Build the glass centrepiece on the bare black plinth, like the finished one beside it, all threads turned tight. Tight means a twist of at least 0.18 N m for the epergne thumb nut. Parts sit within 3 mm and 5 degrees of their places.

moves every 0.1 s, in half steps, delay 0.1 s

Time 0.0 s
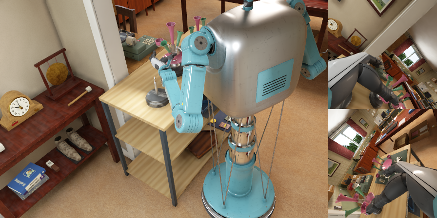C541 R581714646405510530532538587096t515488623i521606624m504606625e656721551 L481706590540502591591494460096t515512623i521394624m504394625e503714468

hold
R500504500e493506495 L500504500
R500516500e479522488 L500516500e508518503
R500532500e470540484 L500534500e514536505
R499546502e470550484 L499548502e514546505
R499556502e472550484 L499556502e511546502
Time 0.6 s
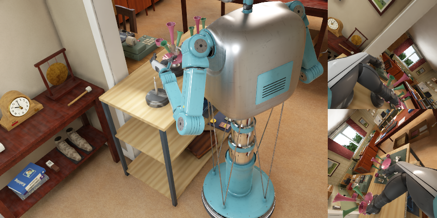C541 R581719646405510530532538587096t515488623i521606624m504606625e653725549 L481711590541502591591493460096t515512623i521394624m504394625e505717468

R500556500e477546487 L500552500e508544503
R501548498e482546490 L500546500e506542502
R500544500e483544493 L500544500e506542502
R500540500e485544494 L500542500e506540502
R500542500e485544494 L500544500e504540501
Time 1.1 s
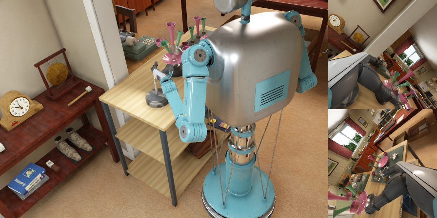C541 R581733646405510530532538587096t515488623i521606624m504606625e647738545 L481724591540502591591494460096t515512623i521394624m504394625e507729469

R500544500e485544494 L500544500e504540501
R500542500e483544493 L500540500e506540502
R500530500e481544496 L501530498e509542504
R500516500e482532498 L501516498e509530504
R500502500e488514499
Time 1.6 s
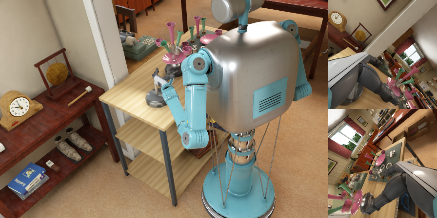C541 R581742646405510530532538587096t515488623i521606624m504606625e643749544 L481733590541502591591493460096t515512623i521394624m504394625e508740470

Re495500497
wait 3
R500502500
hold
Ri501500500m501500500
Ri502500500m502500500
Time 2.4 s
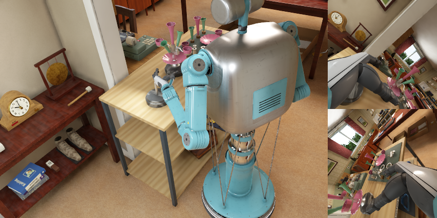C541 R581742646405510530532538587096t515488623i522605624m505606625e641751544 L481733590541502591591494460096t515512623i521394624m504394625e509741470

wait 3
Ri501500500
hold
R502502504501500498500t500503501i501493501m500496500 L497502498
R509510516501502491500t500509501i500488501m500491500e519502518 L490510490496494502500
R518518530503502485500t500511501i500486501m500488500e538502536 L481522482493490503500
R530528548505504479500t500512500i500488500m500488500e551498552 L470534472492488504500
R540534562505506475500t500511500i500489500m501488500e547498559 L459546465492486504500
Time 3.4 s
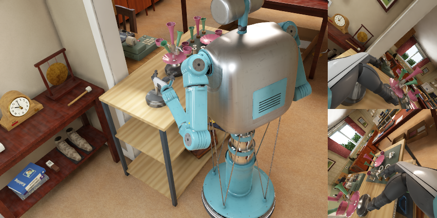C541 R583744649406515531535535587085t515496625i524594626m506598625e645751547 L479735589537504593593494463096t515512623i521394624m504394625e511741469

R553540571505506467500t500512500i500489500m501488500e534500560 L450556453489482505500
R563542577507508461500t500512500i500496500m500488500e525500559 L444562444487480505500
R571542577509508455500t500505500i500495500m500495500e521498558 L442566436484476506500
R568540574506508456500t500504500m500496500e517498553 L441566430482470505500
R560538565504508462500t500503500e512498547 L442564422479464505500
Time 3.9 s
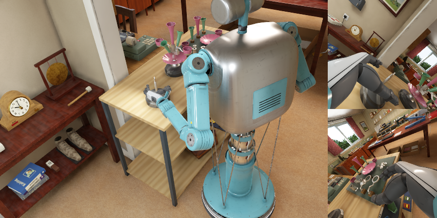C541 R598755667417540538547517586055t515512624i524582626m506581625e655750563 L465750576522516596598495479096t515512623i521394624m504394625e513735462

R548532554504506469500t500499500i500499500m500499500 L446556419478462504500
R532524541504504476500t500502500i500499500m500498500 L451550423476462503500
R521516529502504482500t500501500i500500499m500499500 L455542431478464500500
R510510514i500501500 L460534441483468500500e558518542
R504504505i500501500 L467526453486474500500e538516536
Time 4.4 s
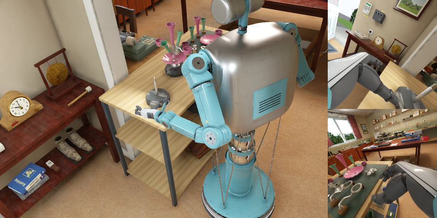C541 R609763681431559543554501584051t515513624i524579625m507579625e657750573 L450765556490534593599497512096t515512623i521394624m504394625e533737468

L475518466488480499500e526514530
L485510480493486500500e519512525
L491506492496492499500e511506515
L497502498e503502507
R498500499
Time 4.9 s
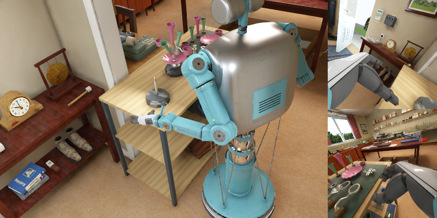C541 R610764681432559543554500584051t515514624i524580625m507579625e656750573 L444770548476542587596499528096t515512623i521394624m504394625e540740474

hold
hold
B501497505
B505489517
B509480532
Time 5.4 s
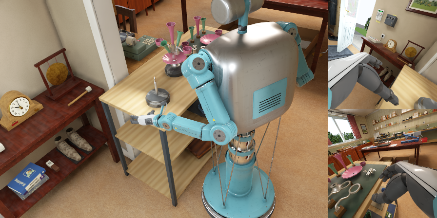C541 R609764681432559543554500584051t515514624i524580625m507579625e656750574 L444770547475542587596498528096t515512623i521394624m504394625e540740475

B514471545
B517464557
B520459565
B522456571
B523454573
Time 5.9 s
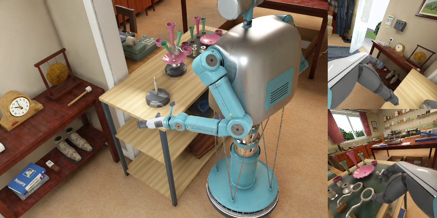C541 R593764700425559530538500593051t515514624i524580625m507579625e658750602 L454770538460542581589498545096t515512623i521394624m504394625e561740484

B522456571
B520459565
B518464557
B514471547
B510480534
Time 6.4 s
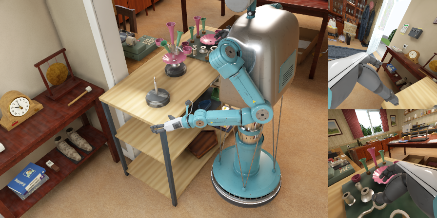C541 R564764721420559510513500599051t515514624i524580625m507579625e652750642 L470770529441542568575498566096t515512623i521394624m504394625e588740503

B505489519
hold
hold
hold
hold
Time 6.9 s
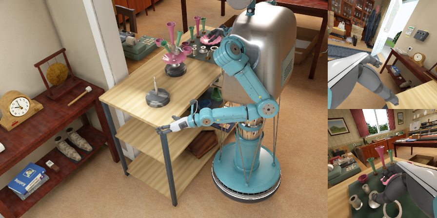C541 R555764724420559505506500600051t515514624i524580625m507579625e648750652 L475770527436542564570498571096t515512623i521394624m504394625e594740509

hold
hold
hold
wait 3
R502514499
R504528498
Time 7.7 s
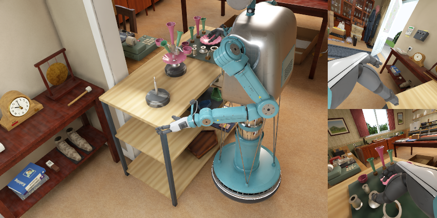C541 R555764724420559505507500600051t515514624i524580625m507579625e648750652 L475770527436543564570498571096t515512623i521394624m504394625e594740509

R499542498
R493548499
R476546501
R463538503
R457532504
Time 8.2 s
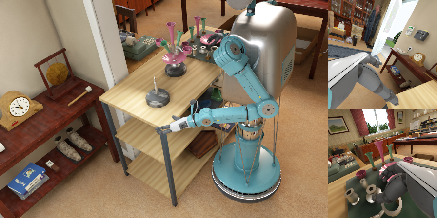C541 R554774724420559505506500600051t515514624i524580625m507579625e646751649 L475770527436543564570498571096t515512623i521394624m504394625e594740509

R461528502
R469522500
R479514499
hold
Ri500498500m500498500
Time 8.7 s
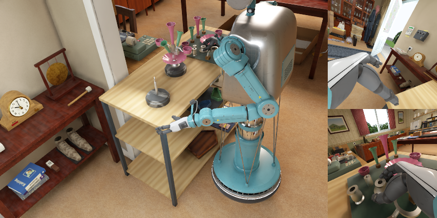C541 R545780725420559505507500600052t515514624i524580625m507581625e636754649 L475770527436543564570498571096t515512623i521394624m504394625e594740509

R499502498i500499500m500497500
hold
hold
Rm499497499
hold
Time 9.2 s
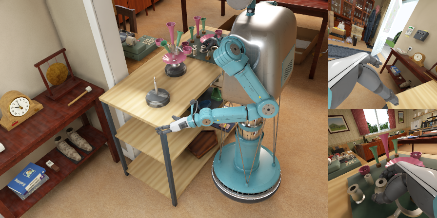C541 R545780725420559505507500600051t515514624i524579625m507580626e636754649 L475770527436543564570498571096t515512623i521394624m504394625e594740509

hold
Rm500499500
hold
R507494501m501500500
R515488499
R528478497m500501500
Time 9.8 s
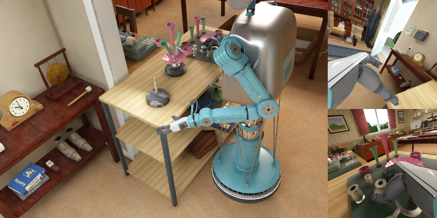C541 R545780724420559505506500600050t515514624i524579625m506578625e636754649 L475770527436543564570498571096t515512623i521394624m504394625e594740509

R539470498
R545468500
R539470503
R524482508
R509496513501500502500
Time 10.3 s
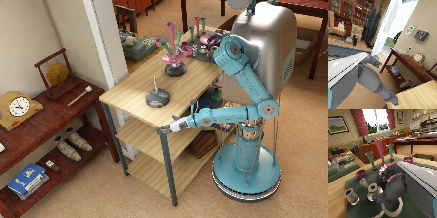C541 R555773724420559505507500600050t515514624i524579625m506579625e646751649 L475770527436542564570498571096t515512623i521394624m504394625e594740509

R502504513
hold
hold
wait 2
R492506497t500502500i500498500m500499500e497500504
R482514496t500503500i500499500
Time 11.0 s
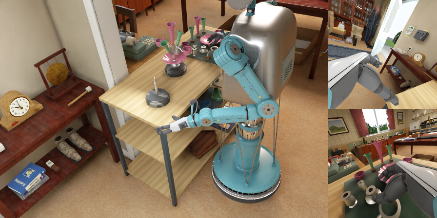C541 R555773726419559505507500600050t515514624i524579625m506579625e647751651 L475770527436543564570498571096t515512623i521394624m504394625e594740509

R471522496t500508499i499496499m500497499
R465526497t500501500i500499500m500500501
R469524500t500507499i500496500m500497500
R471520501t500498501i500500501m500499501
R479514502t500498500
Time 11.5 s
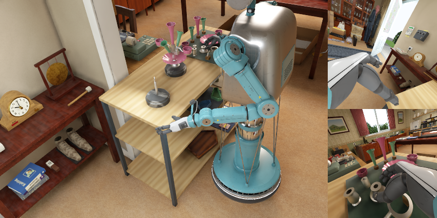C541 R549778726419559505507500600043t515519624i524577625m506577625e641753650 L475770527436543564570498571096t515512623i521394624m504394625e594740509

R487510500i500501500
R494506501
hold
hold
Rt500503500i500497500m500497500
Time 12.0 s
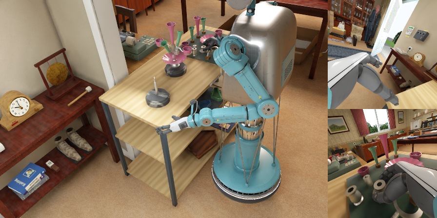C541 R545780726419559505507500600044t515517624i524576625m506576626e637754650 L475770527436543564570498571096t515512623i521394624m504394625e594740509

Rt500505500i500495500m500495500
Ri500495500m500495500
Rt500504500i500495500m500495500
Rt500504500i500495500m500495500
Ri500495500m500494500
Rt499500500i500495500m500499500
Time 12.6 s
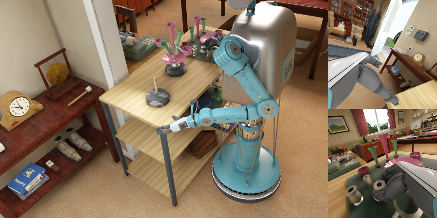C541 R545780726419559505507500600033t515522624i524570626m506570626e637754650 L475770527436543564570498571096t515512623i521394624m504394625e594740509

Rt500503500i500498500m500498499
Rt501511498i499496499m500495498
Rt502519496i499494498m500492497
Rt502519495i499493497m500492497
Rt501519495i499491498m500490497
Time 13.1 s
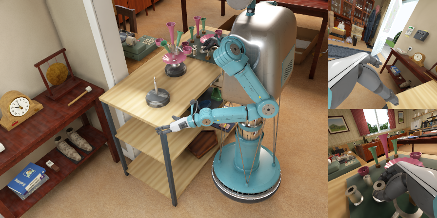C541 R545780726419559505507500600029t515524624i524567626m506568625e637754650 L475770527436543564570498571096t515512623i521394624m504394625e594740509

hold
Ri499490498
Rm499489496
hold
R500494500
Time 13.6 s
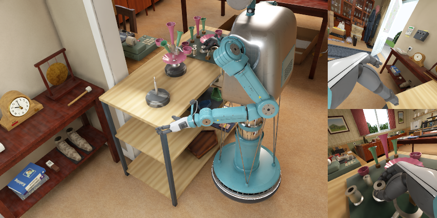C541 R545780726419559505507500600028t515525624i524567626m507568626e637754650 L475770527436543564570498571096t515512623i521394624m504394625e594740509

R500482500
R499462498500498500500
R497442495500494500500
R493422486500488500500
R484406472501482497500
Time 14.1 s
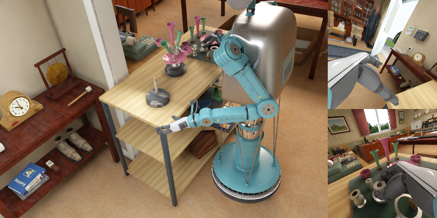C541 R545774725419559504505500600028t515525624i524566626m506568625e638753652 L475770527436543564570498571096t515512623i521394624m504394625e594740509

R476396456501476497500e521474555
R470392444501470497500
R464394433501468497500
R458398425501468497500
R454406416499468498500
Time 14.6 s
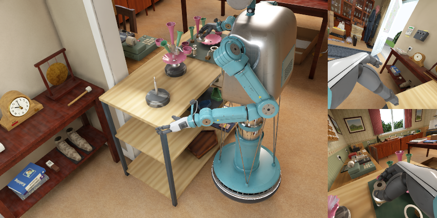C541 R539748713422561487483499599028t515525624i524566626m506568625e642747665 L475770527436542564570498571096t515512623i521394624m504394625e594740509

R451416411500466500500
R448426405500466500500
R444438401500468500500
R441450395501470502500
R437460391501470502500t503518495
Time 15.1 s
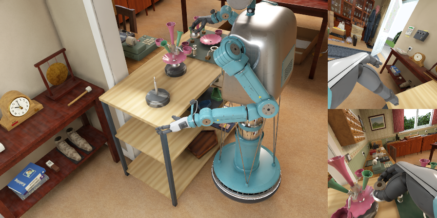C541 R526727688430562466456500590028t515525624i524566626m506568625e628743677 L475770527436543564570498571096t515512623i521394624m504394625e594740509

R434470390499472503500
R431480389499474503500
R431490389498476501500
R429496390498476501500
R426502392499478503500e423498462
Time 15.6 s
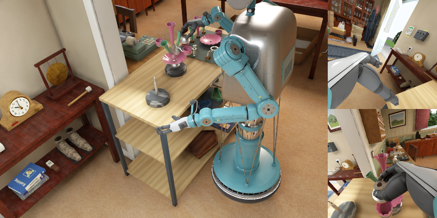C541 R509720659439561450436499577027t516525624i524566626m506567625e605744674 L475770527436543564570498571096t515512623i521394624m504394625e594740510

R421508392497480504500e429490470
R419512395499484503500e432472494
R416516399498486501500e430454513
R413522402498488501500e427448510
R411526406498488501500e428462480
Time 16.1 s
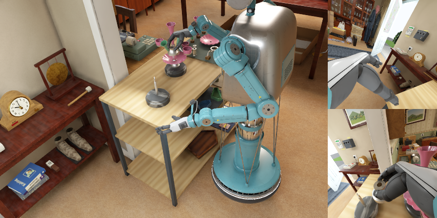C541 R489723631448560440424499565027t516525624i524566626m506567625e586738669 L475770527436543564570498571096t515512623i521394624m504394625e594740510

R413530411499490503500e433478451
R418532420501492502500e442482442
R431536434500492500500e449474461
R444538450500494500500t500518495m500491497e458466483
R462536470498496501500e473470496
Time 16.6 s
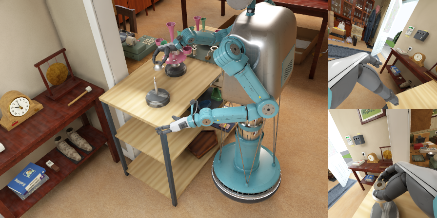C541 R468731608453560435418498557027t516525624i524566626m506567625e569730660 L475770527436543564570498571096t515512623i521394624m504394625e594740509

R479528486498498501500e487482500
R491520496e495492503
hold
hold
hold
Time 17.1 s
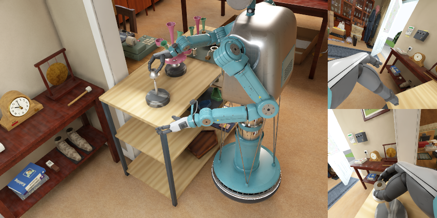C541 R462737603455560434417498555027t515525624i524566626m507568626e565726660 L475770527436543564570498571096t515512623i521394624m504394625e594740509

hold
R498506505504500498500
R495512507507500496500e491482509
R496520506507500496500e491478513
R499528503e496484513
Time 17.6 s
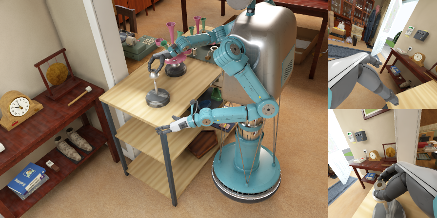C541 R462739604456563436417498555027t515525624i524566626m507568626e564724660 L475770527436543564570498571096t515512623i521394624m504394625e594740509

R500534500e498492510
R500536500
R500538500
R500544500
R500556500t502518495e506514490
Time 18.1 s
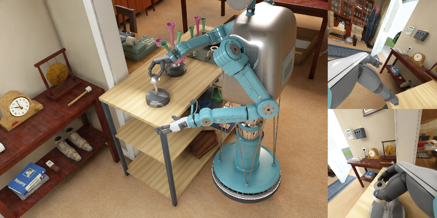C541 R462748605456563436417498555027t515525624i524566626m507568626e564724662 L475770527436543564570498571096t515512623i521394624m504394625e594740509

R500572500e504506494
R500576500e499502494
R500572500e496500491
R500560500e495500489
R501546502e497506486
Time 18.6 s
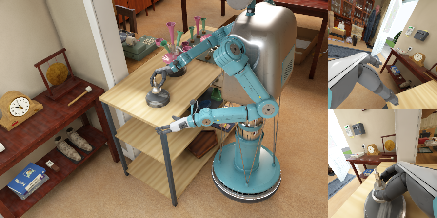C541 R462766605456563436417498555027t516525624i524566626m507568626e565726659 L475770527436543564570498571096t515512623i521394624m504394625e594740509

R501534502e502510486
R500522500e501508488
R500512500e499504494
Re499502498
hold
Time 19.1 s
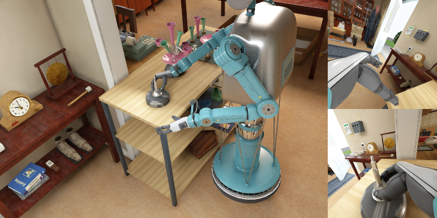C541 R462773605456563436417498555027t516525624i524566626m507568626e565727656 L475770527436543564570498571096t515512623i521394624m504394625e594740509

hold
R500500500499500498500t501509498i499495498m500495498
Rt500499500i500499500m500499500
Ri500501500m500501500
Rt500499500i500502500m500502500
Rt500499500i500503500m500503500
R501498502t500498500i500503500m500503500
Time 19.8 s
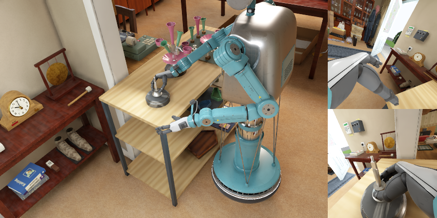C541 R462773605456563436417499555032t515522624i524568626m507570626e564727656 L475770527436543564570498571096t515512623i521394624m504394625e594740509

R504492509t500491500i500510500m500509500
R512484519t500493500
R521470530500502500500t500495500
R531462536501510497500t500506500i499494500m500495500
R550466533498526492500t500512500i499487500m500488500
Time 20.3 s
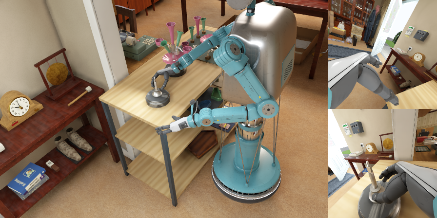C541 R465768609456564437418498557048t515515624i524578626m507578626e567726662 L475770527436542564570498571096t515512623i521394624m504394625e594740509

R564478526496542488500t500513500m500487500
R578492521495554485500t500512500i500488500m500487500e543542501
R587502521492558484500t500509500i500494500m500494500e538542487
R590510524491560487500t500503500i500495500m500495500e539544480
R589514527489562487500t500503500m500498499e539546471
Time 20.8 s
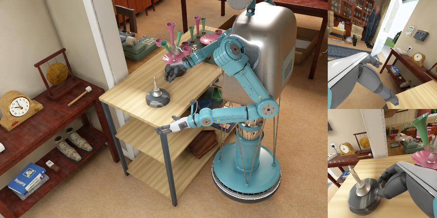C541 R483765617441567456448510585015t515532624i524562626m507562626e577734666 L475770527436543564570498571096t515512623i521394624m504394625e594740509

R589514530487562488500t500502499i500497499m500496499e538542470
R589514534486562489500t500501500i500499500m500499500e539538471
R588512546484560490500t500501500e543534479
R588510555482560491500m500501500e548532485
R586506569479560495500e564538479
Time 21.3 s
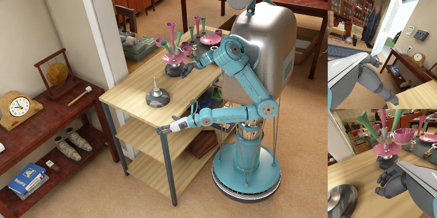C541 R506768628430569482499524597011t516533624i524560626m507560626e588744660 L475770527436543564570498571096t515512623i521394624m504394625e594740509

R584502579479560497500e581544464
R582496593479560499500e587540459
R578492602479558502500e579528470
R571488610480554505500e569520477
R565486613481550507500e557514476
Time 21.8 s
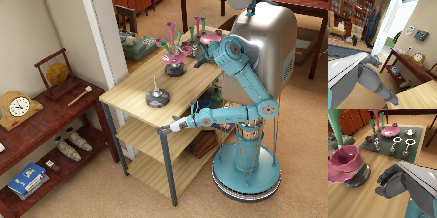C541 R526766651427568505546542578011t516534624i524560626m507560625e607753654 L475770527436542564570498571096t515512623i521394624m504394625e594740509

R563484616479548508500e546510479
R561482617480546510500e533504495
R556482617480544510500e522498509
R555482618481544512500e513496516
R555484618482546513500e504496518
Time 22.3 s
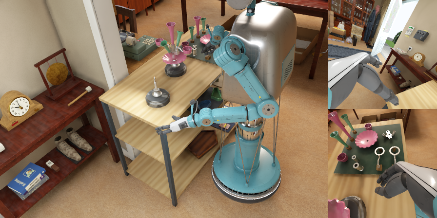C541 R542762682428565523567559546011t516534624i524560626m507560625e618755651 L475770527436542564570498571096t515512623i521394624m504394625e594740509

R556486617482546513500e499496521
R559490614480548514500e492494520
R562494610479552517500e487492518
R562504597479556517500e484494513
R559514582479556517500e483496506
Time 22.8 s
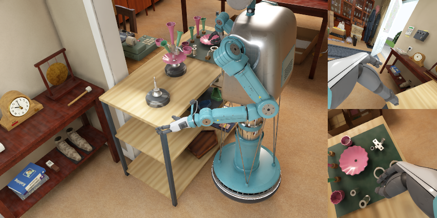C541 R558759712433561542568573503011t516534624i524560626m507560625e618754656 L475770527436543564570498571096t515512623i521394624m504394625e594740509

R556526564479556517500e483500497
R555534551481558516500e484502490
R547540537483554515500
R538544528487550513500
R526544521489542510500
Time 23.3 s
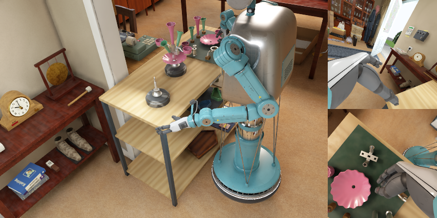C541 R572767727449561561547579460011t516534624i524560626m507560625e613754656 L475770527436543564570498571096t515512623i521394624m504394625e594740509

R515538517493534508500
R504530516496522506500e473500487
R498522514499514503500e470498490
R497512508
R499504503500502500500
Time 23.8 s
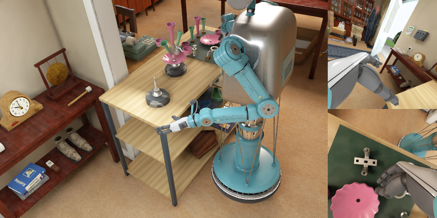C541 R575775732460562568532579447011t516534624i524560626m507560625e607754652 L475770527436543564570498571096t515512623i521394624m504394625e594740509

hold
hold
hold
R498508505
R496518513
R491524522
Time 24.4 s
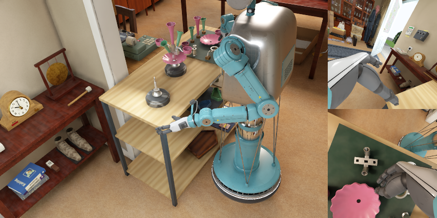C541 R575776733461562568531579447011t516534624i524560626m507560625e607754652 L475770527436542564570498571096t515512623i521394624m504394625e594740509

R486526530
R484522530
R483514529
R487508522
R492504515
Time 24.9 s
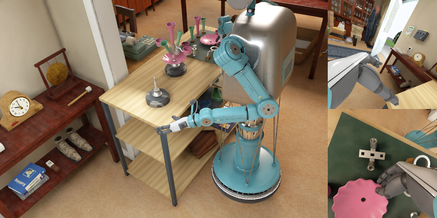C541 R571782740461562568531579447011t516534624i524560626m507560625e604752656 L475770527436543564570498571096t515512623i521394624m504394625e594740509

R496502506
R499500503499500503500
hold
R500500500500500500500t500503500i500496500m500497500
Rt500505500i500494500m500495500
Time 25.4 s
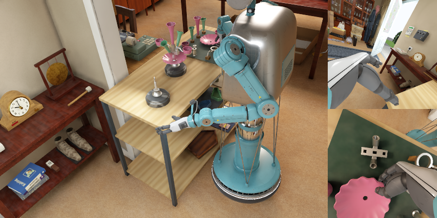C541 R570782741460562568531579447011t516534624i524560626m507560625e603751658 L475770527436543564570498571096t515512623i521394624m504394625e594740509

Ri500493499
Rt499505500i500493499m500501500
Rt499503500i500498499
Rt500506498i499496499m499496499
Rt501512495i498493497m499492497
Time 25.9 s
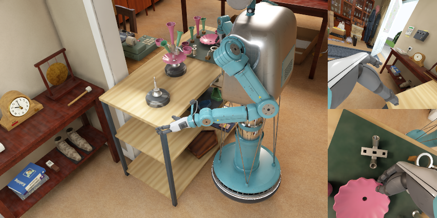C541 R570782741460562568531579447004t515538625i524555626m507559626e603751658 L475770527436543564570498571096t515512623i521394624m504394625e594740509

Rt502516493i497490496m499490496
hold
Rt502516494i498490496
R500494500503500501500
R500482500506500504500
R502470499513500507500
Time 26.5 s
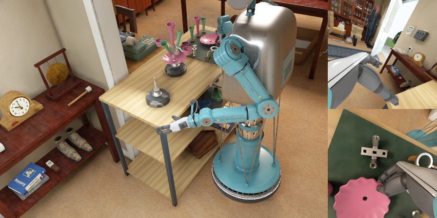C541 R570782741460561568531579447000t515539624i524553626m506555625e603751658 L475770527436543564570498571096t515512623i521394624m504394625e594740509

R501460497521500512500
R503456496531500518500
R501452497538500523500e529520445
R503444496542500526500e532518444
R504434496541502524500e532514448
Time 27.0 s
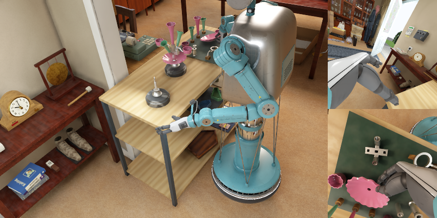C541 R570771741454540579520592465001t515537625i525552625m506554624e607754649 L475770527436543564570498571096t515512623i521394624m504394625e594740509

R523452479531504518500e544514445
R550496453516506510500i497492497m500495498e555512426
R576528433506504504500e576508411
R592530429503498501500e602496413
R592514438503494501500e610486429
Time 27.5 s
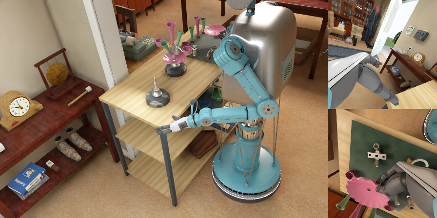C541 R579764733453516587507599486001t515537625i524553625m506555624e620758632 L475770527436543564570498571096t515512623i521394624m504394625e594740509

R585496451e597480447
R568486462e572480460
R551486472500498500500e549482469
R533490481500500500500e528486479
R516496492
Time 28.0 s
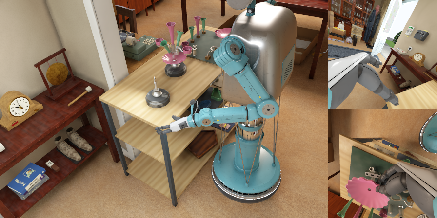C541 R599764721450516585508599486001t515538625i524553625m507555624e641753619 L475770527436543564570498571096t515512623i521394624m504394625e594740509

hold
hold
Rt503519493
B500501500
B497507504
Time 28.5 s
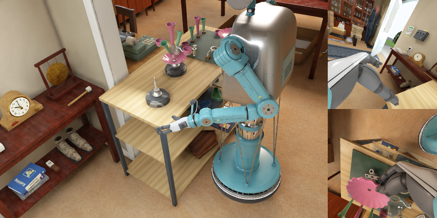C541 R601764720451516585508599486001t515538625i524553625m507555624e643752618 L475770527436543564570498571096t515512623i521394624m504394625e594740509

B492517512
B486529521
B480539528
B476547534
B473553538
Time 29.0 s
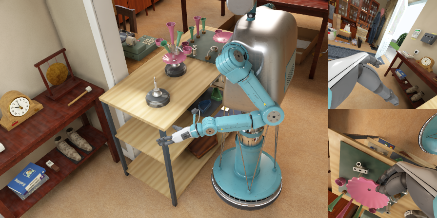C541 R589764704445516582509599487001t515538625i524553625m507555624e639752608 L476770504432543560565498576096t515512623i521394624m504394625e596740497

B471556540
B471556541
B473553539
B476547535
B480540529
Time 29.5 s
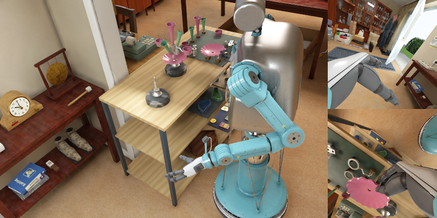C541 R567763668433516573511599488001t515538625i524553625m507555624e630752581 L485770453424542549553498584096t515512623i521394624m504394625e605740464

R500500502 B484530522
B490519514
Rt503519492m499495499
hold
hold
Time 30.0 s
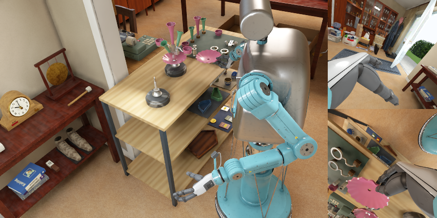C541 R560763653429516569511599489001t515538625i524553625m506555625e628752567 L491770434421542545548498587096t515512623i521394624m504394625e611740449

hold
hold
hold
hold
R494494491500492500500
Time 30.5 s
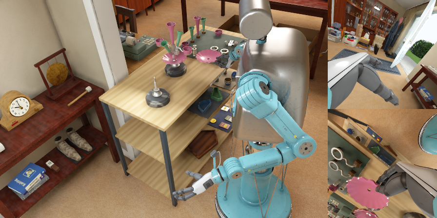C541 R560764654429516569511599489001t515538624i524553625m506554625e628752567 L491770435421543544548498587096t515512623i521394624m504394625e610740450

R488490478500482500500e527492513
R474500460500470500500e534488510
R462514448500464502500e532486506
R445518435500456502500
R430514430502448500500e524490538
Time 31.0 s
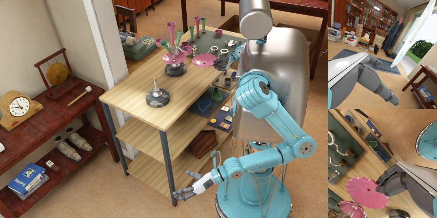C541 R553765644416517551514599491001t515538624i524553625m506554625e633751569 L491770434421543544548498587096t515512623i521394624m504394625e610740450

R414496435502444500500e507498570
R406474444500444500500e481506591
R402452457500448500500e440518593
R402438468500454500500e396526573
R402426476500458500500e372522567
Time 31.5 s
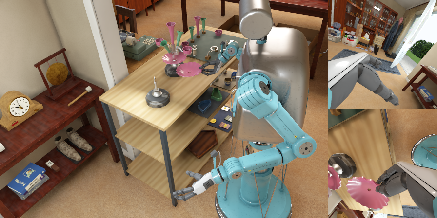C541 R529760628402518508518598499001t515538624i524553625m506554625e630751586 L491770434421543544548498587096t515512623i521394624m504394625e610740450

R402422478500460500500e374504579
R403424482500464498500e382484585
R403426480500468498500e382472577
R399430474502472498500e385462571
R399440470502474498500e391456557
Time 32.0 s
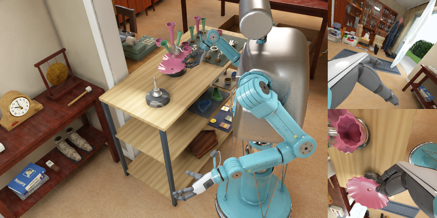C541 R504741621405520476519598505001t515538624i524553625m506554625e599751606 L491770434421543544548498588096t515512623i521394624m504394625e610740450

R403452470502478498500e399454535
R411466470502482498500
R427486471502486498500
R443504476502488500500
R465516486500492500500
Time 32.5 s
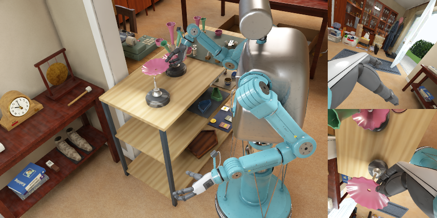C541 R482733613412525460522597510001t515538624i524553625m506554625e574740614 L491770434421543544548498588096t515512623i521394624m504394625e610740450

R484518493
R497512496500498502500
hold
hold
hold
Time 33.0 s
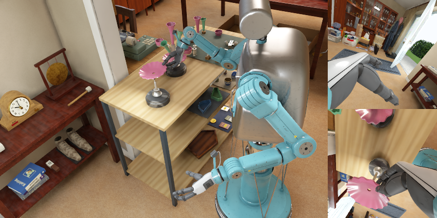C541 R478736611413525457522597511001t515538624i524553625m506554625e571740613 L491770434421543544548498587096t515512623i521394624m504394625e610740450

R500510502498502502500
R500522502496502503500
R502532502496500503500
R502534502499500504500
R502536502
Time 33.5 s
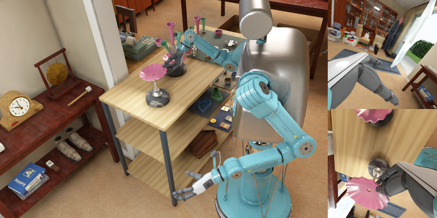C541 R479741612413523457521597510001t515538624i524553625m506554625e573742612 L491770434421543544548498587096t515512623i521394624m504394625e610740450

R500534500
R500534500
R500534500
R502536500
R500536500498500502500
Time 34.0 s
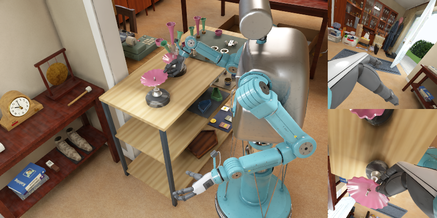C541 R479750612412523457520597510001t515538624i524553625m506554625e577745610 L491770434421543544548498587096t515512623i521394624m504394625e610740450

R500546500497500505500
R502554500496500509500
R502554500494500511500
R502548498494500511500
R500534500
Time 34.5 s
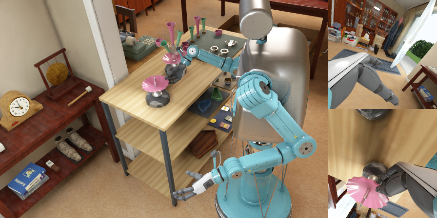C541 R479762612411516456515599507001t516538624i524553626m506554625e582748606 L491770434421543544548498587096t515512623i521394624m504394625e610740450

R500522498
R500510498
hold
hold
hold
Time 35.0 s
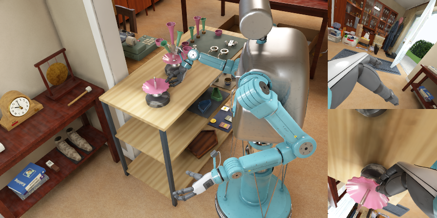C541 R479767612411514457513599506001t516538624i524553626m506554625e584750604 L491770434421543544548498587096t515512623i521394624m504394625e610740450

Rt501510497i499496499m500498499
R498498500498500500500t499500500i500499500m500499500
Rt500499500i500501500m500501500
Rt500499500i500502500m500502500
Rt501499499i500503500m500503500
Rt500498499i500503500m500504500
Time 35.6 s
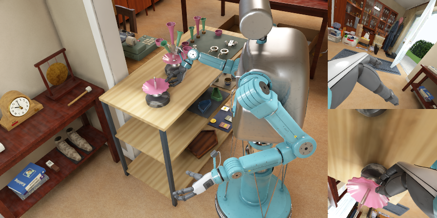C541 R479766612411514457513599505005t515535625i524554626m506555625e584750604 L491770434421543544548498587096t515512623i521394624m504394625e610740450

Rt500495499i500509499m500507500
R502500500502500500500t500496500i500507499m500505500
R511498504t500498500i500505500
R522492510
R536484518e532500518
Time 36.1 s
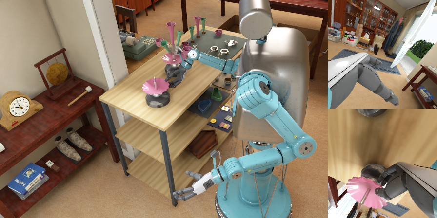C541 R479766612411514457513599506016t515531624i524562625m506562625e585750604 L491770434421543544548498587096t515512623i521394624m504394625e610740450

R550476525t500497500i500503500m500504500
R568470534508502500500t500491500i500509500m500509500
R583470539516504499500t500487500i500512500m500513500
R598486545526508497500
R605506551534510498500
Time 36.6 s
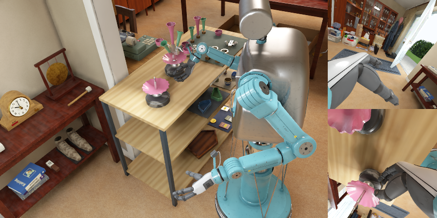C541 R494760619410517459513598512031t515524624i524570626m506570625e597750609 L491770434421542544548498587096t515512623i521394624m504394625e610740450

R605518562540510496500
R599520569544510494500
R587516581545512491500
R575510594545512491500
R560498605545512491500
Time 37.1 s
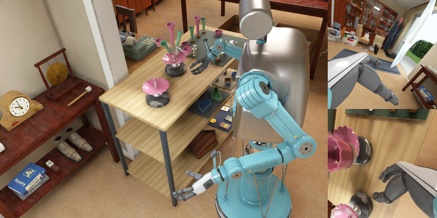C541 R520764637408533477520588544042t515518624i524575626m506576625e623747609 L491770434421542544548498587096t515512623i521394624m504394625e611740450

R547490611545512489500e529476523
R534484614544512488500e512476532
R526480617544512488500e500480533
R522482618544512488500e491486528
R522488618546512485500e486490525
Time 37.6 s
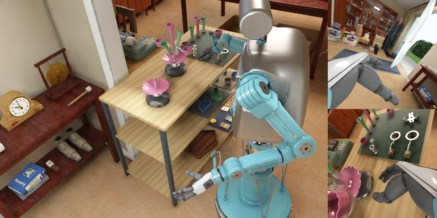C541 R532761666411546502533561572043t515518624i524575626m506576625e629741615 L491770434421542544548498587096t515512623i521394624m504394625e610740450

R524504616548514483500e481496516
R527518611550516482500e475506507
R525532599548516483500e467516496
R520542584542516484500e457524490
R508544566534514485500e449524487
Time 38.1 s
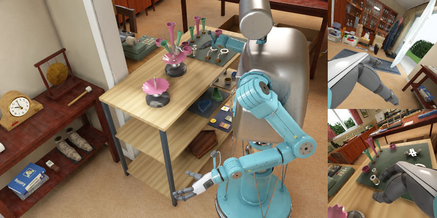C541 R539763697421551532548521585043t515518624i524575626m506576625e624741618 L491770434421543544548498587096t515512623i521394624m504394625e610740450

R497544547524510489500
R487532529515506493500
R485522515
R491510506502502500500
R496504503
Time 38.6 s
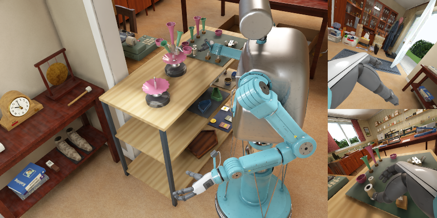C541 R539772709428550548555500583043t515518624i524575626m506576625e613745617 L491770434421543544548498587096t515512623i521394624m504394625e610740450

hold
hold
hold
R493504505t500501500i500499500
R482510512t500505500i500497500m500498500
R473516517t500502500
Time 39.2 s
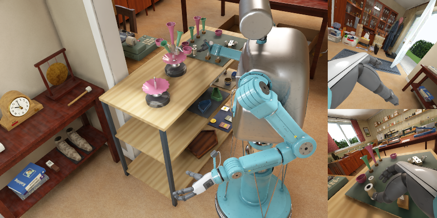C541 R538773710428550548556500583042t515518624i524575626m506576625e611745617 L491770434421542544548498587096t515512623i521394624m504394625e610740450

R467520520500500498500t500502500m500499500
R468522522t500506499i500496499m500496499
R473520519t500501500i500499500m500499500
R480514512t500505500i500497500m500497500
R487508507t500497501i500502501m500500501
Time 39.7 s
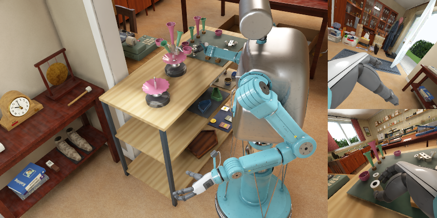C541 R530778715428550548556500583033t515524624i524570625m506572625e600744619 L491770434421543544548498587096t515512623i521394624m504394625e610740450

R493504503i500502500
R498502502
Rt500499500
Rt500503500i500496500m500497500
Rt500505500i500495500m500495500
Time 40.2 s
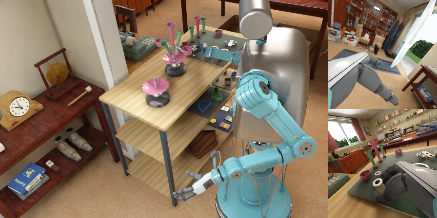C541 R528779716428550548556500583036t515521624i524572625m506572626e597744619 L491770434421543544548498587096t515512623i521394624m504394625e610740450

Rt500505500i500495500m500495500
Rt500505500i500495500m500494500
Rt500504500i500499500m500494500
Rt500499500m500497500
Rt500505499i499497499m500498499
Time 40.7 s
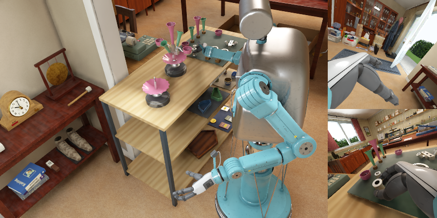C541 R529779716428550548556500583026t515526625i524567626m506566626e597744620 L491770434421543544548498587096t515512623i521394624m504394625e610740450

Rt501511497i499495498m500496497
Rt501515496i499493498m500495497
hold
Rm500494498
hold
hold
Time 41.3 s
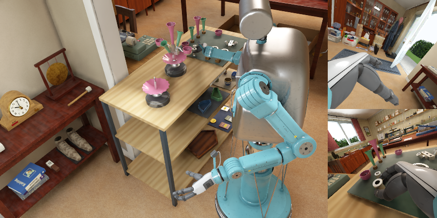C541 R529779716428550548556500583024t515527624i524566625m506565625e597744620 L491770434421543544548498587096t515512623i521394624m504394625e610740450

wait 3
R500498502
hold
hold
R500500500
hold
R500494500
R500484500
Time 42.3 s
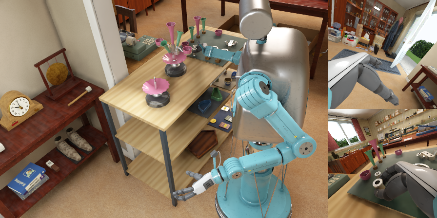C541 R529779716428550548556500583024t515527624i524566625m506566625e597743620 L491770434421543544548498587096t515512623i521394624m504394625e610740450

R500466498e520494510
R501448496500498500500
R502428487500494500500
R502414477500490502500
R499400464502488502500e554484516
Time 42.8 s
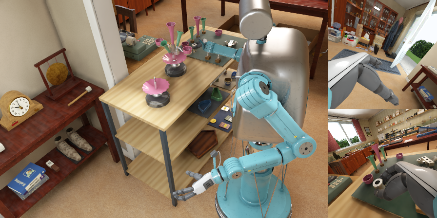C541 R529769715428550547555500584024t515527624i524566625m506566625e603742622 L491770434421543544548498587096t515512623i521394624m504394625e610740450

R497394452502486502500e554480518
R493390442500486502500e548478517
R490392435500484502500e538478517
R487396429500484502500e525478516
R481402422500484500500e513480516
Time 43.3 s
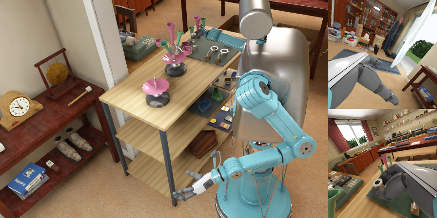C541 R527741702422549539544500590024t515527624i524566625m506566625e615737626 L491770434421543544548498587096t515512623i521394624m504394625e610740450

R472412418500484500500e499484516
R463424409500484502500e485488517
R452440405500484502500e470494514
R443460401500484500500e455500509
R432480399500484498500e443508501
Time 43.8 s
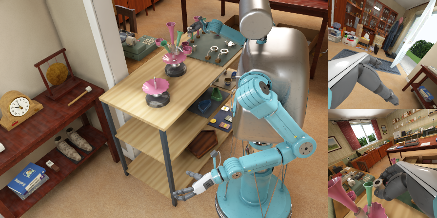C541 R519721679417548528531500595024t515527624i524566625m506566625e614734630 L491770434421543544548498587096t515512623i521394624m504394625e610740450

R426498400500486498500e433514490
R425512402500486500500e431520480
R423522405500486500500e432524472
R421526405500486498500e433522468
R421528407500484498500e434520464
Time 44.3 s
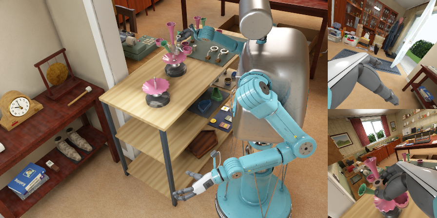C541 R500721653415550517519499598024t515527624i524566625m506566625e597738627 L491770434421543544548498588096t515512623i521394624m504394625e610740450

R421528407500482498500e437518459
R423528407498482500500e441516458
R423522405498480500500e444510460
R425520404500478500500e446506461
R430516407500476500500e453502464
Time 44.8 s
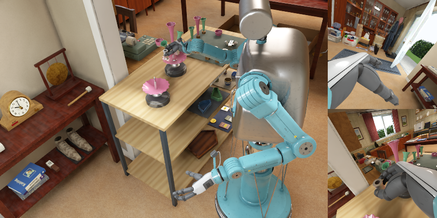C541 R480728628414551504505500600024t515527624i524566625m506566625e580742616 L491770434421543544548498588096t515512623i521394624m504394625e610740450

R437516414500476500500e459500467
R447516426500478500500e471500475
R461522442500480500500
R475524462500486500500
R486524480498492500500
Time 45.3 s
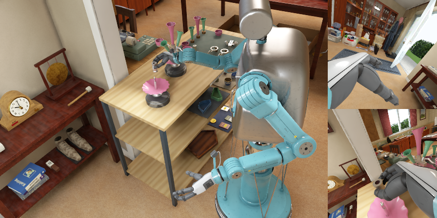C541 R465733607415551487485499599024t515527624i524566625m506566625e571742608 L491770434421543544548498588096t515512623i521394624m504394625e610740450

R494516491
R500508498500498500500
hold
hold
hold
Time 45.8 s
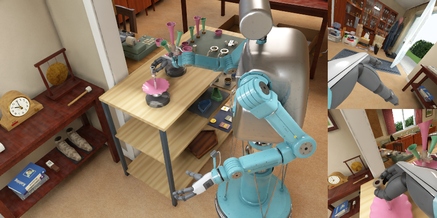C541 R463736604416551484481500598024t515527624i524566625m506566625e571743607 L491770434421543544548498587096t515512623i521394624m504394625e610740450

R500508502500500502500
R498518502
R500528502498500502500
R500530500
R500530500
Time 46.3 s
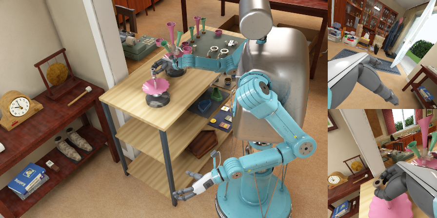C541 R463740604415550483481500598024t515527624i524566625m506566625e573744607 L491770434421543544548498587096t515512623i521394624m504394625e610740450

R500532500e508504500
R500534500
R500538502
R500544500t502512497
R500552500
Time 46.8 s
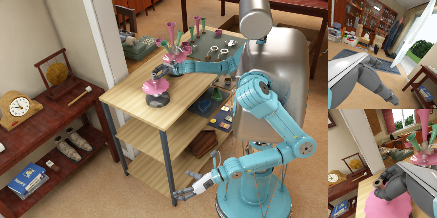C541 R463749604415550483481500598024t515527624i524567625m506566625e575746606 L491770434421543544548498587096t515512623i521394624m504394625e610740450

R500548500
R500540500e507504497
R500530500
R498520500
hold
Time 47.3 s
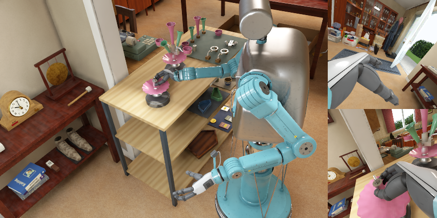C541 R463760604415550483481500598024t516527624i524567625m506565625e578748604 L491770434421543544548498587096t515512623i521394624m504394625e610740450

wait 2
Rt501506499i500497500m500497499
R498500500498502500500t500501500i500500501m500499500
Rt500499500i500501500m500501500
R500502500500500500500t500498500i500502500m500502500
R500500500t500498500i500503499m500503500
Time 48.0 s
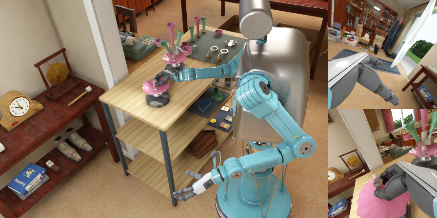C541 R463760604415549484482501598026t515526624i524567626m506566625e578748603 L491770434421543544548498587096t515512623i521394624m504394625e610740450

R502500500502498500500t500498500i500503500m500503500
R511494502t500495500i500505500m500507500
R521488504t500495500
R538478507
R553468510500502500500m500501500
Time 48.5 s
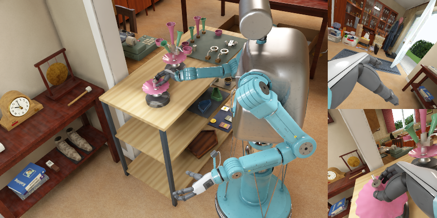C541 R465759605415550483481500598036t515521624i524573625m506573625e580748605 L491770434421543544548498587096t515512623i521394624m504394625e610740450

R560444515502506498500t500494500i500506500m500506500e534496528
R558422517501512494500t500488500i500512500m500511500e515490528
R544402530502516487500t500484500i500516500m500516500e482482524
R529392545501518484500t500482500i500518500m500517500e455474523
R528398564501512484500t500483500i500515500m500516500e460466538
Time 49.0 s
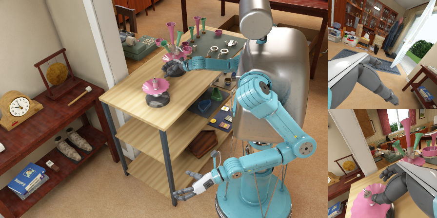C541 R478743609416553490488500599059t515510624i524584626m506584625e585747611 L491770434421542544548498587096t515512623i521394624m504394625e610740450

R533412577502504487500i500511500e484460554
R536434581502498489500e507462558
R530452574500496492500e518466552
R523468559501496494500
R517478546
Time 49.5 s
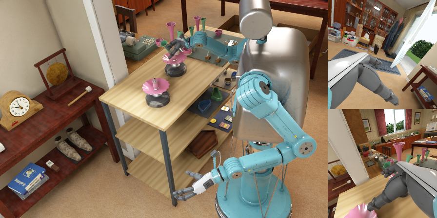C541 R487723628422563494492500600092t515493624i524601626m507600625e582738623 L491770434421542544548498587096t515512623i521394624m504394625e610740450

R509490525
R502498510
hold
R500500500
hold
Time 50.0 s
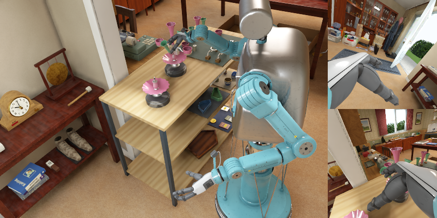C541 R489721634423564493491500600092t515493624i524601626m507600625e585735626 L491770434421543544548498587096t515512623i521394624m504394625e610740450

B499496495
B497485482
B493471464
B489459449
B486452440
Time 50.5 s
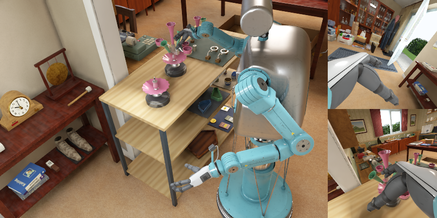C541 R502721648423564499498499600092t515493624i524601626m507600625e594735632 L489770449425543550555498584096t515512623i521394624m504394625e610740454

B486451439
B487456445
B491466458
B495481475
hold
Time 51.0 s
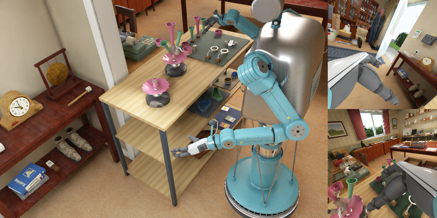C541 R546721683424563514517500598092t515493624i524601626m507600625e633735649 L494769490436542564570499572096t515512623i521394624m504394625e613740472

hold
hold
R501500502499500498500
hold
hold
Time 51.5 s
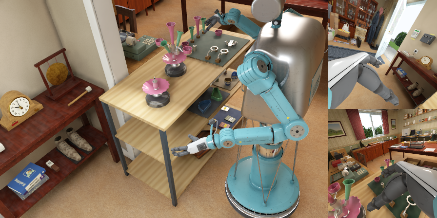C541 R546720683424564514518500598092t515493624i524601626m507600625e635735650 L493769491436543564570498571096t515512623i521394624m504394625e613740473

hold
hold
hold
R512494510498502496500
R524492522498504492500
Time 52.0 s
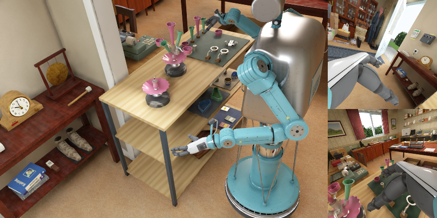C541 R546721683425564514518500598092t515493624i524601626m507600625e635735650 L493770491436543564570498571096t515512623i521394624m504394625e613740473

R538508537499506489500
R550530547499506489500
R563548556496508488500
R571560563496508487500e573492499
R576566567497508486500e577488497
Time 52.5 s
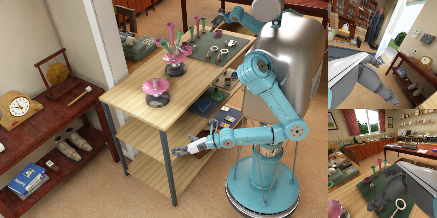C541 R559727694432572516524500597092t515493624i524601626m507600625e644734652 L493770491436542564570498571096t515512623i521394624m504394625e613740473

R578568571497508486500
R579568568496508487500
R579568568496508487500
R577568569497508486500
R578570571497508486500e537486497
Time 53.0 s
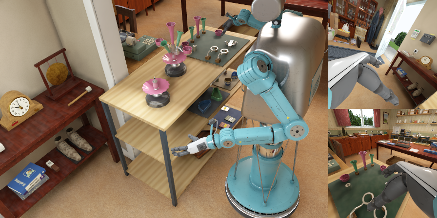C541 R579745712443580518530500595092t515493624i524601626m507600625e661731650 L493770491436542564570498571096t515512623i521394624m504394625e613739473

R578570571496508487500e530484501
R577568569496508487500e519488502
R564566562496508487500e505494502
R554564556496508488500e494496505
R536560545497506490500
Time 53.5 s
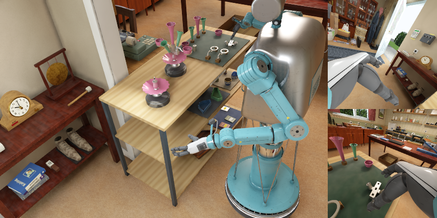C541 R598763730454587518536500593092t515493624i524601626m507600625e667728650 L493770491436542564570498571096t515512623i521394624m504394625e613740473

R519554533498504492500
R503540519
R496526509499502498500
R495514503
hold
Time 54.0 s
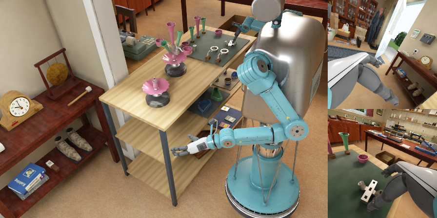C541 R602774736458589517538500592092t515493624i524601626m507600625e662729651 L493770491436543564570498571096t515512623i521394624m504394625e613739473

R500500500
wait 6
R494508501t500504500i500496500m500497500
R487518502t500505501i500498500m500498500
R481530503502500499500t500501500
R479534506t500501500m500499500
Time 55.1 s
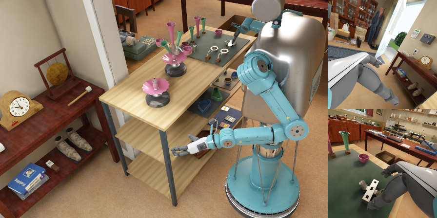C541 R600776737458589517539500592087t515496625i524598626m506598625e660730651 L493770491436543564570498571096t515512623i521394624m504394625e613739473

R481534507t500508501i500496501m500495500
R485530505t500501500i499500500m500499500
R488522504t500507501i500496500m500496500
R492516502t500496499i500501499m500502500
Rt500499500i500501500m500499500
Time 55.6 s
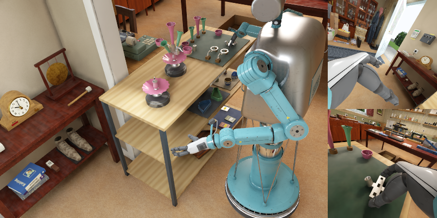C541 R596784738459589518539499592081t515500625i523597626m506595625e653733650 L493770491436543564570498571096t515512623i521394624m504394625e613739473

Rt500495499i500502500m500502500
hold
Rt500501500i500497500m500495500
Rt500503500m500495500
Ri500497500
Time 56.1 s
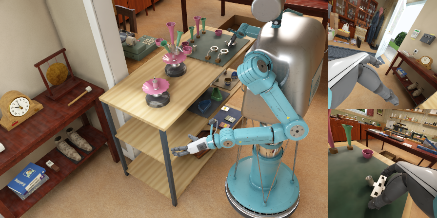C541 R596785738458589518539499592082t515498625i524596626m506594625e652734650 L493770491436543564570498571096t515512623i521394624m504394625e613739473

Ri500497500m500495500
Rt500502500m500500499
Rt500502500i500497500m500501500
hold
Rt500497499i500498499
Ri500497500
Rt500501500i500501500m500499500
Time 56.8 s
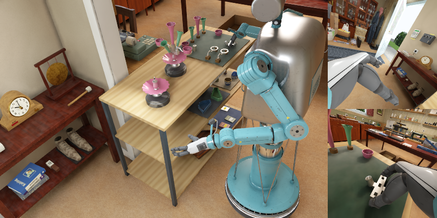C541 R596785738458589518539499592076t515501625i524591626m507592625e652734650 L493770491436543564570498571096t515512623i521394624m504394625e613739473

Rt500510501i500498501m500495500
Rt501519500i500493500m500490499
Rt501520500i500491500m500490499
Ri500491500m500490499
Rt500518499i499490500
Rm499490499
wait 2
R500488500
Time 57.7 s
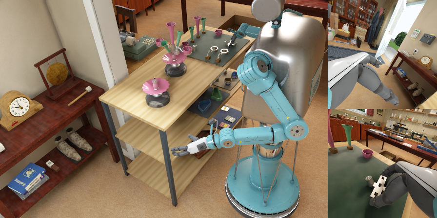C541 R596785738459589518539499592071t515504624i523589626m506590625e652734650 L493770491436543564570498571096t515512623i521394624m504394625e613739473

R500474500500498500500
R495452498501492502500
R486438494500482500500
R462428483500468500500e527466522
R438428470500454500500
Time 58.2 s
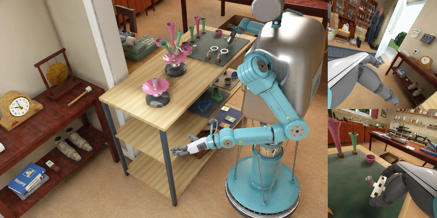C541 R593774737457589515530499595071t515504624i523589626m506589625e656731652 L493770491436542564570498571096t515512623i521394624m504394625e613739473

R419434453498444501500
R410440444498440501500
R410446435500438500500
R413450429501436502500
R419452422501436502500
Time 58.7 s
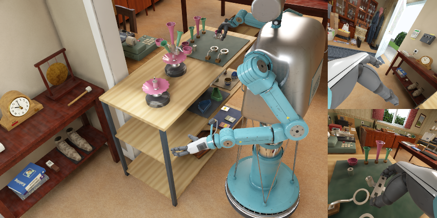C541 R572759723456589492480499598071t515503624i523589626m506589625e657723658 L493770491436543564570498571096t515512623i521394624m504394625e613740473

R424452415498438501500
R435452410498438501500
R441452404500438500500t502519500
R447452401500438500500
R452450399498436501500
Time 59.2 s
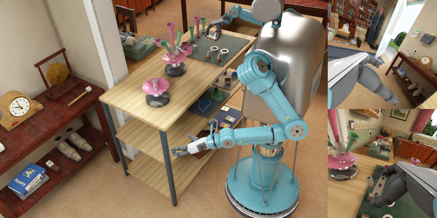C541 R555747699467590470432500573071t515503624i523589626m506589625e651719661 L493770491436543564570498571096t515512623i521394624m504394625e613740473

R458448398498436501500
R463446398498438501500
R465446399498438501500
R470446399500438500500
R473446402500438500500
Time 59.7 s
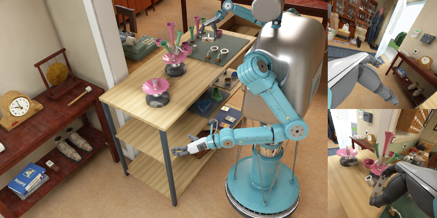C541 R546734672488589457403500525071t515503625i523589626m506589625e639717663 L493770491436543564570498571096t515512623i521394624m504394625e613740473

R477446409498442501500
R481452422497448499500
R486462436499456498500
R490474453500466500500
R495482471498476501500
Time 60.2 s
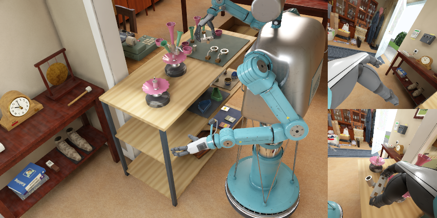C541 R542722652510589456402500479071t515503625i523589626m506589625e622713663 L493770491436543564570498571096t515512623i521394624m504394625e613740473

R498490487498486501500
R500496496
hold
hold
B503502503
Rt500519499m501491499 B512507512
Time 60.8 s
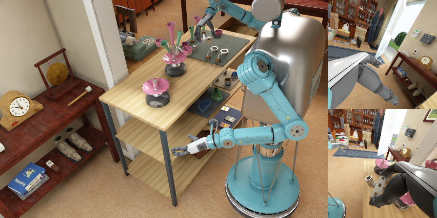C541 R542721649513589456404500470071t515503625i523589626m506589625e618712663 L493770491436543564570498571096t515512623i521394624m504394625e613740473

B524515524
B536522536
B544528545
B549531550
B550532550
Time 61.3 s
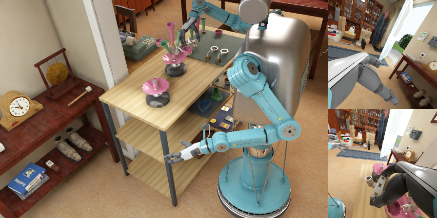C541 R514721641517589458408499461071t515504624i523589626m507589625e589712663 L482770479430543557563498578096t515512623i521394624m504394625e603740474

B547530548
B541526542
B532520533
B520513521
B508505509
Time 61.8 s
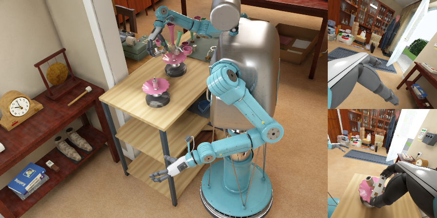C541 R470721623525589461416500446071t514504624i523589626m507589625e540712657 L466770457422543545549498587096t515512623i521394624m504394625e586739472

hold
hold
Rt502519500m499490499
hold
hold
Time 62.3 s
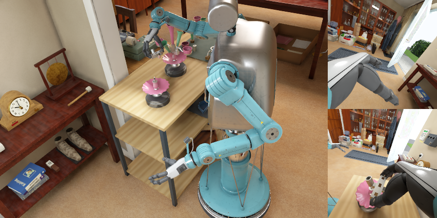C541 R467721621525589462416499445071t515504624i523589626m507589625e537712656 L465770455421543544548498588096t515512623i521394624m504394625e585739472

hold
hold
hold
R492500491500492500500
R487506482500484500500
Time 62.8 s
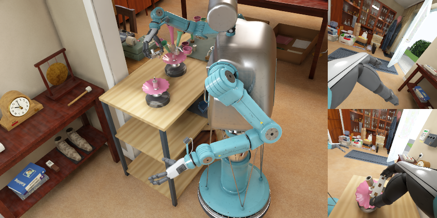C541 R467721621525589462417500445071t515503625i523589626m506589625e536712656 L465770455421543544547498588096t515512623i521394624m504394625e585740472

R482528467500478500500
R480552455502472500500
R480564443502466500500
R481564438500464500500
R485560448500470500500
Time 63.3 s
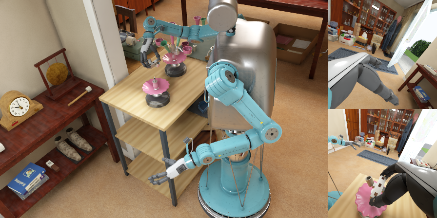C541 R462732610534589469433500426071t515503625i523589626m506589625e528713648 L465770455421543544547498588096t515512623i521394624m504394625e585740472

R488554466502478500500
R493540483502488500500
R497526494
R500514498
R500504500500500500500
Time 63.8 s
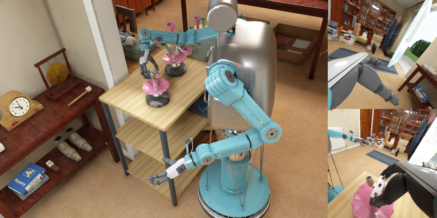C541 R460743604538589475443501418071t515503625i523589626m506589625e522715640 L465770455421543544547498588096t515512623i521394624m504394625e585740472

hold
hold
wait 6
R502500500500496500500
R504502499498492502500
R504504499498490502500
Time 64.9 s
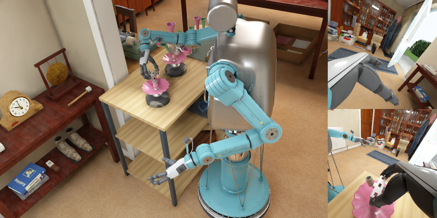C541 R460743604538589475445501416071t515503625i523589626m506589625e522715640 L465770455421543544547498588096t515512623i521394624m504394625e585740472

R502506500500494502500
R500508500
R500510500
R500512500
R500510500
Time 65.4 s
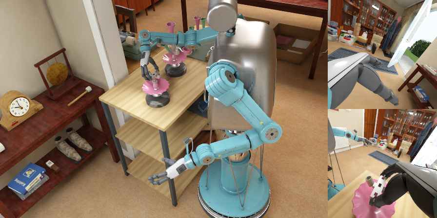C541 R461745604538589477448500415071t515503625i523589626m506589625e522716639 L465770455421543544547498588096t515512623i521394624m504394625e585740472

R500510500
R500510500
R500510500
R500510500
R500510500
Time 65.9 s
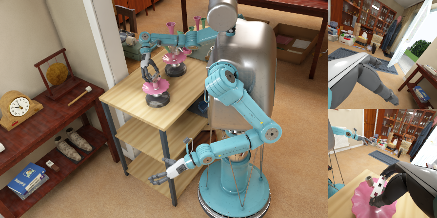C541 R461748604538589477448500415071t515503625i523589626m506589625e522717639 L465770455421543544547498588096t515512623i521394624m504394625e585740472

R500512500
R500510500
R500510500t500519499
R500510500
R500510500
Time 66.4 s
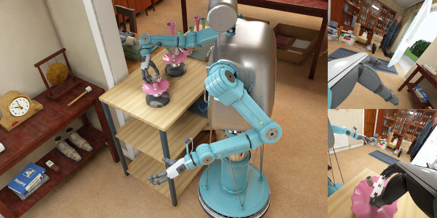C541 R461751604538589477448500415071t515503625i523589626m506589625e522718638 L465770455421543544547498588096t515512623i521394624m504394625e585740472

R500508500
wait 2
Rt500515500i500493500m500492499
R500502500500502500500t500506500i500497500m500497500
Rt500499500i500501500m500501500
R500502500t500499500i500501500
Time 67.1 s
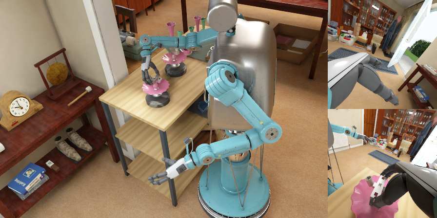C541 R461752604538589476447500415072t515503624i524590625m506590625e523719638 L465770455421543544547498588096t515512623i521394624m504394625e585740472

Rt500499500i500502500m500502500
R500500500500498500500t500498500i500503500m500502500
R496490503t500495500i500505500m500506500
R489474506t500492500i500508500m500509500
R484456511
R485440517500504500500t500505500i500496500m500496500
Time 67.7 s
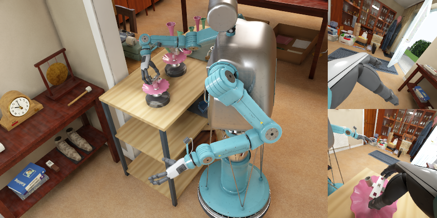C541 R460750605538589477448500415085t515496624i524596626m506596625e521717638 L465770455421543544547498588096t515512623i521394624m504394625e585740472

R505424530502510502500t500513500i500488500m500488500
R534414545503516506500m500488500
R565414557505520507500t500511500i500489500m500488500
R584420562505520505500t500512500i500489500m500488500e585496580
R593432567505520505500t500512500i500489500m500489500
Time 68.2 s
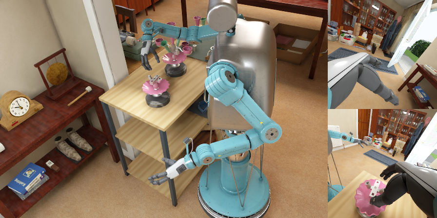C541 R465731614532591475439500420065t515507624i524587626m506587625e527713648 L465770455421542544548498588096t515512623i521394624m504394625e585740472

R598440570505522505500t500505500i500499500m500499500
R602450573505524505500t500499500i500499500m500499500
R605458575505524503500t500502500i500498500m500498500
R605470579505524503500t500505499i500495499m500495499
R604482581505526505500t500501500i500498500m500498500
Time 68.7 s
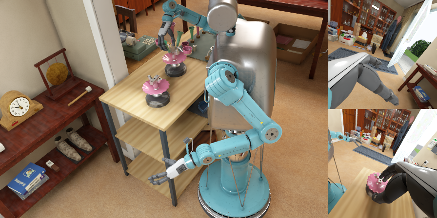C541 R490716632522594475424500434049t515515625i524578626m506578625e555710666 L465770455421542544548498588096t515512623i521394624m504394625e585739472

R591496577507526505500t500503500i500498500m500498500e640460522
R577504568507522503500t501508499i500496499m500496499e606486501
R568510563506520501500t500503500i500499500m500499500e574522485
R570522575507526503500t500498500i500501500m500501500e564548472
R577532590509530503500e560560463
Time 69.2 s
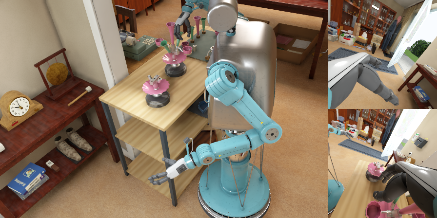C541 R512715650512596476412499452035t516523624i524573625m506573624e586706669 L465770455421542544548498588096t515512623i521394624m504394625e585739472

R576546598511532502500e558552461
R569554602510534500500t500499500e561530465
R557562606510536500500e551524469
R548566609512534500500
R534572612512532500500
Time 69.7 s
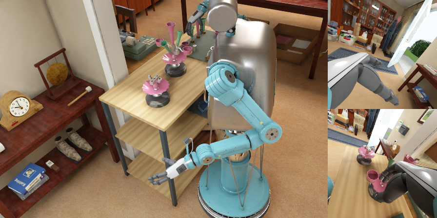C541 R529726675503598482402499479042t515518624i524575625m506575625e601717660 L465770455421542544548498588096t515512623i521394624m504394625e585739472

R522574614510532500500
R510576612510532498500
R500578612510530498500
R491578611512530498500
R487580610512528498500
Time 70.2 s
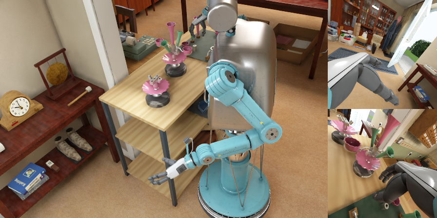C541 R534743704499600490400500506042t515518624i524575625m506575625e601719659 L465770455421542544548498588096t515512623i521394624m504394625e585740472

R483578600510526498500
R481576589508524499500
R482568568508518499500
R484560549506514497500
R489548528504510497500
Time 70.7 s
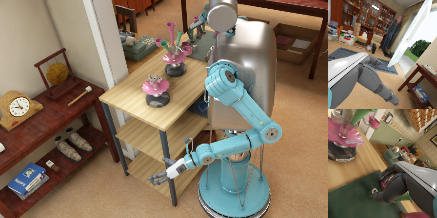C541 R530761729499600498404500528042t515518624i524575625m506575625e589717664 L465770455421543544547498588096t515512623i521394624m504394625e585740472

R492536514
R496520503502502500500
hold
hold
R500516500t500503500i500498500m500498500
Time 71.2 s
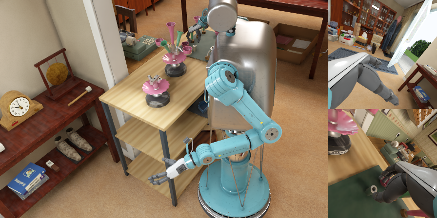C541 R529769733500600500405500532042t515518624i524575625m506575625e584717664 L465770455421543544547498588096t515512623i521394624m504394625e585740472

R500532502i500499500m500499500
R500542500502500502500t500507500i500497500m500497500
R500544500t500499500i500501500m500501500
R500538500t500504500i500498500m500498500
R498526500t500499500
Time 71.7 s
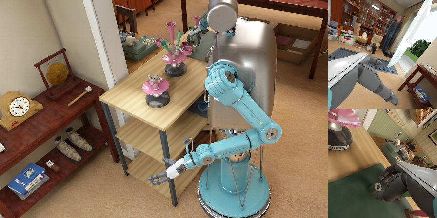C541 R529776733500600501405500532035t515523624i524573625m506573625e581720663 L465770455421543544547498588096t515512623i521394624m504394625e585740472

Rt500504500
R500504500t500499500
hold
Rt500504500i500496500m500496500
Rt500504500
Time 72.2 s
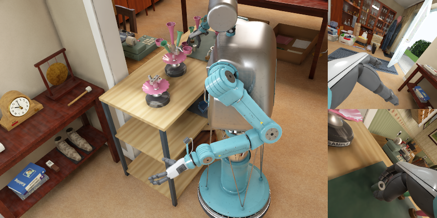C541 R529780733500600501405499532034t515523624i524572625m506572625e579721663 L465770455421543544547498588096t515512623i521394624m504394625e585740472

Ri500496500m500496500
Rt500504500i500496500m500496500
Ri500496500m500496500
Rt500504500i500496500m500496500
Rt500499500i500496500m500496500
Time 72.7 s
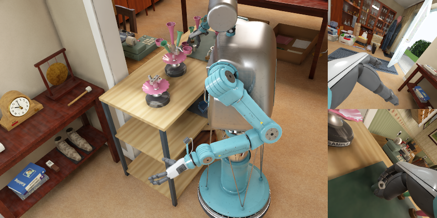C541 R529780733500600501405500532022t515529624i524565625m506565625e579721663 L465770455421543544547498588096t515512623i521394624m504394625e585740472

Ri500496500m500501500
Rt500501500i501500500m501500500
Rt500507498i500500499m500498499
Rt501512497i499498499m500495498
Rt500506498i499498499m499497499
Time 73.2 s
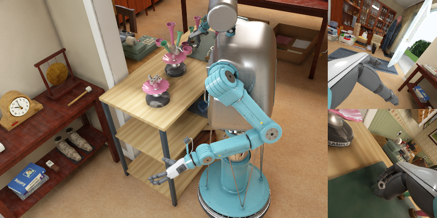C541 R529780733500600501405500532020t515529624i524563625m507565625e579721663 L465770455421543544547498588096t515512623i521394624m504394625e585740472

Rt500506499i499497500m500496499
Rt500506499i500496499m500495499
Rt500508498
hold
Rt500509498
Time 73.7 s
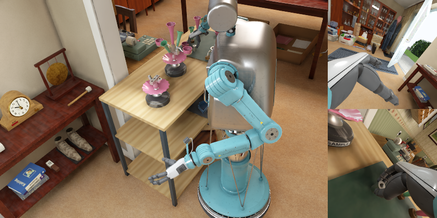C541 R529780733500600501405499532018t516530624i524562625m507564625e579721663 L465770455421543544547498588096t515512623i521394624m504394625e585740472

R500498500
R500488500
R502474500
R504454497500496500500
R504436489500490500500
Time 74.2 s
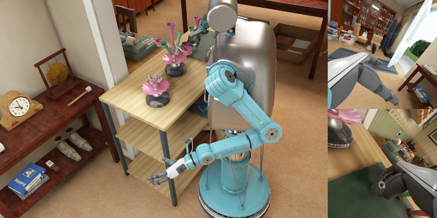C541 R529776733500600501405500532018t516530624i524563625m507564626e581720663 L465770455421543544547498588096t515512623i521394624m504394625e585740472

R510424468498480500500t500510497i499496499m499494497
R520418442498470500500t500511497i499495499m499493497
R526418418500462500500t500512497
R530422403500458500500
R529432391498458500500
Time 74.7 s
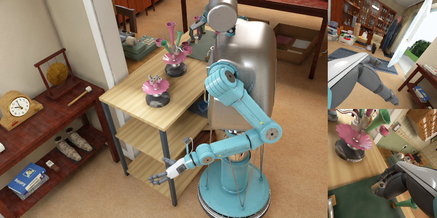C541 R533756720500600501400500509018t515531624i524562625m506564625e594717662 L465770455421542544548498588096t515512623i521394624m504394625e585740472

R528440385498456500500
R525450380498454500500
R521458376498452500500
R514474374496450499500
R505488371496450499500
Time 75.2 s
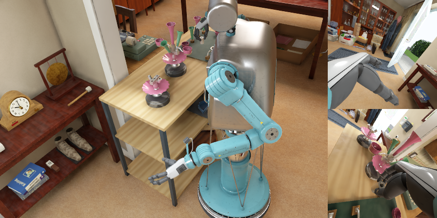C541 R539743689499600502405500469017t515531624i524562625m506564625e607722654 L465770455421543544547498588096t515512623i521394624m504394625e585740472

R495500369496450501500
R485510369498448500500
R469520373498448500500
R454524378496448501500e482500511
R439522385496450501500
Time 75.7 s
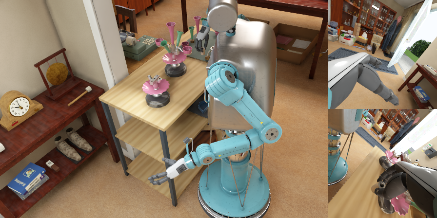C541 R536745656500600501428500431017t515531624i524562625m506564625e609726649 L465770455421543544547498588096t515512623i521394624m504394625e585740472

R426516393498452500500
R416508405498456502500
R412502416498460502500e394488545
R410494429498464502500e377506526
R408486437498468502500e363520504
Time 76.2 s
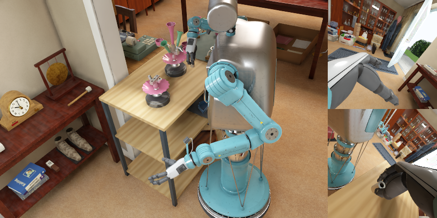C541 R516748631501600500461500408017t515531624i524562625m506564625e592722660 L465770455421543543547498588096t515512623i521394624m504394625e585740472

R402480440498468500500e353524486
R394474440498466500500
R388470439498466502500e344490469
R384468441498466502500e353460471
R387468449500468502500e364448465
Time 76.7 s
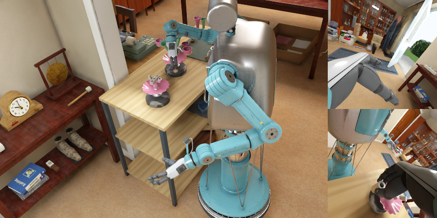C541 R490742616501600499490499401017t515531624i524562625m506564625e554725656 L465770455421543543547498588096t515512623i521394624m504394625e585740472

R393470456500470502500e379440459
R404478460500474502500e398444453
R419486470498478502500t499512496i499495498e418454450
R439496478498482502500
R463506486500488502500
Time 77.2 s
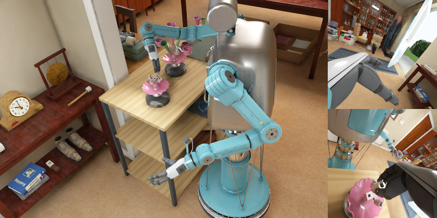C541 R465737606501600499514499401017t515531624i524562625m506564625e524711645 L465770455421543544547498588096t515512623i521394624m504394625e585740472

R481512493500492502500
hold
hold
hold
hold
hold
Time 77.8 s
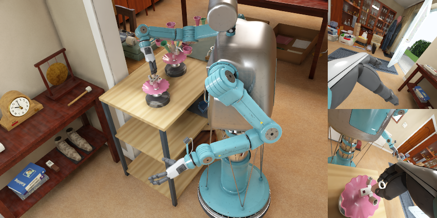C541 R461738604500600499519499402017t514531624i524562625m506564625e519709640 L465770455421543544547498588096t515512623i521394624m504394625e585739472

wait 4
R502502498
R502506498
R502508500
R502510500
R500510500
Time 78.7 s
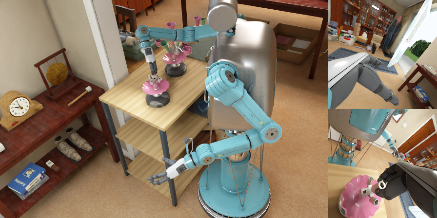C541 R462740604500600499519499402017t514531624i524562625m506564625e519710640 L465770455421543544547498588096t515512623i521394624m504394625e585739472

R500510500t501512497m501493497
R500510498
R500510498
hold
R500500500
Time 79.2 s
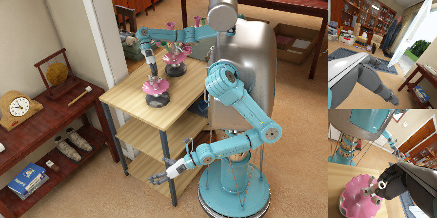C541 R462742604500600499519499402018t514530624i524561624m507564625e519711640 L465770455421542544548498588096t515512623i521394624m504394625e585739472

hold
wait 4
R500500500500508500500
R500500500502544500500
R500502498502586500500
R500502500500608500500
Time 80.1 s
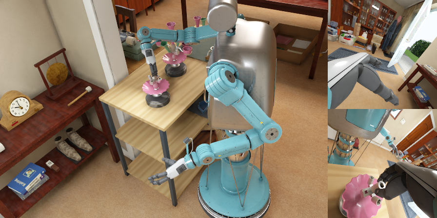C541 R462742604500600500507500400018t514530624i524561624m507564625e522712642 L465770455421543544547498588096t515512623i521394624m504394625e585739472

R500500500498612502500t502513496i499496499
R500502498498612502500
R500502498498612500500
R500502498498612500500
R498502498500612500500
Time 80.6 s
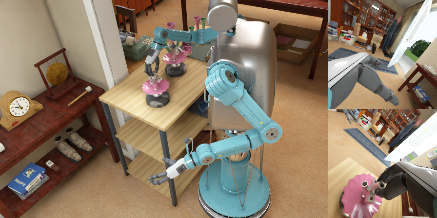C541 R462742604499600500421500438018t515530624i524562625m507564625e538721651 L465770455421542544548498588096t515512623i521394624m504394625e585739472

R498502498500614500500e478532455
R498502498498606500500t502509498i499497499m499494498
R498500498498570500500t501503500i500499500m500498500
R498500500500528500500t500499500i500501500m500501500
Ri500502500m500502500
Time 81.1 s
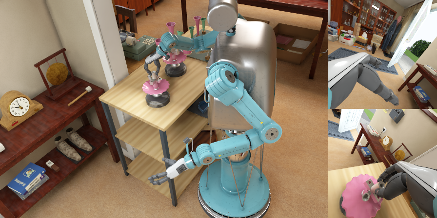C541 R461742603499600500402499522018t514530624i524562625m507564625e534728642 L465770455421543544547498588096t515512623i521394624m504394625e585739472

R500502500t500499500i500503500m500502500
Rt501498500i500503500m500503500
Rt501494500i500506500m500505500
Rt501488500i500511501m500511500
Rt500488500i500513501m500511500
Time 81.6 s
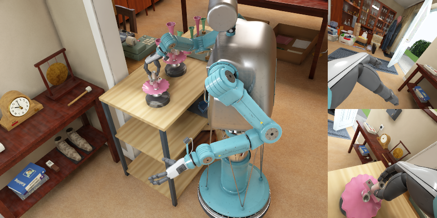C541 R461742603499600500403499524029t515525624i524567625m507569625e534728641 L465770455421543544547498588096t515512623i521394624m504394625e585739472

hold
Rt500496500i500505500
hold
hold
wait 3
R474494492500492498500
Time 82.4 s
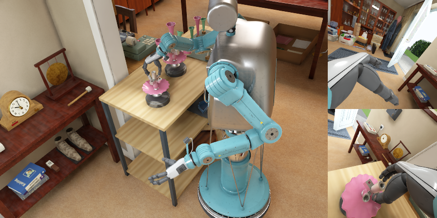C541 R461742603499600500403499524050t515514624i524579626m507579625e534728641 L465770455421543544547498588096t515512623i521394624m504394625e585739472

R451490486499482496500
R445492487500478498500
R459498495500478500500
R469498510500478502500
R480500522500478502500t497505500
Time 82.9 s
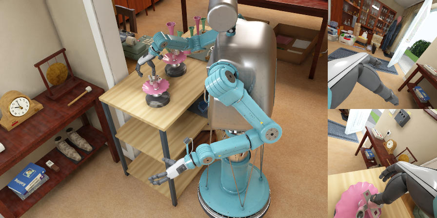C541 R452741601501600500400501508054t518510625i524579626m507579625e528724639 L465770455421542544547498588096t515512623i521394624m504394625e585739472

R491500532500478502500t495506499
R506502533500478500500t491504499
R523502526500478500500t490499499
R535504512502478500500t492494500
R537504493502476500500t495492501
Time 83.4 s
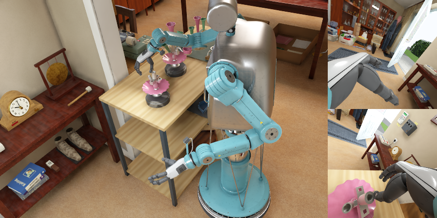C541 R452740607500600500401500489042t513522623i524579626m507579625e531722644 L465770455421543544548498588096t515512623i521394624m504394625e585739472

R533502478500476498500t499491501
R519500468498478500500t501494501
R505500462500478500500t504496500
R492500465500478500500t505499500
R480500469500478500500t507503500
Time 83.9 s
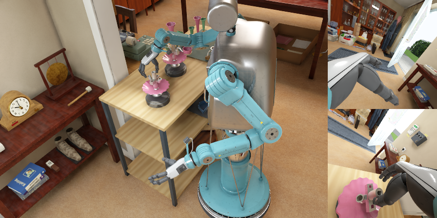C541 R457741600500600501405501469056t509508624i524579626m507579625e533723646 L465770455421543544548498588096t515512623i521394624m504394625e585739472

R472498481498480500500t506507501
R467498496500480500500t504511501
R472500515500478500500t500512500
R483500527500478500500t495511500
R498500535500478502500t493506499
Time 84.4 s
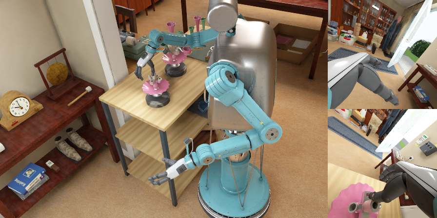C541 R451740597501600500413501451048t524516624i524579626m507579625e528721643 L465770455421542544547498588096t515512623i521394624m504394625e585739472

R512502532500478502500t491500500
R527504524500478500500t492494500
R536504510502478498500t494490501
R539504493502478498500t498487501
R535504478500478498500t502487501
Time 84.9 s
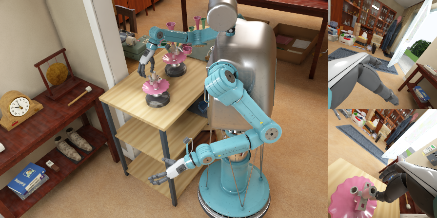C541 R456740602500600501424500435042t508522623i524579626m507579625e531719647 L465770455421543544548498588096t515512623i521394624m504394625e584739472

R522502466500478500500t506491501
R507500462500478500500t508496501
R492500465500478498500t508501501
R479500473500478498500t507506500
R473500486500478500500t503510500
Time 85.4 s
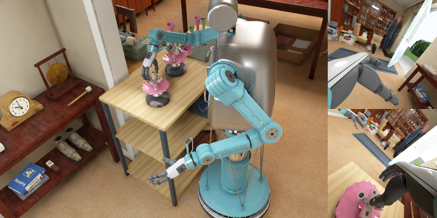C541 R459741595501600501438501421061t517503624i524579626m507579625e530720645 L465770455421543544548498588096t515512623i521394624m504394625e585739472

R470500503498478502500t498513500
R477500520498478502500t495512500
R484502533500478502500t489510500
R494504546t486503500
R509504551502494500500t488495501
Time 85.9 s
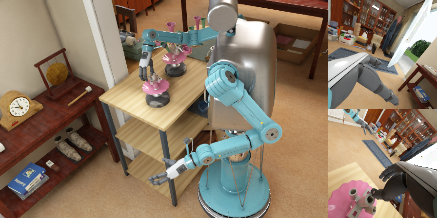C541 R454740596500600500454500411039t522525623i524579626m507579625e525717642 L465770455421542544547498588096t515512623i521394624m504394625e585739472

R534504541t490490501
R549502522t495489501
R536506510t500494500
R516512507t504497500
R503510506
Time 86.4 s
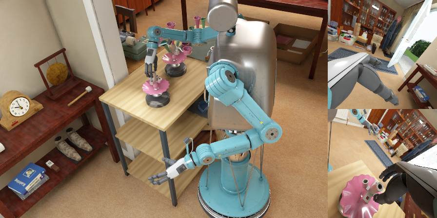C541 R461741603500600501455500411049t511515624i524579626m507579625e531718648 L465770455421542544548498588096t515512623i521394624m504394625e585739472

hold
hold
hold
R504496475500488500500
R507494450498476500500
R507494446498472500500
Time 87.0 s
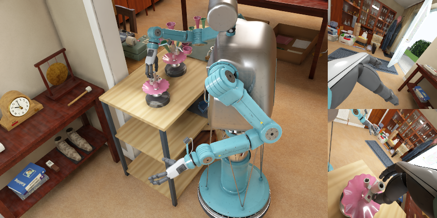C541 R462742602500600500457500410050t515514624i524579626m507579625e531718648 L465770455421543544548498588096t515512623i521394624m504394625e585739472

R501498457500472500500
R490498469500470500500
R480498479500470500500t498506500
R475500494500470500500t495507500
R473500509500470500500
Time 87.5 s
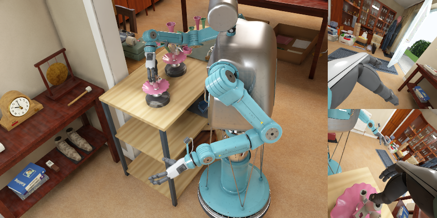C541 R462741592501600500482500402052t522512624i524579626m507579625e524717641 L465770455421542544547498588096t515512623i521394624m504394625e585739472

R482502526500470500500t489500500
R494504538500470500500t491495500
R511504539500470500500t494492500
R526502534500470500500t499490501
R536500522500472500500t502490501
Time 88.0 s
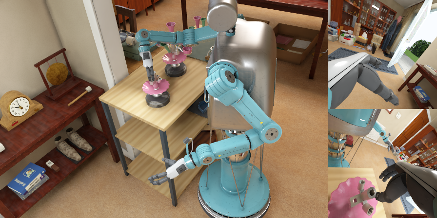C541 R459741597500600500508500400043t509521623i524579626m507579625e518712638 L465770455421543544547498588096t515512623i521394624m504394625e585739472

R542500509500472500500t506493501
R539500493500470500500t508497501e506494513
R531500480500470500500t509502500e500484510
R517500473500472500500t507506500e487478498
R505500471500472498500t504508500e477476486
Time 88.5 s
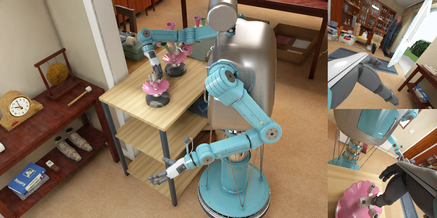C541 R468741598500600500534500406059t514505625i524579626m507579625e520711641 L465770455421543544548498588096t515512623i521394624m504394625e585739472

R490500475500470498500t500509500e469468477
R477500484500472500500t496509500e464464470
R462500495498482502500t493506500e465466466
R452502504t488500500
R458504526500498500500t489493500
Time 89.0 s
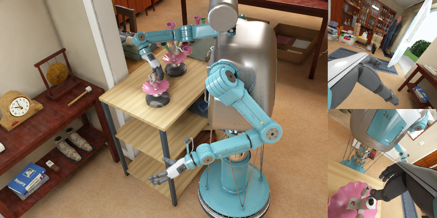C541 R466741593501600500554499416041t524523624i524579626m507579625e513703636 L465769455421542544547498588096t515512623i521394624m504394625e585739472

R475504541t491491500
R500500545t498495500
R516500542t501497501e518496535
R514506532e515494530
R501510518t502499500e504494511
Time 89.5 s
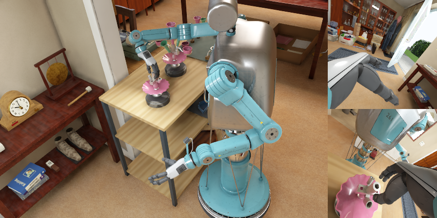C541 R461741602501600499555499416049t513515624i524579626m507579625e512700635 L465770455421542544548498588096t515512623i521394624m504394625e584739472

Rt501500500
R498502500
hold
hold
hold
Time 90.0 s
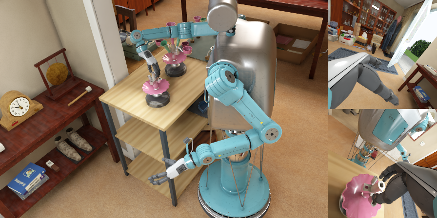C541 R462743604500600500555499416050t515514624i524579626m507579625e512699637 L465770455421543544547498588096t515512623i521394624m504394625e585740472

R500502498500480500500t500503500i500497500m499497500
R500502498500464500500t500505500i500495500m499495500
R498502498500472500500i500494500e484482477
Rt500505500i500494500m500495500
Rt500504500i500494500m500495500
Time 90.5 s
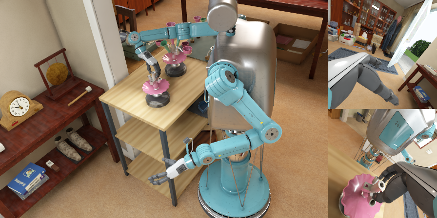C541 R461743604501600499568499426042t515518624i524575626m506575625e510697633 L465770455421543544547498588096t515512623i521394624m504394625e585740472

R502500500t500504500i500494500m500495500
Rt500504500i500494500m500495500
Rt500504500i500494500m500495500
Rt500505500i500494500m500495500
R500500500500498500500t500505500i500494500m500495500
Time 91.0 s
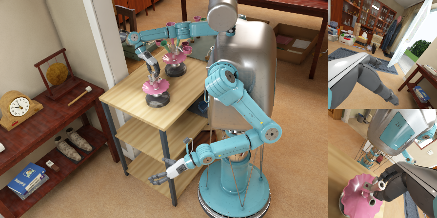C541 R462743604501600500568499427028t515524624i524566626m506568625e509697633 L465770455421543544547498588096t515512623i521394624m504394625e585740472

Rt500505500i500494500m500495500
Rt500505500i500499500m500495500
Rt500501500i499497499m500499500
Rt501512496i498492497m500495497
Rt502521492i498487495m500491495
Rt502522492m500490495
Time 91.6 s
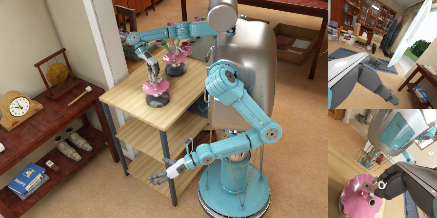C541 R462743604501600500569499427019t515529625i524561626m506563626e509696633 L465770455421543544547498588096t515512623i521394624m504394625e585740472

Rt502521493i498487496m500490496
hold
hold
Rm499490496
hold
R498500500500520500500
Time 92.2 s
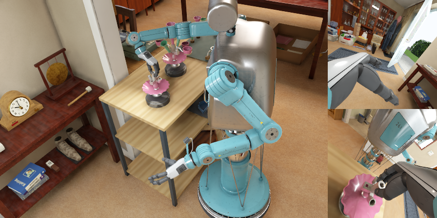C541 R462743604501600500569499427016t515530624i525560626m507562625e509697633 L465770455421543544547498588096t515512623i521394624m504394625e585740472

R498500500500552500500
R498500500500578502500t502522492i497487495
R498500500500588502500t503525491i496485494m500489495
R498500500500590500500t503528489i496484493m500487494
R498500502498588500500t504529488i496483493e566514563
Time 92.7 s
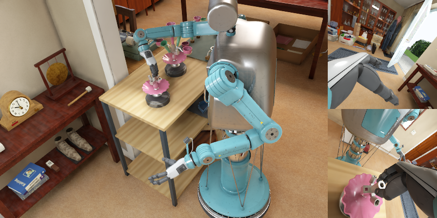C541 R461743604500600500528500404016t515530624i525560626m506562625e518701644 L465770455421542544548498588096t515512623i521394624m504394625e585740472

R498500502498588500500
R498500502500590500500
R498500502500590500500
R498500502500588502500
R498500502498588502500
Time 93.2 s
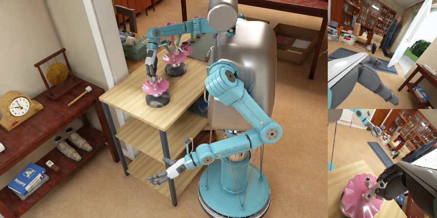C541 R461743604500600500452500412015t514530624i525559625m507562625e533704657 L465770455421542544548498588096t515512623i521394624m504394625e585739472

R498500502498590500500
R498500502500590500500
R496500503500588500500t508529489m498485494
R497500505500588500500
R497500505500590500500
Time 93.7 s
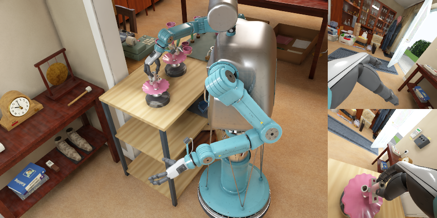C541 R462743604500600500404500471015t511531624i525559625m507563625e538705660 L465770455421542544547498588096t515512623i521394624m504394625e585739472

R497500505500590500500
R499500504502590500500t511529488e447514455
R499500506502590500500
R499500506502592500500
R501498506502574500500t515530488m500486493e455502451
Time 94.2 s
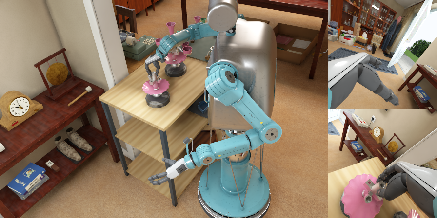C541 R461743603499600500412499547014t509531623i526557625m505562625e527710650 L465770455421543544547498588096t515512623i521394624m504394625e585740472

R501498506502540500500
Rt519530488
hold
R500500502
Rt513523492i496487495m500491496
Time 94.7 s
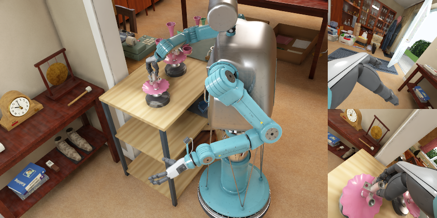C541 R461743604498600501431498573014t510530624i526559625m505560624e522710643 L465770455421542544547498588096t515512623i521394624m504394625e585740472

Rt504508498i498495498m500498499
Rt499500500i500501500m500501500
Rt500499500i500501500m500502500
R500500498500500498500t500499500i500502500m500503500
Rt501498500i500502500m500503500
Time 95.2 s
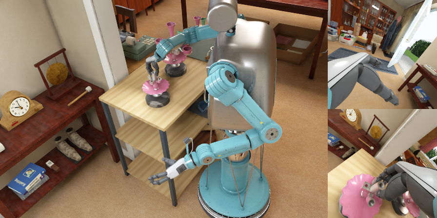C541 R461743604499600501432498573018t508528624i526560625m505561624e522710643 L465770455421543544547498588096t515512623i521394624m504394625e585740472

Rt502495500i500507500m500507501
R500500500t505491500i499511500m500510501
Rt505494500m501507501
Rt504497500i498505500m501504500
Rt503501501
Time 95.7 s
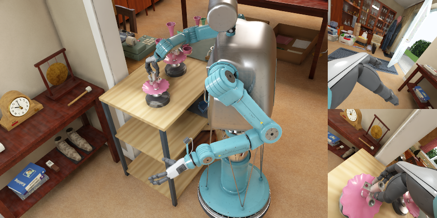C541 R461743604499600501432499573036t513520624i525571625m506571625e521710643 L465770455421543544547498588096t515512623i521394624m504394625e585740472

Ri499500500
Rt501501500
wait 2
R500500500500462500500
R500502500500422500500
R502500502500404500500
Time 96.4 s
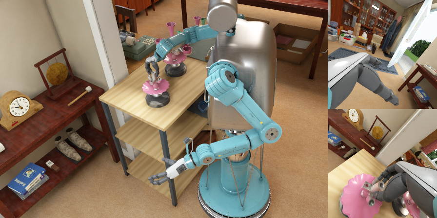C541 R461743604499600501425499566035t515522624i524572625m506572625e523710645 L465770455421543544547498588096t515512623i521394624m504394625e585740472

R502500500498402500500e560474562
R500500498498402500500
R500498500498408500500
R500498500498440502500
hold
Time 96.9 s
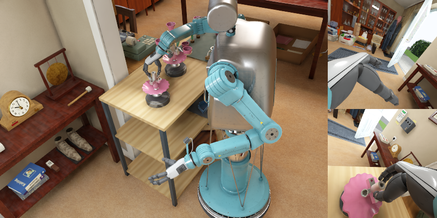C541 R461743604500600500401500488035t515522624i524572625m506572625e536704659 L465770455421542544548498588096t515512623i521394624m504394625e585740472

hold
Rt500502500i500497500m500498500
Rt500504500i500495500m500495500
Ri500495500
Rt500504500i500495500m500495500
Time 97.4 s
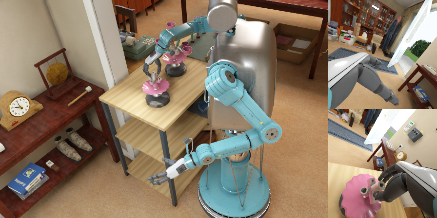C541 R461743604499600499403498478032t515523624i524569625m506570625e538704660 L465770455421543544547498588096t515512623i521394624m504394625e585740472

Rt500503500i500495500m500495500
Rt500503500i500495500m500495500
Rt500504500i500494500m500495500
Rt500499500i500497500m500495500
Rt500504499i499497499m500498499
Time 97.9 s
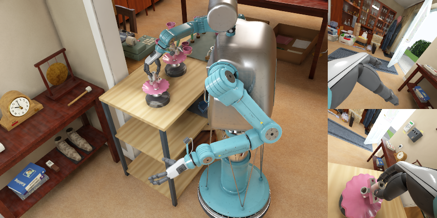C541 R461743604499600499402498478021t515526624i524562626m507562626e538704660 L465770455421543544547498588096t515512623i521394624m504394625e585740472

Rt502517496i498492497m499493497
Rt503528490i498487495m499489494
Rt503530488i498485494m499487493
R500500500500498500500t504530488i497483494m500486493
Rt503523492i497487495m500489495
Rt503520493i497488496m500490496
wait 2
R500500500500512500500
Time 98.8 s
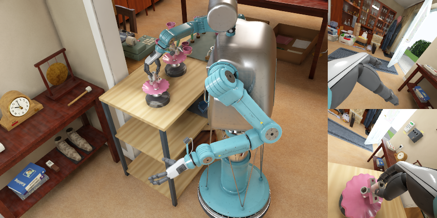C541 R461743604499600499403499477017t514529624i523561625m507561625e538704660 L465770455421543544547498588096t515512623i521394624m504394625e585740472

R500500500500522500500
R500500500500526500500
R500500500500526500500t505524492i498486495m499488495
R500500502500528500500t507527490i498486495m499487494
R500500502500528500500t508530488i498485494m498485493
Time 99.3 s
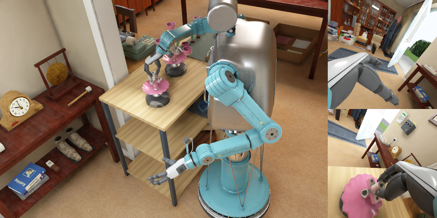C541 R461743604498600499400498496017t512529624i524560625m507562625e536705659 L465770455421543544547498588096t515512623i521394624m504394625e585740472

R500500502502528498500
R500500502502526498500t509530488
R500500502500516500500
hold
R500498502500502500500
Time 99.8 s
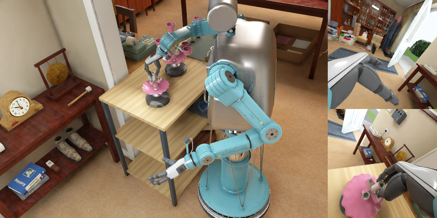C541 R461743604499600500401499515015t512530623i525559625m505561625e533707656 L465770455421543544547498588096t515512623i521394624m504394625e585740472

hold
hold
R500500502500512500500t510529489i496485495
R498500502500526500500e484498489
R498500502500532500500
R498500502502532500500t511528489i495485494m501485493
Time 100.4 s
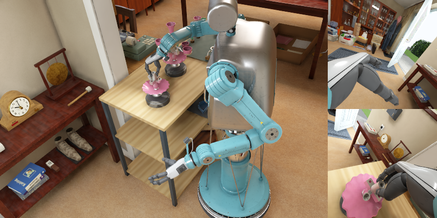C541 R462743604499600499403499526014t512531623i526559625m505561625e532707655 L465770455421542544547498588096t515512623i521394624m504394625e585740472

R498500502502532500500
R499500504500530500500
R501500504500520500500t513529488i495485493m499484492
hold
R501500504
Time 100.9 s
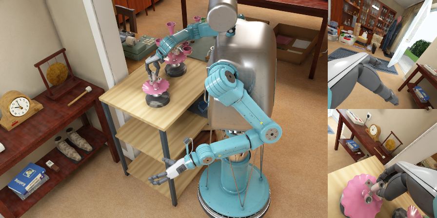C541 R461743603498600500411498546014t510531623i525559625m506562625e527708651 L465770455421543544547498588096t515512623i521394624m504394625e585740472

Rt515529488
hold
R500500502500500500500
Rt516529488
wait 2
R500500500500500500500
Rt517530488
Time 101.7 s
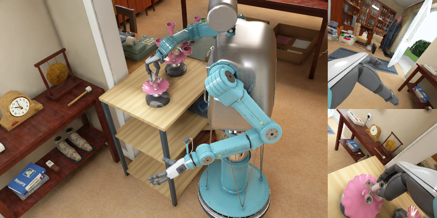C541 R461743603498600500411498545014t511531623i524559625m505561625e527708651 L465770455421543544547498588096t515512623i521394624m504394625e585740472

hold
hold
Rt511521493i497489496m501488495
Rt503507499i499497499m500496499
Rt499500500i500501500m500501500
Rt500499500i500502500m499501500
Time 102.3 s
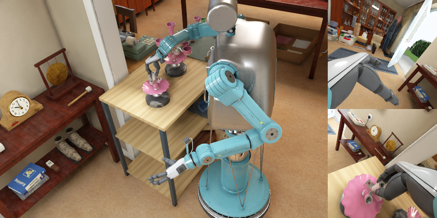C541 R461743603498600500410498544016t513530624i524559625m505562626e527708651 L465770455421543544547498588096t515512623i521394624m504394625e585740472

Rt500499500i500502500m500502500
Rt501498500i500502500m500502500
Rt501495500i500507500m500506500
Rt503491500i500511500m501508500
Rt503494500i499510500
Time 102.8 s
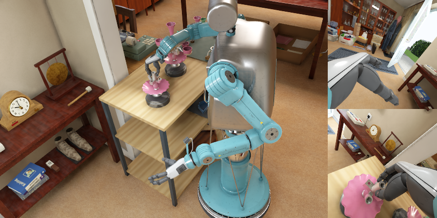C541 R461743603498600500411498545023t512526624i525563625m505566626e527708650 L465770455421543544547498588096t515512623i521394624m504394625e585740472

Rt502498500i499505500
Rm501501499
Ri500499500
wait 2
R501490504500502500500
R501480506500504498500
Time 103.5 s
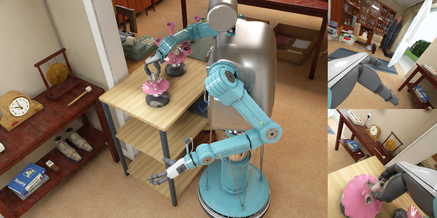C541 R461743603498600500411498545035t515522624i524572625m506572625e527708650 L465770455421543544547498588096t515512623i521394624m504394625e585740472

R501466504
R500456500t500497500i500503500m500503500
R500446500t500491500i500509500m500509500
R500444500t500487500i500513500m500513500
R500450500
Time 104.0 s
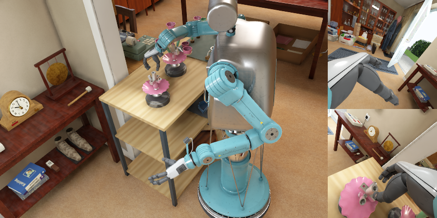C541 R461732604499600500412499547045t515517624i524577626m506577625e525704650 L465770455421543544547498588096t515512623i521394624m504394625e585740472

R500462500
R500478500
R500492500
hold
hold
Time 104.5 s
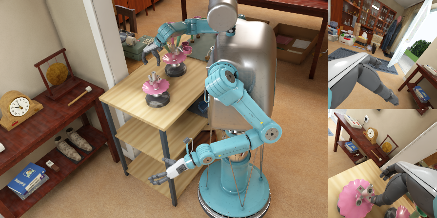C541 R461725604499600500412499547062t515509624i524585625m506585625e523701650 L465770455421543544547498588096t515512623i521394624m504394625e585740472

hold
B498497497
B493488489
B486476478
B479465467
B473456458
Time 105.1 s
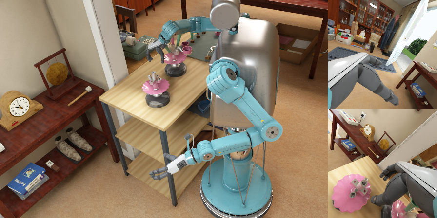C541 R470726614499600500414499551062t515509624i524585625m506585625e531701655 L467770465423543547552498586096t515512623i521394624m504394625e587740475

B469451453
B468449451
B469451453
B472456457
B477464465
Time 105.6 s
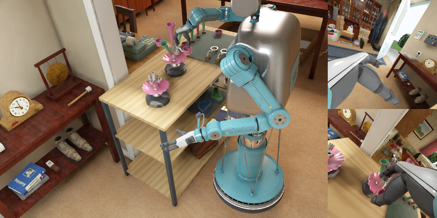C541 R511726649499600500424499565062t515509624i524585625m506585625e576701678 L482769503432543560566499575096t515512623i521394624m504394625e600740492

B484474475
B492486486
hold
hold
hold
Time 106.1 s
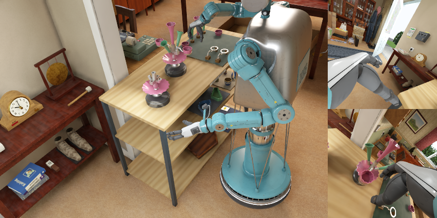C541 R527726660499600500428499570062t515509624i524585625m506585625e599701686 L488770516436543564570498571096t515512623i521394624m504394625e607740498

hold
hold
hold
hold
R512494510500508500500e506486508
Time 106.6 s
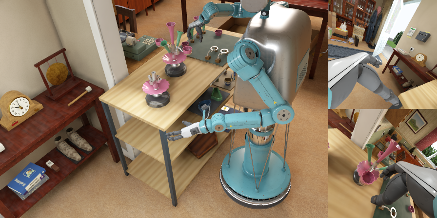C541 R526726659499600500428499570062t515509624i524585625m506585625e598701686 L488770516436543564570498571096t515512623i521394624m504394625e607740498

R524490521500516500500e517472516
R540504536500522500500e538468526
R555524547500526500500e555470530
R568546560499530498500e572484531
R576556567499530498500e582504526
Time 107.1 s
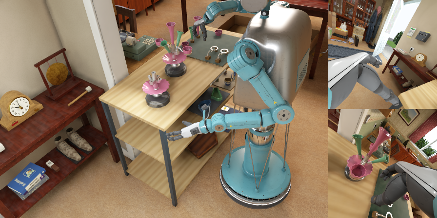C541 R536728667499600501441499581062t515509624i524585625m506585625e606695691 L488770516436542564570498571096t515512623i521394624m504394625e607739498

R580562572499532498500e589518521
R583562573500532500500e592518514
R583564573500532500500e591512508
R582564571500532500500
R581564573499532498500
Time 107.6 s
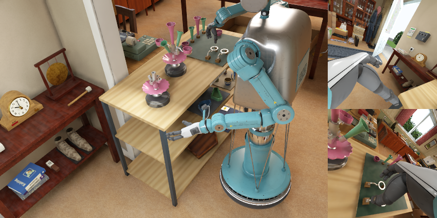C541 R557744686499600500466500594062t515509624i524585625m506585625e629697696 L488770516436542564570498571096t515512623i521394624m504394625e607740498

R580564572499532498500
R572564564500530500500
R563562554502528499500
R547558541502522499500
R531552527500516500500
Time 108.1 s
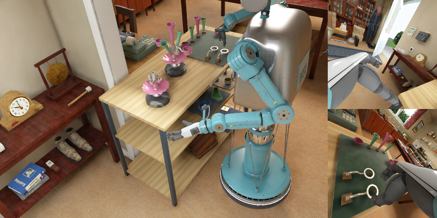C541 R575760702500600500493500600062t515509624i524585625m506585625e647699694 L488770516436542564570498571096t515512623i521394624m504394625e607739498

R516540514500508500500
R505528506500504500500
R500514500
hold
R500500500
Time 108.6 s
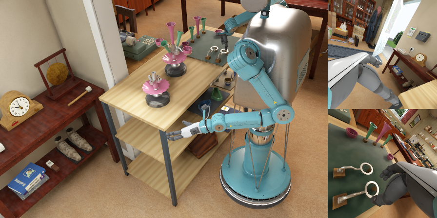C541 R579768705500600500498500600062t515509624i524585625m506585625e649701693 L488770516436543564570498571096t515512623i521394624m504394625e607739498

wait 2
Re501508497
Re507524492
R499500498e509536487
Re510542484
Re511544481
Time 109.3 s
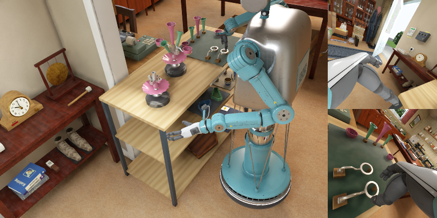C541 R578768705500600500498500600062t515509624i524585625m506585625e650705692 L488770516436543564570498571096t515512623i521394624m504394625e607740498

Re509548478
Re507550474
Re505554470
Re503556465
Re500560460
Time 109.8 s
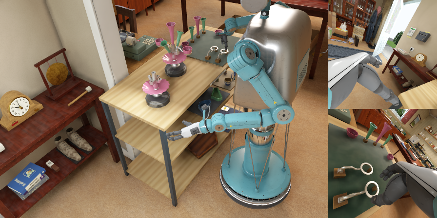C541 R578768705500600500498500600062t515509624i524585625m506585625e652717686 L488770516436543564570498571096t515512623i521394624m504394625e607740498

Re496564455
Re491566451
Re487566446
Re481564440
Re475562436
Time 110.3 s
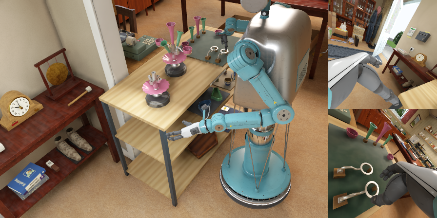C541 R578768705500600500498500600062t515509624i524585625m506585625e651734674 L488770516436543564570498571096t515512623i521394624m504394625e607740498

Re469558433
Re462554432
Re456548430
R500500500e462534443
Re480516470
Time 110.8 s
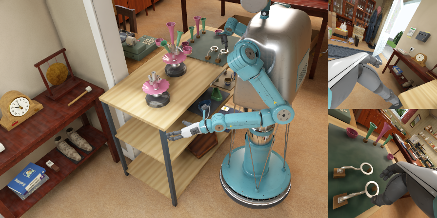C541 R579768705500600499498501600062t515509624i524585625m506585625e642748657 L488770516436543564570498571096t515512623i521394624m504394625e607740498

hold
hold
R498514501
R496528502
R498542501
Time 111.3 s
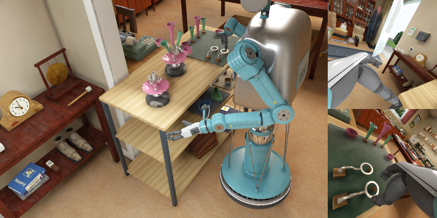C541 R578769705500600500498500600062t515509624i524585625m506585625e640750653 L488770516436543564570498571096t515512623i521394624m504394625e607740498

R498544501
R498536501
R500524500
R500512500
R500504500
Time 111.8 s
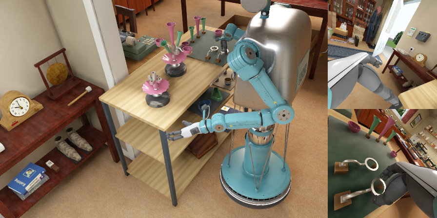C541 R578778705500600500498500600062t515509624i524585625m506585625e642752650 L488770516436543564570498571096t515512623i521394624m504394625e607740498

hold
Rt500505500i500497500m500497500
Rt500507500i500495500m500495500
hold
Rt500505500i500495500m500495500
Rt500504500i500495500m500495500
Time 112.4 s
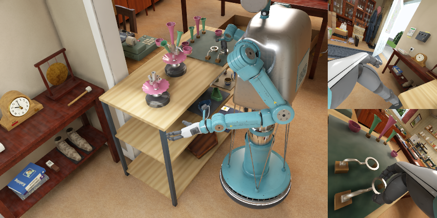C541 R578779705500600500498500600052t515514624i524580625m506581625e642752649 L488770516436543564570498571096t515512623i521394624m504394625e607740498

Rt500499500i500495500
Rt500499500i500499500m500501500
Rt501508499i500497499m500498499
Rt502518498i499494499m500494499
Rt502523496i499490499m500490498
Rt501520496
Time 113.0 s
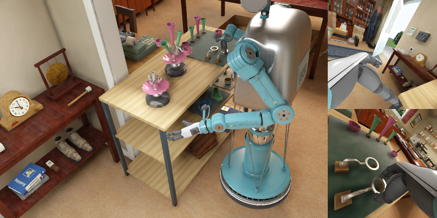C541 R578779705500600500498500600046t515517624i524579625m506578625e642752649 L488770516436543564570498571096t515512623i521394624m504394625e607740498

Rt502521496i499487498m500489498
hold
Rt502520496
hold
hold
R500488500
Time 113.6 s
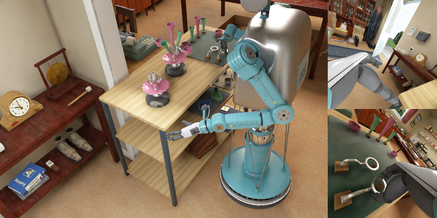C541 R578779705500600500498500600045t515517624i525578625m507577625e642752649 L488770516436543564570498571096t515512623i521394624m504394625e607740498

R500472500
R500450500
R499436498500496500500
R489430492502478499500
R479436484502458499500
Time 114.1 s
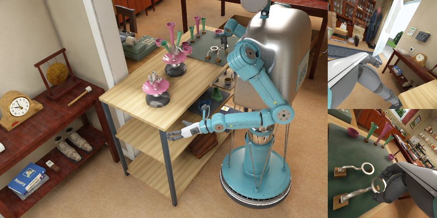C541 R578768705500600500495500600045t515517624i525578625m507576625e640751652 L488770516436543564570498571096t515512623i521394624m504394625e607740498

R468456476500444500500e516482532
R462474470500438500500
R459488462500436500500
R458492456498438501500
R459492453498438501500
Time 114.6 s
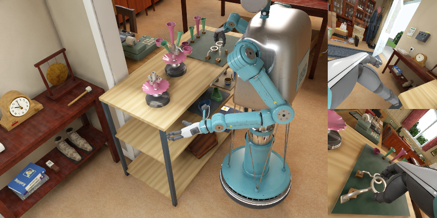C541 R569760698500600501447499585045t515517624i525578625m507576625e643747659 L488770516436543564570498571096t515512623i521394624m504394625e607740498

R462490450498438501500
R464488446500438500500
R464484442501438502500
R467478438498436501500
R469476437498436501500
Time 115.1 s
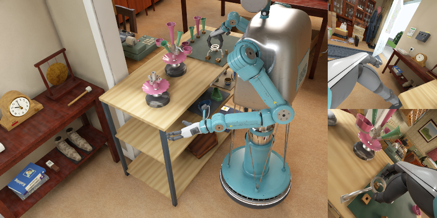C541 R559756684500600502410499543045t515517624i525578625m507576625e644744664 L488770516436543564570498571096t515512623i521394624m504394625e607740498

R471472436498438501500
R470470435498438501500
R471468434500438500500
R472466436500438500500
R471464438497438499500
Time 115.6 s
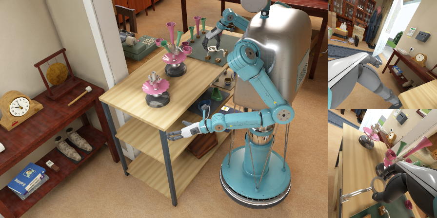C541 R551749667499600501401499488045t515517624i525578625m507576625e637739670 L488770516436543564570498571096t515512623i521394624m504394625e607740498

R472464440497438499500
R474464444500438500500e428482509
R474464448500440500500
R477468453498446501500
R481474462497456499500e449472510
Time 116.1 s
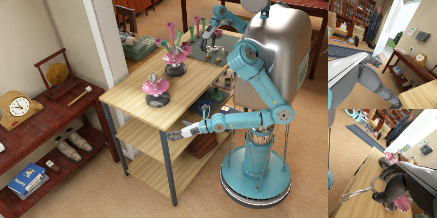C541 R544740652499600500422499437045t515517624i525578625m507576625e620734674 L488770516436543564570498571096t515512623i521394624m504394625e607740498

R488482475499466498500e468470516
R493488486500476500500e479476513
R495494494500486500500
hold
R500500500
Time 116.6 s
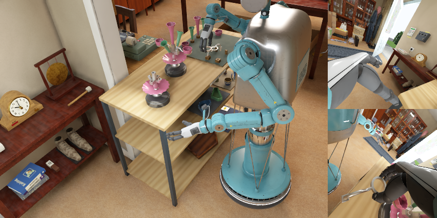C541 R542736647500600500439499421045t515517624i525578625m507576625e611729677 L488770516436543564570498571096t515512623i521394624m504394625e607740498

hold
hold
B502503502
B505511507
B511522515
B516533522
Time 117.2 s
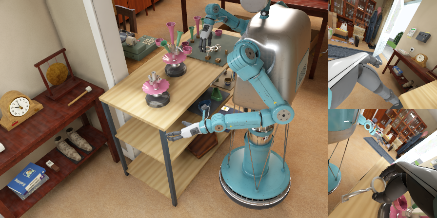C541 R540736646499600499440499420045t515517624i525578625m507576625e608729676 L487769514436542564570499572096t515512623i521394624m504394625e606740497

B521543529
B524550534
B526555537
B527557539
B527557539
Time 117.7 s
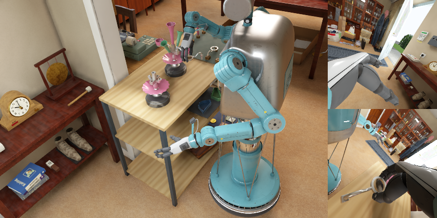C541 R508736623500600499449499414045t515517624i525578625m507576625e574729661 L471770487429543556561498579096t515512623i521394624m504394625e591740484

B526555537
B524550534
B520543529
B516533523
B511523516
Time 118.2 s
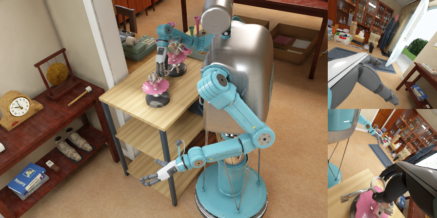C541 R474736592500600500461500408045t515517624i525578625m507576625e534729639 L455770452422543546550498586096t515512623i521394624m504394625e575739465

B506511508
hold
hold
hold
hold
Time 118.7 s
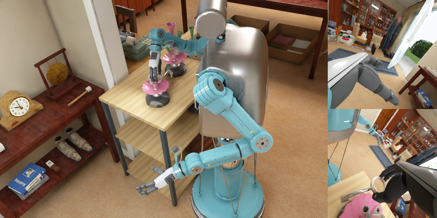C541 R468736586500600499464499407045t515517624i525578625m507576625e526729633 L453770445421543544548498588096t515512623i521394624m504394625e572739461

hold
hold
R498498500
R484488493500494500500
R469480483500486500500
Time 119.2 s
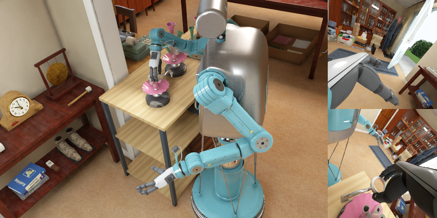C541 R468736585500600499464499407045t515517624i525578625m507576625e526729633 L453770444421542544548498588096t515512623i521394624m504394625e572740461

R449486466500478500500
R437500452500472500500
R432512451500462500500
R435516465498456500500
R443518500498464500500
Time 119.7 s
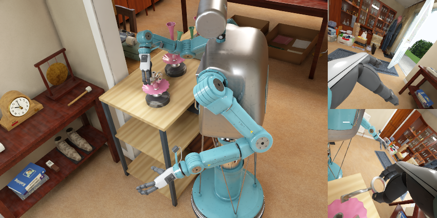C541 R455735577500600499485499401045t515517624i525578625m507576625e511722624 L453770444421543544548498588096t515512623i521394624m504394625e572740461

R457518530500476500500
R474520535500486502500e487472506
R487518521500492502500e498484513
R496512509e502494510
hold
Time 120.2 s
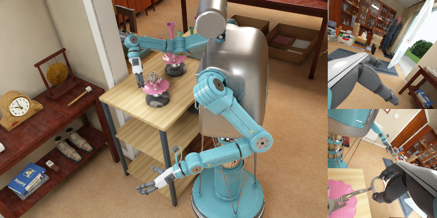C541 R445740580501600498506498400045t515517624i525578625m507576625e504714621 L453770444421543544548498588096t515512623i521394624m504394625e572740461

hold
hold
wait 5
R498504498502500498500
R496506499501502496500
R496506499501502496500
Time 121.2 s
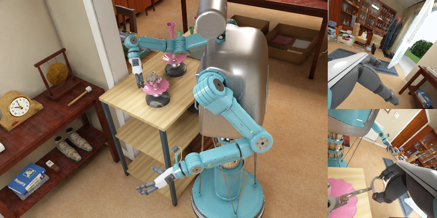C541 R445741581501600499506499400045t515517624i525578625m507576625e504714621 L453770444421543544548498588096t515512623i521394624m504394625e572740461

R498504500
R500504498
R500504498
R500504502
R499504506
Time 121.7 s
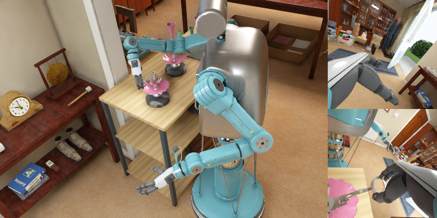C541 R444742580503600499505499400045t515517624i525578625m507576625e503714620 L453770444421543544548498588096t515512623i521394624m504394625e572740461

R500502502
R501502496
R500502498
R499502504
R500502500
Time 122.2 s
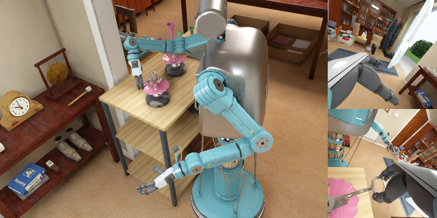C541 R444743580503600499505499400045t515517624i525578625m507576625e503714620 L453770444421543544548498588096t515512623i521394624m504394625e572740461

R501502496
R500502498
R499502504t503522495i497488498
R500502500
R501504496
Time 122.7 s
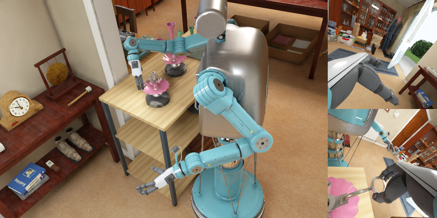C541 R444743581503600499505499400045t515517624i524578625m507576625e503714620 L453770444421543544548498588096t515512623i521394624m504394625e572740461

R501504496
R500506500
hold
hold
hold
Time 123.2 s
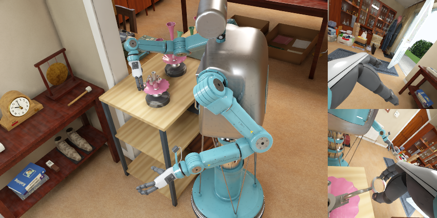C541 R444745581503600499506499400045t515517624i523578625m507576625e504715620 L453770444421543544548498588096t515512623i521394624m504394625e572740461

R500504500
R502506500
R502510500
R502508500
R500508500
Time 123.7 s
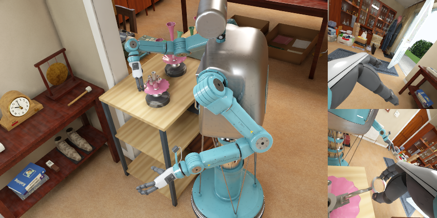C541 R445746581503600499506499400045t515517624i523578625m507576625e504716620 L453770444421543544548498588096t515512623i521394624m504394625e572740461

R500506500t502521496i499488498
hold
hold
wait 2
R500502500t501516497i499491499m500493498
Rt500506500i500497500m500498500
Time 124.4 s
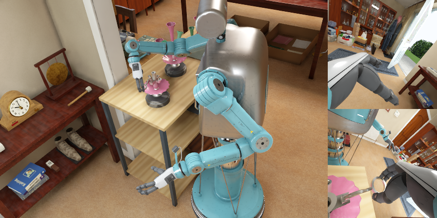C541 R445747581503600499505499400045t515517624i524578625m507576625e504716620 L453770444421543544548498588096t515512623i521394624m504394625e572740461

R500500500500502500500t500499500i500501500m500501500
Rt500499500i500501500m500501500
R500500500500500500500t500499500i500502500m500502500
R500498500500498500500t500498500i500502500m500502500
R500488500t501494500i500506500m500506500
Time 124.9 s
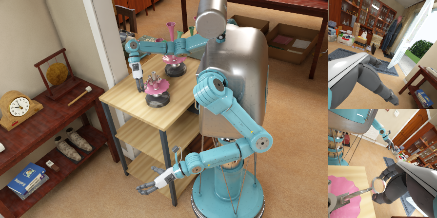C541 R445747581503600499505499400050t515514624i524580625m507578625e505716620 L453770444421543544548498588096t515512623i521394624m504394625e572740461

R500476500t501493500i500507500m500507500
R500458500t500495500i500504500
R502444502500502500500t500498500
R524440508500514500500
R549446513500528502500
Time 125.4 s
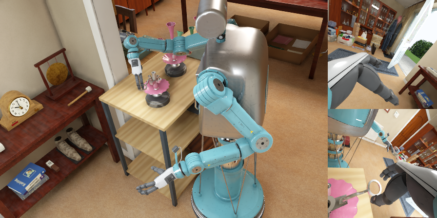C541 R445739581503600499505499400063t515508624i524586625m507585625e503713621 L453770444421543544548498588096t515512623i521394624m504394625e572740461

R570464516500536502500
R572480515498536500500
R559490514498530498500
R540494509500524498500
R521496504
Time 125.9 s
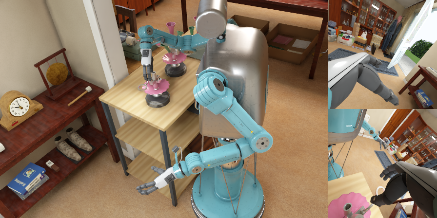C541 R460730584501600499477499403063t515508624i524586625m507586625e516720633 L453770444421542544548498588096t515512623i521394624m504394625e572740461

R506498501500504500500
R500500500
hold
hold
B499498499
B497492497
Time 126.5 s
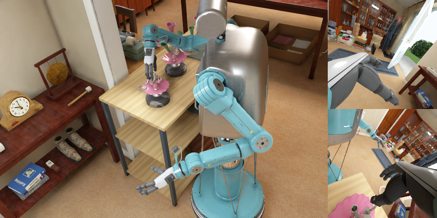C541 R462730585501600499472499404063t515508624i524586625m507586625e519721634 L453770444421543544548498588096t515512623i521394624m504394625e572740461

B494484494
B491476491
B487468488
B484461486
B482454483
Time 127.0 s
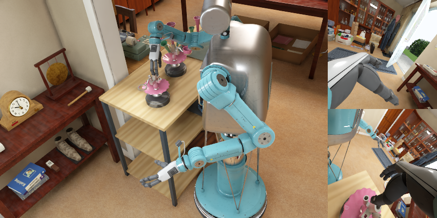C541 R471730595501600499469499405063t515508624i524586625m507586625e528721643 L457770455422543546550498587096t515512623i521394624m504394625e577740469

B480449481
B478444479
B476441478
B474438477
B474436476
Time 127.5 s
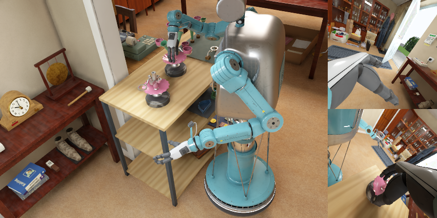C541 R496730624501600499462499407063t515508624i524586625m507586625e557721668 L473770486426543551556498583096t515512623i521394624m504394625e593740490

B474436476
B474436476
B474437476
B475440477
B477444479
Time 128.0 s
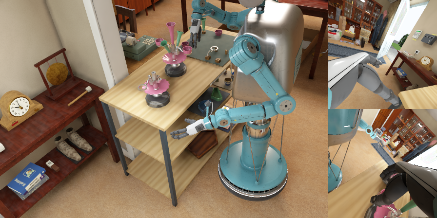C541 R531730657501600499454499411063t515508624i524586625m507586625e596721695 L495770521430542558563498577096t515512623i521394624m504394625e615740515

B479448481
B482453482
B484460484
B487467487
B490474491
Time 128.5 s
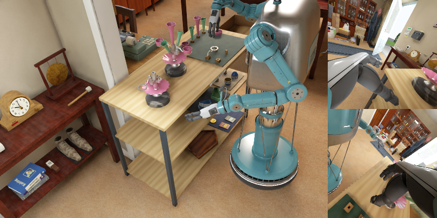C541 R560730681500600498448499415063t515508624i524586625m507586625e627721714 L514769548435542563569499572096t515512623i521394624m504394625e634740533

B493482494
B496490496
hold
hold
hold
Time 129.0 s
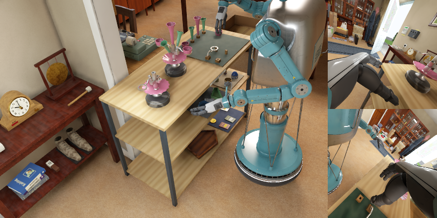C541 R570730688500600499446499416063t515508624i524586625m507586625e637721720 L521769556436542564570498571096t515512623i521394624m504394625e640740538

hold
hold
R498494510500508500500
R495494521500516500500
R493514535500526500500
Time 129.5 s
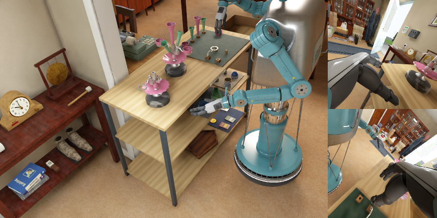C541 R569730688501600499444499417063t515508624i524586625m507586625e637721720 L520770556436543564571498571096t515512623i521394624m504394625e640740538

R491544549500534500500
R491570558500542500500
R494588564503548501500
R496594564503554501500
R496592564503556501500
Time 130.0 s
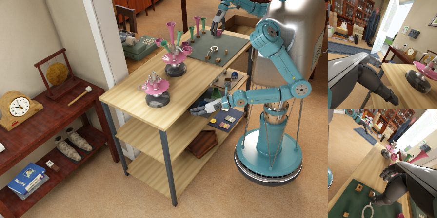C541 R567742701500600499421500439063t515508624i524586625m507586625e647725720 L520770556436543564571498571096t515512623i521394624m504394625e640740538

R492582564502552499500
R488570562502544499500
R491558549501532502500
R494552532501522502500
R496540515
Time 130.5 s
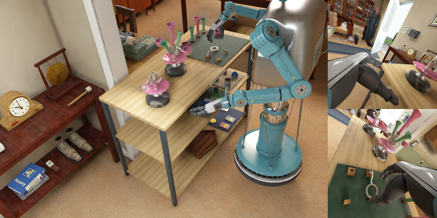C541 R565762717500600500403500476063t515508624i524586625m507586625e656732717 L520770556436543564571498571096t515512623i521394624m504394625e640740538

R498526505502504499500
R500514500
R500504500500502500500
R500500500
hold
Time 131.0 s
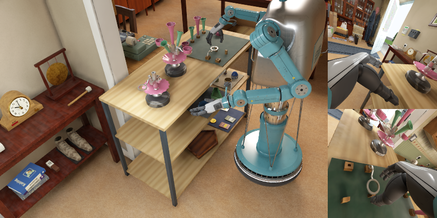C541 R565768719501600500402501482063t515508624i524586625m507586625e657734716 L520770556436543564571498571096t515512623i521394624m504394625e640740538

hold
R490510494501498502500
R482522491
R485538492500498500500
R494546496
R499540498
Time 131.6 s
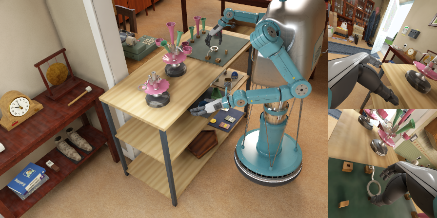C541 R562772718500600500402500481063t515508624i524586625m507586625e655735714 L520770556436543564570498571096t515512623i521394624m504394625e640740538

R500526500
R498512501
R500506500
hold
R500500500
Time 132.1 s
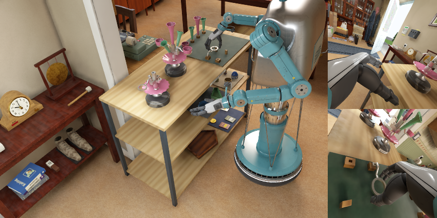C541 R562779718500600500402500481063t515508624i524586625m507586625e655737712 L520770556436543564571498571096t515512623i521394624m504394625e640740538

hold
Rt500506500i500495500m500495500
hold
Ri500495500m500495500
Rt500504500i500495500m500495500
Rt500504500i500495500m500495500
Rt500504500i500495500m500495500
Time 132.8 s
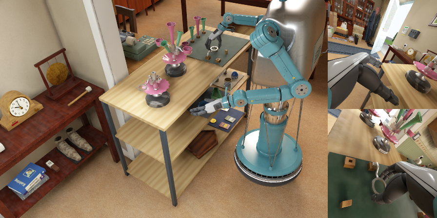C541 R562779718500600500402500481050t515514624i524579626m507579625e655737712 L520770556436543564571498571096t515512623i521394624m504394625e640740538

Rt500501500i500499500m500499500
Rt500509499i499497499m500497499
Rt501517498i499493499m500493498
Rt501522496i499490498m499490497
hold
Rt502522495i499488498m500488497
Rt502521496
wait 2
R500488500
R500474500
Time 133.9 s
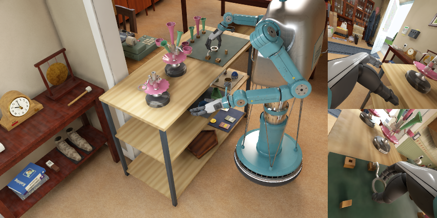C541 R562779718500600500402500481046t515516624i524576625m507577625e655737712 L520770556436543564571498571096t515512623i521394624m504394625e640740538

R500456500
R499440498
R494420492500502500500
R486410480500504500500
R467410456500508500500
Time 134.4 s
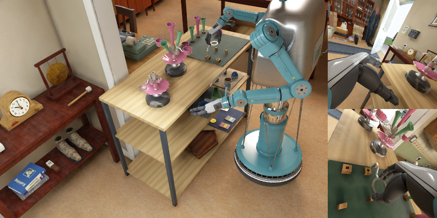C541 R562766717500600500402500481046t515516624i524576625m507577625e654734715 L520770556436543564571498571096t515512623i521394624m504394625e640740538

R452416435500510500500
R444416423497512499500
R446414424497512499500
R453412428498512501500
R459414431498512501500
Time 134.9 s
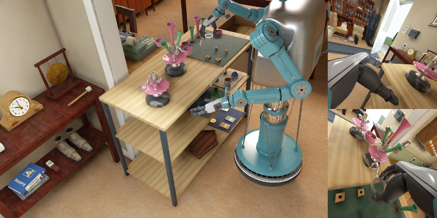C541 R550744701500600499400500490046t515516624i524576625m507577625e637728713 L520770556436543564570498571096t515512623i521394624m504394625e640740538

R466424441500510500500
R472436449500508500500
R480450461498506501500
R486462471498506501500e473468500
R493480486e488476508
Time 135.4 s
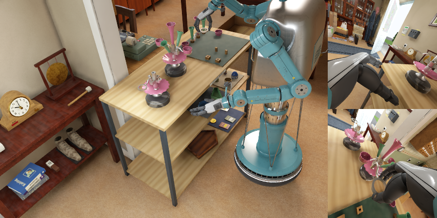C541 R542725687500600499400500499046t515516624i524576625m507577625e620720708 L520770556436543564570498571096t515512623i521394624m504394625e640740538

hold
R500500500
hold
hold
B502503503
B507512510
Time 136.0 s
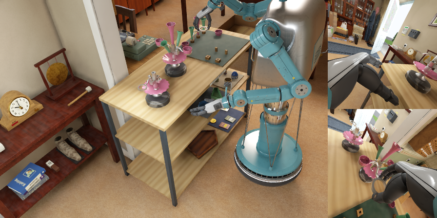C541 R541723685500600499400500500046t515516624i524576625m507577625e619717709 L520770556436543564570498571096t515512623i521394624m504394625e640740538

B514524520
B521535530
B526544538
B528550543
B529553545
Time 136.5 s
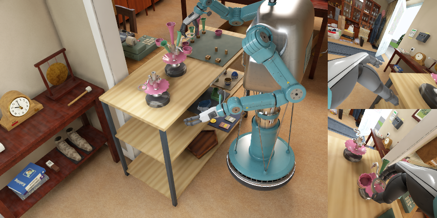C541 R515723666500600498400500490046t515516624i524576625m507577625e595717699 L508770535430543557563498578096t515512623i521394624m504394625e631740531

B529552544
B527547541
B523540535
B518530527
B511518517
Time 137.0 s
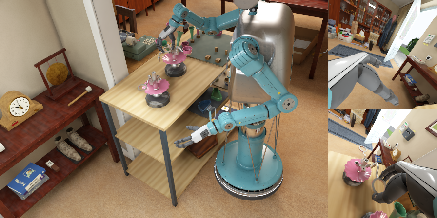C541 R481723632500600499403500475046t515516624i524576625m507577625e554717676 L494770502422543546550498586096t515512623i521394624m504394625e616740516

B504507506
hold
hold
hold
hold
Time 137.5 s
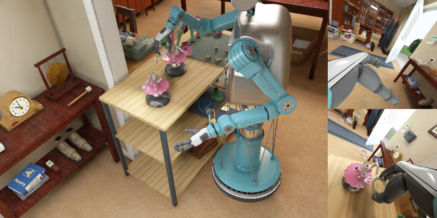C541 R478723628500600499404500473046t515516624i524576625m507577625e547717672 L494770498421542545549498587096t515512623i521394624m504394625e613740513

hold
hold
R501512504
R499526506
R502548512
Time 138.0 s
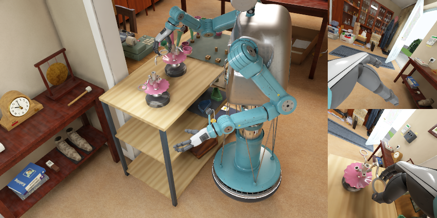C541 R478724628500600499404500473046t515516624i524576625m507577625e547717672 L493770498421543545549498587096t515512623i521394624m504394625e613740513

R504560511
R500560500
R491550483
R490536481
R494524489
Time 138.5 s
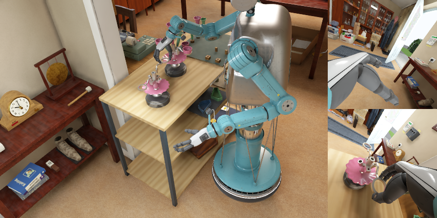C541 R477738627500600499404500473046t515516624i524576625m507577625e552724672 L493770498421543545549498587096t515512623i521394624m504394625e613740513

hold
R500504500
hold
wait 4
R500498502
hold
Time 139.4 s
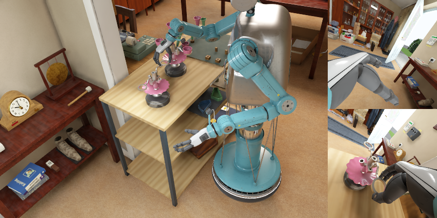C541 R477740627500600499404500473046t515516624i524576625m507577625e553725671 L493770498421543545549498587096t515512623i521394624m504394625e613740513

hold
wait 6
R501504504496500499500
R500506508494498499500
R500506508
R498504502
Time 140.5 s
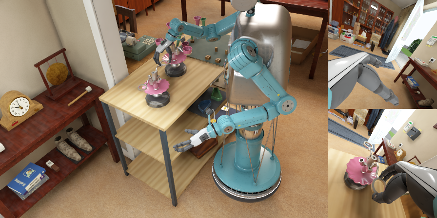C541 R477741628500600496404499473046t515516624i524576625m507577625e553726672 L493770498421543545549498587096t515512623i521394624m504394625e613740513

R498506498
R498506498
R502506500
R506504501
R502502500
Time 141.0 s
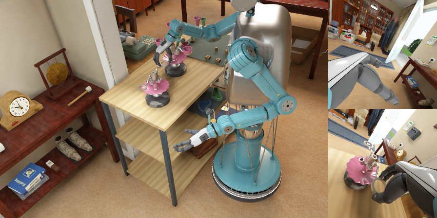C541 R477742628500600496404499473046t515516624i524576625m507577625e554726672 L493770498421543545549498587096t515512623i521394624m504394625e613740513

R496502499
R498502500
R504502501
R502502500
R496502499
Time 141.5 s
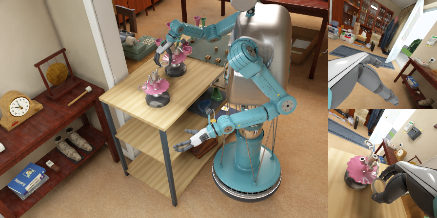C541 R477743628500600496404499473046t516516624i524576625m507577625e554727672 L493770498421543545549498587096t515512623i521394624m504394625e613740513

R498502500
R504502501
R502502502
R498502498
R498504498
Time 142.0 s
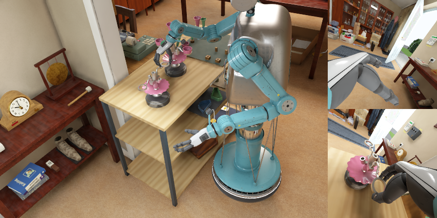C541 R477744628500600496404499473046t516516624i524576625m507577625e555727672 L493770498421543545549498587096t515512623i521394624m504394625e613740513

R500506498
hold
hold
hold
R502504502500502498500
R502508502
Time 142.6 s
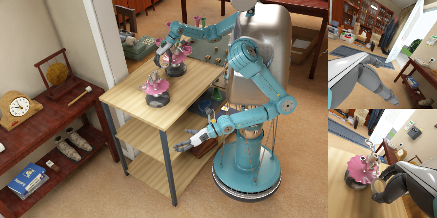C541 R477744628500600496404499473046t516516624i524576625m507577625e555728672 L493770498421543545549498587096t515512623i521394624m504394625e613740513

R502510500500502500500
R500510500
R500508500
R500506500
hold
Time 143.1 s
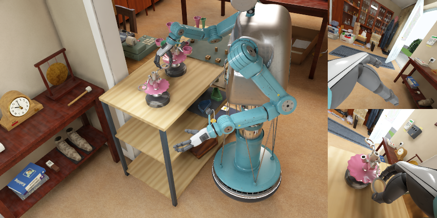C541 R477747628501600496404500474046t516516624i524576625m507577625e556729671 L493770498421543545549498587096t515512623i521394624m504394625e613740513

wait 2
R500500500t500511499i499495500m500494499
R500500500500502500500t499500500i500499500m500499500
Rt500499500i500501500m500501500
Rt500499500i500502500m500502500
Rt500499500i500502500m500502500
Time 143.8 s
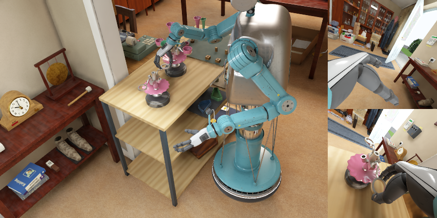C541 R477747627501600496403500475049t515514625i525578625m507578625e556729671 L493770498421543545549498587096t515512623i521394624m504394625e613740513

R500498500500498500500t500498500i500503500m500503500
R500488500t500494500i500506500m500506500
R500474502t500495500
R503452504498502498500i499504500
R508438509496506499500
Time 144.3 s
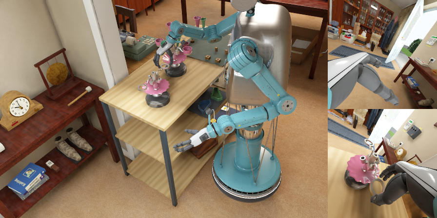C541 R477743628501600496403500474061t515509625i525584625m507584625e555728672 L493770498421543545549498587096t515512623i521394624m504394625e613740513

R532434530494514499500t500494500i499507500m500506500
R562444555489520498500t500493500i500508500m500507500
R584460575485524497500
R596478585485524497500
R599490591485524497500
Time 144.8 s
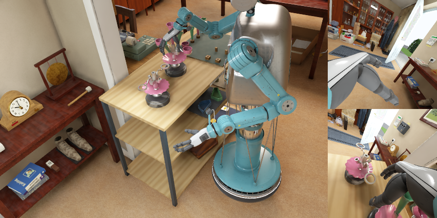C541 R491729640500599487401499489075t515502625i524592625m507591625e559726679 L493770498421542545549498587096t515512623i521394624m504394625e613740513

R600498595485526497500
R600506597485528499500
R598512597485530499500
R595518600485532499500
R591524603486534501500e649512510
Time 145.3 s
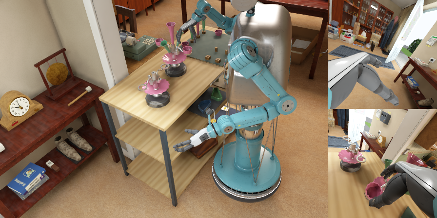C541 R516730663496596474401499514076t515501625i524592625m507592625e589731694 L493770498421542545549498587096t515512623i521394624m504394625e613740513

R585532604484538503500e643520481
R579538605485544505500e628530455
R576544608483548505500e608536436
R572550608483550507500
R568554609483552509500
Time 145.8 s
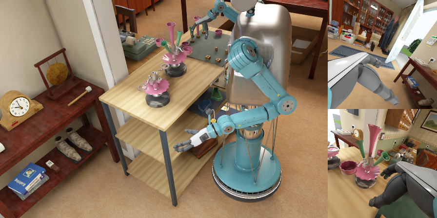C541 R536738690479591464413500549076t515501625i524592625m507592625e623737688 L493770498421542545549498587096t515512623i521394624m504394625e613740513

R568558609486554511500
R566560609486556513500
R566562608487556515500
R568560607489556516500
R571558606491556518500
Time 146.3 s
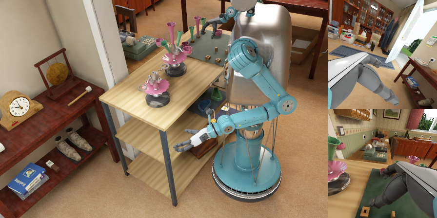C541 R552752718452582468445500584076t515501625i524593625m507592625e635745669 L493770498421543545549498587096t515512623i521394624m504394625e613740513

R573552604493554518500
R577550601493552518500
R579544601496550519500
R582542598498548519500
R584538598499548518500
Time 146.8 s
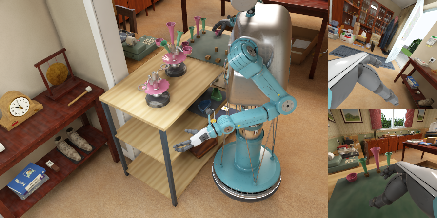C541 R571763745429570491487500599076t515501625i524593625m507592625e634749660 L493770498421543545549498587096t515512623i521394624m504394625e613740513

R582536596501546518500
R575534592503542518500
R567532585503538516500
R553532573502534512500
R534528559504528509500
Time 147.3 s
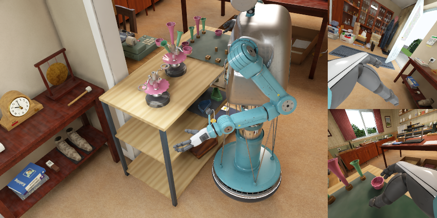C541 R590771769421558519523500597076t515501625i524593625m507592625e629750663 L493770498421543545549498587096t515512623i521394624m504394625e613740513

R512524540503520507500
R499520525501512504500
R494512511500506500500
hold
hold
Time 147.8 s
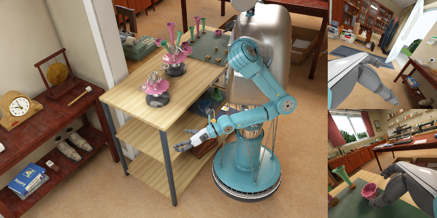C541 R592775778421554530535500594076t515501625i524593625m507592625e623749668 L493770498421543545549498587096t515512623i521394624m504394625e613740513

hold
R491508504t500502500i500497500m499497500
R480514510500500502500t500501500i500499500m499499500
R468520514t500506500i500497500m500497500
R462526515t500503500i500497500m500498500
R462526515t500503500
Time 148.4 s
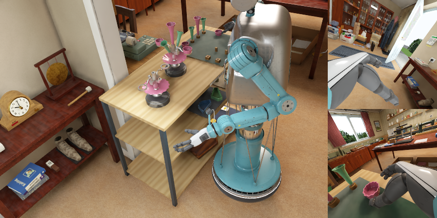C541 R588777779421553530535500594073t515503625i524591625m506590625e621749670 L493770498421543545549498587096t515512623i521394624m504394625e613740513

R466522515t499500500
R474516511
R483512507
R490508502
hold
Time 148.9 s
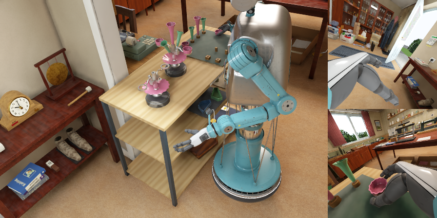C541 R581783782421553530535500594068t515505625i524588625m506588625e615748674 L493770498421543545549498587096t515512623i521394624m504394625e613740513

R500500500
Rt500502500i500497500m500497500
Rt500504500i500495500m500495500
Ri500495500m500495500
Rt500504500i500495500m500495500
Rt500504500i500495500m500495500
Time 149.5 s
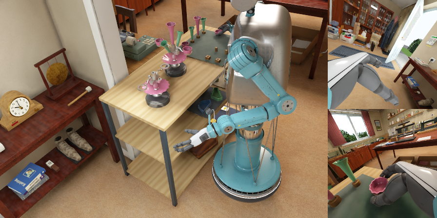C541 R580783783421553530536500593061t515508625i524584625m506584625e615748674 L493770498421543545549498587096t515512623i521394624m504394625e613740513

Rt500504500i500495500m500495500
Rt500504500i500495500m500495500
Rt500504500i500495500m500495500
Rt500499500i500501500m500495500
Ri500499500m500499500
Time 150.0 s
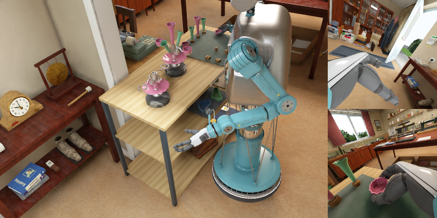C541 R580783783421553530536500593051t515512625i524578625m506577625e615748674 L493770498421543545549498587096t515512623i521394624m504394625e613740513

Rt501505499i500498499m500499499
Rt501511499i500495500m500497499
Rt501514499i499494500m500495499
Rt501512499i499494500m500495499
Rt501512499i499492499m500493499
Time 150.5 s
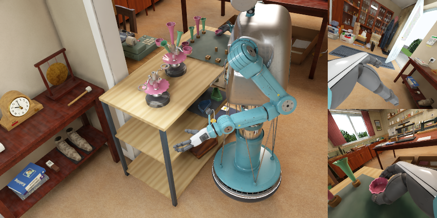C541 R580783783421553530536500593049t515514624i524578626m506577625e615748674 L493770498421543545549498587096t515512623i521394624m504394625e613740513

hold
hold
R500488500t500512499
R500474498
R499456494500494500500e503502493
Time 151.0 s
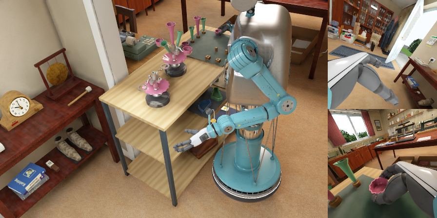C541 R580781783421553530536500593048t515513624i524577626m506576626e615748674 L493770498421543545549498587096t515512623i521394624m504394625e613740513

R495442487500486500500
R488430468500472500500
R477424445500458500500
R467424425500450500500
R461428414500446500500
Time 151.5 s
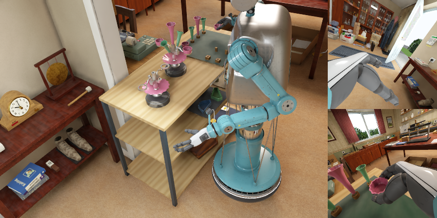C541 R577765773416554512514500599048t514513624i524577625m506576626e621748672 L493770498421543545549498587096t515512623i521394624m504394625e613740513

R455434405500446500500
R452438401500448502500
R450442398500450502500
R448444398500452500500
R447448396500454500500
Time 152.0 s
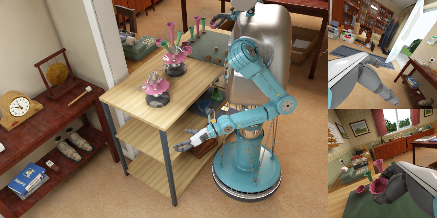C541 R565749747420554475470500595048t514513624i524577625m506576626e631746670 L493770498421543545549498587096t515512623i521394624m504394625e613740513

R445452396498456500500
R443454395498460500500
R443454395500464500500
R443456393500466502500
R441460393498468502500e483506505
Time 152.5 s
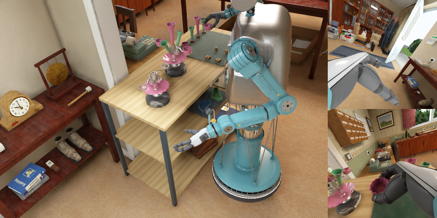C541 R551737719434555449439500579048t514513624i524577625m506576626e633745670 L493770498421543545549498587096t515512623i521394624m504394625e613740513

R439462394498470500500e475506509
R437464394500472500500t502513499
R434466392500474500500
R434470392498474500500
R433472395498476500500
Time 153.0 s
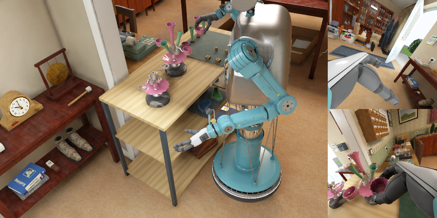C541 R536728690449555434421501561048t515513624i524577625m506576626e627746673 L493770498421543545549498587096t515512623i521394624m504394625e613740513

R433474395500478500500e444504517
R431476395500480502500
R427478394500482502500
R425484396500482500500
R423486397500482500500e406504498
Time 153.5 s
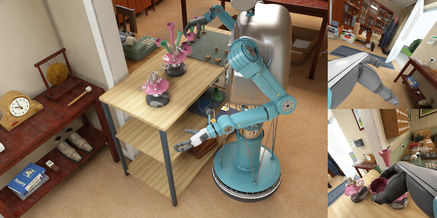C541 R518722662463555425411500545048t515513624i524577625m506576626e612746678 L493770498421543545549498587096t515512623i521394624m504394625e613740513

R421490397498484500500e399506483
R419492397498486500500e399504473
R418496400500486500500e403498464
R414500401500486502500e406494455
R412504401500488502500
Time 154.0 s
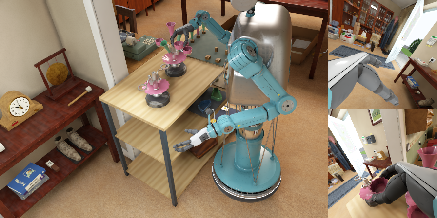C541 R498720636474555421405501532048t515513624i524577625m506576626e587747673 L493770498421543545549498587096t515512623i521394624m504394625e613740513

R412508403500488500500e417484463
R410512405500490500500e423470480
R408516406500490500500e427456500
R407518408500490500500e424442509
R407522410500490500500e422434505
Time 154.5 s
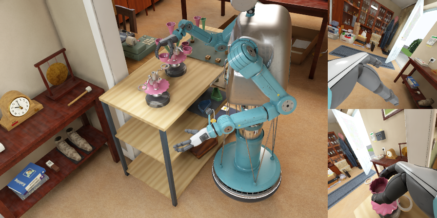C541 R476723611483555418402501521048t515513625i524577625m506576626e566740667 L493770498421543545549498587096t515512623i521394624m504394625e613740513

R406528412498492502500e422434487
R406532416498494502500e428444453
R412532425500494502500e437456429
R422534432500492500500e444460423
R436536445500494500500e453458438
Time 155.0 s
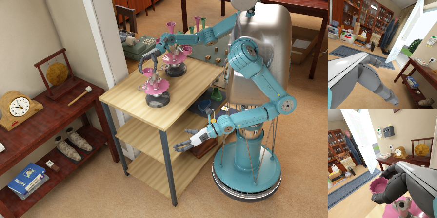C541 R454730589490555417401501513048t515513625i524577625m506576626e547725659 L493770498421543545549498587096t515512623i521394624m504394625e613739513

R451534458500496500500e463456454
R469528477500498502500e476468472
R482524491500498502500e488482482
R491514498e494492491
R496504499
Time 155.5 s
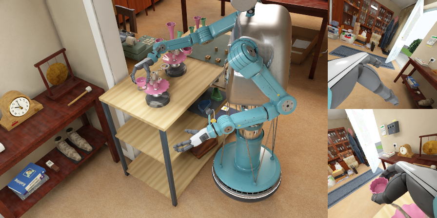C541 R445738581494555417400501508048t515513625i524577625m506576626e539716648 L493770498421543545549498587096t515512623i521394624m504394625e613740513

hold
hold
R500506500502500500500t500513499i500493499
R502512500506500499500
R502518500506500499500e497494505
R502520500504500499500e497494505
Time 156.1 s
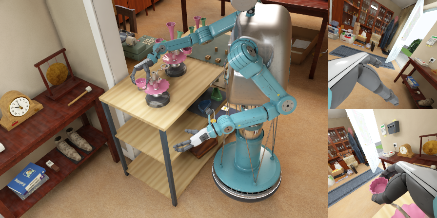C541 R445739581494557418400501508048t515513625i524577625m506576626e538716648 L493770498421543545549498587096t515512623i521394624m504394625e613740513

R500518502e499496504
R500512500e498498502
R500506500e498498500
hold
hold
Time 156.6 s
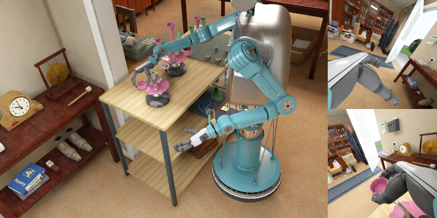C541 R445743581494558419400501508048t514513625i524577625m506576626e538715648 L493770498421543545549498587096t515512623i521394624m504394625e613740513

hold
Rt501507499i499497499m500497499
Rt501500500i500499500m500499500
R500500500500502498500t500499500i500501500m500501500e497492505
Rt500499500i500502500m500502500
R500500500500500500500t500498500i500502500m500503500
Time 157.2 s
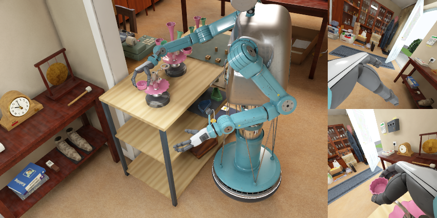C541 R445743581494558419400502509051t514511624i524577625m506576626e538714649 L493770498421543545549498587096t515512623i521394624m504394625e613740513

R500500502500498502500t500498500i500503500m500503500
R500494510t500492500i500509500m500510500e499492516
R502486522t501494500i500509500m500510500e498484531
R503472538t501496500e500480545
R508462551t501504500i500496500m500495500e507484556
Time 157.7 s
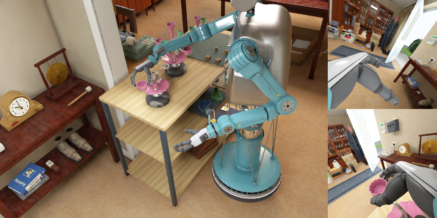C541 R445742583494558419400501509065t514505625i524586625m506586626e537712652 L493770498421543545549498587096t515512623i521394624m504394625e613740513

R525454566496508501500t500510500i500489500m500488500
R547454576492514502500t500512500i500488500
R573458582488518502500t500511500i500495500m500494499
R591468582486518501500t500503500i499496500m500496500
R601476582486518503500t500503500m500498500
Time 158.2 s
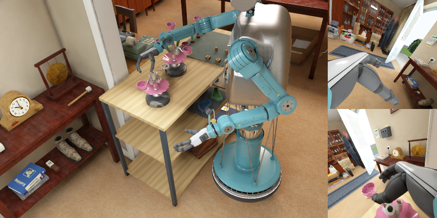C541 R454731600486554417402500517046t515516625i524577625m506577626e546712675 L493770498421542545549498587096t515512623i521394624m504394625e613740513

R603482582486518503500t500500499m500498500
R604488584484520503500t500506499i500496500m500496499
R602492584487520505500t500501500i500499500m500499500
R602496586489520504500t500501500m500501500
R600500587489522504500m500502500e636496551
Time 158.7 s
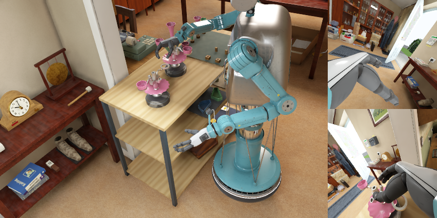C541 R479726622469543415406500535037t515520624i523573625m506572625e575721696 L493770498421542545549498587096t515512623i521394624m504394625e613740513

R597504591489524504500i500501500e643482544
R593506592491524504500e643472532
R581508584494522503500e627466522
R570510576496520503500e609458514
R560512570496520503500e595456506
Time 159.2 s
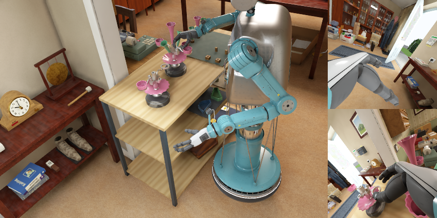C541 R503726645450535421415500553040t515520624i524574626m506574625e610716706 L493770498421542545549498587096t515512623i521394624m504394625e613740513

R553512565498520500500e585462498
R549514562498520500500e575472490
R544512561498518500500e574482482
R548516568500520500500e581498466
R552518580502524500500e590512450
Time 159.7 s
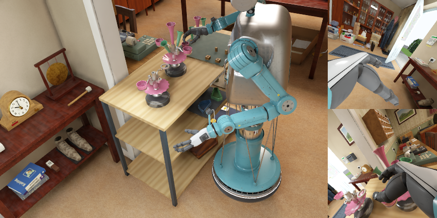C541 R516728661437533429425501566040t515520624i524574626m506574625e632708705 L493770498421542545549498587096t515512623i521394624m504394625e613740513

R558522589502530500500e591512442
R562526598502532500500
R563530606502534498500
R562530610502536498500
R558530611502536498500
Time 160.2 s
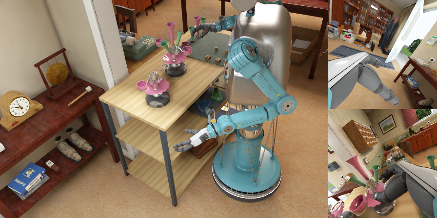C541 R531734685422535448444500583040t515520624i524574626m506574625e653709691 L493770498421542545549498587096t515512623i521394624m504394625e613740513

R554532612502534498500
R552532612501534496500
R550534613501534496500
R550532611501534496500
R548532611502532498500e497516493
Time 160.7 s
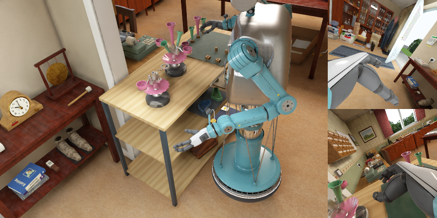C541 R545742715411538474472500596040t515520624i524574626m506574625e661712681 L493770498421543545549498587096t515512623i521394624m504394625e613740513

R546532613500532498500e490518500
R542532614500530498500
R542532614500530498500
R540532614502530498500
R539532617502530498500
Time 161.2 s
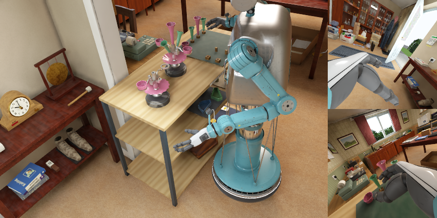C541 R556751746408539499499500600040t515520624i524574626m506574625e658717681 L493770498421543545549498587096t515512623i521394624m504394625e613740513

R535532618500530498500
R532532614500530498500
R525530607500526498500
R517528597500524498500
R507526580500520500500
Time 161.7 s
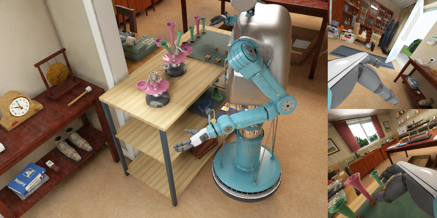C541 R566759776411540522524500597040t515520624i524574626m506574625e646723688 L493770498421543545549498587096t515512623i521394624m504394625e613740513

R497522560502516500500
R489516539502512500500
R488512521
hold
hold
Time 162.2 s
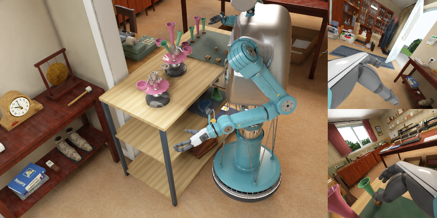C541 R565764791414540533536500593040t515520624i524574626m506574625e633728692 L493770498421543545549498587096t515512623i521394624m504394625e613740513

hold
R489504504t500503500i500496500m500496500
R478510510i500498500m500499500
R464514515t500507499i500496499m500497499
R458518516t500499500i500499500m500500501
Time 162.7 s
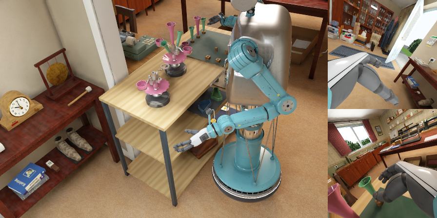C541 R563765792414540533536500593036t515521624i523572626m506572625e630729693 L493770498421543545549498587096t515512623i521394624m504394625e613740513

R458518516t500502500i500497500m500498500
R464516515t500499501i500500501
R474512511t500502500i500499500
R483508507t500500501i500501500
R493504503
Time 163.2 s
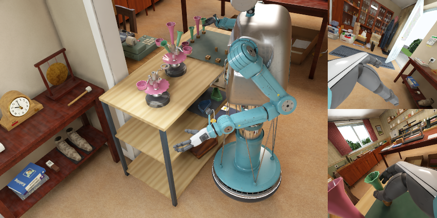C541 R553769796414540533536500593032t515524624i524570626m506571625e617730697 L493770498421543545549498587096t515512623i521394624m504394625e613740513

Rt500499500
hold
Rt500504500i500497500m500498500
Rt500505500i500495500m500496500
Rt500505500i500495500m500496500
Rt500505500i500495500m500496500
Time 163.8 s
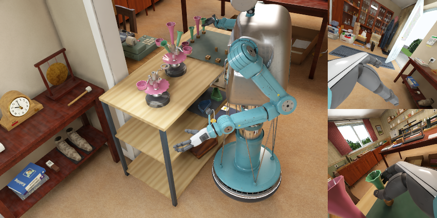C541 R553770797414540533536500593026t515527625i524567626m506568625e616730697 L493770498421543545549498587096t515512623i521394624m504394625e613740513

Rt500505500i500494500m500496500
Rm500496500
Rt500499500i500499500m500495500
Rm500495500
Rt500505499i500497499m500500499
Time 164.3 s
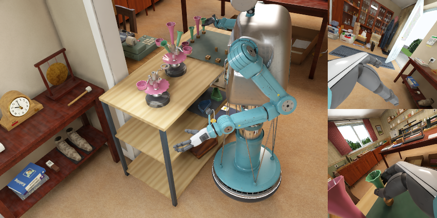C541 R553770796414540533536500593019t515529625i524563626m506563625e616730697 L493770498421543545549498587096t515512623i521394624m504394625e613740513

Rt500511498i500494499m500499499
Rt501516496i499493498m500498498
Ri499493498m500495498
Ri499492497
hold
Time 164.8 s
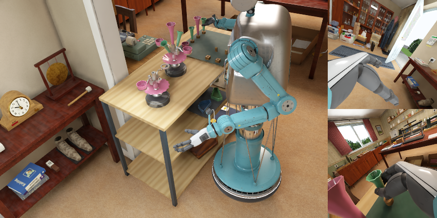C541 R553770796414540533536500593016t515531625i524562626m507563625e616730697 L493770498421543545549498587096t515512623i521394624m504394625e613740513

hold
R500488500i498493498
R500474500
R500456500
R504444497e543472510
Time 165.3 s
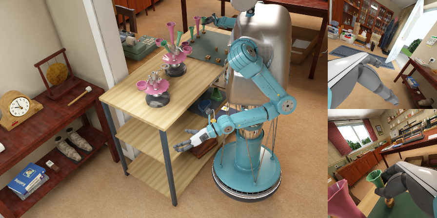C541 R553766797414540533536500593016t515531625i524562625m507563625e617729697 L493770498421543545549498587096t515512623i521394624m504394625e613740513

R517434482498500498500
R531436461496500499500
R537462428493500497500
R532488400491498498500
R511502386491496498500
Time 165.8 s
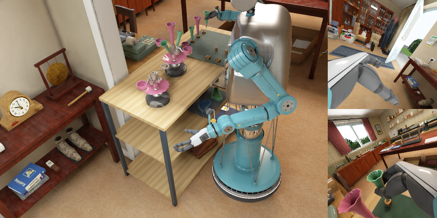C541 R559753786415543532536502593016t515531625i524561625m507563625e635722696 L493770498421542545549498587096t515512623i521394624m504394625e613740513

R484500383491494498500e547518450
R457496392493492497500e523516469
R439494406493492497500e502512487
R431496430494490499500e483508507
R432494452494488499500e473502519
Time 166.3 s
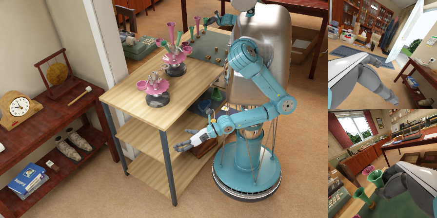C541 R550753758415547524531508595016t515531625i524561625m507563625e646726686 L493770498421543545549498587096t515512623i521394624m504394625e613740513

R442496473494490499500e472496526
R453494487496492499500
R475498495
hold
R500500500
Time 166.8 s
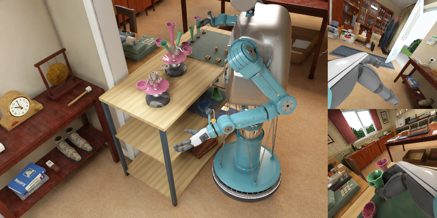C541 R539752753414548517525511596016t515531625i524561625m507563625e640726690 L493770498421543545549498587096t515512623i521394624m504394625e613740513

hold
hold
B498501504
B493503518
B486507536
B480510551
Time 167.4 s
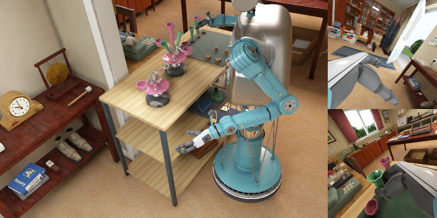C541 R534752750413548514522511597015t515531625i524561625m507563625e638726691 L498770493420543542546498589096t515512623i521394624m504394625e615740512

B476512559
B475512560
B478511555
B483508543
B490505526
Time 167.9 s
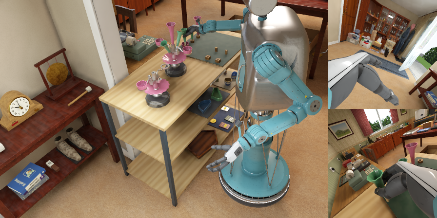C541 R510752723412548496501511599016t515531625i524561625m507563625e624726687 L528770464413542524526498597096t515512623i521394624m504394625e639740508

hold
R498502502498498500500
hold
hold
hold
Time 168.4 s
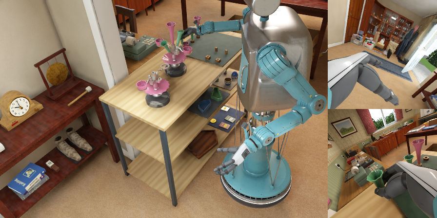C541 R507752719413548492498512599015t515531625i524561625m507563625e621725687 L532770461412543522523498597096t515512623i521394624m504394625e644740508

hold
hold
R516496497498508500500
R537492495498518500500
R555502487498528500500
R568514478496536500500e533548443
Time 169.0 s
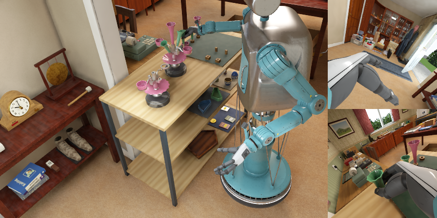C541 R510751719412548497503513599015t515531625i524561625m507563625e623727685 L532770461412543522523498597096t515512623i521394624m504394625e643740508

R578520456494546501500e530560424
R576516434494550501500e515566413
R542496407494542499500e482566422
R501474390492528499500e444556445
R465458389492512497500e414546469
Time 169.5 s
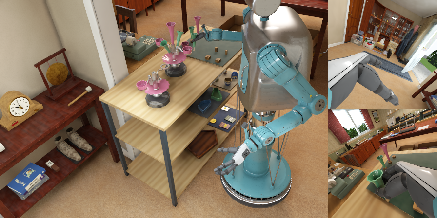C541 R527754707417549527539517590015t515531625i524561625m507563625e628742666 L532770461412542522523498597096t515512623i521394624m504394625e644740508

R444450397492500495500e395536481
R432446404492492495500e381526486
R426446405494488496500e376518476
R423448411495486494500e375522439
R421448413495484494500e375520405
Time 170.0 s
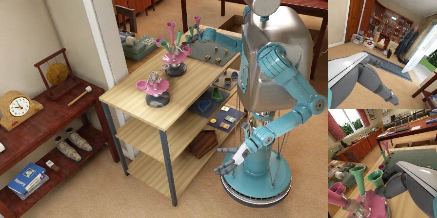C541 R514742680419553525542521588015t515531625i524561625m507563625e601751659 L532770461412543522523498597096t515512623i521394624m504394625e644740508

R419450413494484496500e381502416
R417452415496482496500
R413454416497482494500t505510497i500496499m499491497
R412458418495480494500t501504499i500498500m499497499
R411462418495480494500
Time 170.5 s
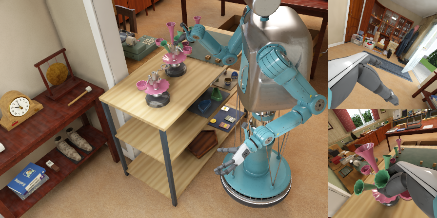C541 R493729658420558512530522593001t515542622i523556624m507560624e571750641 L532770461412543522523498597096t515512623i521394624m504394625e643740508

R408466420495480494500e419452459
R406474422495480494500t500502499i500498499m500499500e427450462
R404482422495480494500t501503499e435448458
R402492420495480492500e441446465
R402500422497480492500e443440481
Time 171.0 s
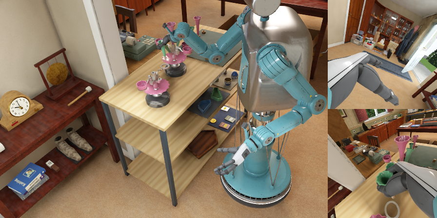C541 R469722636423564495515525596000t516544621i523554624m506557623e550737630 L532770461412543522523498597096t515512623i521394624m504394625e643740508

R411514430497480492500e452442496
R423524441497484494500i499498500e462448499
R442532453497488494500e474462498
R461538463496490496500e484476503
R480534476496494498500i500497499m500499500e496492504
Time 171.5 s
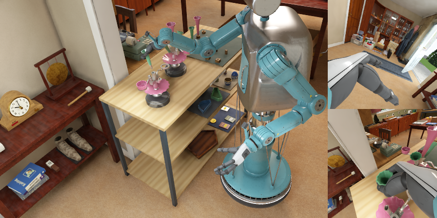C541 R448725618430569483503526596000t516544621i523555624m506556623e538723626 L532770461412543522523498597096t515512623i521394624m504394625e644740508

R495526490498496498500
R500514496t500501500i500498499
Rt500497501i500500501m500502501
Rt500497502
hold
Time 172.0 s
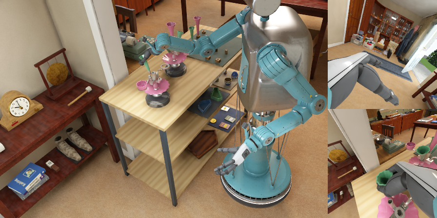C541 R445731615432570480500528596000t516543622i523554624m506556623e538722627 L532770461412543522523498597096t515512623i521394624m504394625e644740508

Rt501500501
Rt501502499m500499500
Rt501503499i500498499
hold
hold
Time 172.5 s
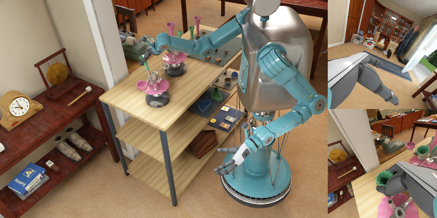C541 R446731615432570480500528596000t516541623i523555625m506557624e538722627 L532770461412543522523498597096t515512623i521394624m504394625e644740508

hold
R498496502496498498500
R496492504494496498500
R494490503494496496500
R492490503494494496500
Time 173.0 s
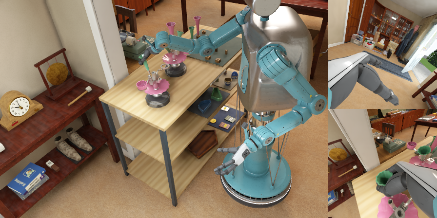C541 R445730615433571477499530595000t516541623i524554625m506557624e537721627 L532770461412543522523498597096t515512623i521394624m504394625e644740508

R492490501492494495500
R492492503492494495500
R494494501492494495500t501502500
R494496501494494496500
R494500499495494494500
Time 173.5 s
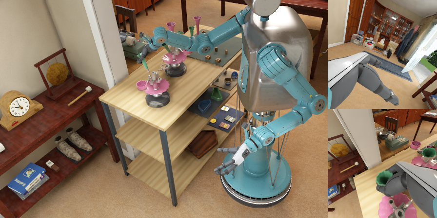C541 R443728615438572469495536593000t516541623i524554625m506557624e536718628 L532770461412543522523498597096t515512623i521394624m504394625e644740508

R492502497495496494500
R494502498492496495500
R494502498492494495500
R494504498494494496500
R494504498494494496500
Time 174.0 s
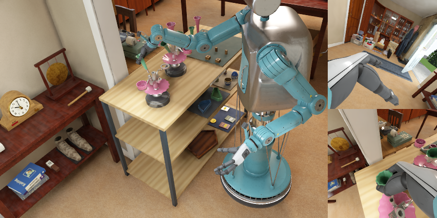C541 R442729614443573462493542590000t516541623i524554625m506557624e534716628 L532770461412543522523498597096t515512623i521394624m504394625e644740508

R494504498492494495500
R494504498492494495500
R494504496494494496500
R496506496495496494500
R496506496494496496500
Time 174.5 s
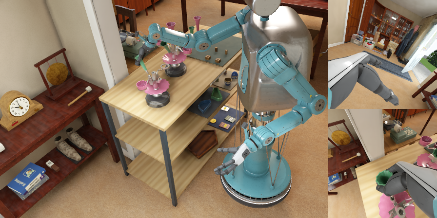C541 R440730613448573455490548587000t516541623i524554625m506557624e533713628 L532770461412543522523498597096t515512623i521394624m504394625e644740508

R498506498496496498500
R500504498498498498500
hold
hold
hold
R500500500500500502500
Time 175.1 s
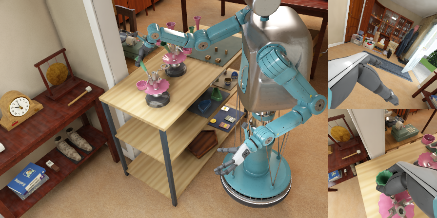C541 R440731613451573452490550586000t516541623i524555625m506557624e533712627 L532770461412543522523498597096t515512623i521394624m504394625e644740508

R500502498
R500502498500502504500
R500502498
R502504498
R502506498
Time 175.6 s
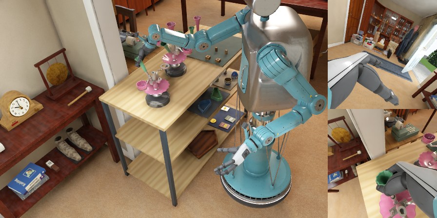C541 R440731612449572452489550586000t516542623i524555625m506557624e533714627 L532770461412543522523498597096t515512623i521394624m504394625e644740508

R504508498
R504508496
R504508496
R502508496
R502506498
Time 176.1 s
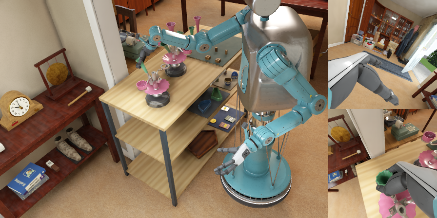C541 R441733612449572452489550586000t516542623i524555625m506557624e534715627 L532770461412543522523498597096t515512623i521394624m504394625e644740508

hold
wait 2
R502502500
R504506498
R504510498
R504510496
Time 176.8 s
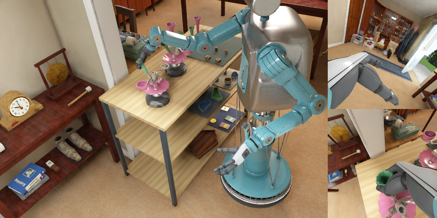C541 R442735611449572452489550586000t516542623i524555625m506557624e535717627 L532770461412543522523498597096t515512623i521394624m504394625e644740508

R504510496
R504510496
R504508498
R504506498
R502506498
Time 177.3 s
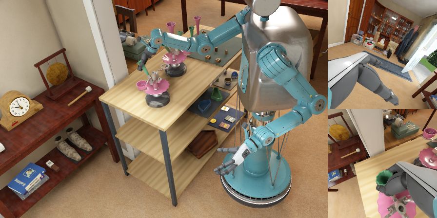C541 R443737611449572452489550586000t516542623i524555625m506557624e536719627 L532770461412543522523498597096t515512623i521394624m504394625e644740508

hold
hold
hold
R500500500498500500500i500499500
R500500500498502500500t500499500i500501500
Rm500501500
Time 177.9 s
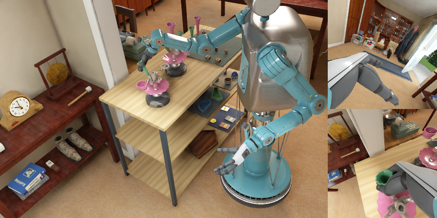C541 R443738610449571452489550586000t517542623i524554625m506557624e536719627 L532770461412543522523498597096t515512623i521394624m504394625e644740508

Rt500498500i500502500m500502500
Rt500497500i500503500m500503500
Rt500496500i500503500m500504500
Rt500489501i500510500m500510501
Rt499483501i500515500m500515501
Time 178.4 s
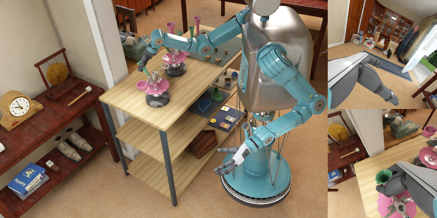C541 R443738610449571452490551586004t516539623i524557625m506559624e536719627 L532770461412543522523498597096t515512623i521394624m504394625e644740508

Rt499479501i500518501m500519501
Rt499479501i500519501m500519501
Rt499479500i500519500m500519500
Rt500483500i500516500m500515500
Rm500508500
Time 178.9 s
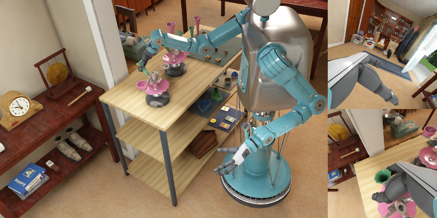C541 R443738610449571452490551586056t515513625i524582626m506585625e536719627 L532770461412543522523498597096t515512623i521394624m504394625e644740508

hold
hold
R502498502500498500500t500499500
R505492506e501502516
R513482513e502502526
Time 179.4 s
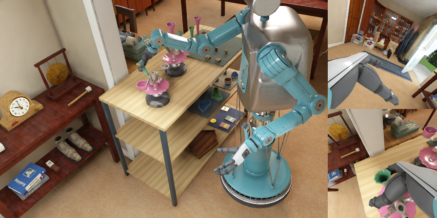C541 R443738611449571452489551586076t515501624i524592626m506593625e536719627 L532770461412543522523498597096t515512623i521394624m504394625e644740508

R522468522e503500540
R532456529500500500500e503496554
R543442540e503492562
R548430550e505492557
R544426568504504502500e504488550
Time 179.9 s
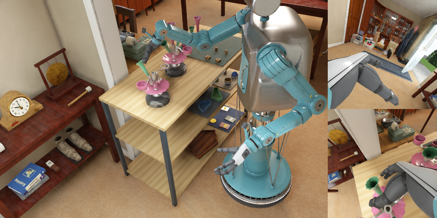C541 R451727618448571452490550586076t515501624i524592626m506593625e537719638 L532770461412542522523498597096t515512623i521394624m504394625e644740508

R535428587506510504500e506484553
R526438602507512507500
R519450612507512507500
R518462618509512507500
R520472620509514507500
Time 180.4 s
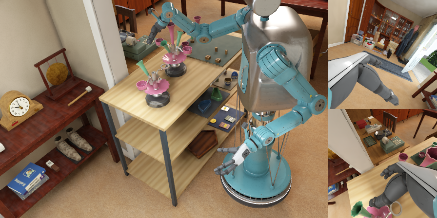C541 R459711643441571461495545589076t515501624i524592626m506593625e539716652 L532770461412543522523498597096t515512623i521394624m504394625e644740508

R524482622509516507500
R526490623509516507500e537498563
R532502619509516507500e547506564
R540512616509516507500
R549524610511518507500
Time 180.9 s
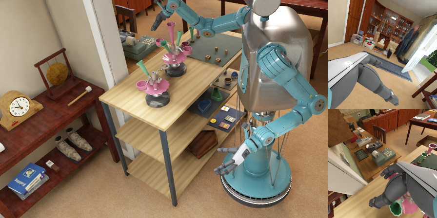C541 R466708675432569475504537593076t515501624i524592626m506593625e548715668 L532770461412542522523498597096t515512623i521394624m504394625e644740508

R555534605511518507500
R562548598511518507500
R567558590511518507500
R572566580511518507500e598540530
R572570574511518507500e602536523
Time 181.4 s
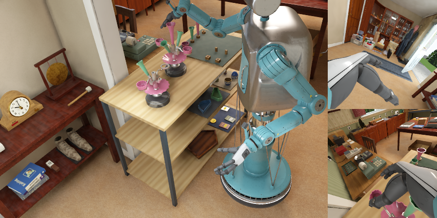C541 R481719701425566493517529594076t515501624i524592626m506593625e567724680 L532770461412543522523498597096t515512623i521394624m504394625e644740508

R575574568512518505500
R577578565512518505500
R577584559514518505500
R578586555514518505500
R578586553514520503500e584530475
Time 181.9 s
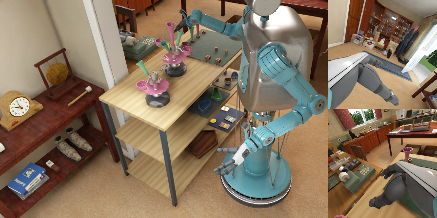C541 R500739719422562512530519593076t515501624i524592626m506593625e593734682 L532770461412543522523498597096t515512623i521394624m504394625e644740508

R578588551514520503500e577526470
R576590549516518503500e567526465
R572590548516518503500e555526460
R562584545516516501500e537522461
R551578542516514501500e519520465
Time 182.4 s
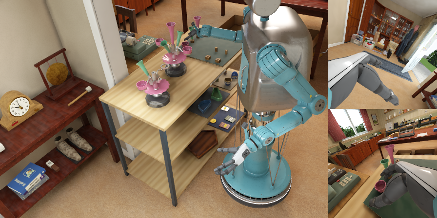C541 R520761733424556532544509589076t515501624i524592626m506593625e613741673 L532770461412542522523498597096t515512623i521394624m504394625e644740508

R531568537512512501500e498518474
R513558531510510499500e481516482
R496538522506508499500
R491522513504504500500
R493508507
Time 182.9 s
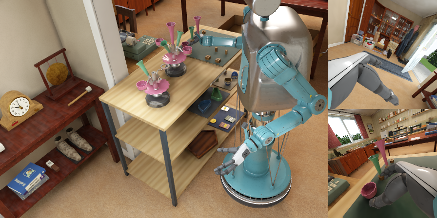C541 R525775741427553544552501586076t515501624i524592626m506593625e612745667 L532770461412543522523498597096t515512623i521394624m504394625e644740508

hold
R498500500
hold
hold
hold
R491504507t500503500i500498500m500497500
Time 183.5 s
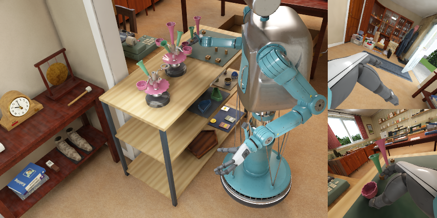C541 R524776742427552544552500586076t515501624i524592626m506593625e611746667 L532770461412543522523498597096t515512623i521394624m504394625e644740508

R481510514t500502500i500499500m500499500
R470516520t500507500i500497500m500497500
R466522521t499500500i500501500m501500500
R466524521t500504500i500498500m500497500
R470522518t500499500m500498500
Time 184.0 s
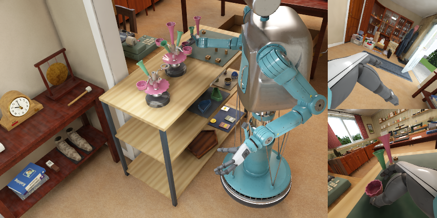C541 R518780746427552544552500586070t515505624i524590626m506591625e603746668 L532770461412543522523498597096t515512623i521394624m504394625e644740508

R479516512t500504500
R485510509t500499500
hold
hold
Rt500499500
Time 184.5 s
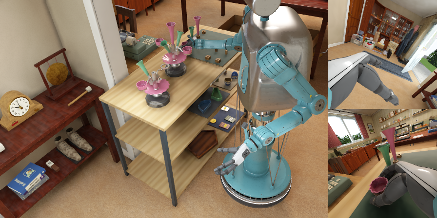C541 R514783749427552544552500586068t515505624i524589626m506589625e596745668 L532770461412543522523498597096t515512623i521394624m504394625e644740508

Rt500504500i500496500m500495500
hold
Rt500504500i500496500m500495500
Rt500504500i500496500m500495500
Rt500504500i500496500m500495500
Rt500504500i500496500m500495500
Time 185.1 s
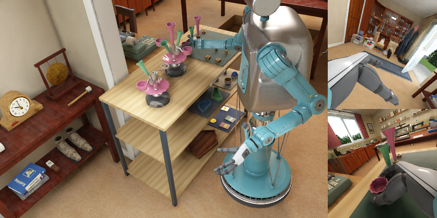C541 R514783749427552544552500586058t515510625i524583626m506582625e596745668 L532770461412543522523498597096t515512623i521394624m504394625e644740508

Rt500504500i500495500m500495500
Rt500504500i500495500m500495500
Rt500499500i500500499m500495500
Rt500501500i500499500m500499500
Rt500507499i500497499m500498499
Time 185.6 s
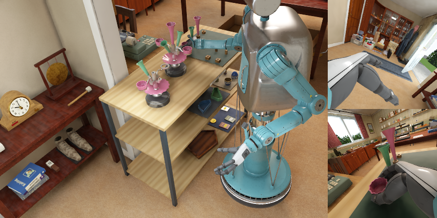C541 R514783749427552544552500586051t515512625i524580625m506576626e596745668 L532770461412543522523498597096t515512623i521394624m504394625e644740508

Rt501513499i500495500m500497499
Rt501513499i500494500m500495499
Rt501513499i499493500m500494499
Ri499492499m500493498
hold
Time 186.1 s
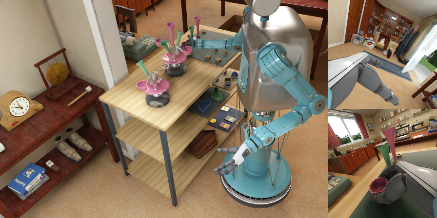C541 R514783749427552544552500586049t515514624i524579626m506576626e596745668 L532770461412543522523498597096t515512623i521394624m504394625e644740508

hold
R500488500
R500474500e509494509
R502456494e521494514
R505444482500498500500e533494513
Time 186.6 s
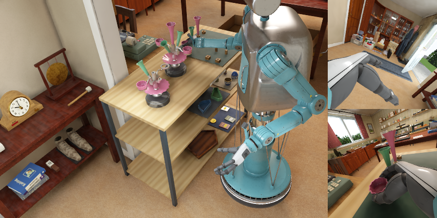C541 R514779749427552544552500585048t515514625i524579625m506576625e597745669 L532770461412543522523498597096t515512623i521394624m504394625e644740508

R513436459500494500500
R522432434500492500500
R528436410500492502500
R529440396502494502500e561510471
R525442390502494502500e551512468
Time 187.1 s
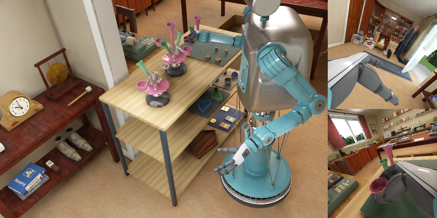C541 R519763733425552540547501588048t515514625i524579625m506576625e609745668 L532770461412543522523498597096t515512623i521394624m504394625e644740508

R522444385502496502500e535514463
R516444385502500504500e515520459
R510442384502504504500e496522457
R500438386501506506500e472526455
R491434387501508506500e448526453
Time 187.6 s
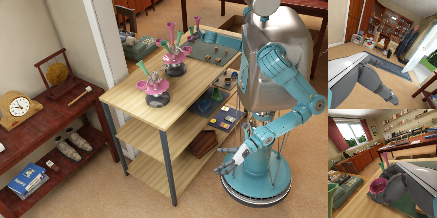C541 R523748703423549541547500588048t515514625i524579625m506576625e617749659 L532770461412543522523498597096t515512623i521394624m504394625e644740508

R481436388501508506500
R473436389501508506500e409526432
R463440391502508504500
R453444390502504504500
R441452391502498504500e404498420
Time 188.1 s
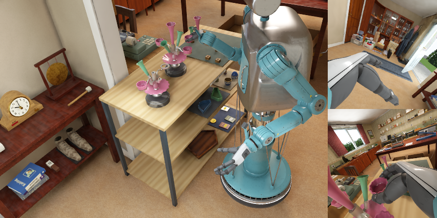C541 R517732675424545547553501585048t515514625i524579625m506576625e598756644 L532770461412543522523498597096t515512623i521394624m504394625e643740508

R435464394502492502500e416492425
R426478397500484500500e433486440
R422490401498476498500e448484455
R417504407498468498500e461486465
R417518413498464496500e469490485
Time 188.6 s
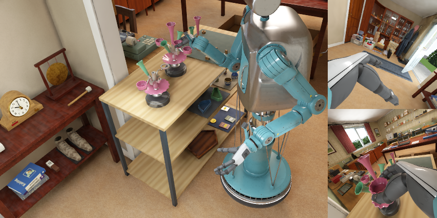C541 R499725648419545537542501591048t515514625i524579625m506576625e578753627 L532770461412543522523498597096t515512623i521394624m504394625e644740508

R420528423496462496500e476492498
R427534436496464496500e486494503
R444538451498470496500
R459538464498476496500
R476534480498484498500e505502514
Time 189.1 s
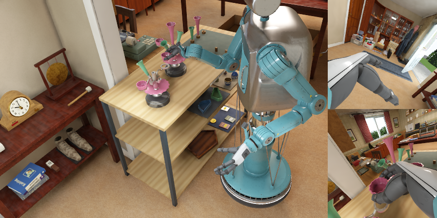C541 R481733630414549512515502599048t515514625i524579625m506576625e572751624 L532770461412543522523498597096t515512623i521394624m504394625e644740508

R487528491498492498500e502502520
R496516498500496500500
hold
hold
hold
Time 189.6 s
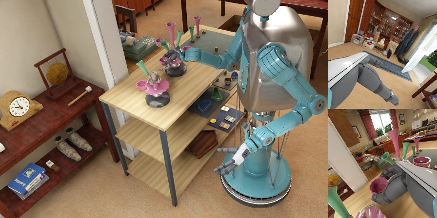C541 R478738628414550507509502600048t515514625i524579625m506576625e573752627 L532770461412543522523498597096t515512623i521394624m504394625e644740508

hold
R500506502e501500508
R502512502498500502500e503500516
R502518500e504502520
R502520500e504502518
R500518500500500502500e503502512
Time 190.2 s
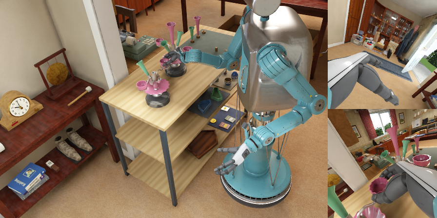C541 R478741628413549506509503600048t515514625i524579625m506576625e573752630 L532770461412543522523498597096t515512623i521394624m504394625e644740508

R500512500e503500506
R500506500
hold
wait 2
Rt501507500i500497500m500497500
R500500498498502500500t499500500i500499500m500499500
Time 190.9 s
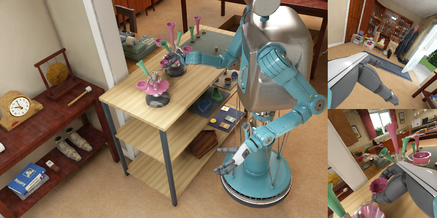C541 R478743628413549506509503600048t515514625i524579625m506576625e574752632 L532770461412543522523498597096t515512623i521394624m504394625e644740508

Rt500499500i500501500m500501500
Rt500499500i500502500m500502500
Rt501498500i500503500m500503500
R502498500502498500500t501498500i500503500m500503500
R510494501t501492500i500508500m500510500
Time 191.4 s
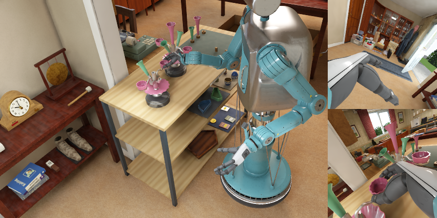C541 R478743628413549507510504599053t515511625i524581625m506578625e574752631 L532770461412543522523498597096t515512623i521394624m504394625e644740508

R522488500t500494500i500506500
R540478497i500505500
R554468499500502500500t500503500i500496500m500495500
R563452515500508500500t500510500i500490500m500488500
R563444539500518500500t500511500i500488500e503500508
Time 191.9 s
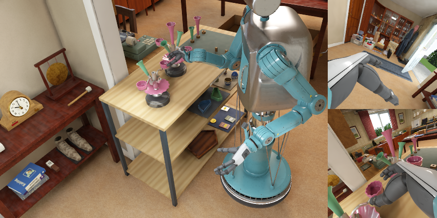C541 R486739628413548507509503600066t515506625i524587625m506587626e578753632 L532770461412543522523498597096t515512623i521394624m504394625e644740508

R556454573502526500500t500510500i500495500m500495500e498498522
R548470602502532498500t500503500i500496500m500498500e503498534
R544488616500532498500t500503500e516500544
R548500618500530500500t500501499m500498499e530502549
R555512615502528500500t500506499i500496500m500496499e552510528
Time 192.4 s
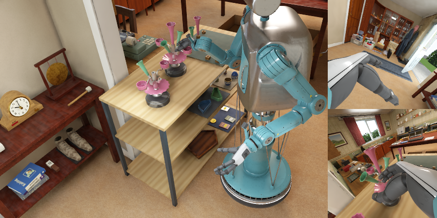C541 R500729648417549525530503595044t515517625i524576626m506576626e580753638 L532770461412542522523498597096t515512623i521394624m504394625e644740508

R559518613502526500500t500501500i500499500m501500500e563510519
R561520609502524500500m500501500e567510512
R563522610502522500500i500502500e568508508
R565528608502520498500
R565530608502518500500
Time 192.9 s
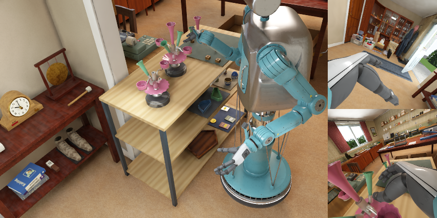C541 R516733678424549543550502586041t515519625i524574626m506575625e595756644 L532770461412542522523498597096t515512623i521394624m504394625e644740508

R565530608502518500500e570490532
R565530608500516500500e566486532
R561532609502514500500e562484529
R559534609502512502500e558482525
R557534611502512502500e550480524
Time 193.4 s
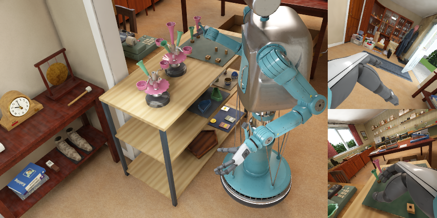C541 R533741707431548554562501579042t515519625i524575626m506575625e613753651 L532770461412542522523498597096t515512623i521394624m504394625e644740508

R555534613502510502500e542480526
R550536617504506500500e534480527
R544536618504504502500e526478530
R538538620504502502500e515478535
R534540619504500502500e505478539
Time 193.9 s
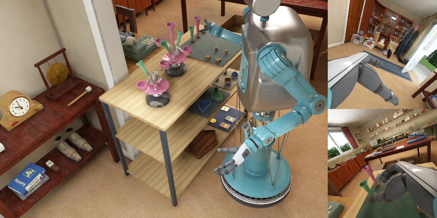C541 R546750737434545560567501574042t515519625i524575626m506575625e624748658 L532770461412542522523498597096t515512623i521394624m504394625e644740508

R525538612504500502500e493480540
R513536603504500504500e481482541
R503532585502498502500
R494528566502498500500
R488520543502500500500
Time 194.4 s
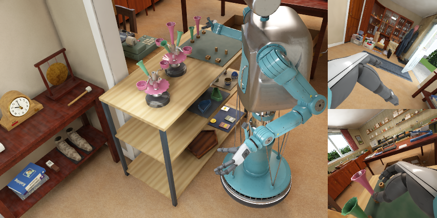C541 R552758765432541561567500575042t515519625i524575626m506575625e622742669 L532770461412543522523498597096t515512623i521394624m504394625e644740508

R486514525
R491508511
R496504504
hold
hold
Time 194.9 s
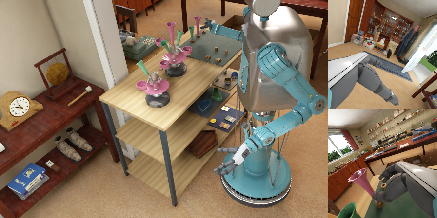C541 R550761771432541561567500575042t515519625i524575626m506575625e616742672 L532770461412543522523498597096t515512623i521394624m504394625e644740508

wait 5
R492506505t500505500i500495500m500496501
R483512515
R474516524t500501500i500498500m500499500
R467518529t500505499i500498499m500498499
R468518527t500501500i500499500e456488520
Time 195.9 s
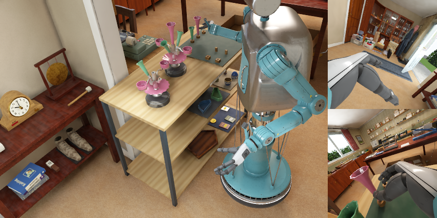C541 R547764774432541561567500575034t515522625i524571626m506572626e611742673 L532770461412543522523498597096t515512623i521394624m504394625e644740508

R472516524m500498500
R480512518
R487508511
R494504505
hold
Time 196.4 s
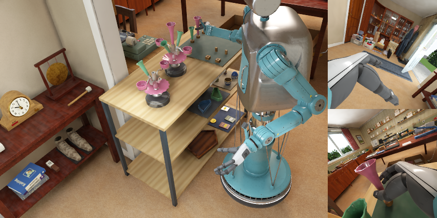C541 R540767780432541561567500575032t515523625i524570626m506570625e602739677 L532770461412543522523498597096t515512623i521394624m504394625e644740508

hold
Rt500503500i500497500m500497500
Rt500505500i500495500m500495500
Rt500505500i500494500
Rt500505500i500494500m500495500
Rt500505500i500494500m500495500
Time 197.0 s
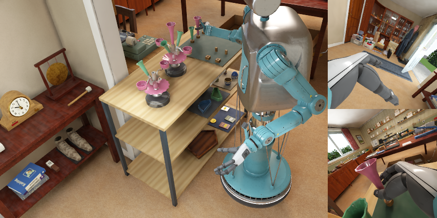C541 R540767780432541561567500575024t515527625i524566626m506566625e601739677 L532770461412543522523498597096t515512623i521394624m504394625e644740508

Rt500505500i500494500m500495500
Rt500501500i500499500m500495500
Rt500503499i500498499m500499499
Rt500508498i499496499m500498499
Rt501513496i499494498m500497498
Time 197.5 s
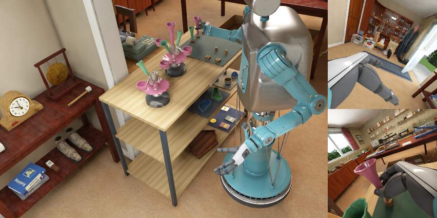C541 R540767780432541561567500575017t515529625i524562626m506561626e601739677 L532770461412543522523498597096t515512623i521394624m504394625e644740508

Rt501514496i499493498m500495498
Ri499492498m500494498
hold
hold
R500488500
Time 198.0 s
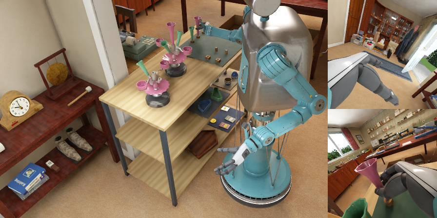C541 R540768780432541561567500575015t515532624i524561626m507562625e601739677 L532770461412543522523498597096t515512623i521394624m504394625e644740508

R500472500
R500450500500498500500
R501436492
R501430462500492500500e554494501
R504436426498488500500e571502488
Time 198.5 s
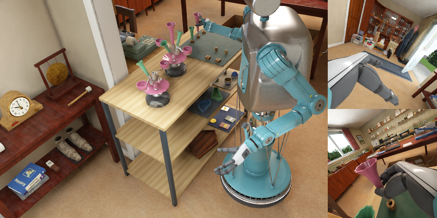C541 R540759779432541560566500575015t515532624i524561626m507562625e605738678 L532770461412543522523498597096t515512623i521394624m504394625e644740508

R503450396498488498500e571512470
R498460379498490498500e558520459
R491466373498490500500e544522456
R485468372500490500500e532522456
R479468372500492500500e515522459
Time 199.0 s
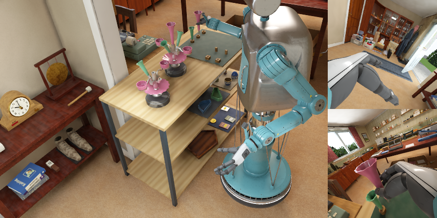C541 R540746753427543553559500581015t515532624i524561626m507562625e621741671 L532770461412543522523498597096t515512623i521394624m504394625e644740508

R474468373500494500500e501522464
R468464375500496502500e485522469
R462460378500496502500t503512496e468524473
R456456382500496502500e450524480
R452452384500496502500e433524482
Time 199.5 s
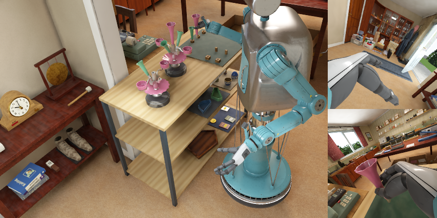C541 R533737720424543549555501584015t515532624i524561626m507562625e620747662 L532770461412543522523498597096t515512623i521394624m504394625e644740508

R447450385502496502500e417522481
R443450387502496504500e404518478
R439450391502496504500e392522447
R437448392502494504500e383524406
R435446392502492504500e388510404
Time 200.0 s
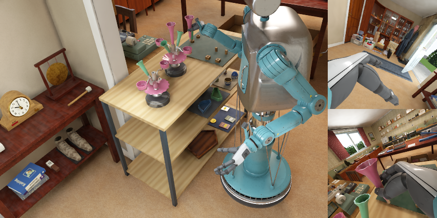C541 R520725691422541547552501585015t516531624i524561626m507561625e598753654 L532770461412543522523498597096t515512623i521394624m504394625e644740508

R435448392502492502500e398492427
R435450394502490502500e406480444
R432454396500488504500e414476447
R430456396500484504500e424474445
R430460396500480502500e434470444
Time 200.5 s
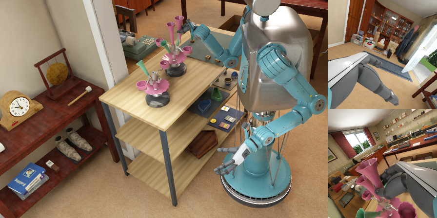C541 R503712663418538542546501589015t516531624i524561626m507561625e572751635 L532770461412543522523498597096t515512623i521394624m504394625e643740508

R430466396500476502500e446470451
R428472396500470502500e450470472
R428482396500464500500e456472494
R428494398500456498500e470478497
R430508400500448498500e486488497
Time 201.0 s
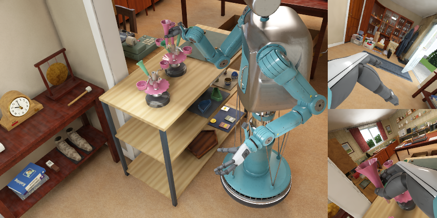C541 R484703635410537522524501597015t516531624i524561626m507561625e557743625 L532770461412543522523498597096t515512623i521394624m504394625e644740508

R432520402498442498500e495496508
R439532415498442496500e502502522
R448540429498446496500e500500548
R462544449500454496500e498496570
R473544466500464498500e498492576
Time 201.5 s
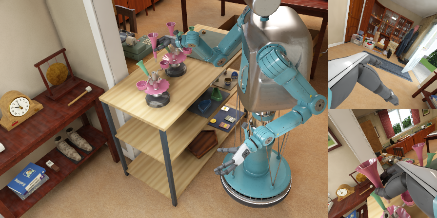C541 R467709610411540479478501598015t516531624i524561626m507561625e555741629 L532770461412543522523498597096t515512623i521394624m504394625e644740508

R484538481498476498500e503494558
R493530491498486498500e507496539
R498518498e506500521
hold
hold
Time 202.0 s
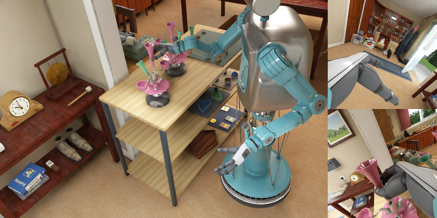C541 R463717604417542463460502592015t516531624i524561626m507561625e555740641 L532770461412543522523498597096t515512623i521394624m504394625e644740508

hold
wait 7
R500500500502500500500t502511497i498492497m499494497
R496504500506498501500
R496508502508498501500
R498510502504500500500
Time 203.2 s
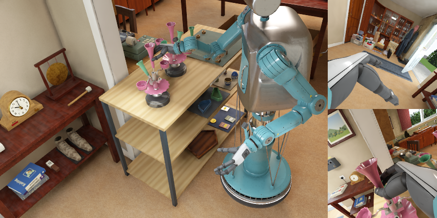C541 R463718604417542463459500591015t516531624i524561626m506561625e555740641 L532770461412543522523498597096t515512623i521394624m504394625e644740508

R500512500
R500512498
R500512500
R500514500
R500500500
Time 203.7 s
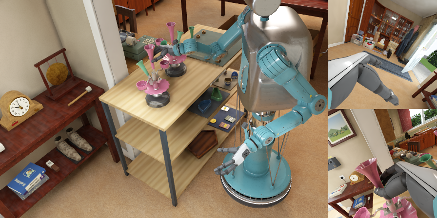C541 R463720604417542464459498591015t517531624i524561626m506561625e556740642 L532770461412542522523498597096t515512623i521394624m504394625e644740508

Rt499512497m500496498
R498498500
hold
hold
hold
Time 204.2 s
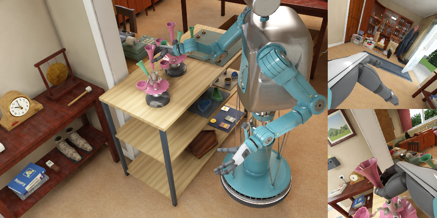C541 R463720604417543464459499591015t516531624i524560625m506561624e556740642 L532770461412543522523498597096t515512623i521394624m504394625e644740508

R500494500
R500490500
R500488500
R500490500
hold
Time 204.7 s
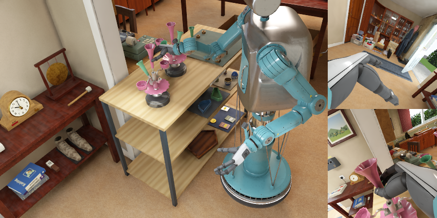C541 R463719604417543464459499591015t516531624i524560625m506561624e555740641 L532770461412543522523498597096t515512623i521394624m504394625e644740508

hold
hold
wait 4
Rt499512497i499493498m500495499
R500500502498500498500
R500504502494500496500e493492507
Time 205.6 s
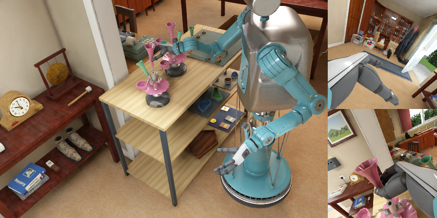C541 R463718604417543464459499591015t515531624i524560625m506561625e555740641 L532770461412543522523498597096t515512623i521394624m504394625e644740508

R498506502493500493500e493492509
R498510502
R500510500
R500512500
R500512500
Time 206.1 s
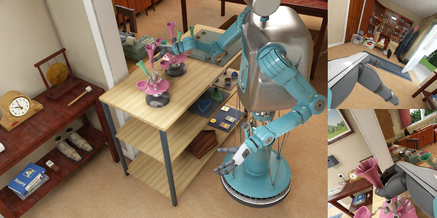C541 R462720605419544462459503591015t514531624i524560625m506562625e554739642 L532770461412543522523498597096t515512623i521394624m504394625e644740508

R500500500500500500500
hold
Rt501512497
hold
hold
hold
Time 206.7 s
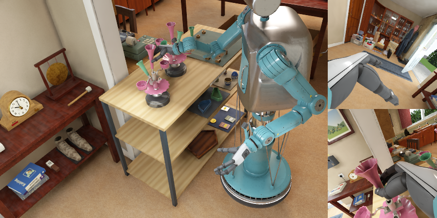C541 R462720605419544462459503591015t515531625i524560625m507562625e555739642 L532770461412543522523498597096t515512623i521394624m504394625e644740508

hold
R500496500500500498500
R500492500
R500490500
R500490500t502512497i499494498
hold
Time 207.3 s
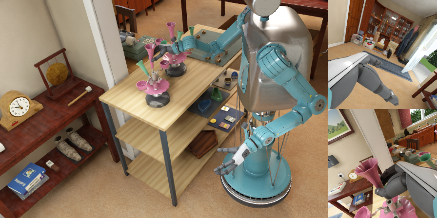C541 R462719605419545462459504591015t515531625i524560625m506562625e554739642 L532770461412543522523498597096t515512623i521394624m504394625e644740508

hold
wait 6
R500500500500500498500
R500502500499500492500e490490505
R500504500497500490500e487488507
R500508500
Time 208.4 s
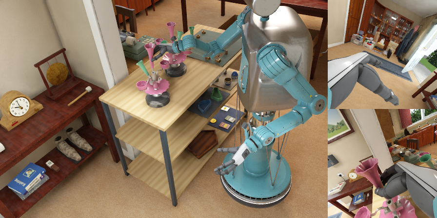C541 R462719604420546462459505591015t515531625i524560625m506561625e553738642 L532770461412543522523498597096t515512623i521394624m504394625e644740508

R500510500
R500512500
R500512500
R500512500
R500510500
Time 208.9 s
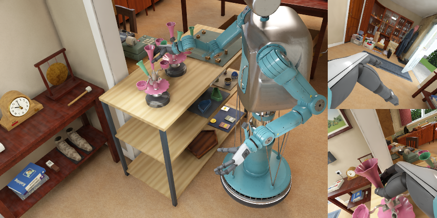C541 R462721605421548461460507591015t515531625i524560625m506561625e553738643 L532770461412543522523498597096t515512623i521394624m504394625e644740508

R500510500
R500510500
R500512500
R500512500t503512497m499494497
R500512500
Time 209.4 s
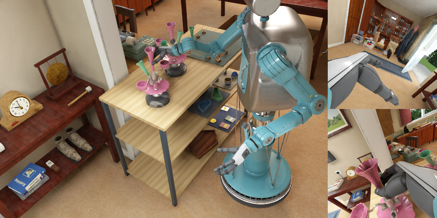C541 R462724605421548461460507591015t515531625i524560625m506561625e554739643 L532770461412543522523498597096t515512623i521394624m504394625e644740508

R500508500
hold
hold
hold
Rt501507498i500497499m500497499
R500500500498502500500t500501500i500499500m500499500
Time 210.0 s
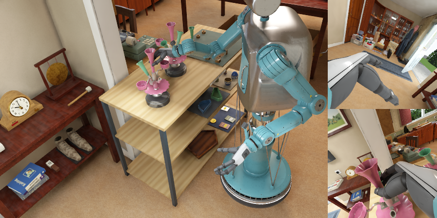C541 R462726605421548461459507591015t516531625i524560625m506561625e555740643 L532770461412543522523498597096t515512623i521394624m504394625e644740508

Rt500499500i500501500m500501500
Rt500498500i500502500m500502500
Rt500498500i500502500m500502500
R502500500502498500500t500498500i500503500m500503500
R510494505t500494500i500509500m500508500
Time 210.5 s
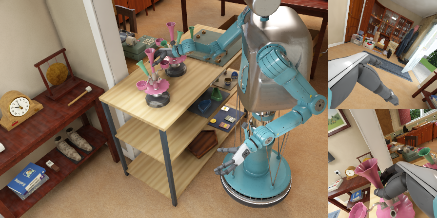C541 R462726605421548462460507591020t516528625i524562626m506563625e555740642 L532770461412543522523498597096t515512623i521394624m504394625e644740508

R521488510t500492500i500511500m500509500
R537478517t500493499e510500523
R550472526500502500500t500501499i500500499m501500500e514500529
R563468543500508498500t500498499i500502499m501503500e516502529
R571470560502518496500t500498500i500502500e518504528
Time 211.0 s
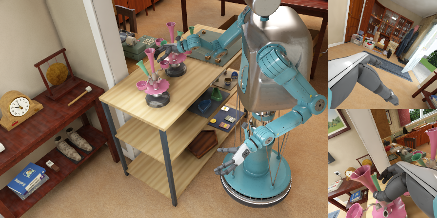C541 R471721609421548462461507592035t515522624i524571625m506571625e558740647 L532770461412543522523498597096t515512623i521394624m504394625e644740508

R574488580504530494500m500503500e524506530
R570506596505538492500e530508531
R565516606505544490500e539520513
R563514610505548492500e548534480
R563510608502552494500e548544452
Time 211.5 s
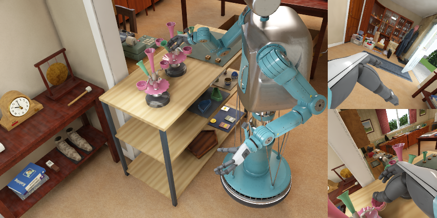C541 R489720633416553488489505599040t515519624i524575625m507574625e565743654 L532770461412543522523498597096t515512623i521394624m504394625e644740508

R563506608502556496500e543540437
R563504608502558498500e532528455
R563502610502556500500e524514480
R563502612504554500500e520510500
R561502611504550502500e523510494
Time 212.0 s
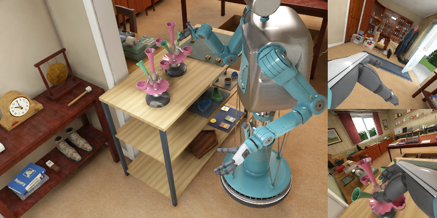C541 R505721662421554528536504593040t515519624i524575625m507574625e575751644 L532770461412543522523498597096t515512623i521394624m504394625e644740508

R561506611504546502500e529510494
R559512611504540502500e534508505
R557520615506532502500e540510501
R554528617506526502500
R553536615506518502500
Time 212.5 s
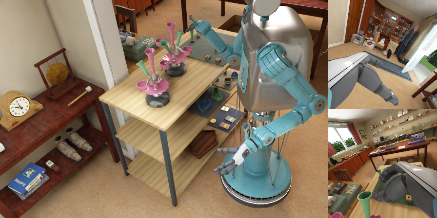C541 R521724692434551555565502576040t515519624i524575625m507574625e583753644 L532770461412543522523498597096t515512623i521394624m504394625e644740508

R551542613506510502500
R549552612506500502500e586500531
R545560612504494502500e592494532
R543564612504490502500e590488530
R539568612504486504500e584484527
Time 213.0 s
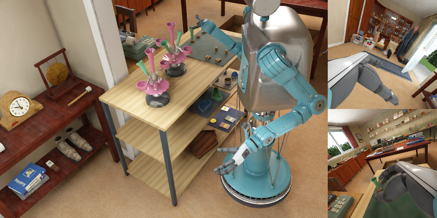C541 R533736721434548558567501574040t515519624i524575625m507574625e602754651 L532770461412542522523498597096t515512623i521394624m504394625e644740508

R535574609504482504500e578480529
R533578607504478504500e566476532
R526576600504478502500e549474534
R519572590504480502500e531474539
R508560573502482502500
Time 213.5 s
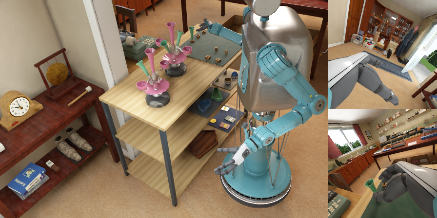C541 R540754748424544548553500585040t515519624i524575625m507574625e620748659 L532770461412542522523498597096t515512623i521394624m504394625e644740508

R501550558502486502500
R495536538
R490522521500498500500
R491510509
hold
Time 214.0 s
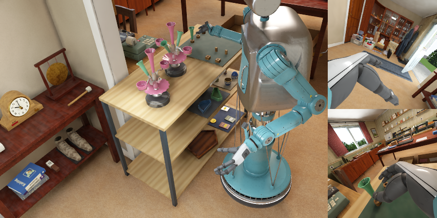C541 R539763759419542541545499589040t515519624i524575625m507574625e619745666 L532770461412543522523498597096t515512623i521394624m504394625e644740508

R500502500500500500500
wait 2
R492504505t500501500i500499500
R481510510t500505500i499497500m500498500
R468516517500500502500t500503500i500497500
R462520519t500503500i500498500m500499500
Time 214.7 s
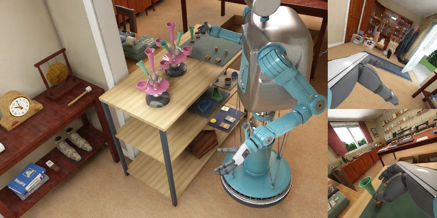C541 R537765760419542541545500589038t515520624i524574625m507574625e616745667 L532770461412542522523498597096t515512623i521394624m504394625e644740508

R462520519t500506499i500496499m500497499
R469518515t500501500i500499500m500499500
R477512512t500504499i500497499m500497499
R483508507t500498501i500501501m500499501
R492504503
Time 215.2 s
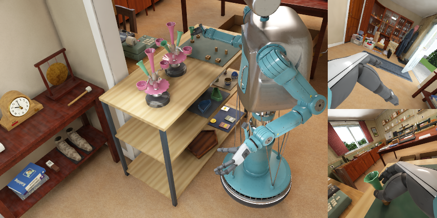C541 R529769764419542541545500589030t515525624i524570625m507571625e605746668 L532770461412543522523498597096t515512623i521394624m504394625e644740508

hold
Rt500499500
Rt500504500i500495500m500497500
Rt500506500i500493500m500494500
Ri500493500
Rt500506500i500493500m500494500
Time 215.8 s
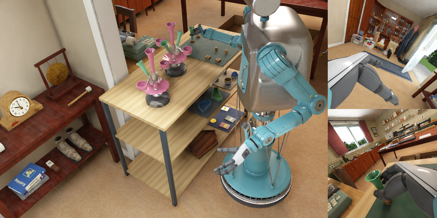C541 R528770765419542541545500589026t515526625i524567626m507568626e603746669 L532770461412543522523498597096t515512623i521394624m504394625e644740508

Rt500505500i500493500m500494500
Rt500501499i500497499m500494499
Rt500505499i499496499m500498499
Rt501510497i499495498m500498498
Rt501516496i499494498m499497498
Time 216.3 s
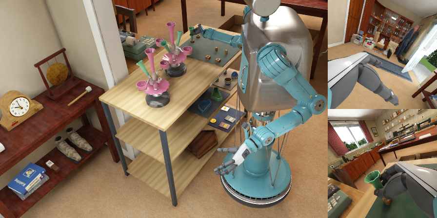C541 R528770765419542541545500589018t515528625i524561626m507561626e603746669 L532770461412543522523498597096t515512623i521394624m504394625e644740508

Rm499496498
Ri499493498m499494498
Ri499492498m500494498
hold
hold
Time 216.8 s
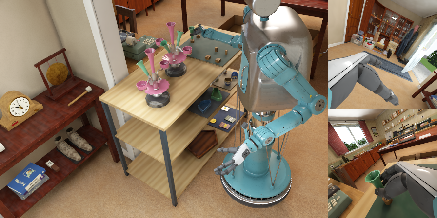C541 R528770765419542541545500589017t515530625i524562626m506562625e603746669 L532770461412543522523498597096t515512623i521394624m504394625e644740508

R500488500e511492509
R500474502e517488513
R500454502500498500500
R502440494500496500500
R506430472504486498500
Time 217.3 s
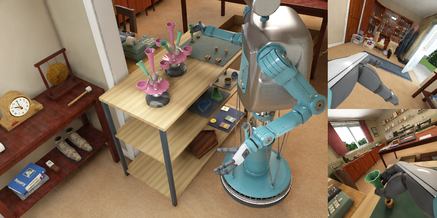C541 R528763765419542541545500589016t515530625i525561626m506562625e606744671 L532770461412543522523498597096t515512623i521394624m504394625e644740508

R513430445506474495500
R517442413508466495500e604470503
R519460391508462497500e605472487
R520478381508462497500e599476472
R518488377510462499500e587476465
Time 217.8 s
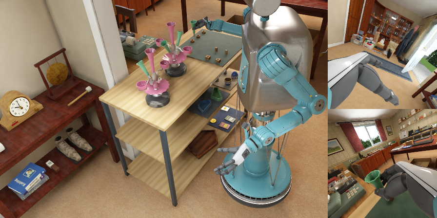C541 R531749744412543522521493598016t515530625i525561626m506562625e627738672 L532770461412542522523498597096t515512623i521394624m504394625e644740508

R514496377510462501500e578480460
R512502377510462503500e568482458
R510508376508464505500t503513496i498492497e558486453
R510514376508464505500e550490450
R508518376507464507500e540494449
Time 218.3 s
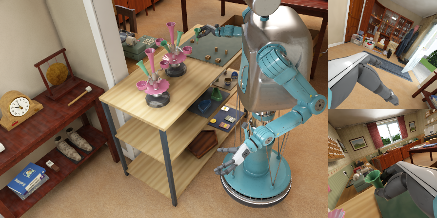C541 R535749711409541497490485598016t515530625i524561626m506562625e646733662 L532770461412543522523498597096t515512623i521394624m504394625e644740508

R504520376507464509500e532496451
R498520375507466509500e524500454
R494522377507466509500
R490520377505466508500
R486518376505468508500
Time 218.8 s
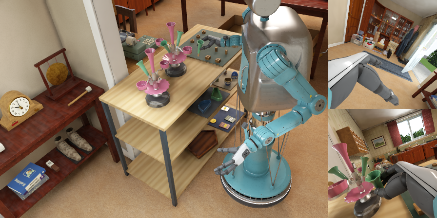C541 R535754679411536472462477590016t516530625i524561626m506562625e654733649 L532770461412543522523498597096t515512623i521394624m504394625e644740508

R478514376505470508500
R472510377505470510500
R464502379505470508500
R458494380503472508500
R447484385505476506500
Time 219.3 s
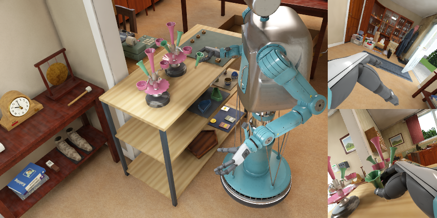C541 R528756646419532451443469576016t516530625i524561626m506562625e652737643 L532770461412543522523498597096t515512623i521394624m504394625e644740508

R441478391505478506500
R432468396508480505500
R428458402508482503500
R423450409508486503500e400542526
R419448415508488503500e386540523
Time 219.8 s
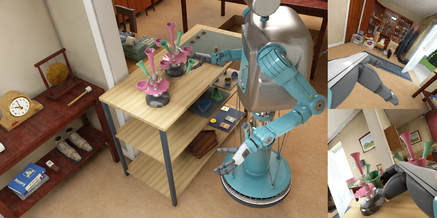C541 R512748619426531440432463563016t516530625i524561626m506562625e637747645 L532770461412543522523498597096t515512623i521394624m504394625e644740508

R414444421508490503500e370534517
R412444424508490501500e363526509
R415446435508492501500
R420452445508494501500
R429462458508494501500t501514496m500496498
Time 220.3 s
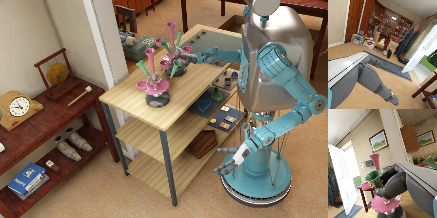C541 R491734599431534436428458555016t516530625i524561626m506562625e605755647 L532770461412543522523498597096t515512623i521394624m504394625e643740508

R440476469506494501500
R457492484504496500500
R472502494502498500500
R488504501
R496502502
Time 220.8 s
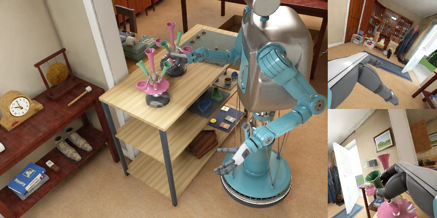C541 R479731594433537436426455551017t515530625i524561626m507562625e587754645 L532770461412543522523498597096t515512623i521394624m504394625e643740508

hold
hold
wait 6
R498500500500500498500
R496502500
R496506502500500498500
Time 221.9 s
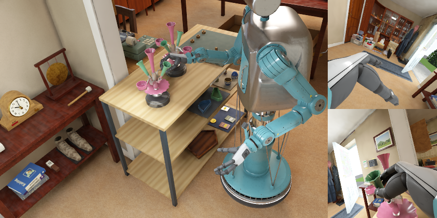C541 R479731594433537436426456551017t515530625i524561626m507562625e587754645 L532770461412543522523498597096t515512623i521394624m504394625e644740508

R496510502
R496510504
R496512504
R496512504
R496510504
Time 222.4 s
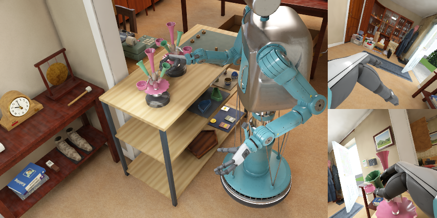C541 R478734595433538436426456551017t515530625i524561626m507562625e587754645 L532770461412543522523498597096t515512623i521394624m504394625e644740508

R496510502
R494510503
R494510503
R496508504
R496510502
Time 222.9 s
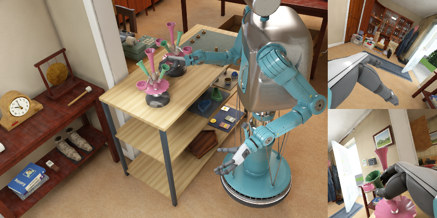C541 R476736595433538436426456551017t515530625i524561626m507562625e587754645 L532770461412543522523498597096t515512623i521394624m504394625e644740508

R496510502
R498506502
hold
hold
R500500500t502508498i499496499m500497499
R500500500500502498500t500501500i500499500m500499500
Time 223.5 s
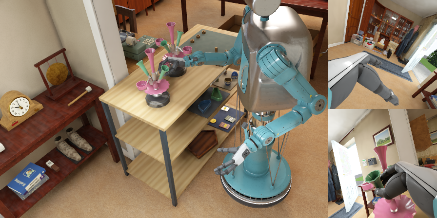C541 R476738596433538436426456551017t515530625i524561626m507562625e587754645 L532770461412543522523498597096t515512623i521394624m504394625e644740508

Rt500499500i500501500m500501500
Rt500498500i500502500m500502500
Rt500498500i500502500m500503500
R500500500500498502500t500498500i500503500m500503500
R505496506t500493500i500509500m500507500
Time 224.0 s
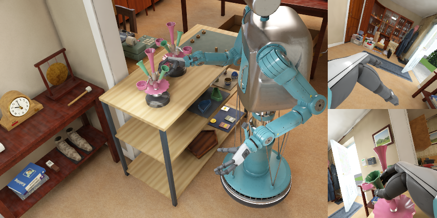C541 R476738596433538436426457552021t515527625i524563626m507564625e587754645 L532770461412543522523498597096t515512623i521394624m504394625e644740508

R515492515t500492500i500510500m500508500e508496525
R526486526t501494500e517494536
R535482535t501501500i500500499m499500500e527490542
R544478544t500498500i500503500m500503500e536486551
R552474551t500492500i500508500m500509500
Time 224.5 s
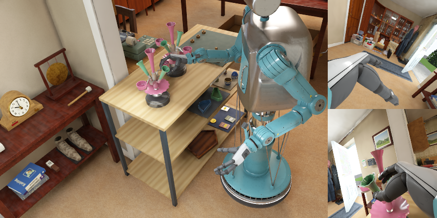C541 R480735601433538436426456551037t515520625i524573626m507572625e591753651 L532770461412543522523498597096t515512623i521394624m504394625e644740508

R556474555t500486500i500515500m500515500
R555474557t500483500i500517500m500517500
R555476557
R554476555
R548478550
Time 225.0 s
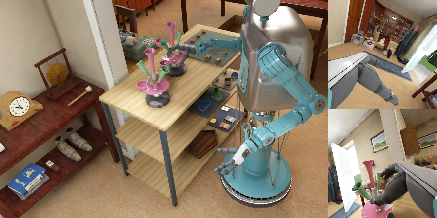C541 R495729615433538436426456551070t515505625i524590626m507590626e604747667 L532770461412542522523498597096t515512623i521394624m504394625e644740508

R541482542
R532486531
R522490522
R511496513
hold
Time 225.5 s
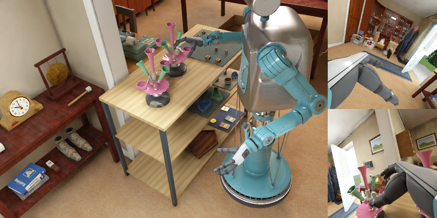C541 R504724625434538436426456551075t515502625i524592626m507592625e616739676 L532770461412542522523498597096t515512623i521394624m504394625e644740508

hold
hold
hold
hold
hold
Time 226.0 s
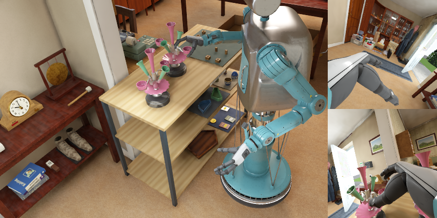C541 R505724625434538436426456551075t515502625i524592626m507592625e617738676 L532770461412543522523498597096t515512623i521394624m504394625e644740508

hold
hold
hold
hold
hold
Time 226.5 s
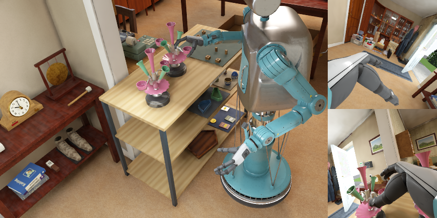C541 R505724625434538436426456551075t515502625i524592626m507592625e617738676 L532770461412543522523498597096t515512623i521394624m504394625e644740508

done
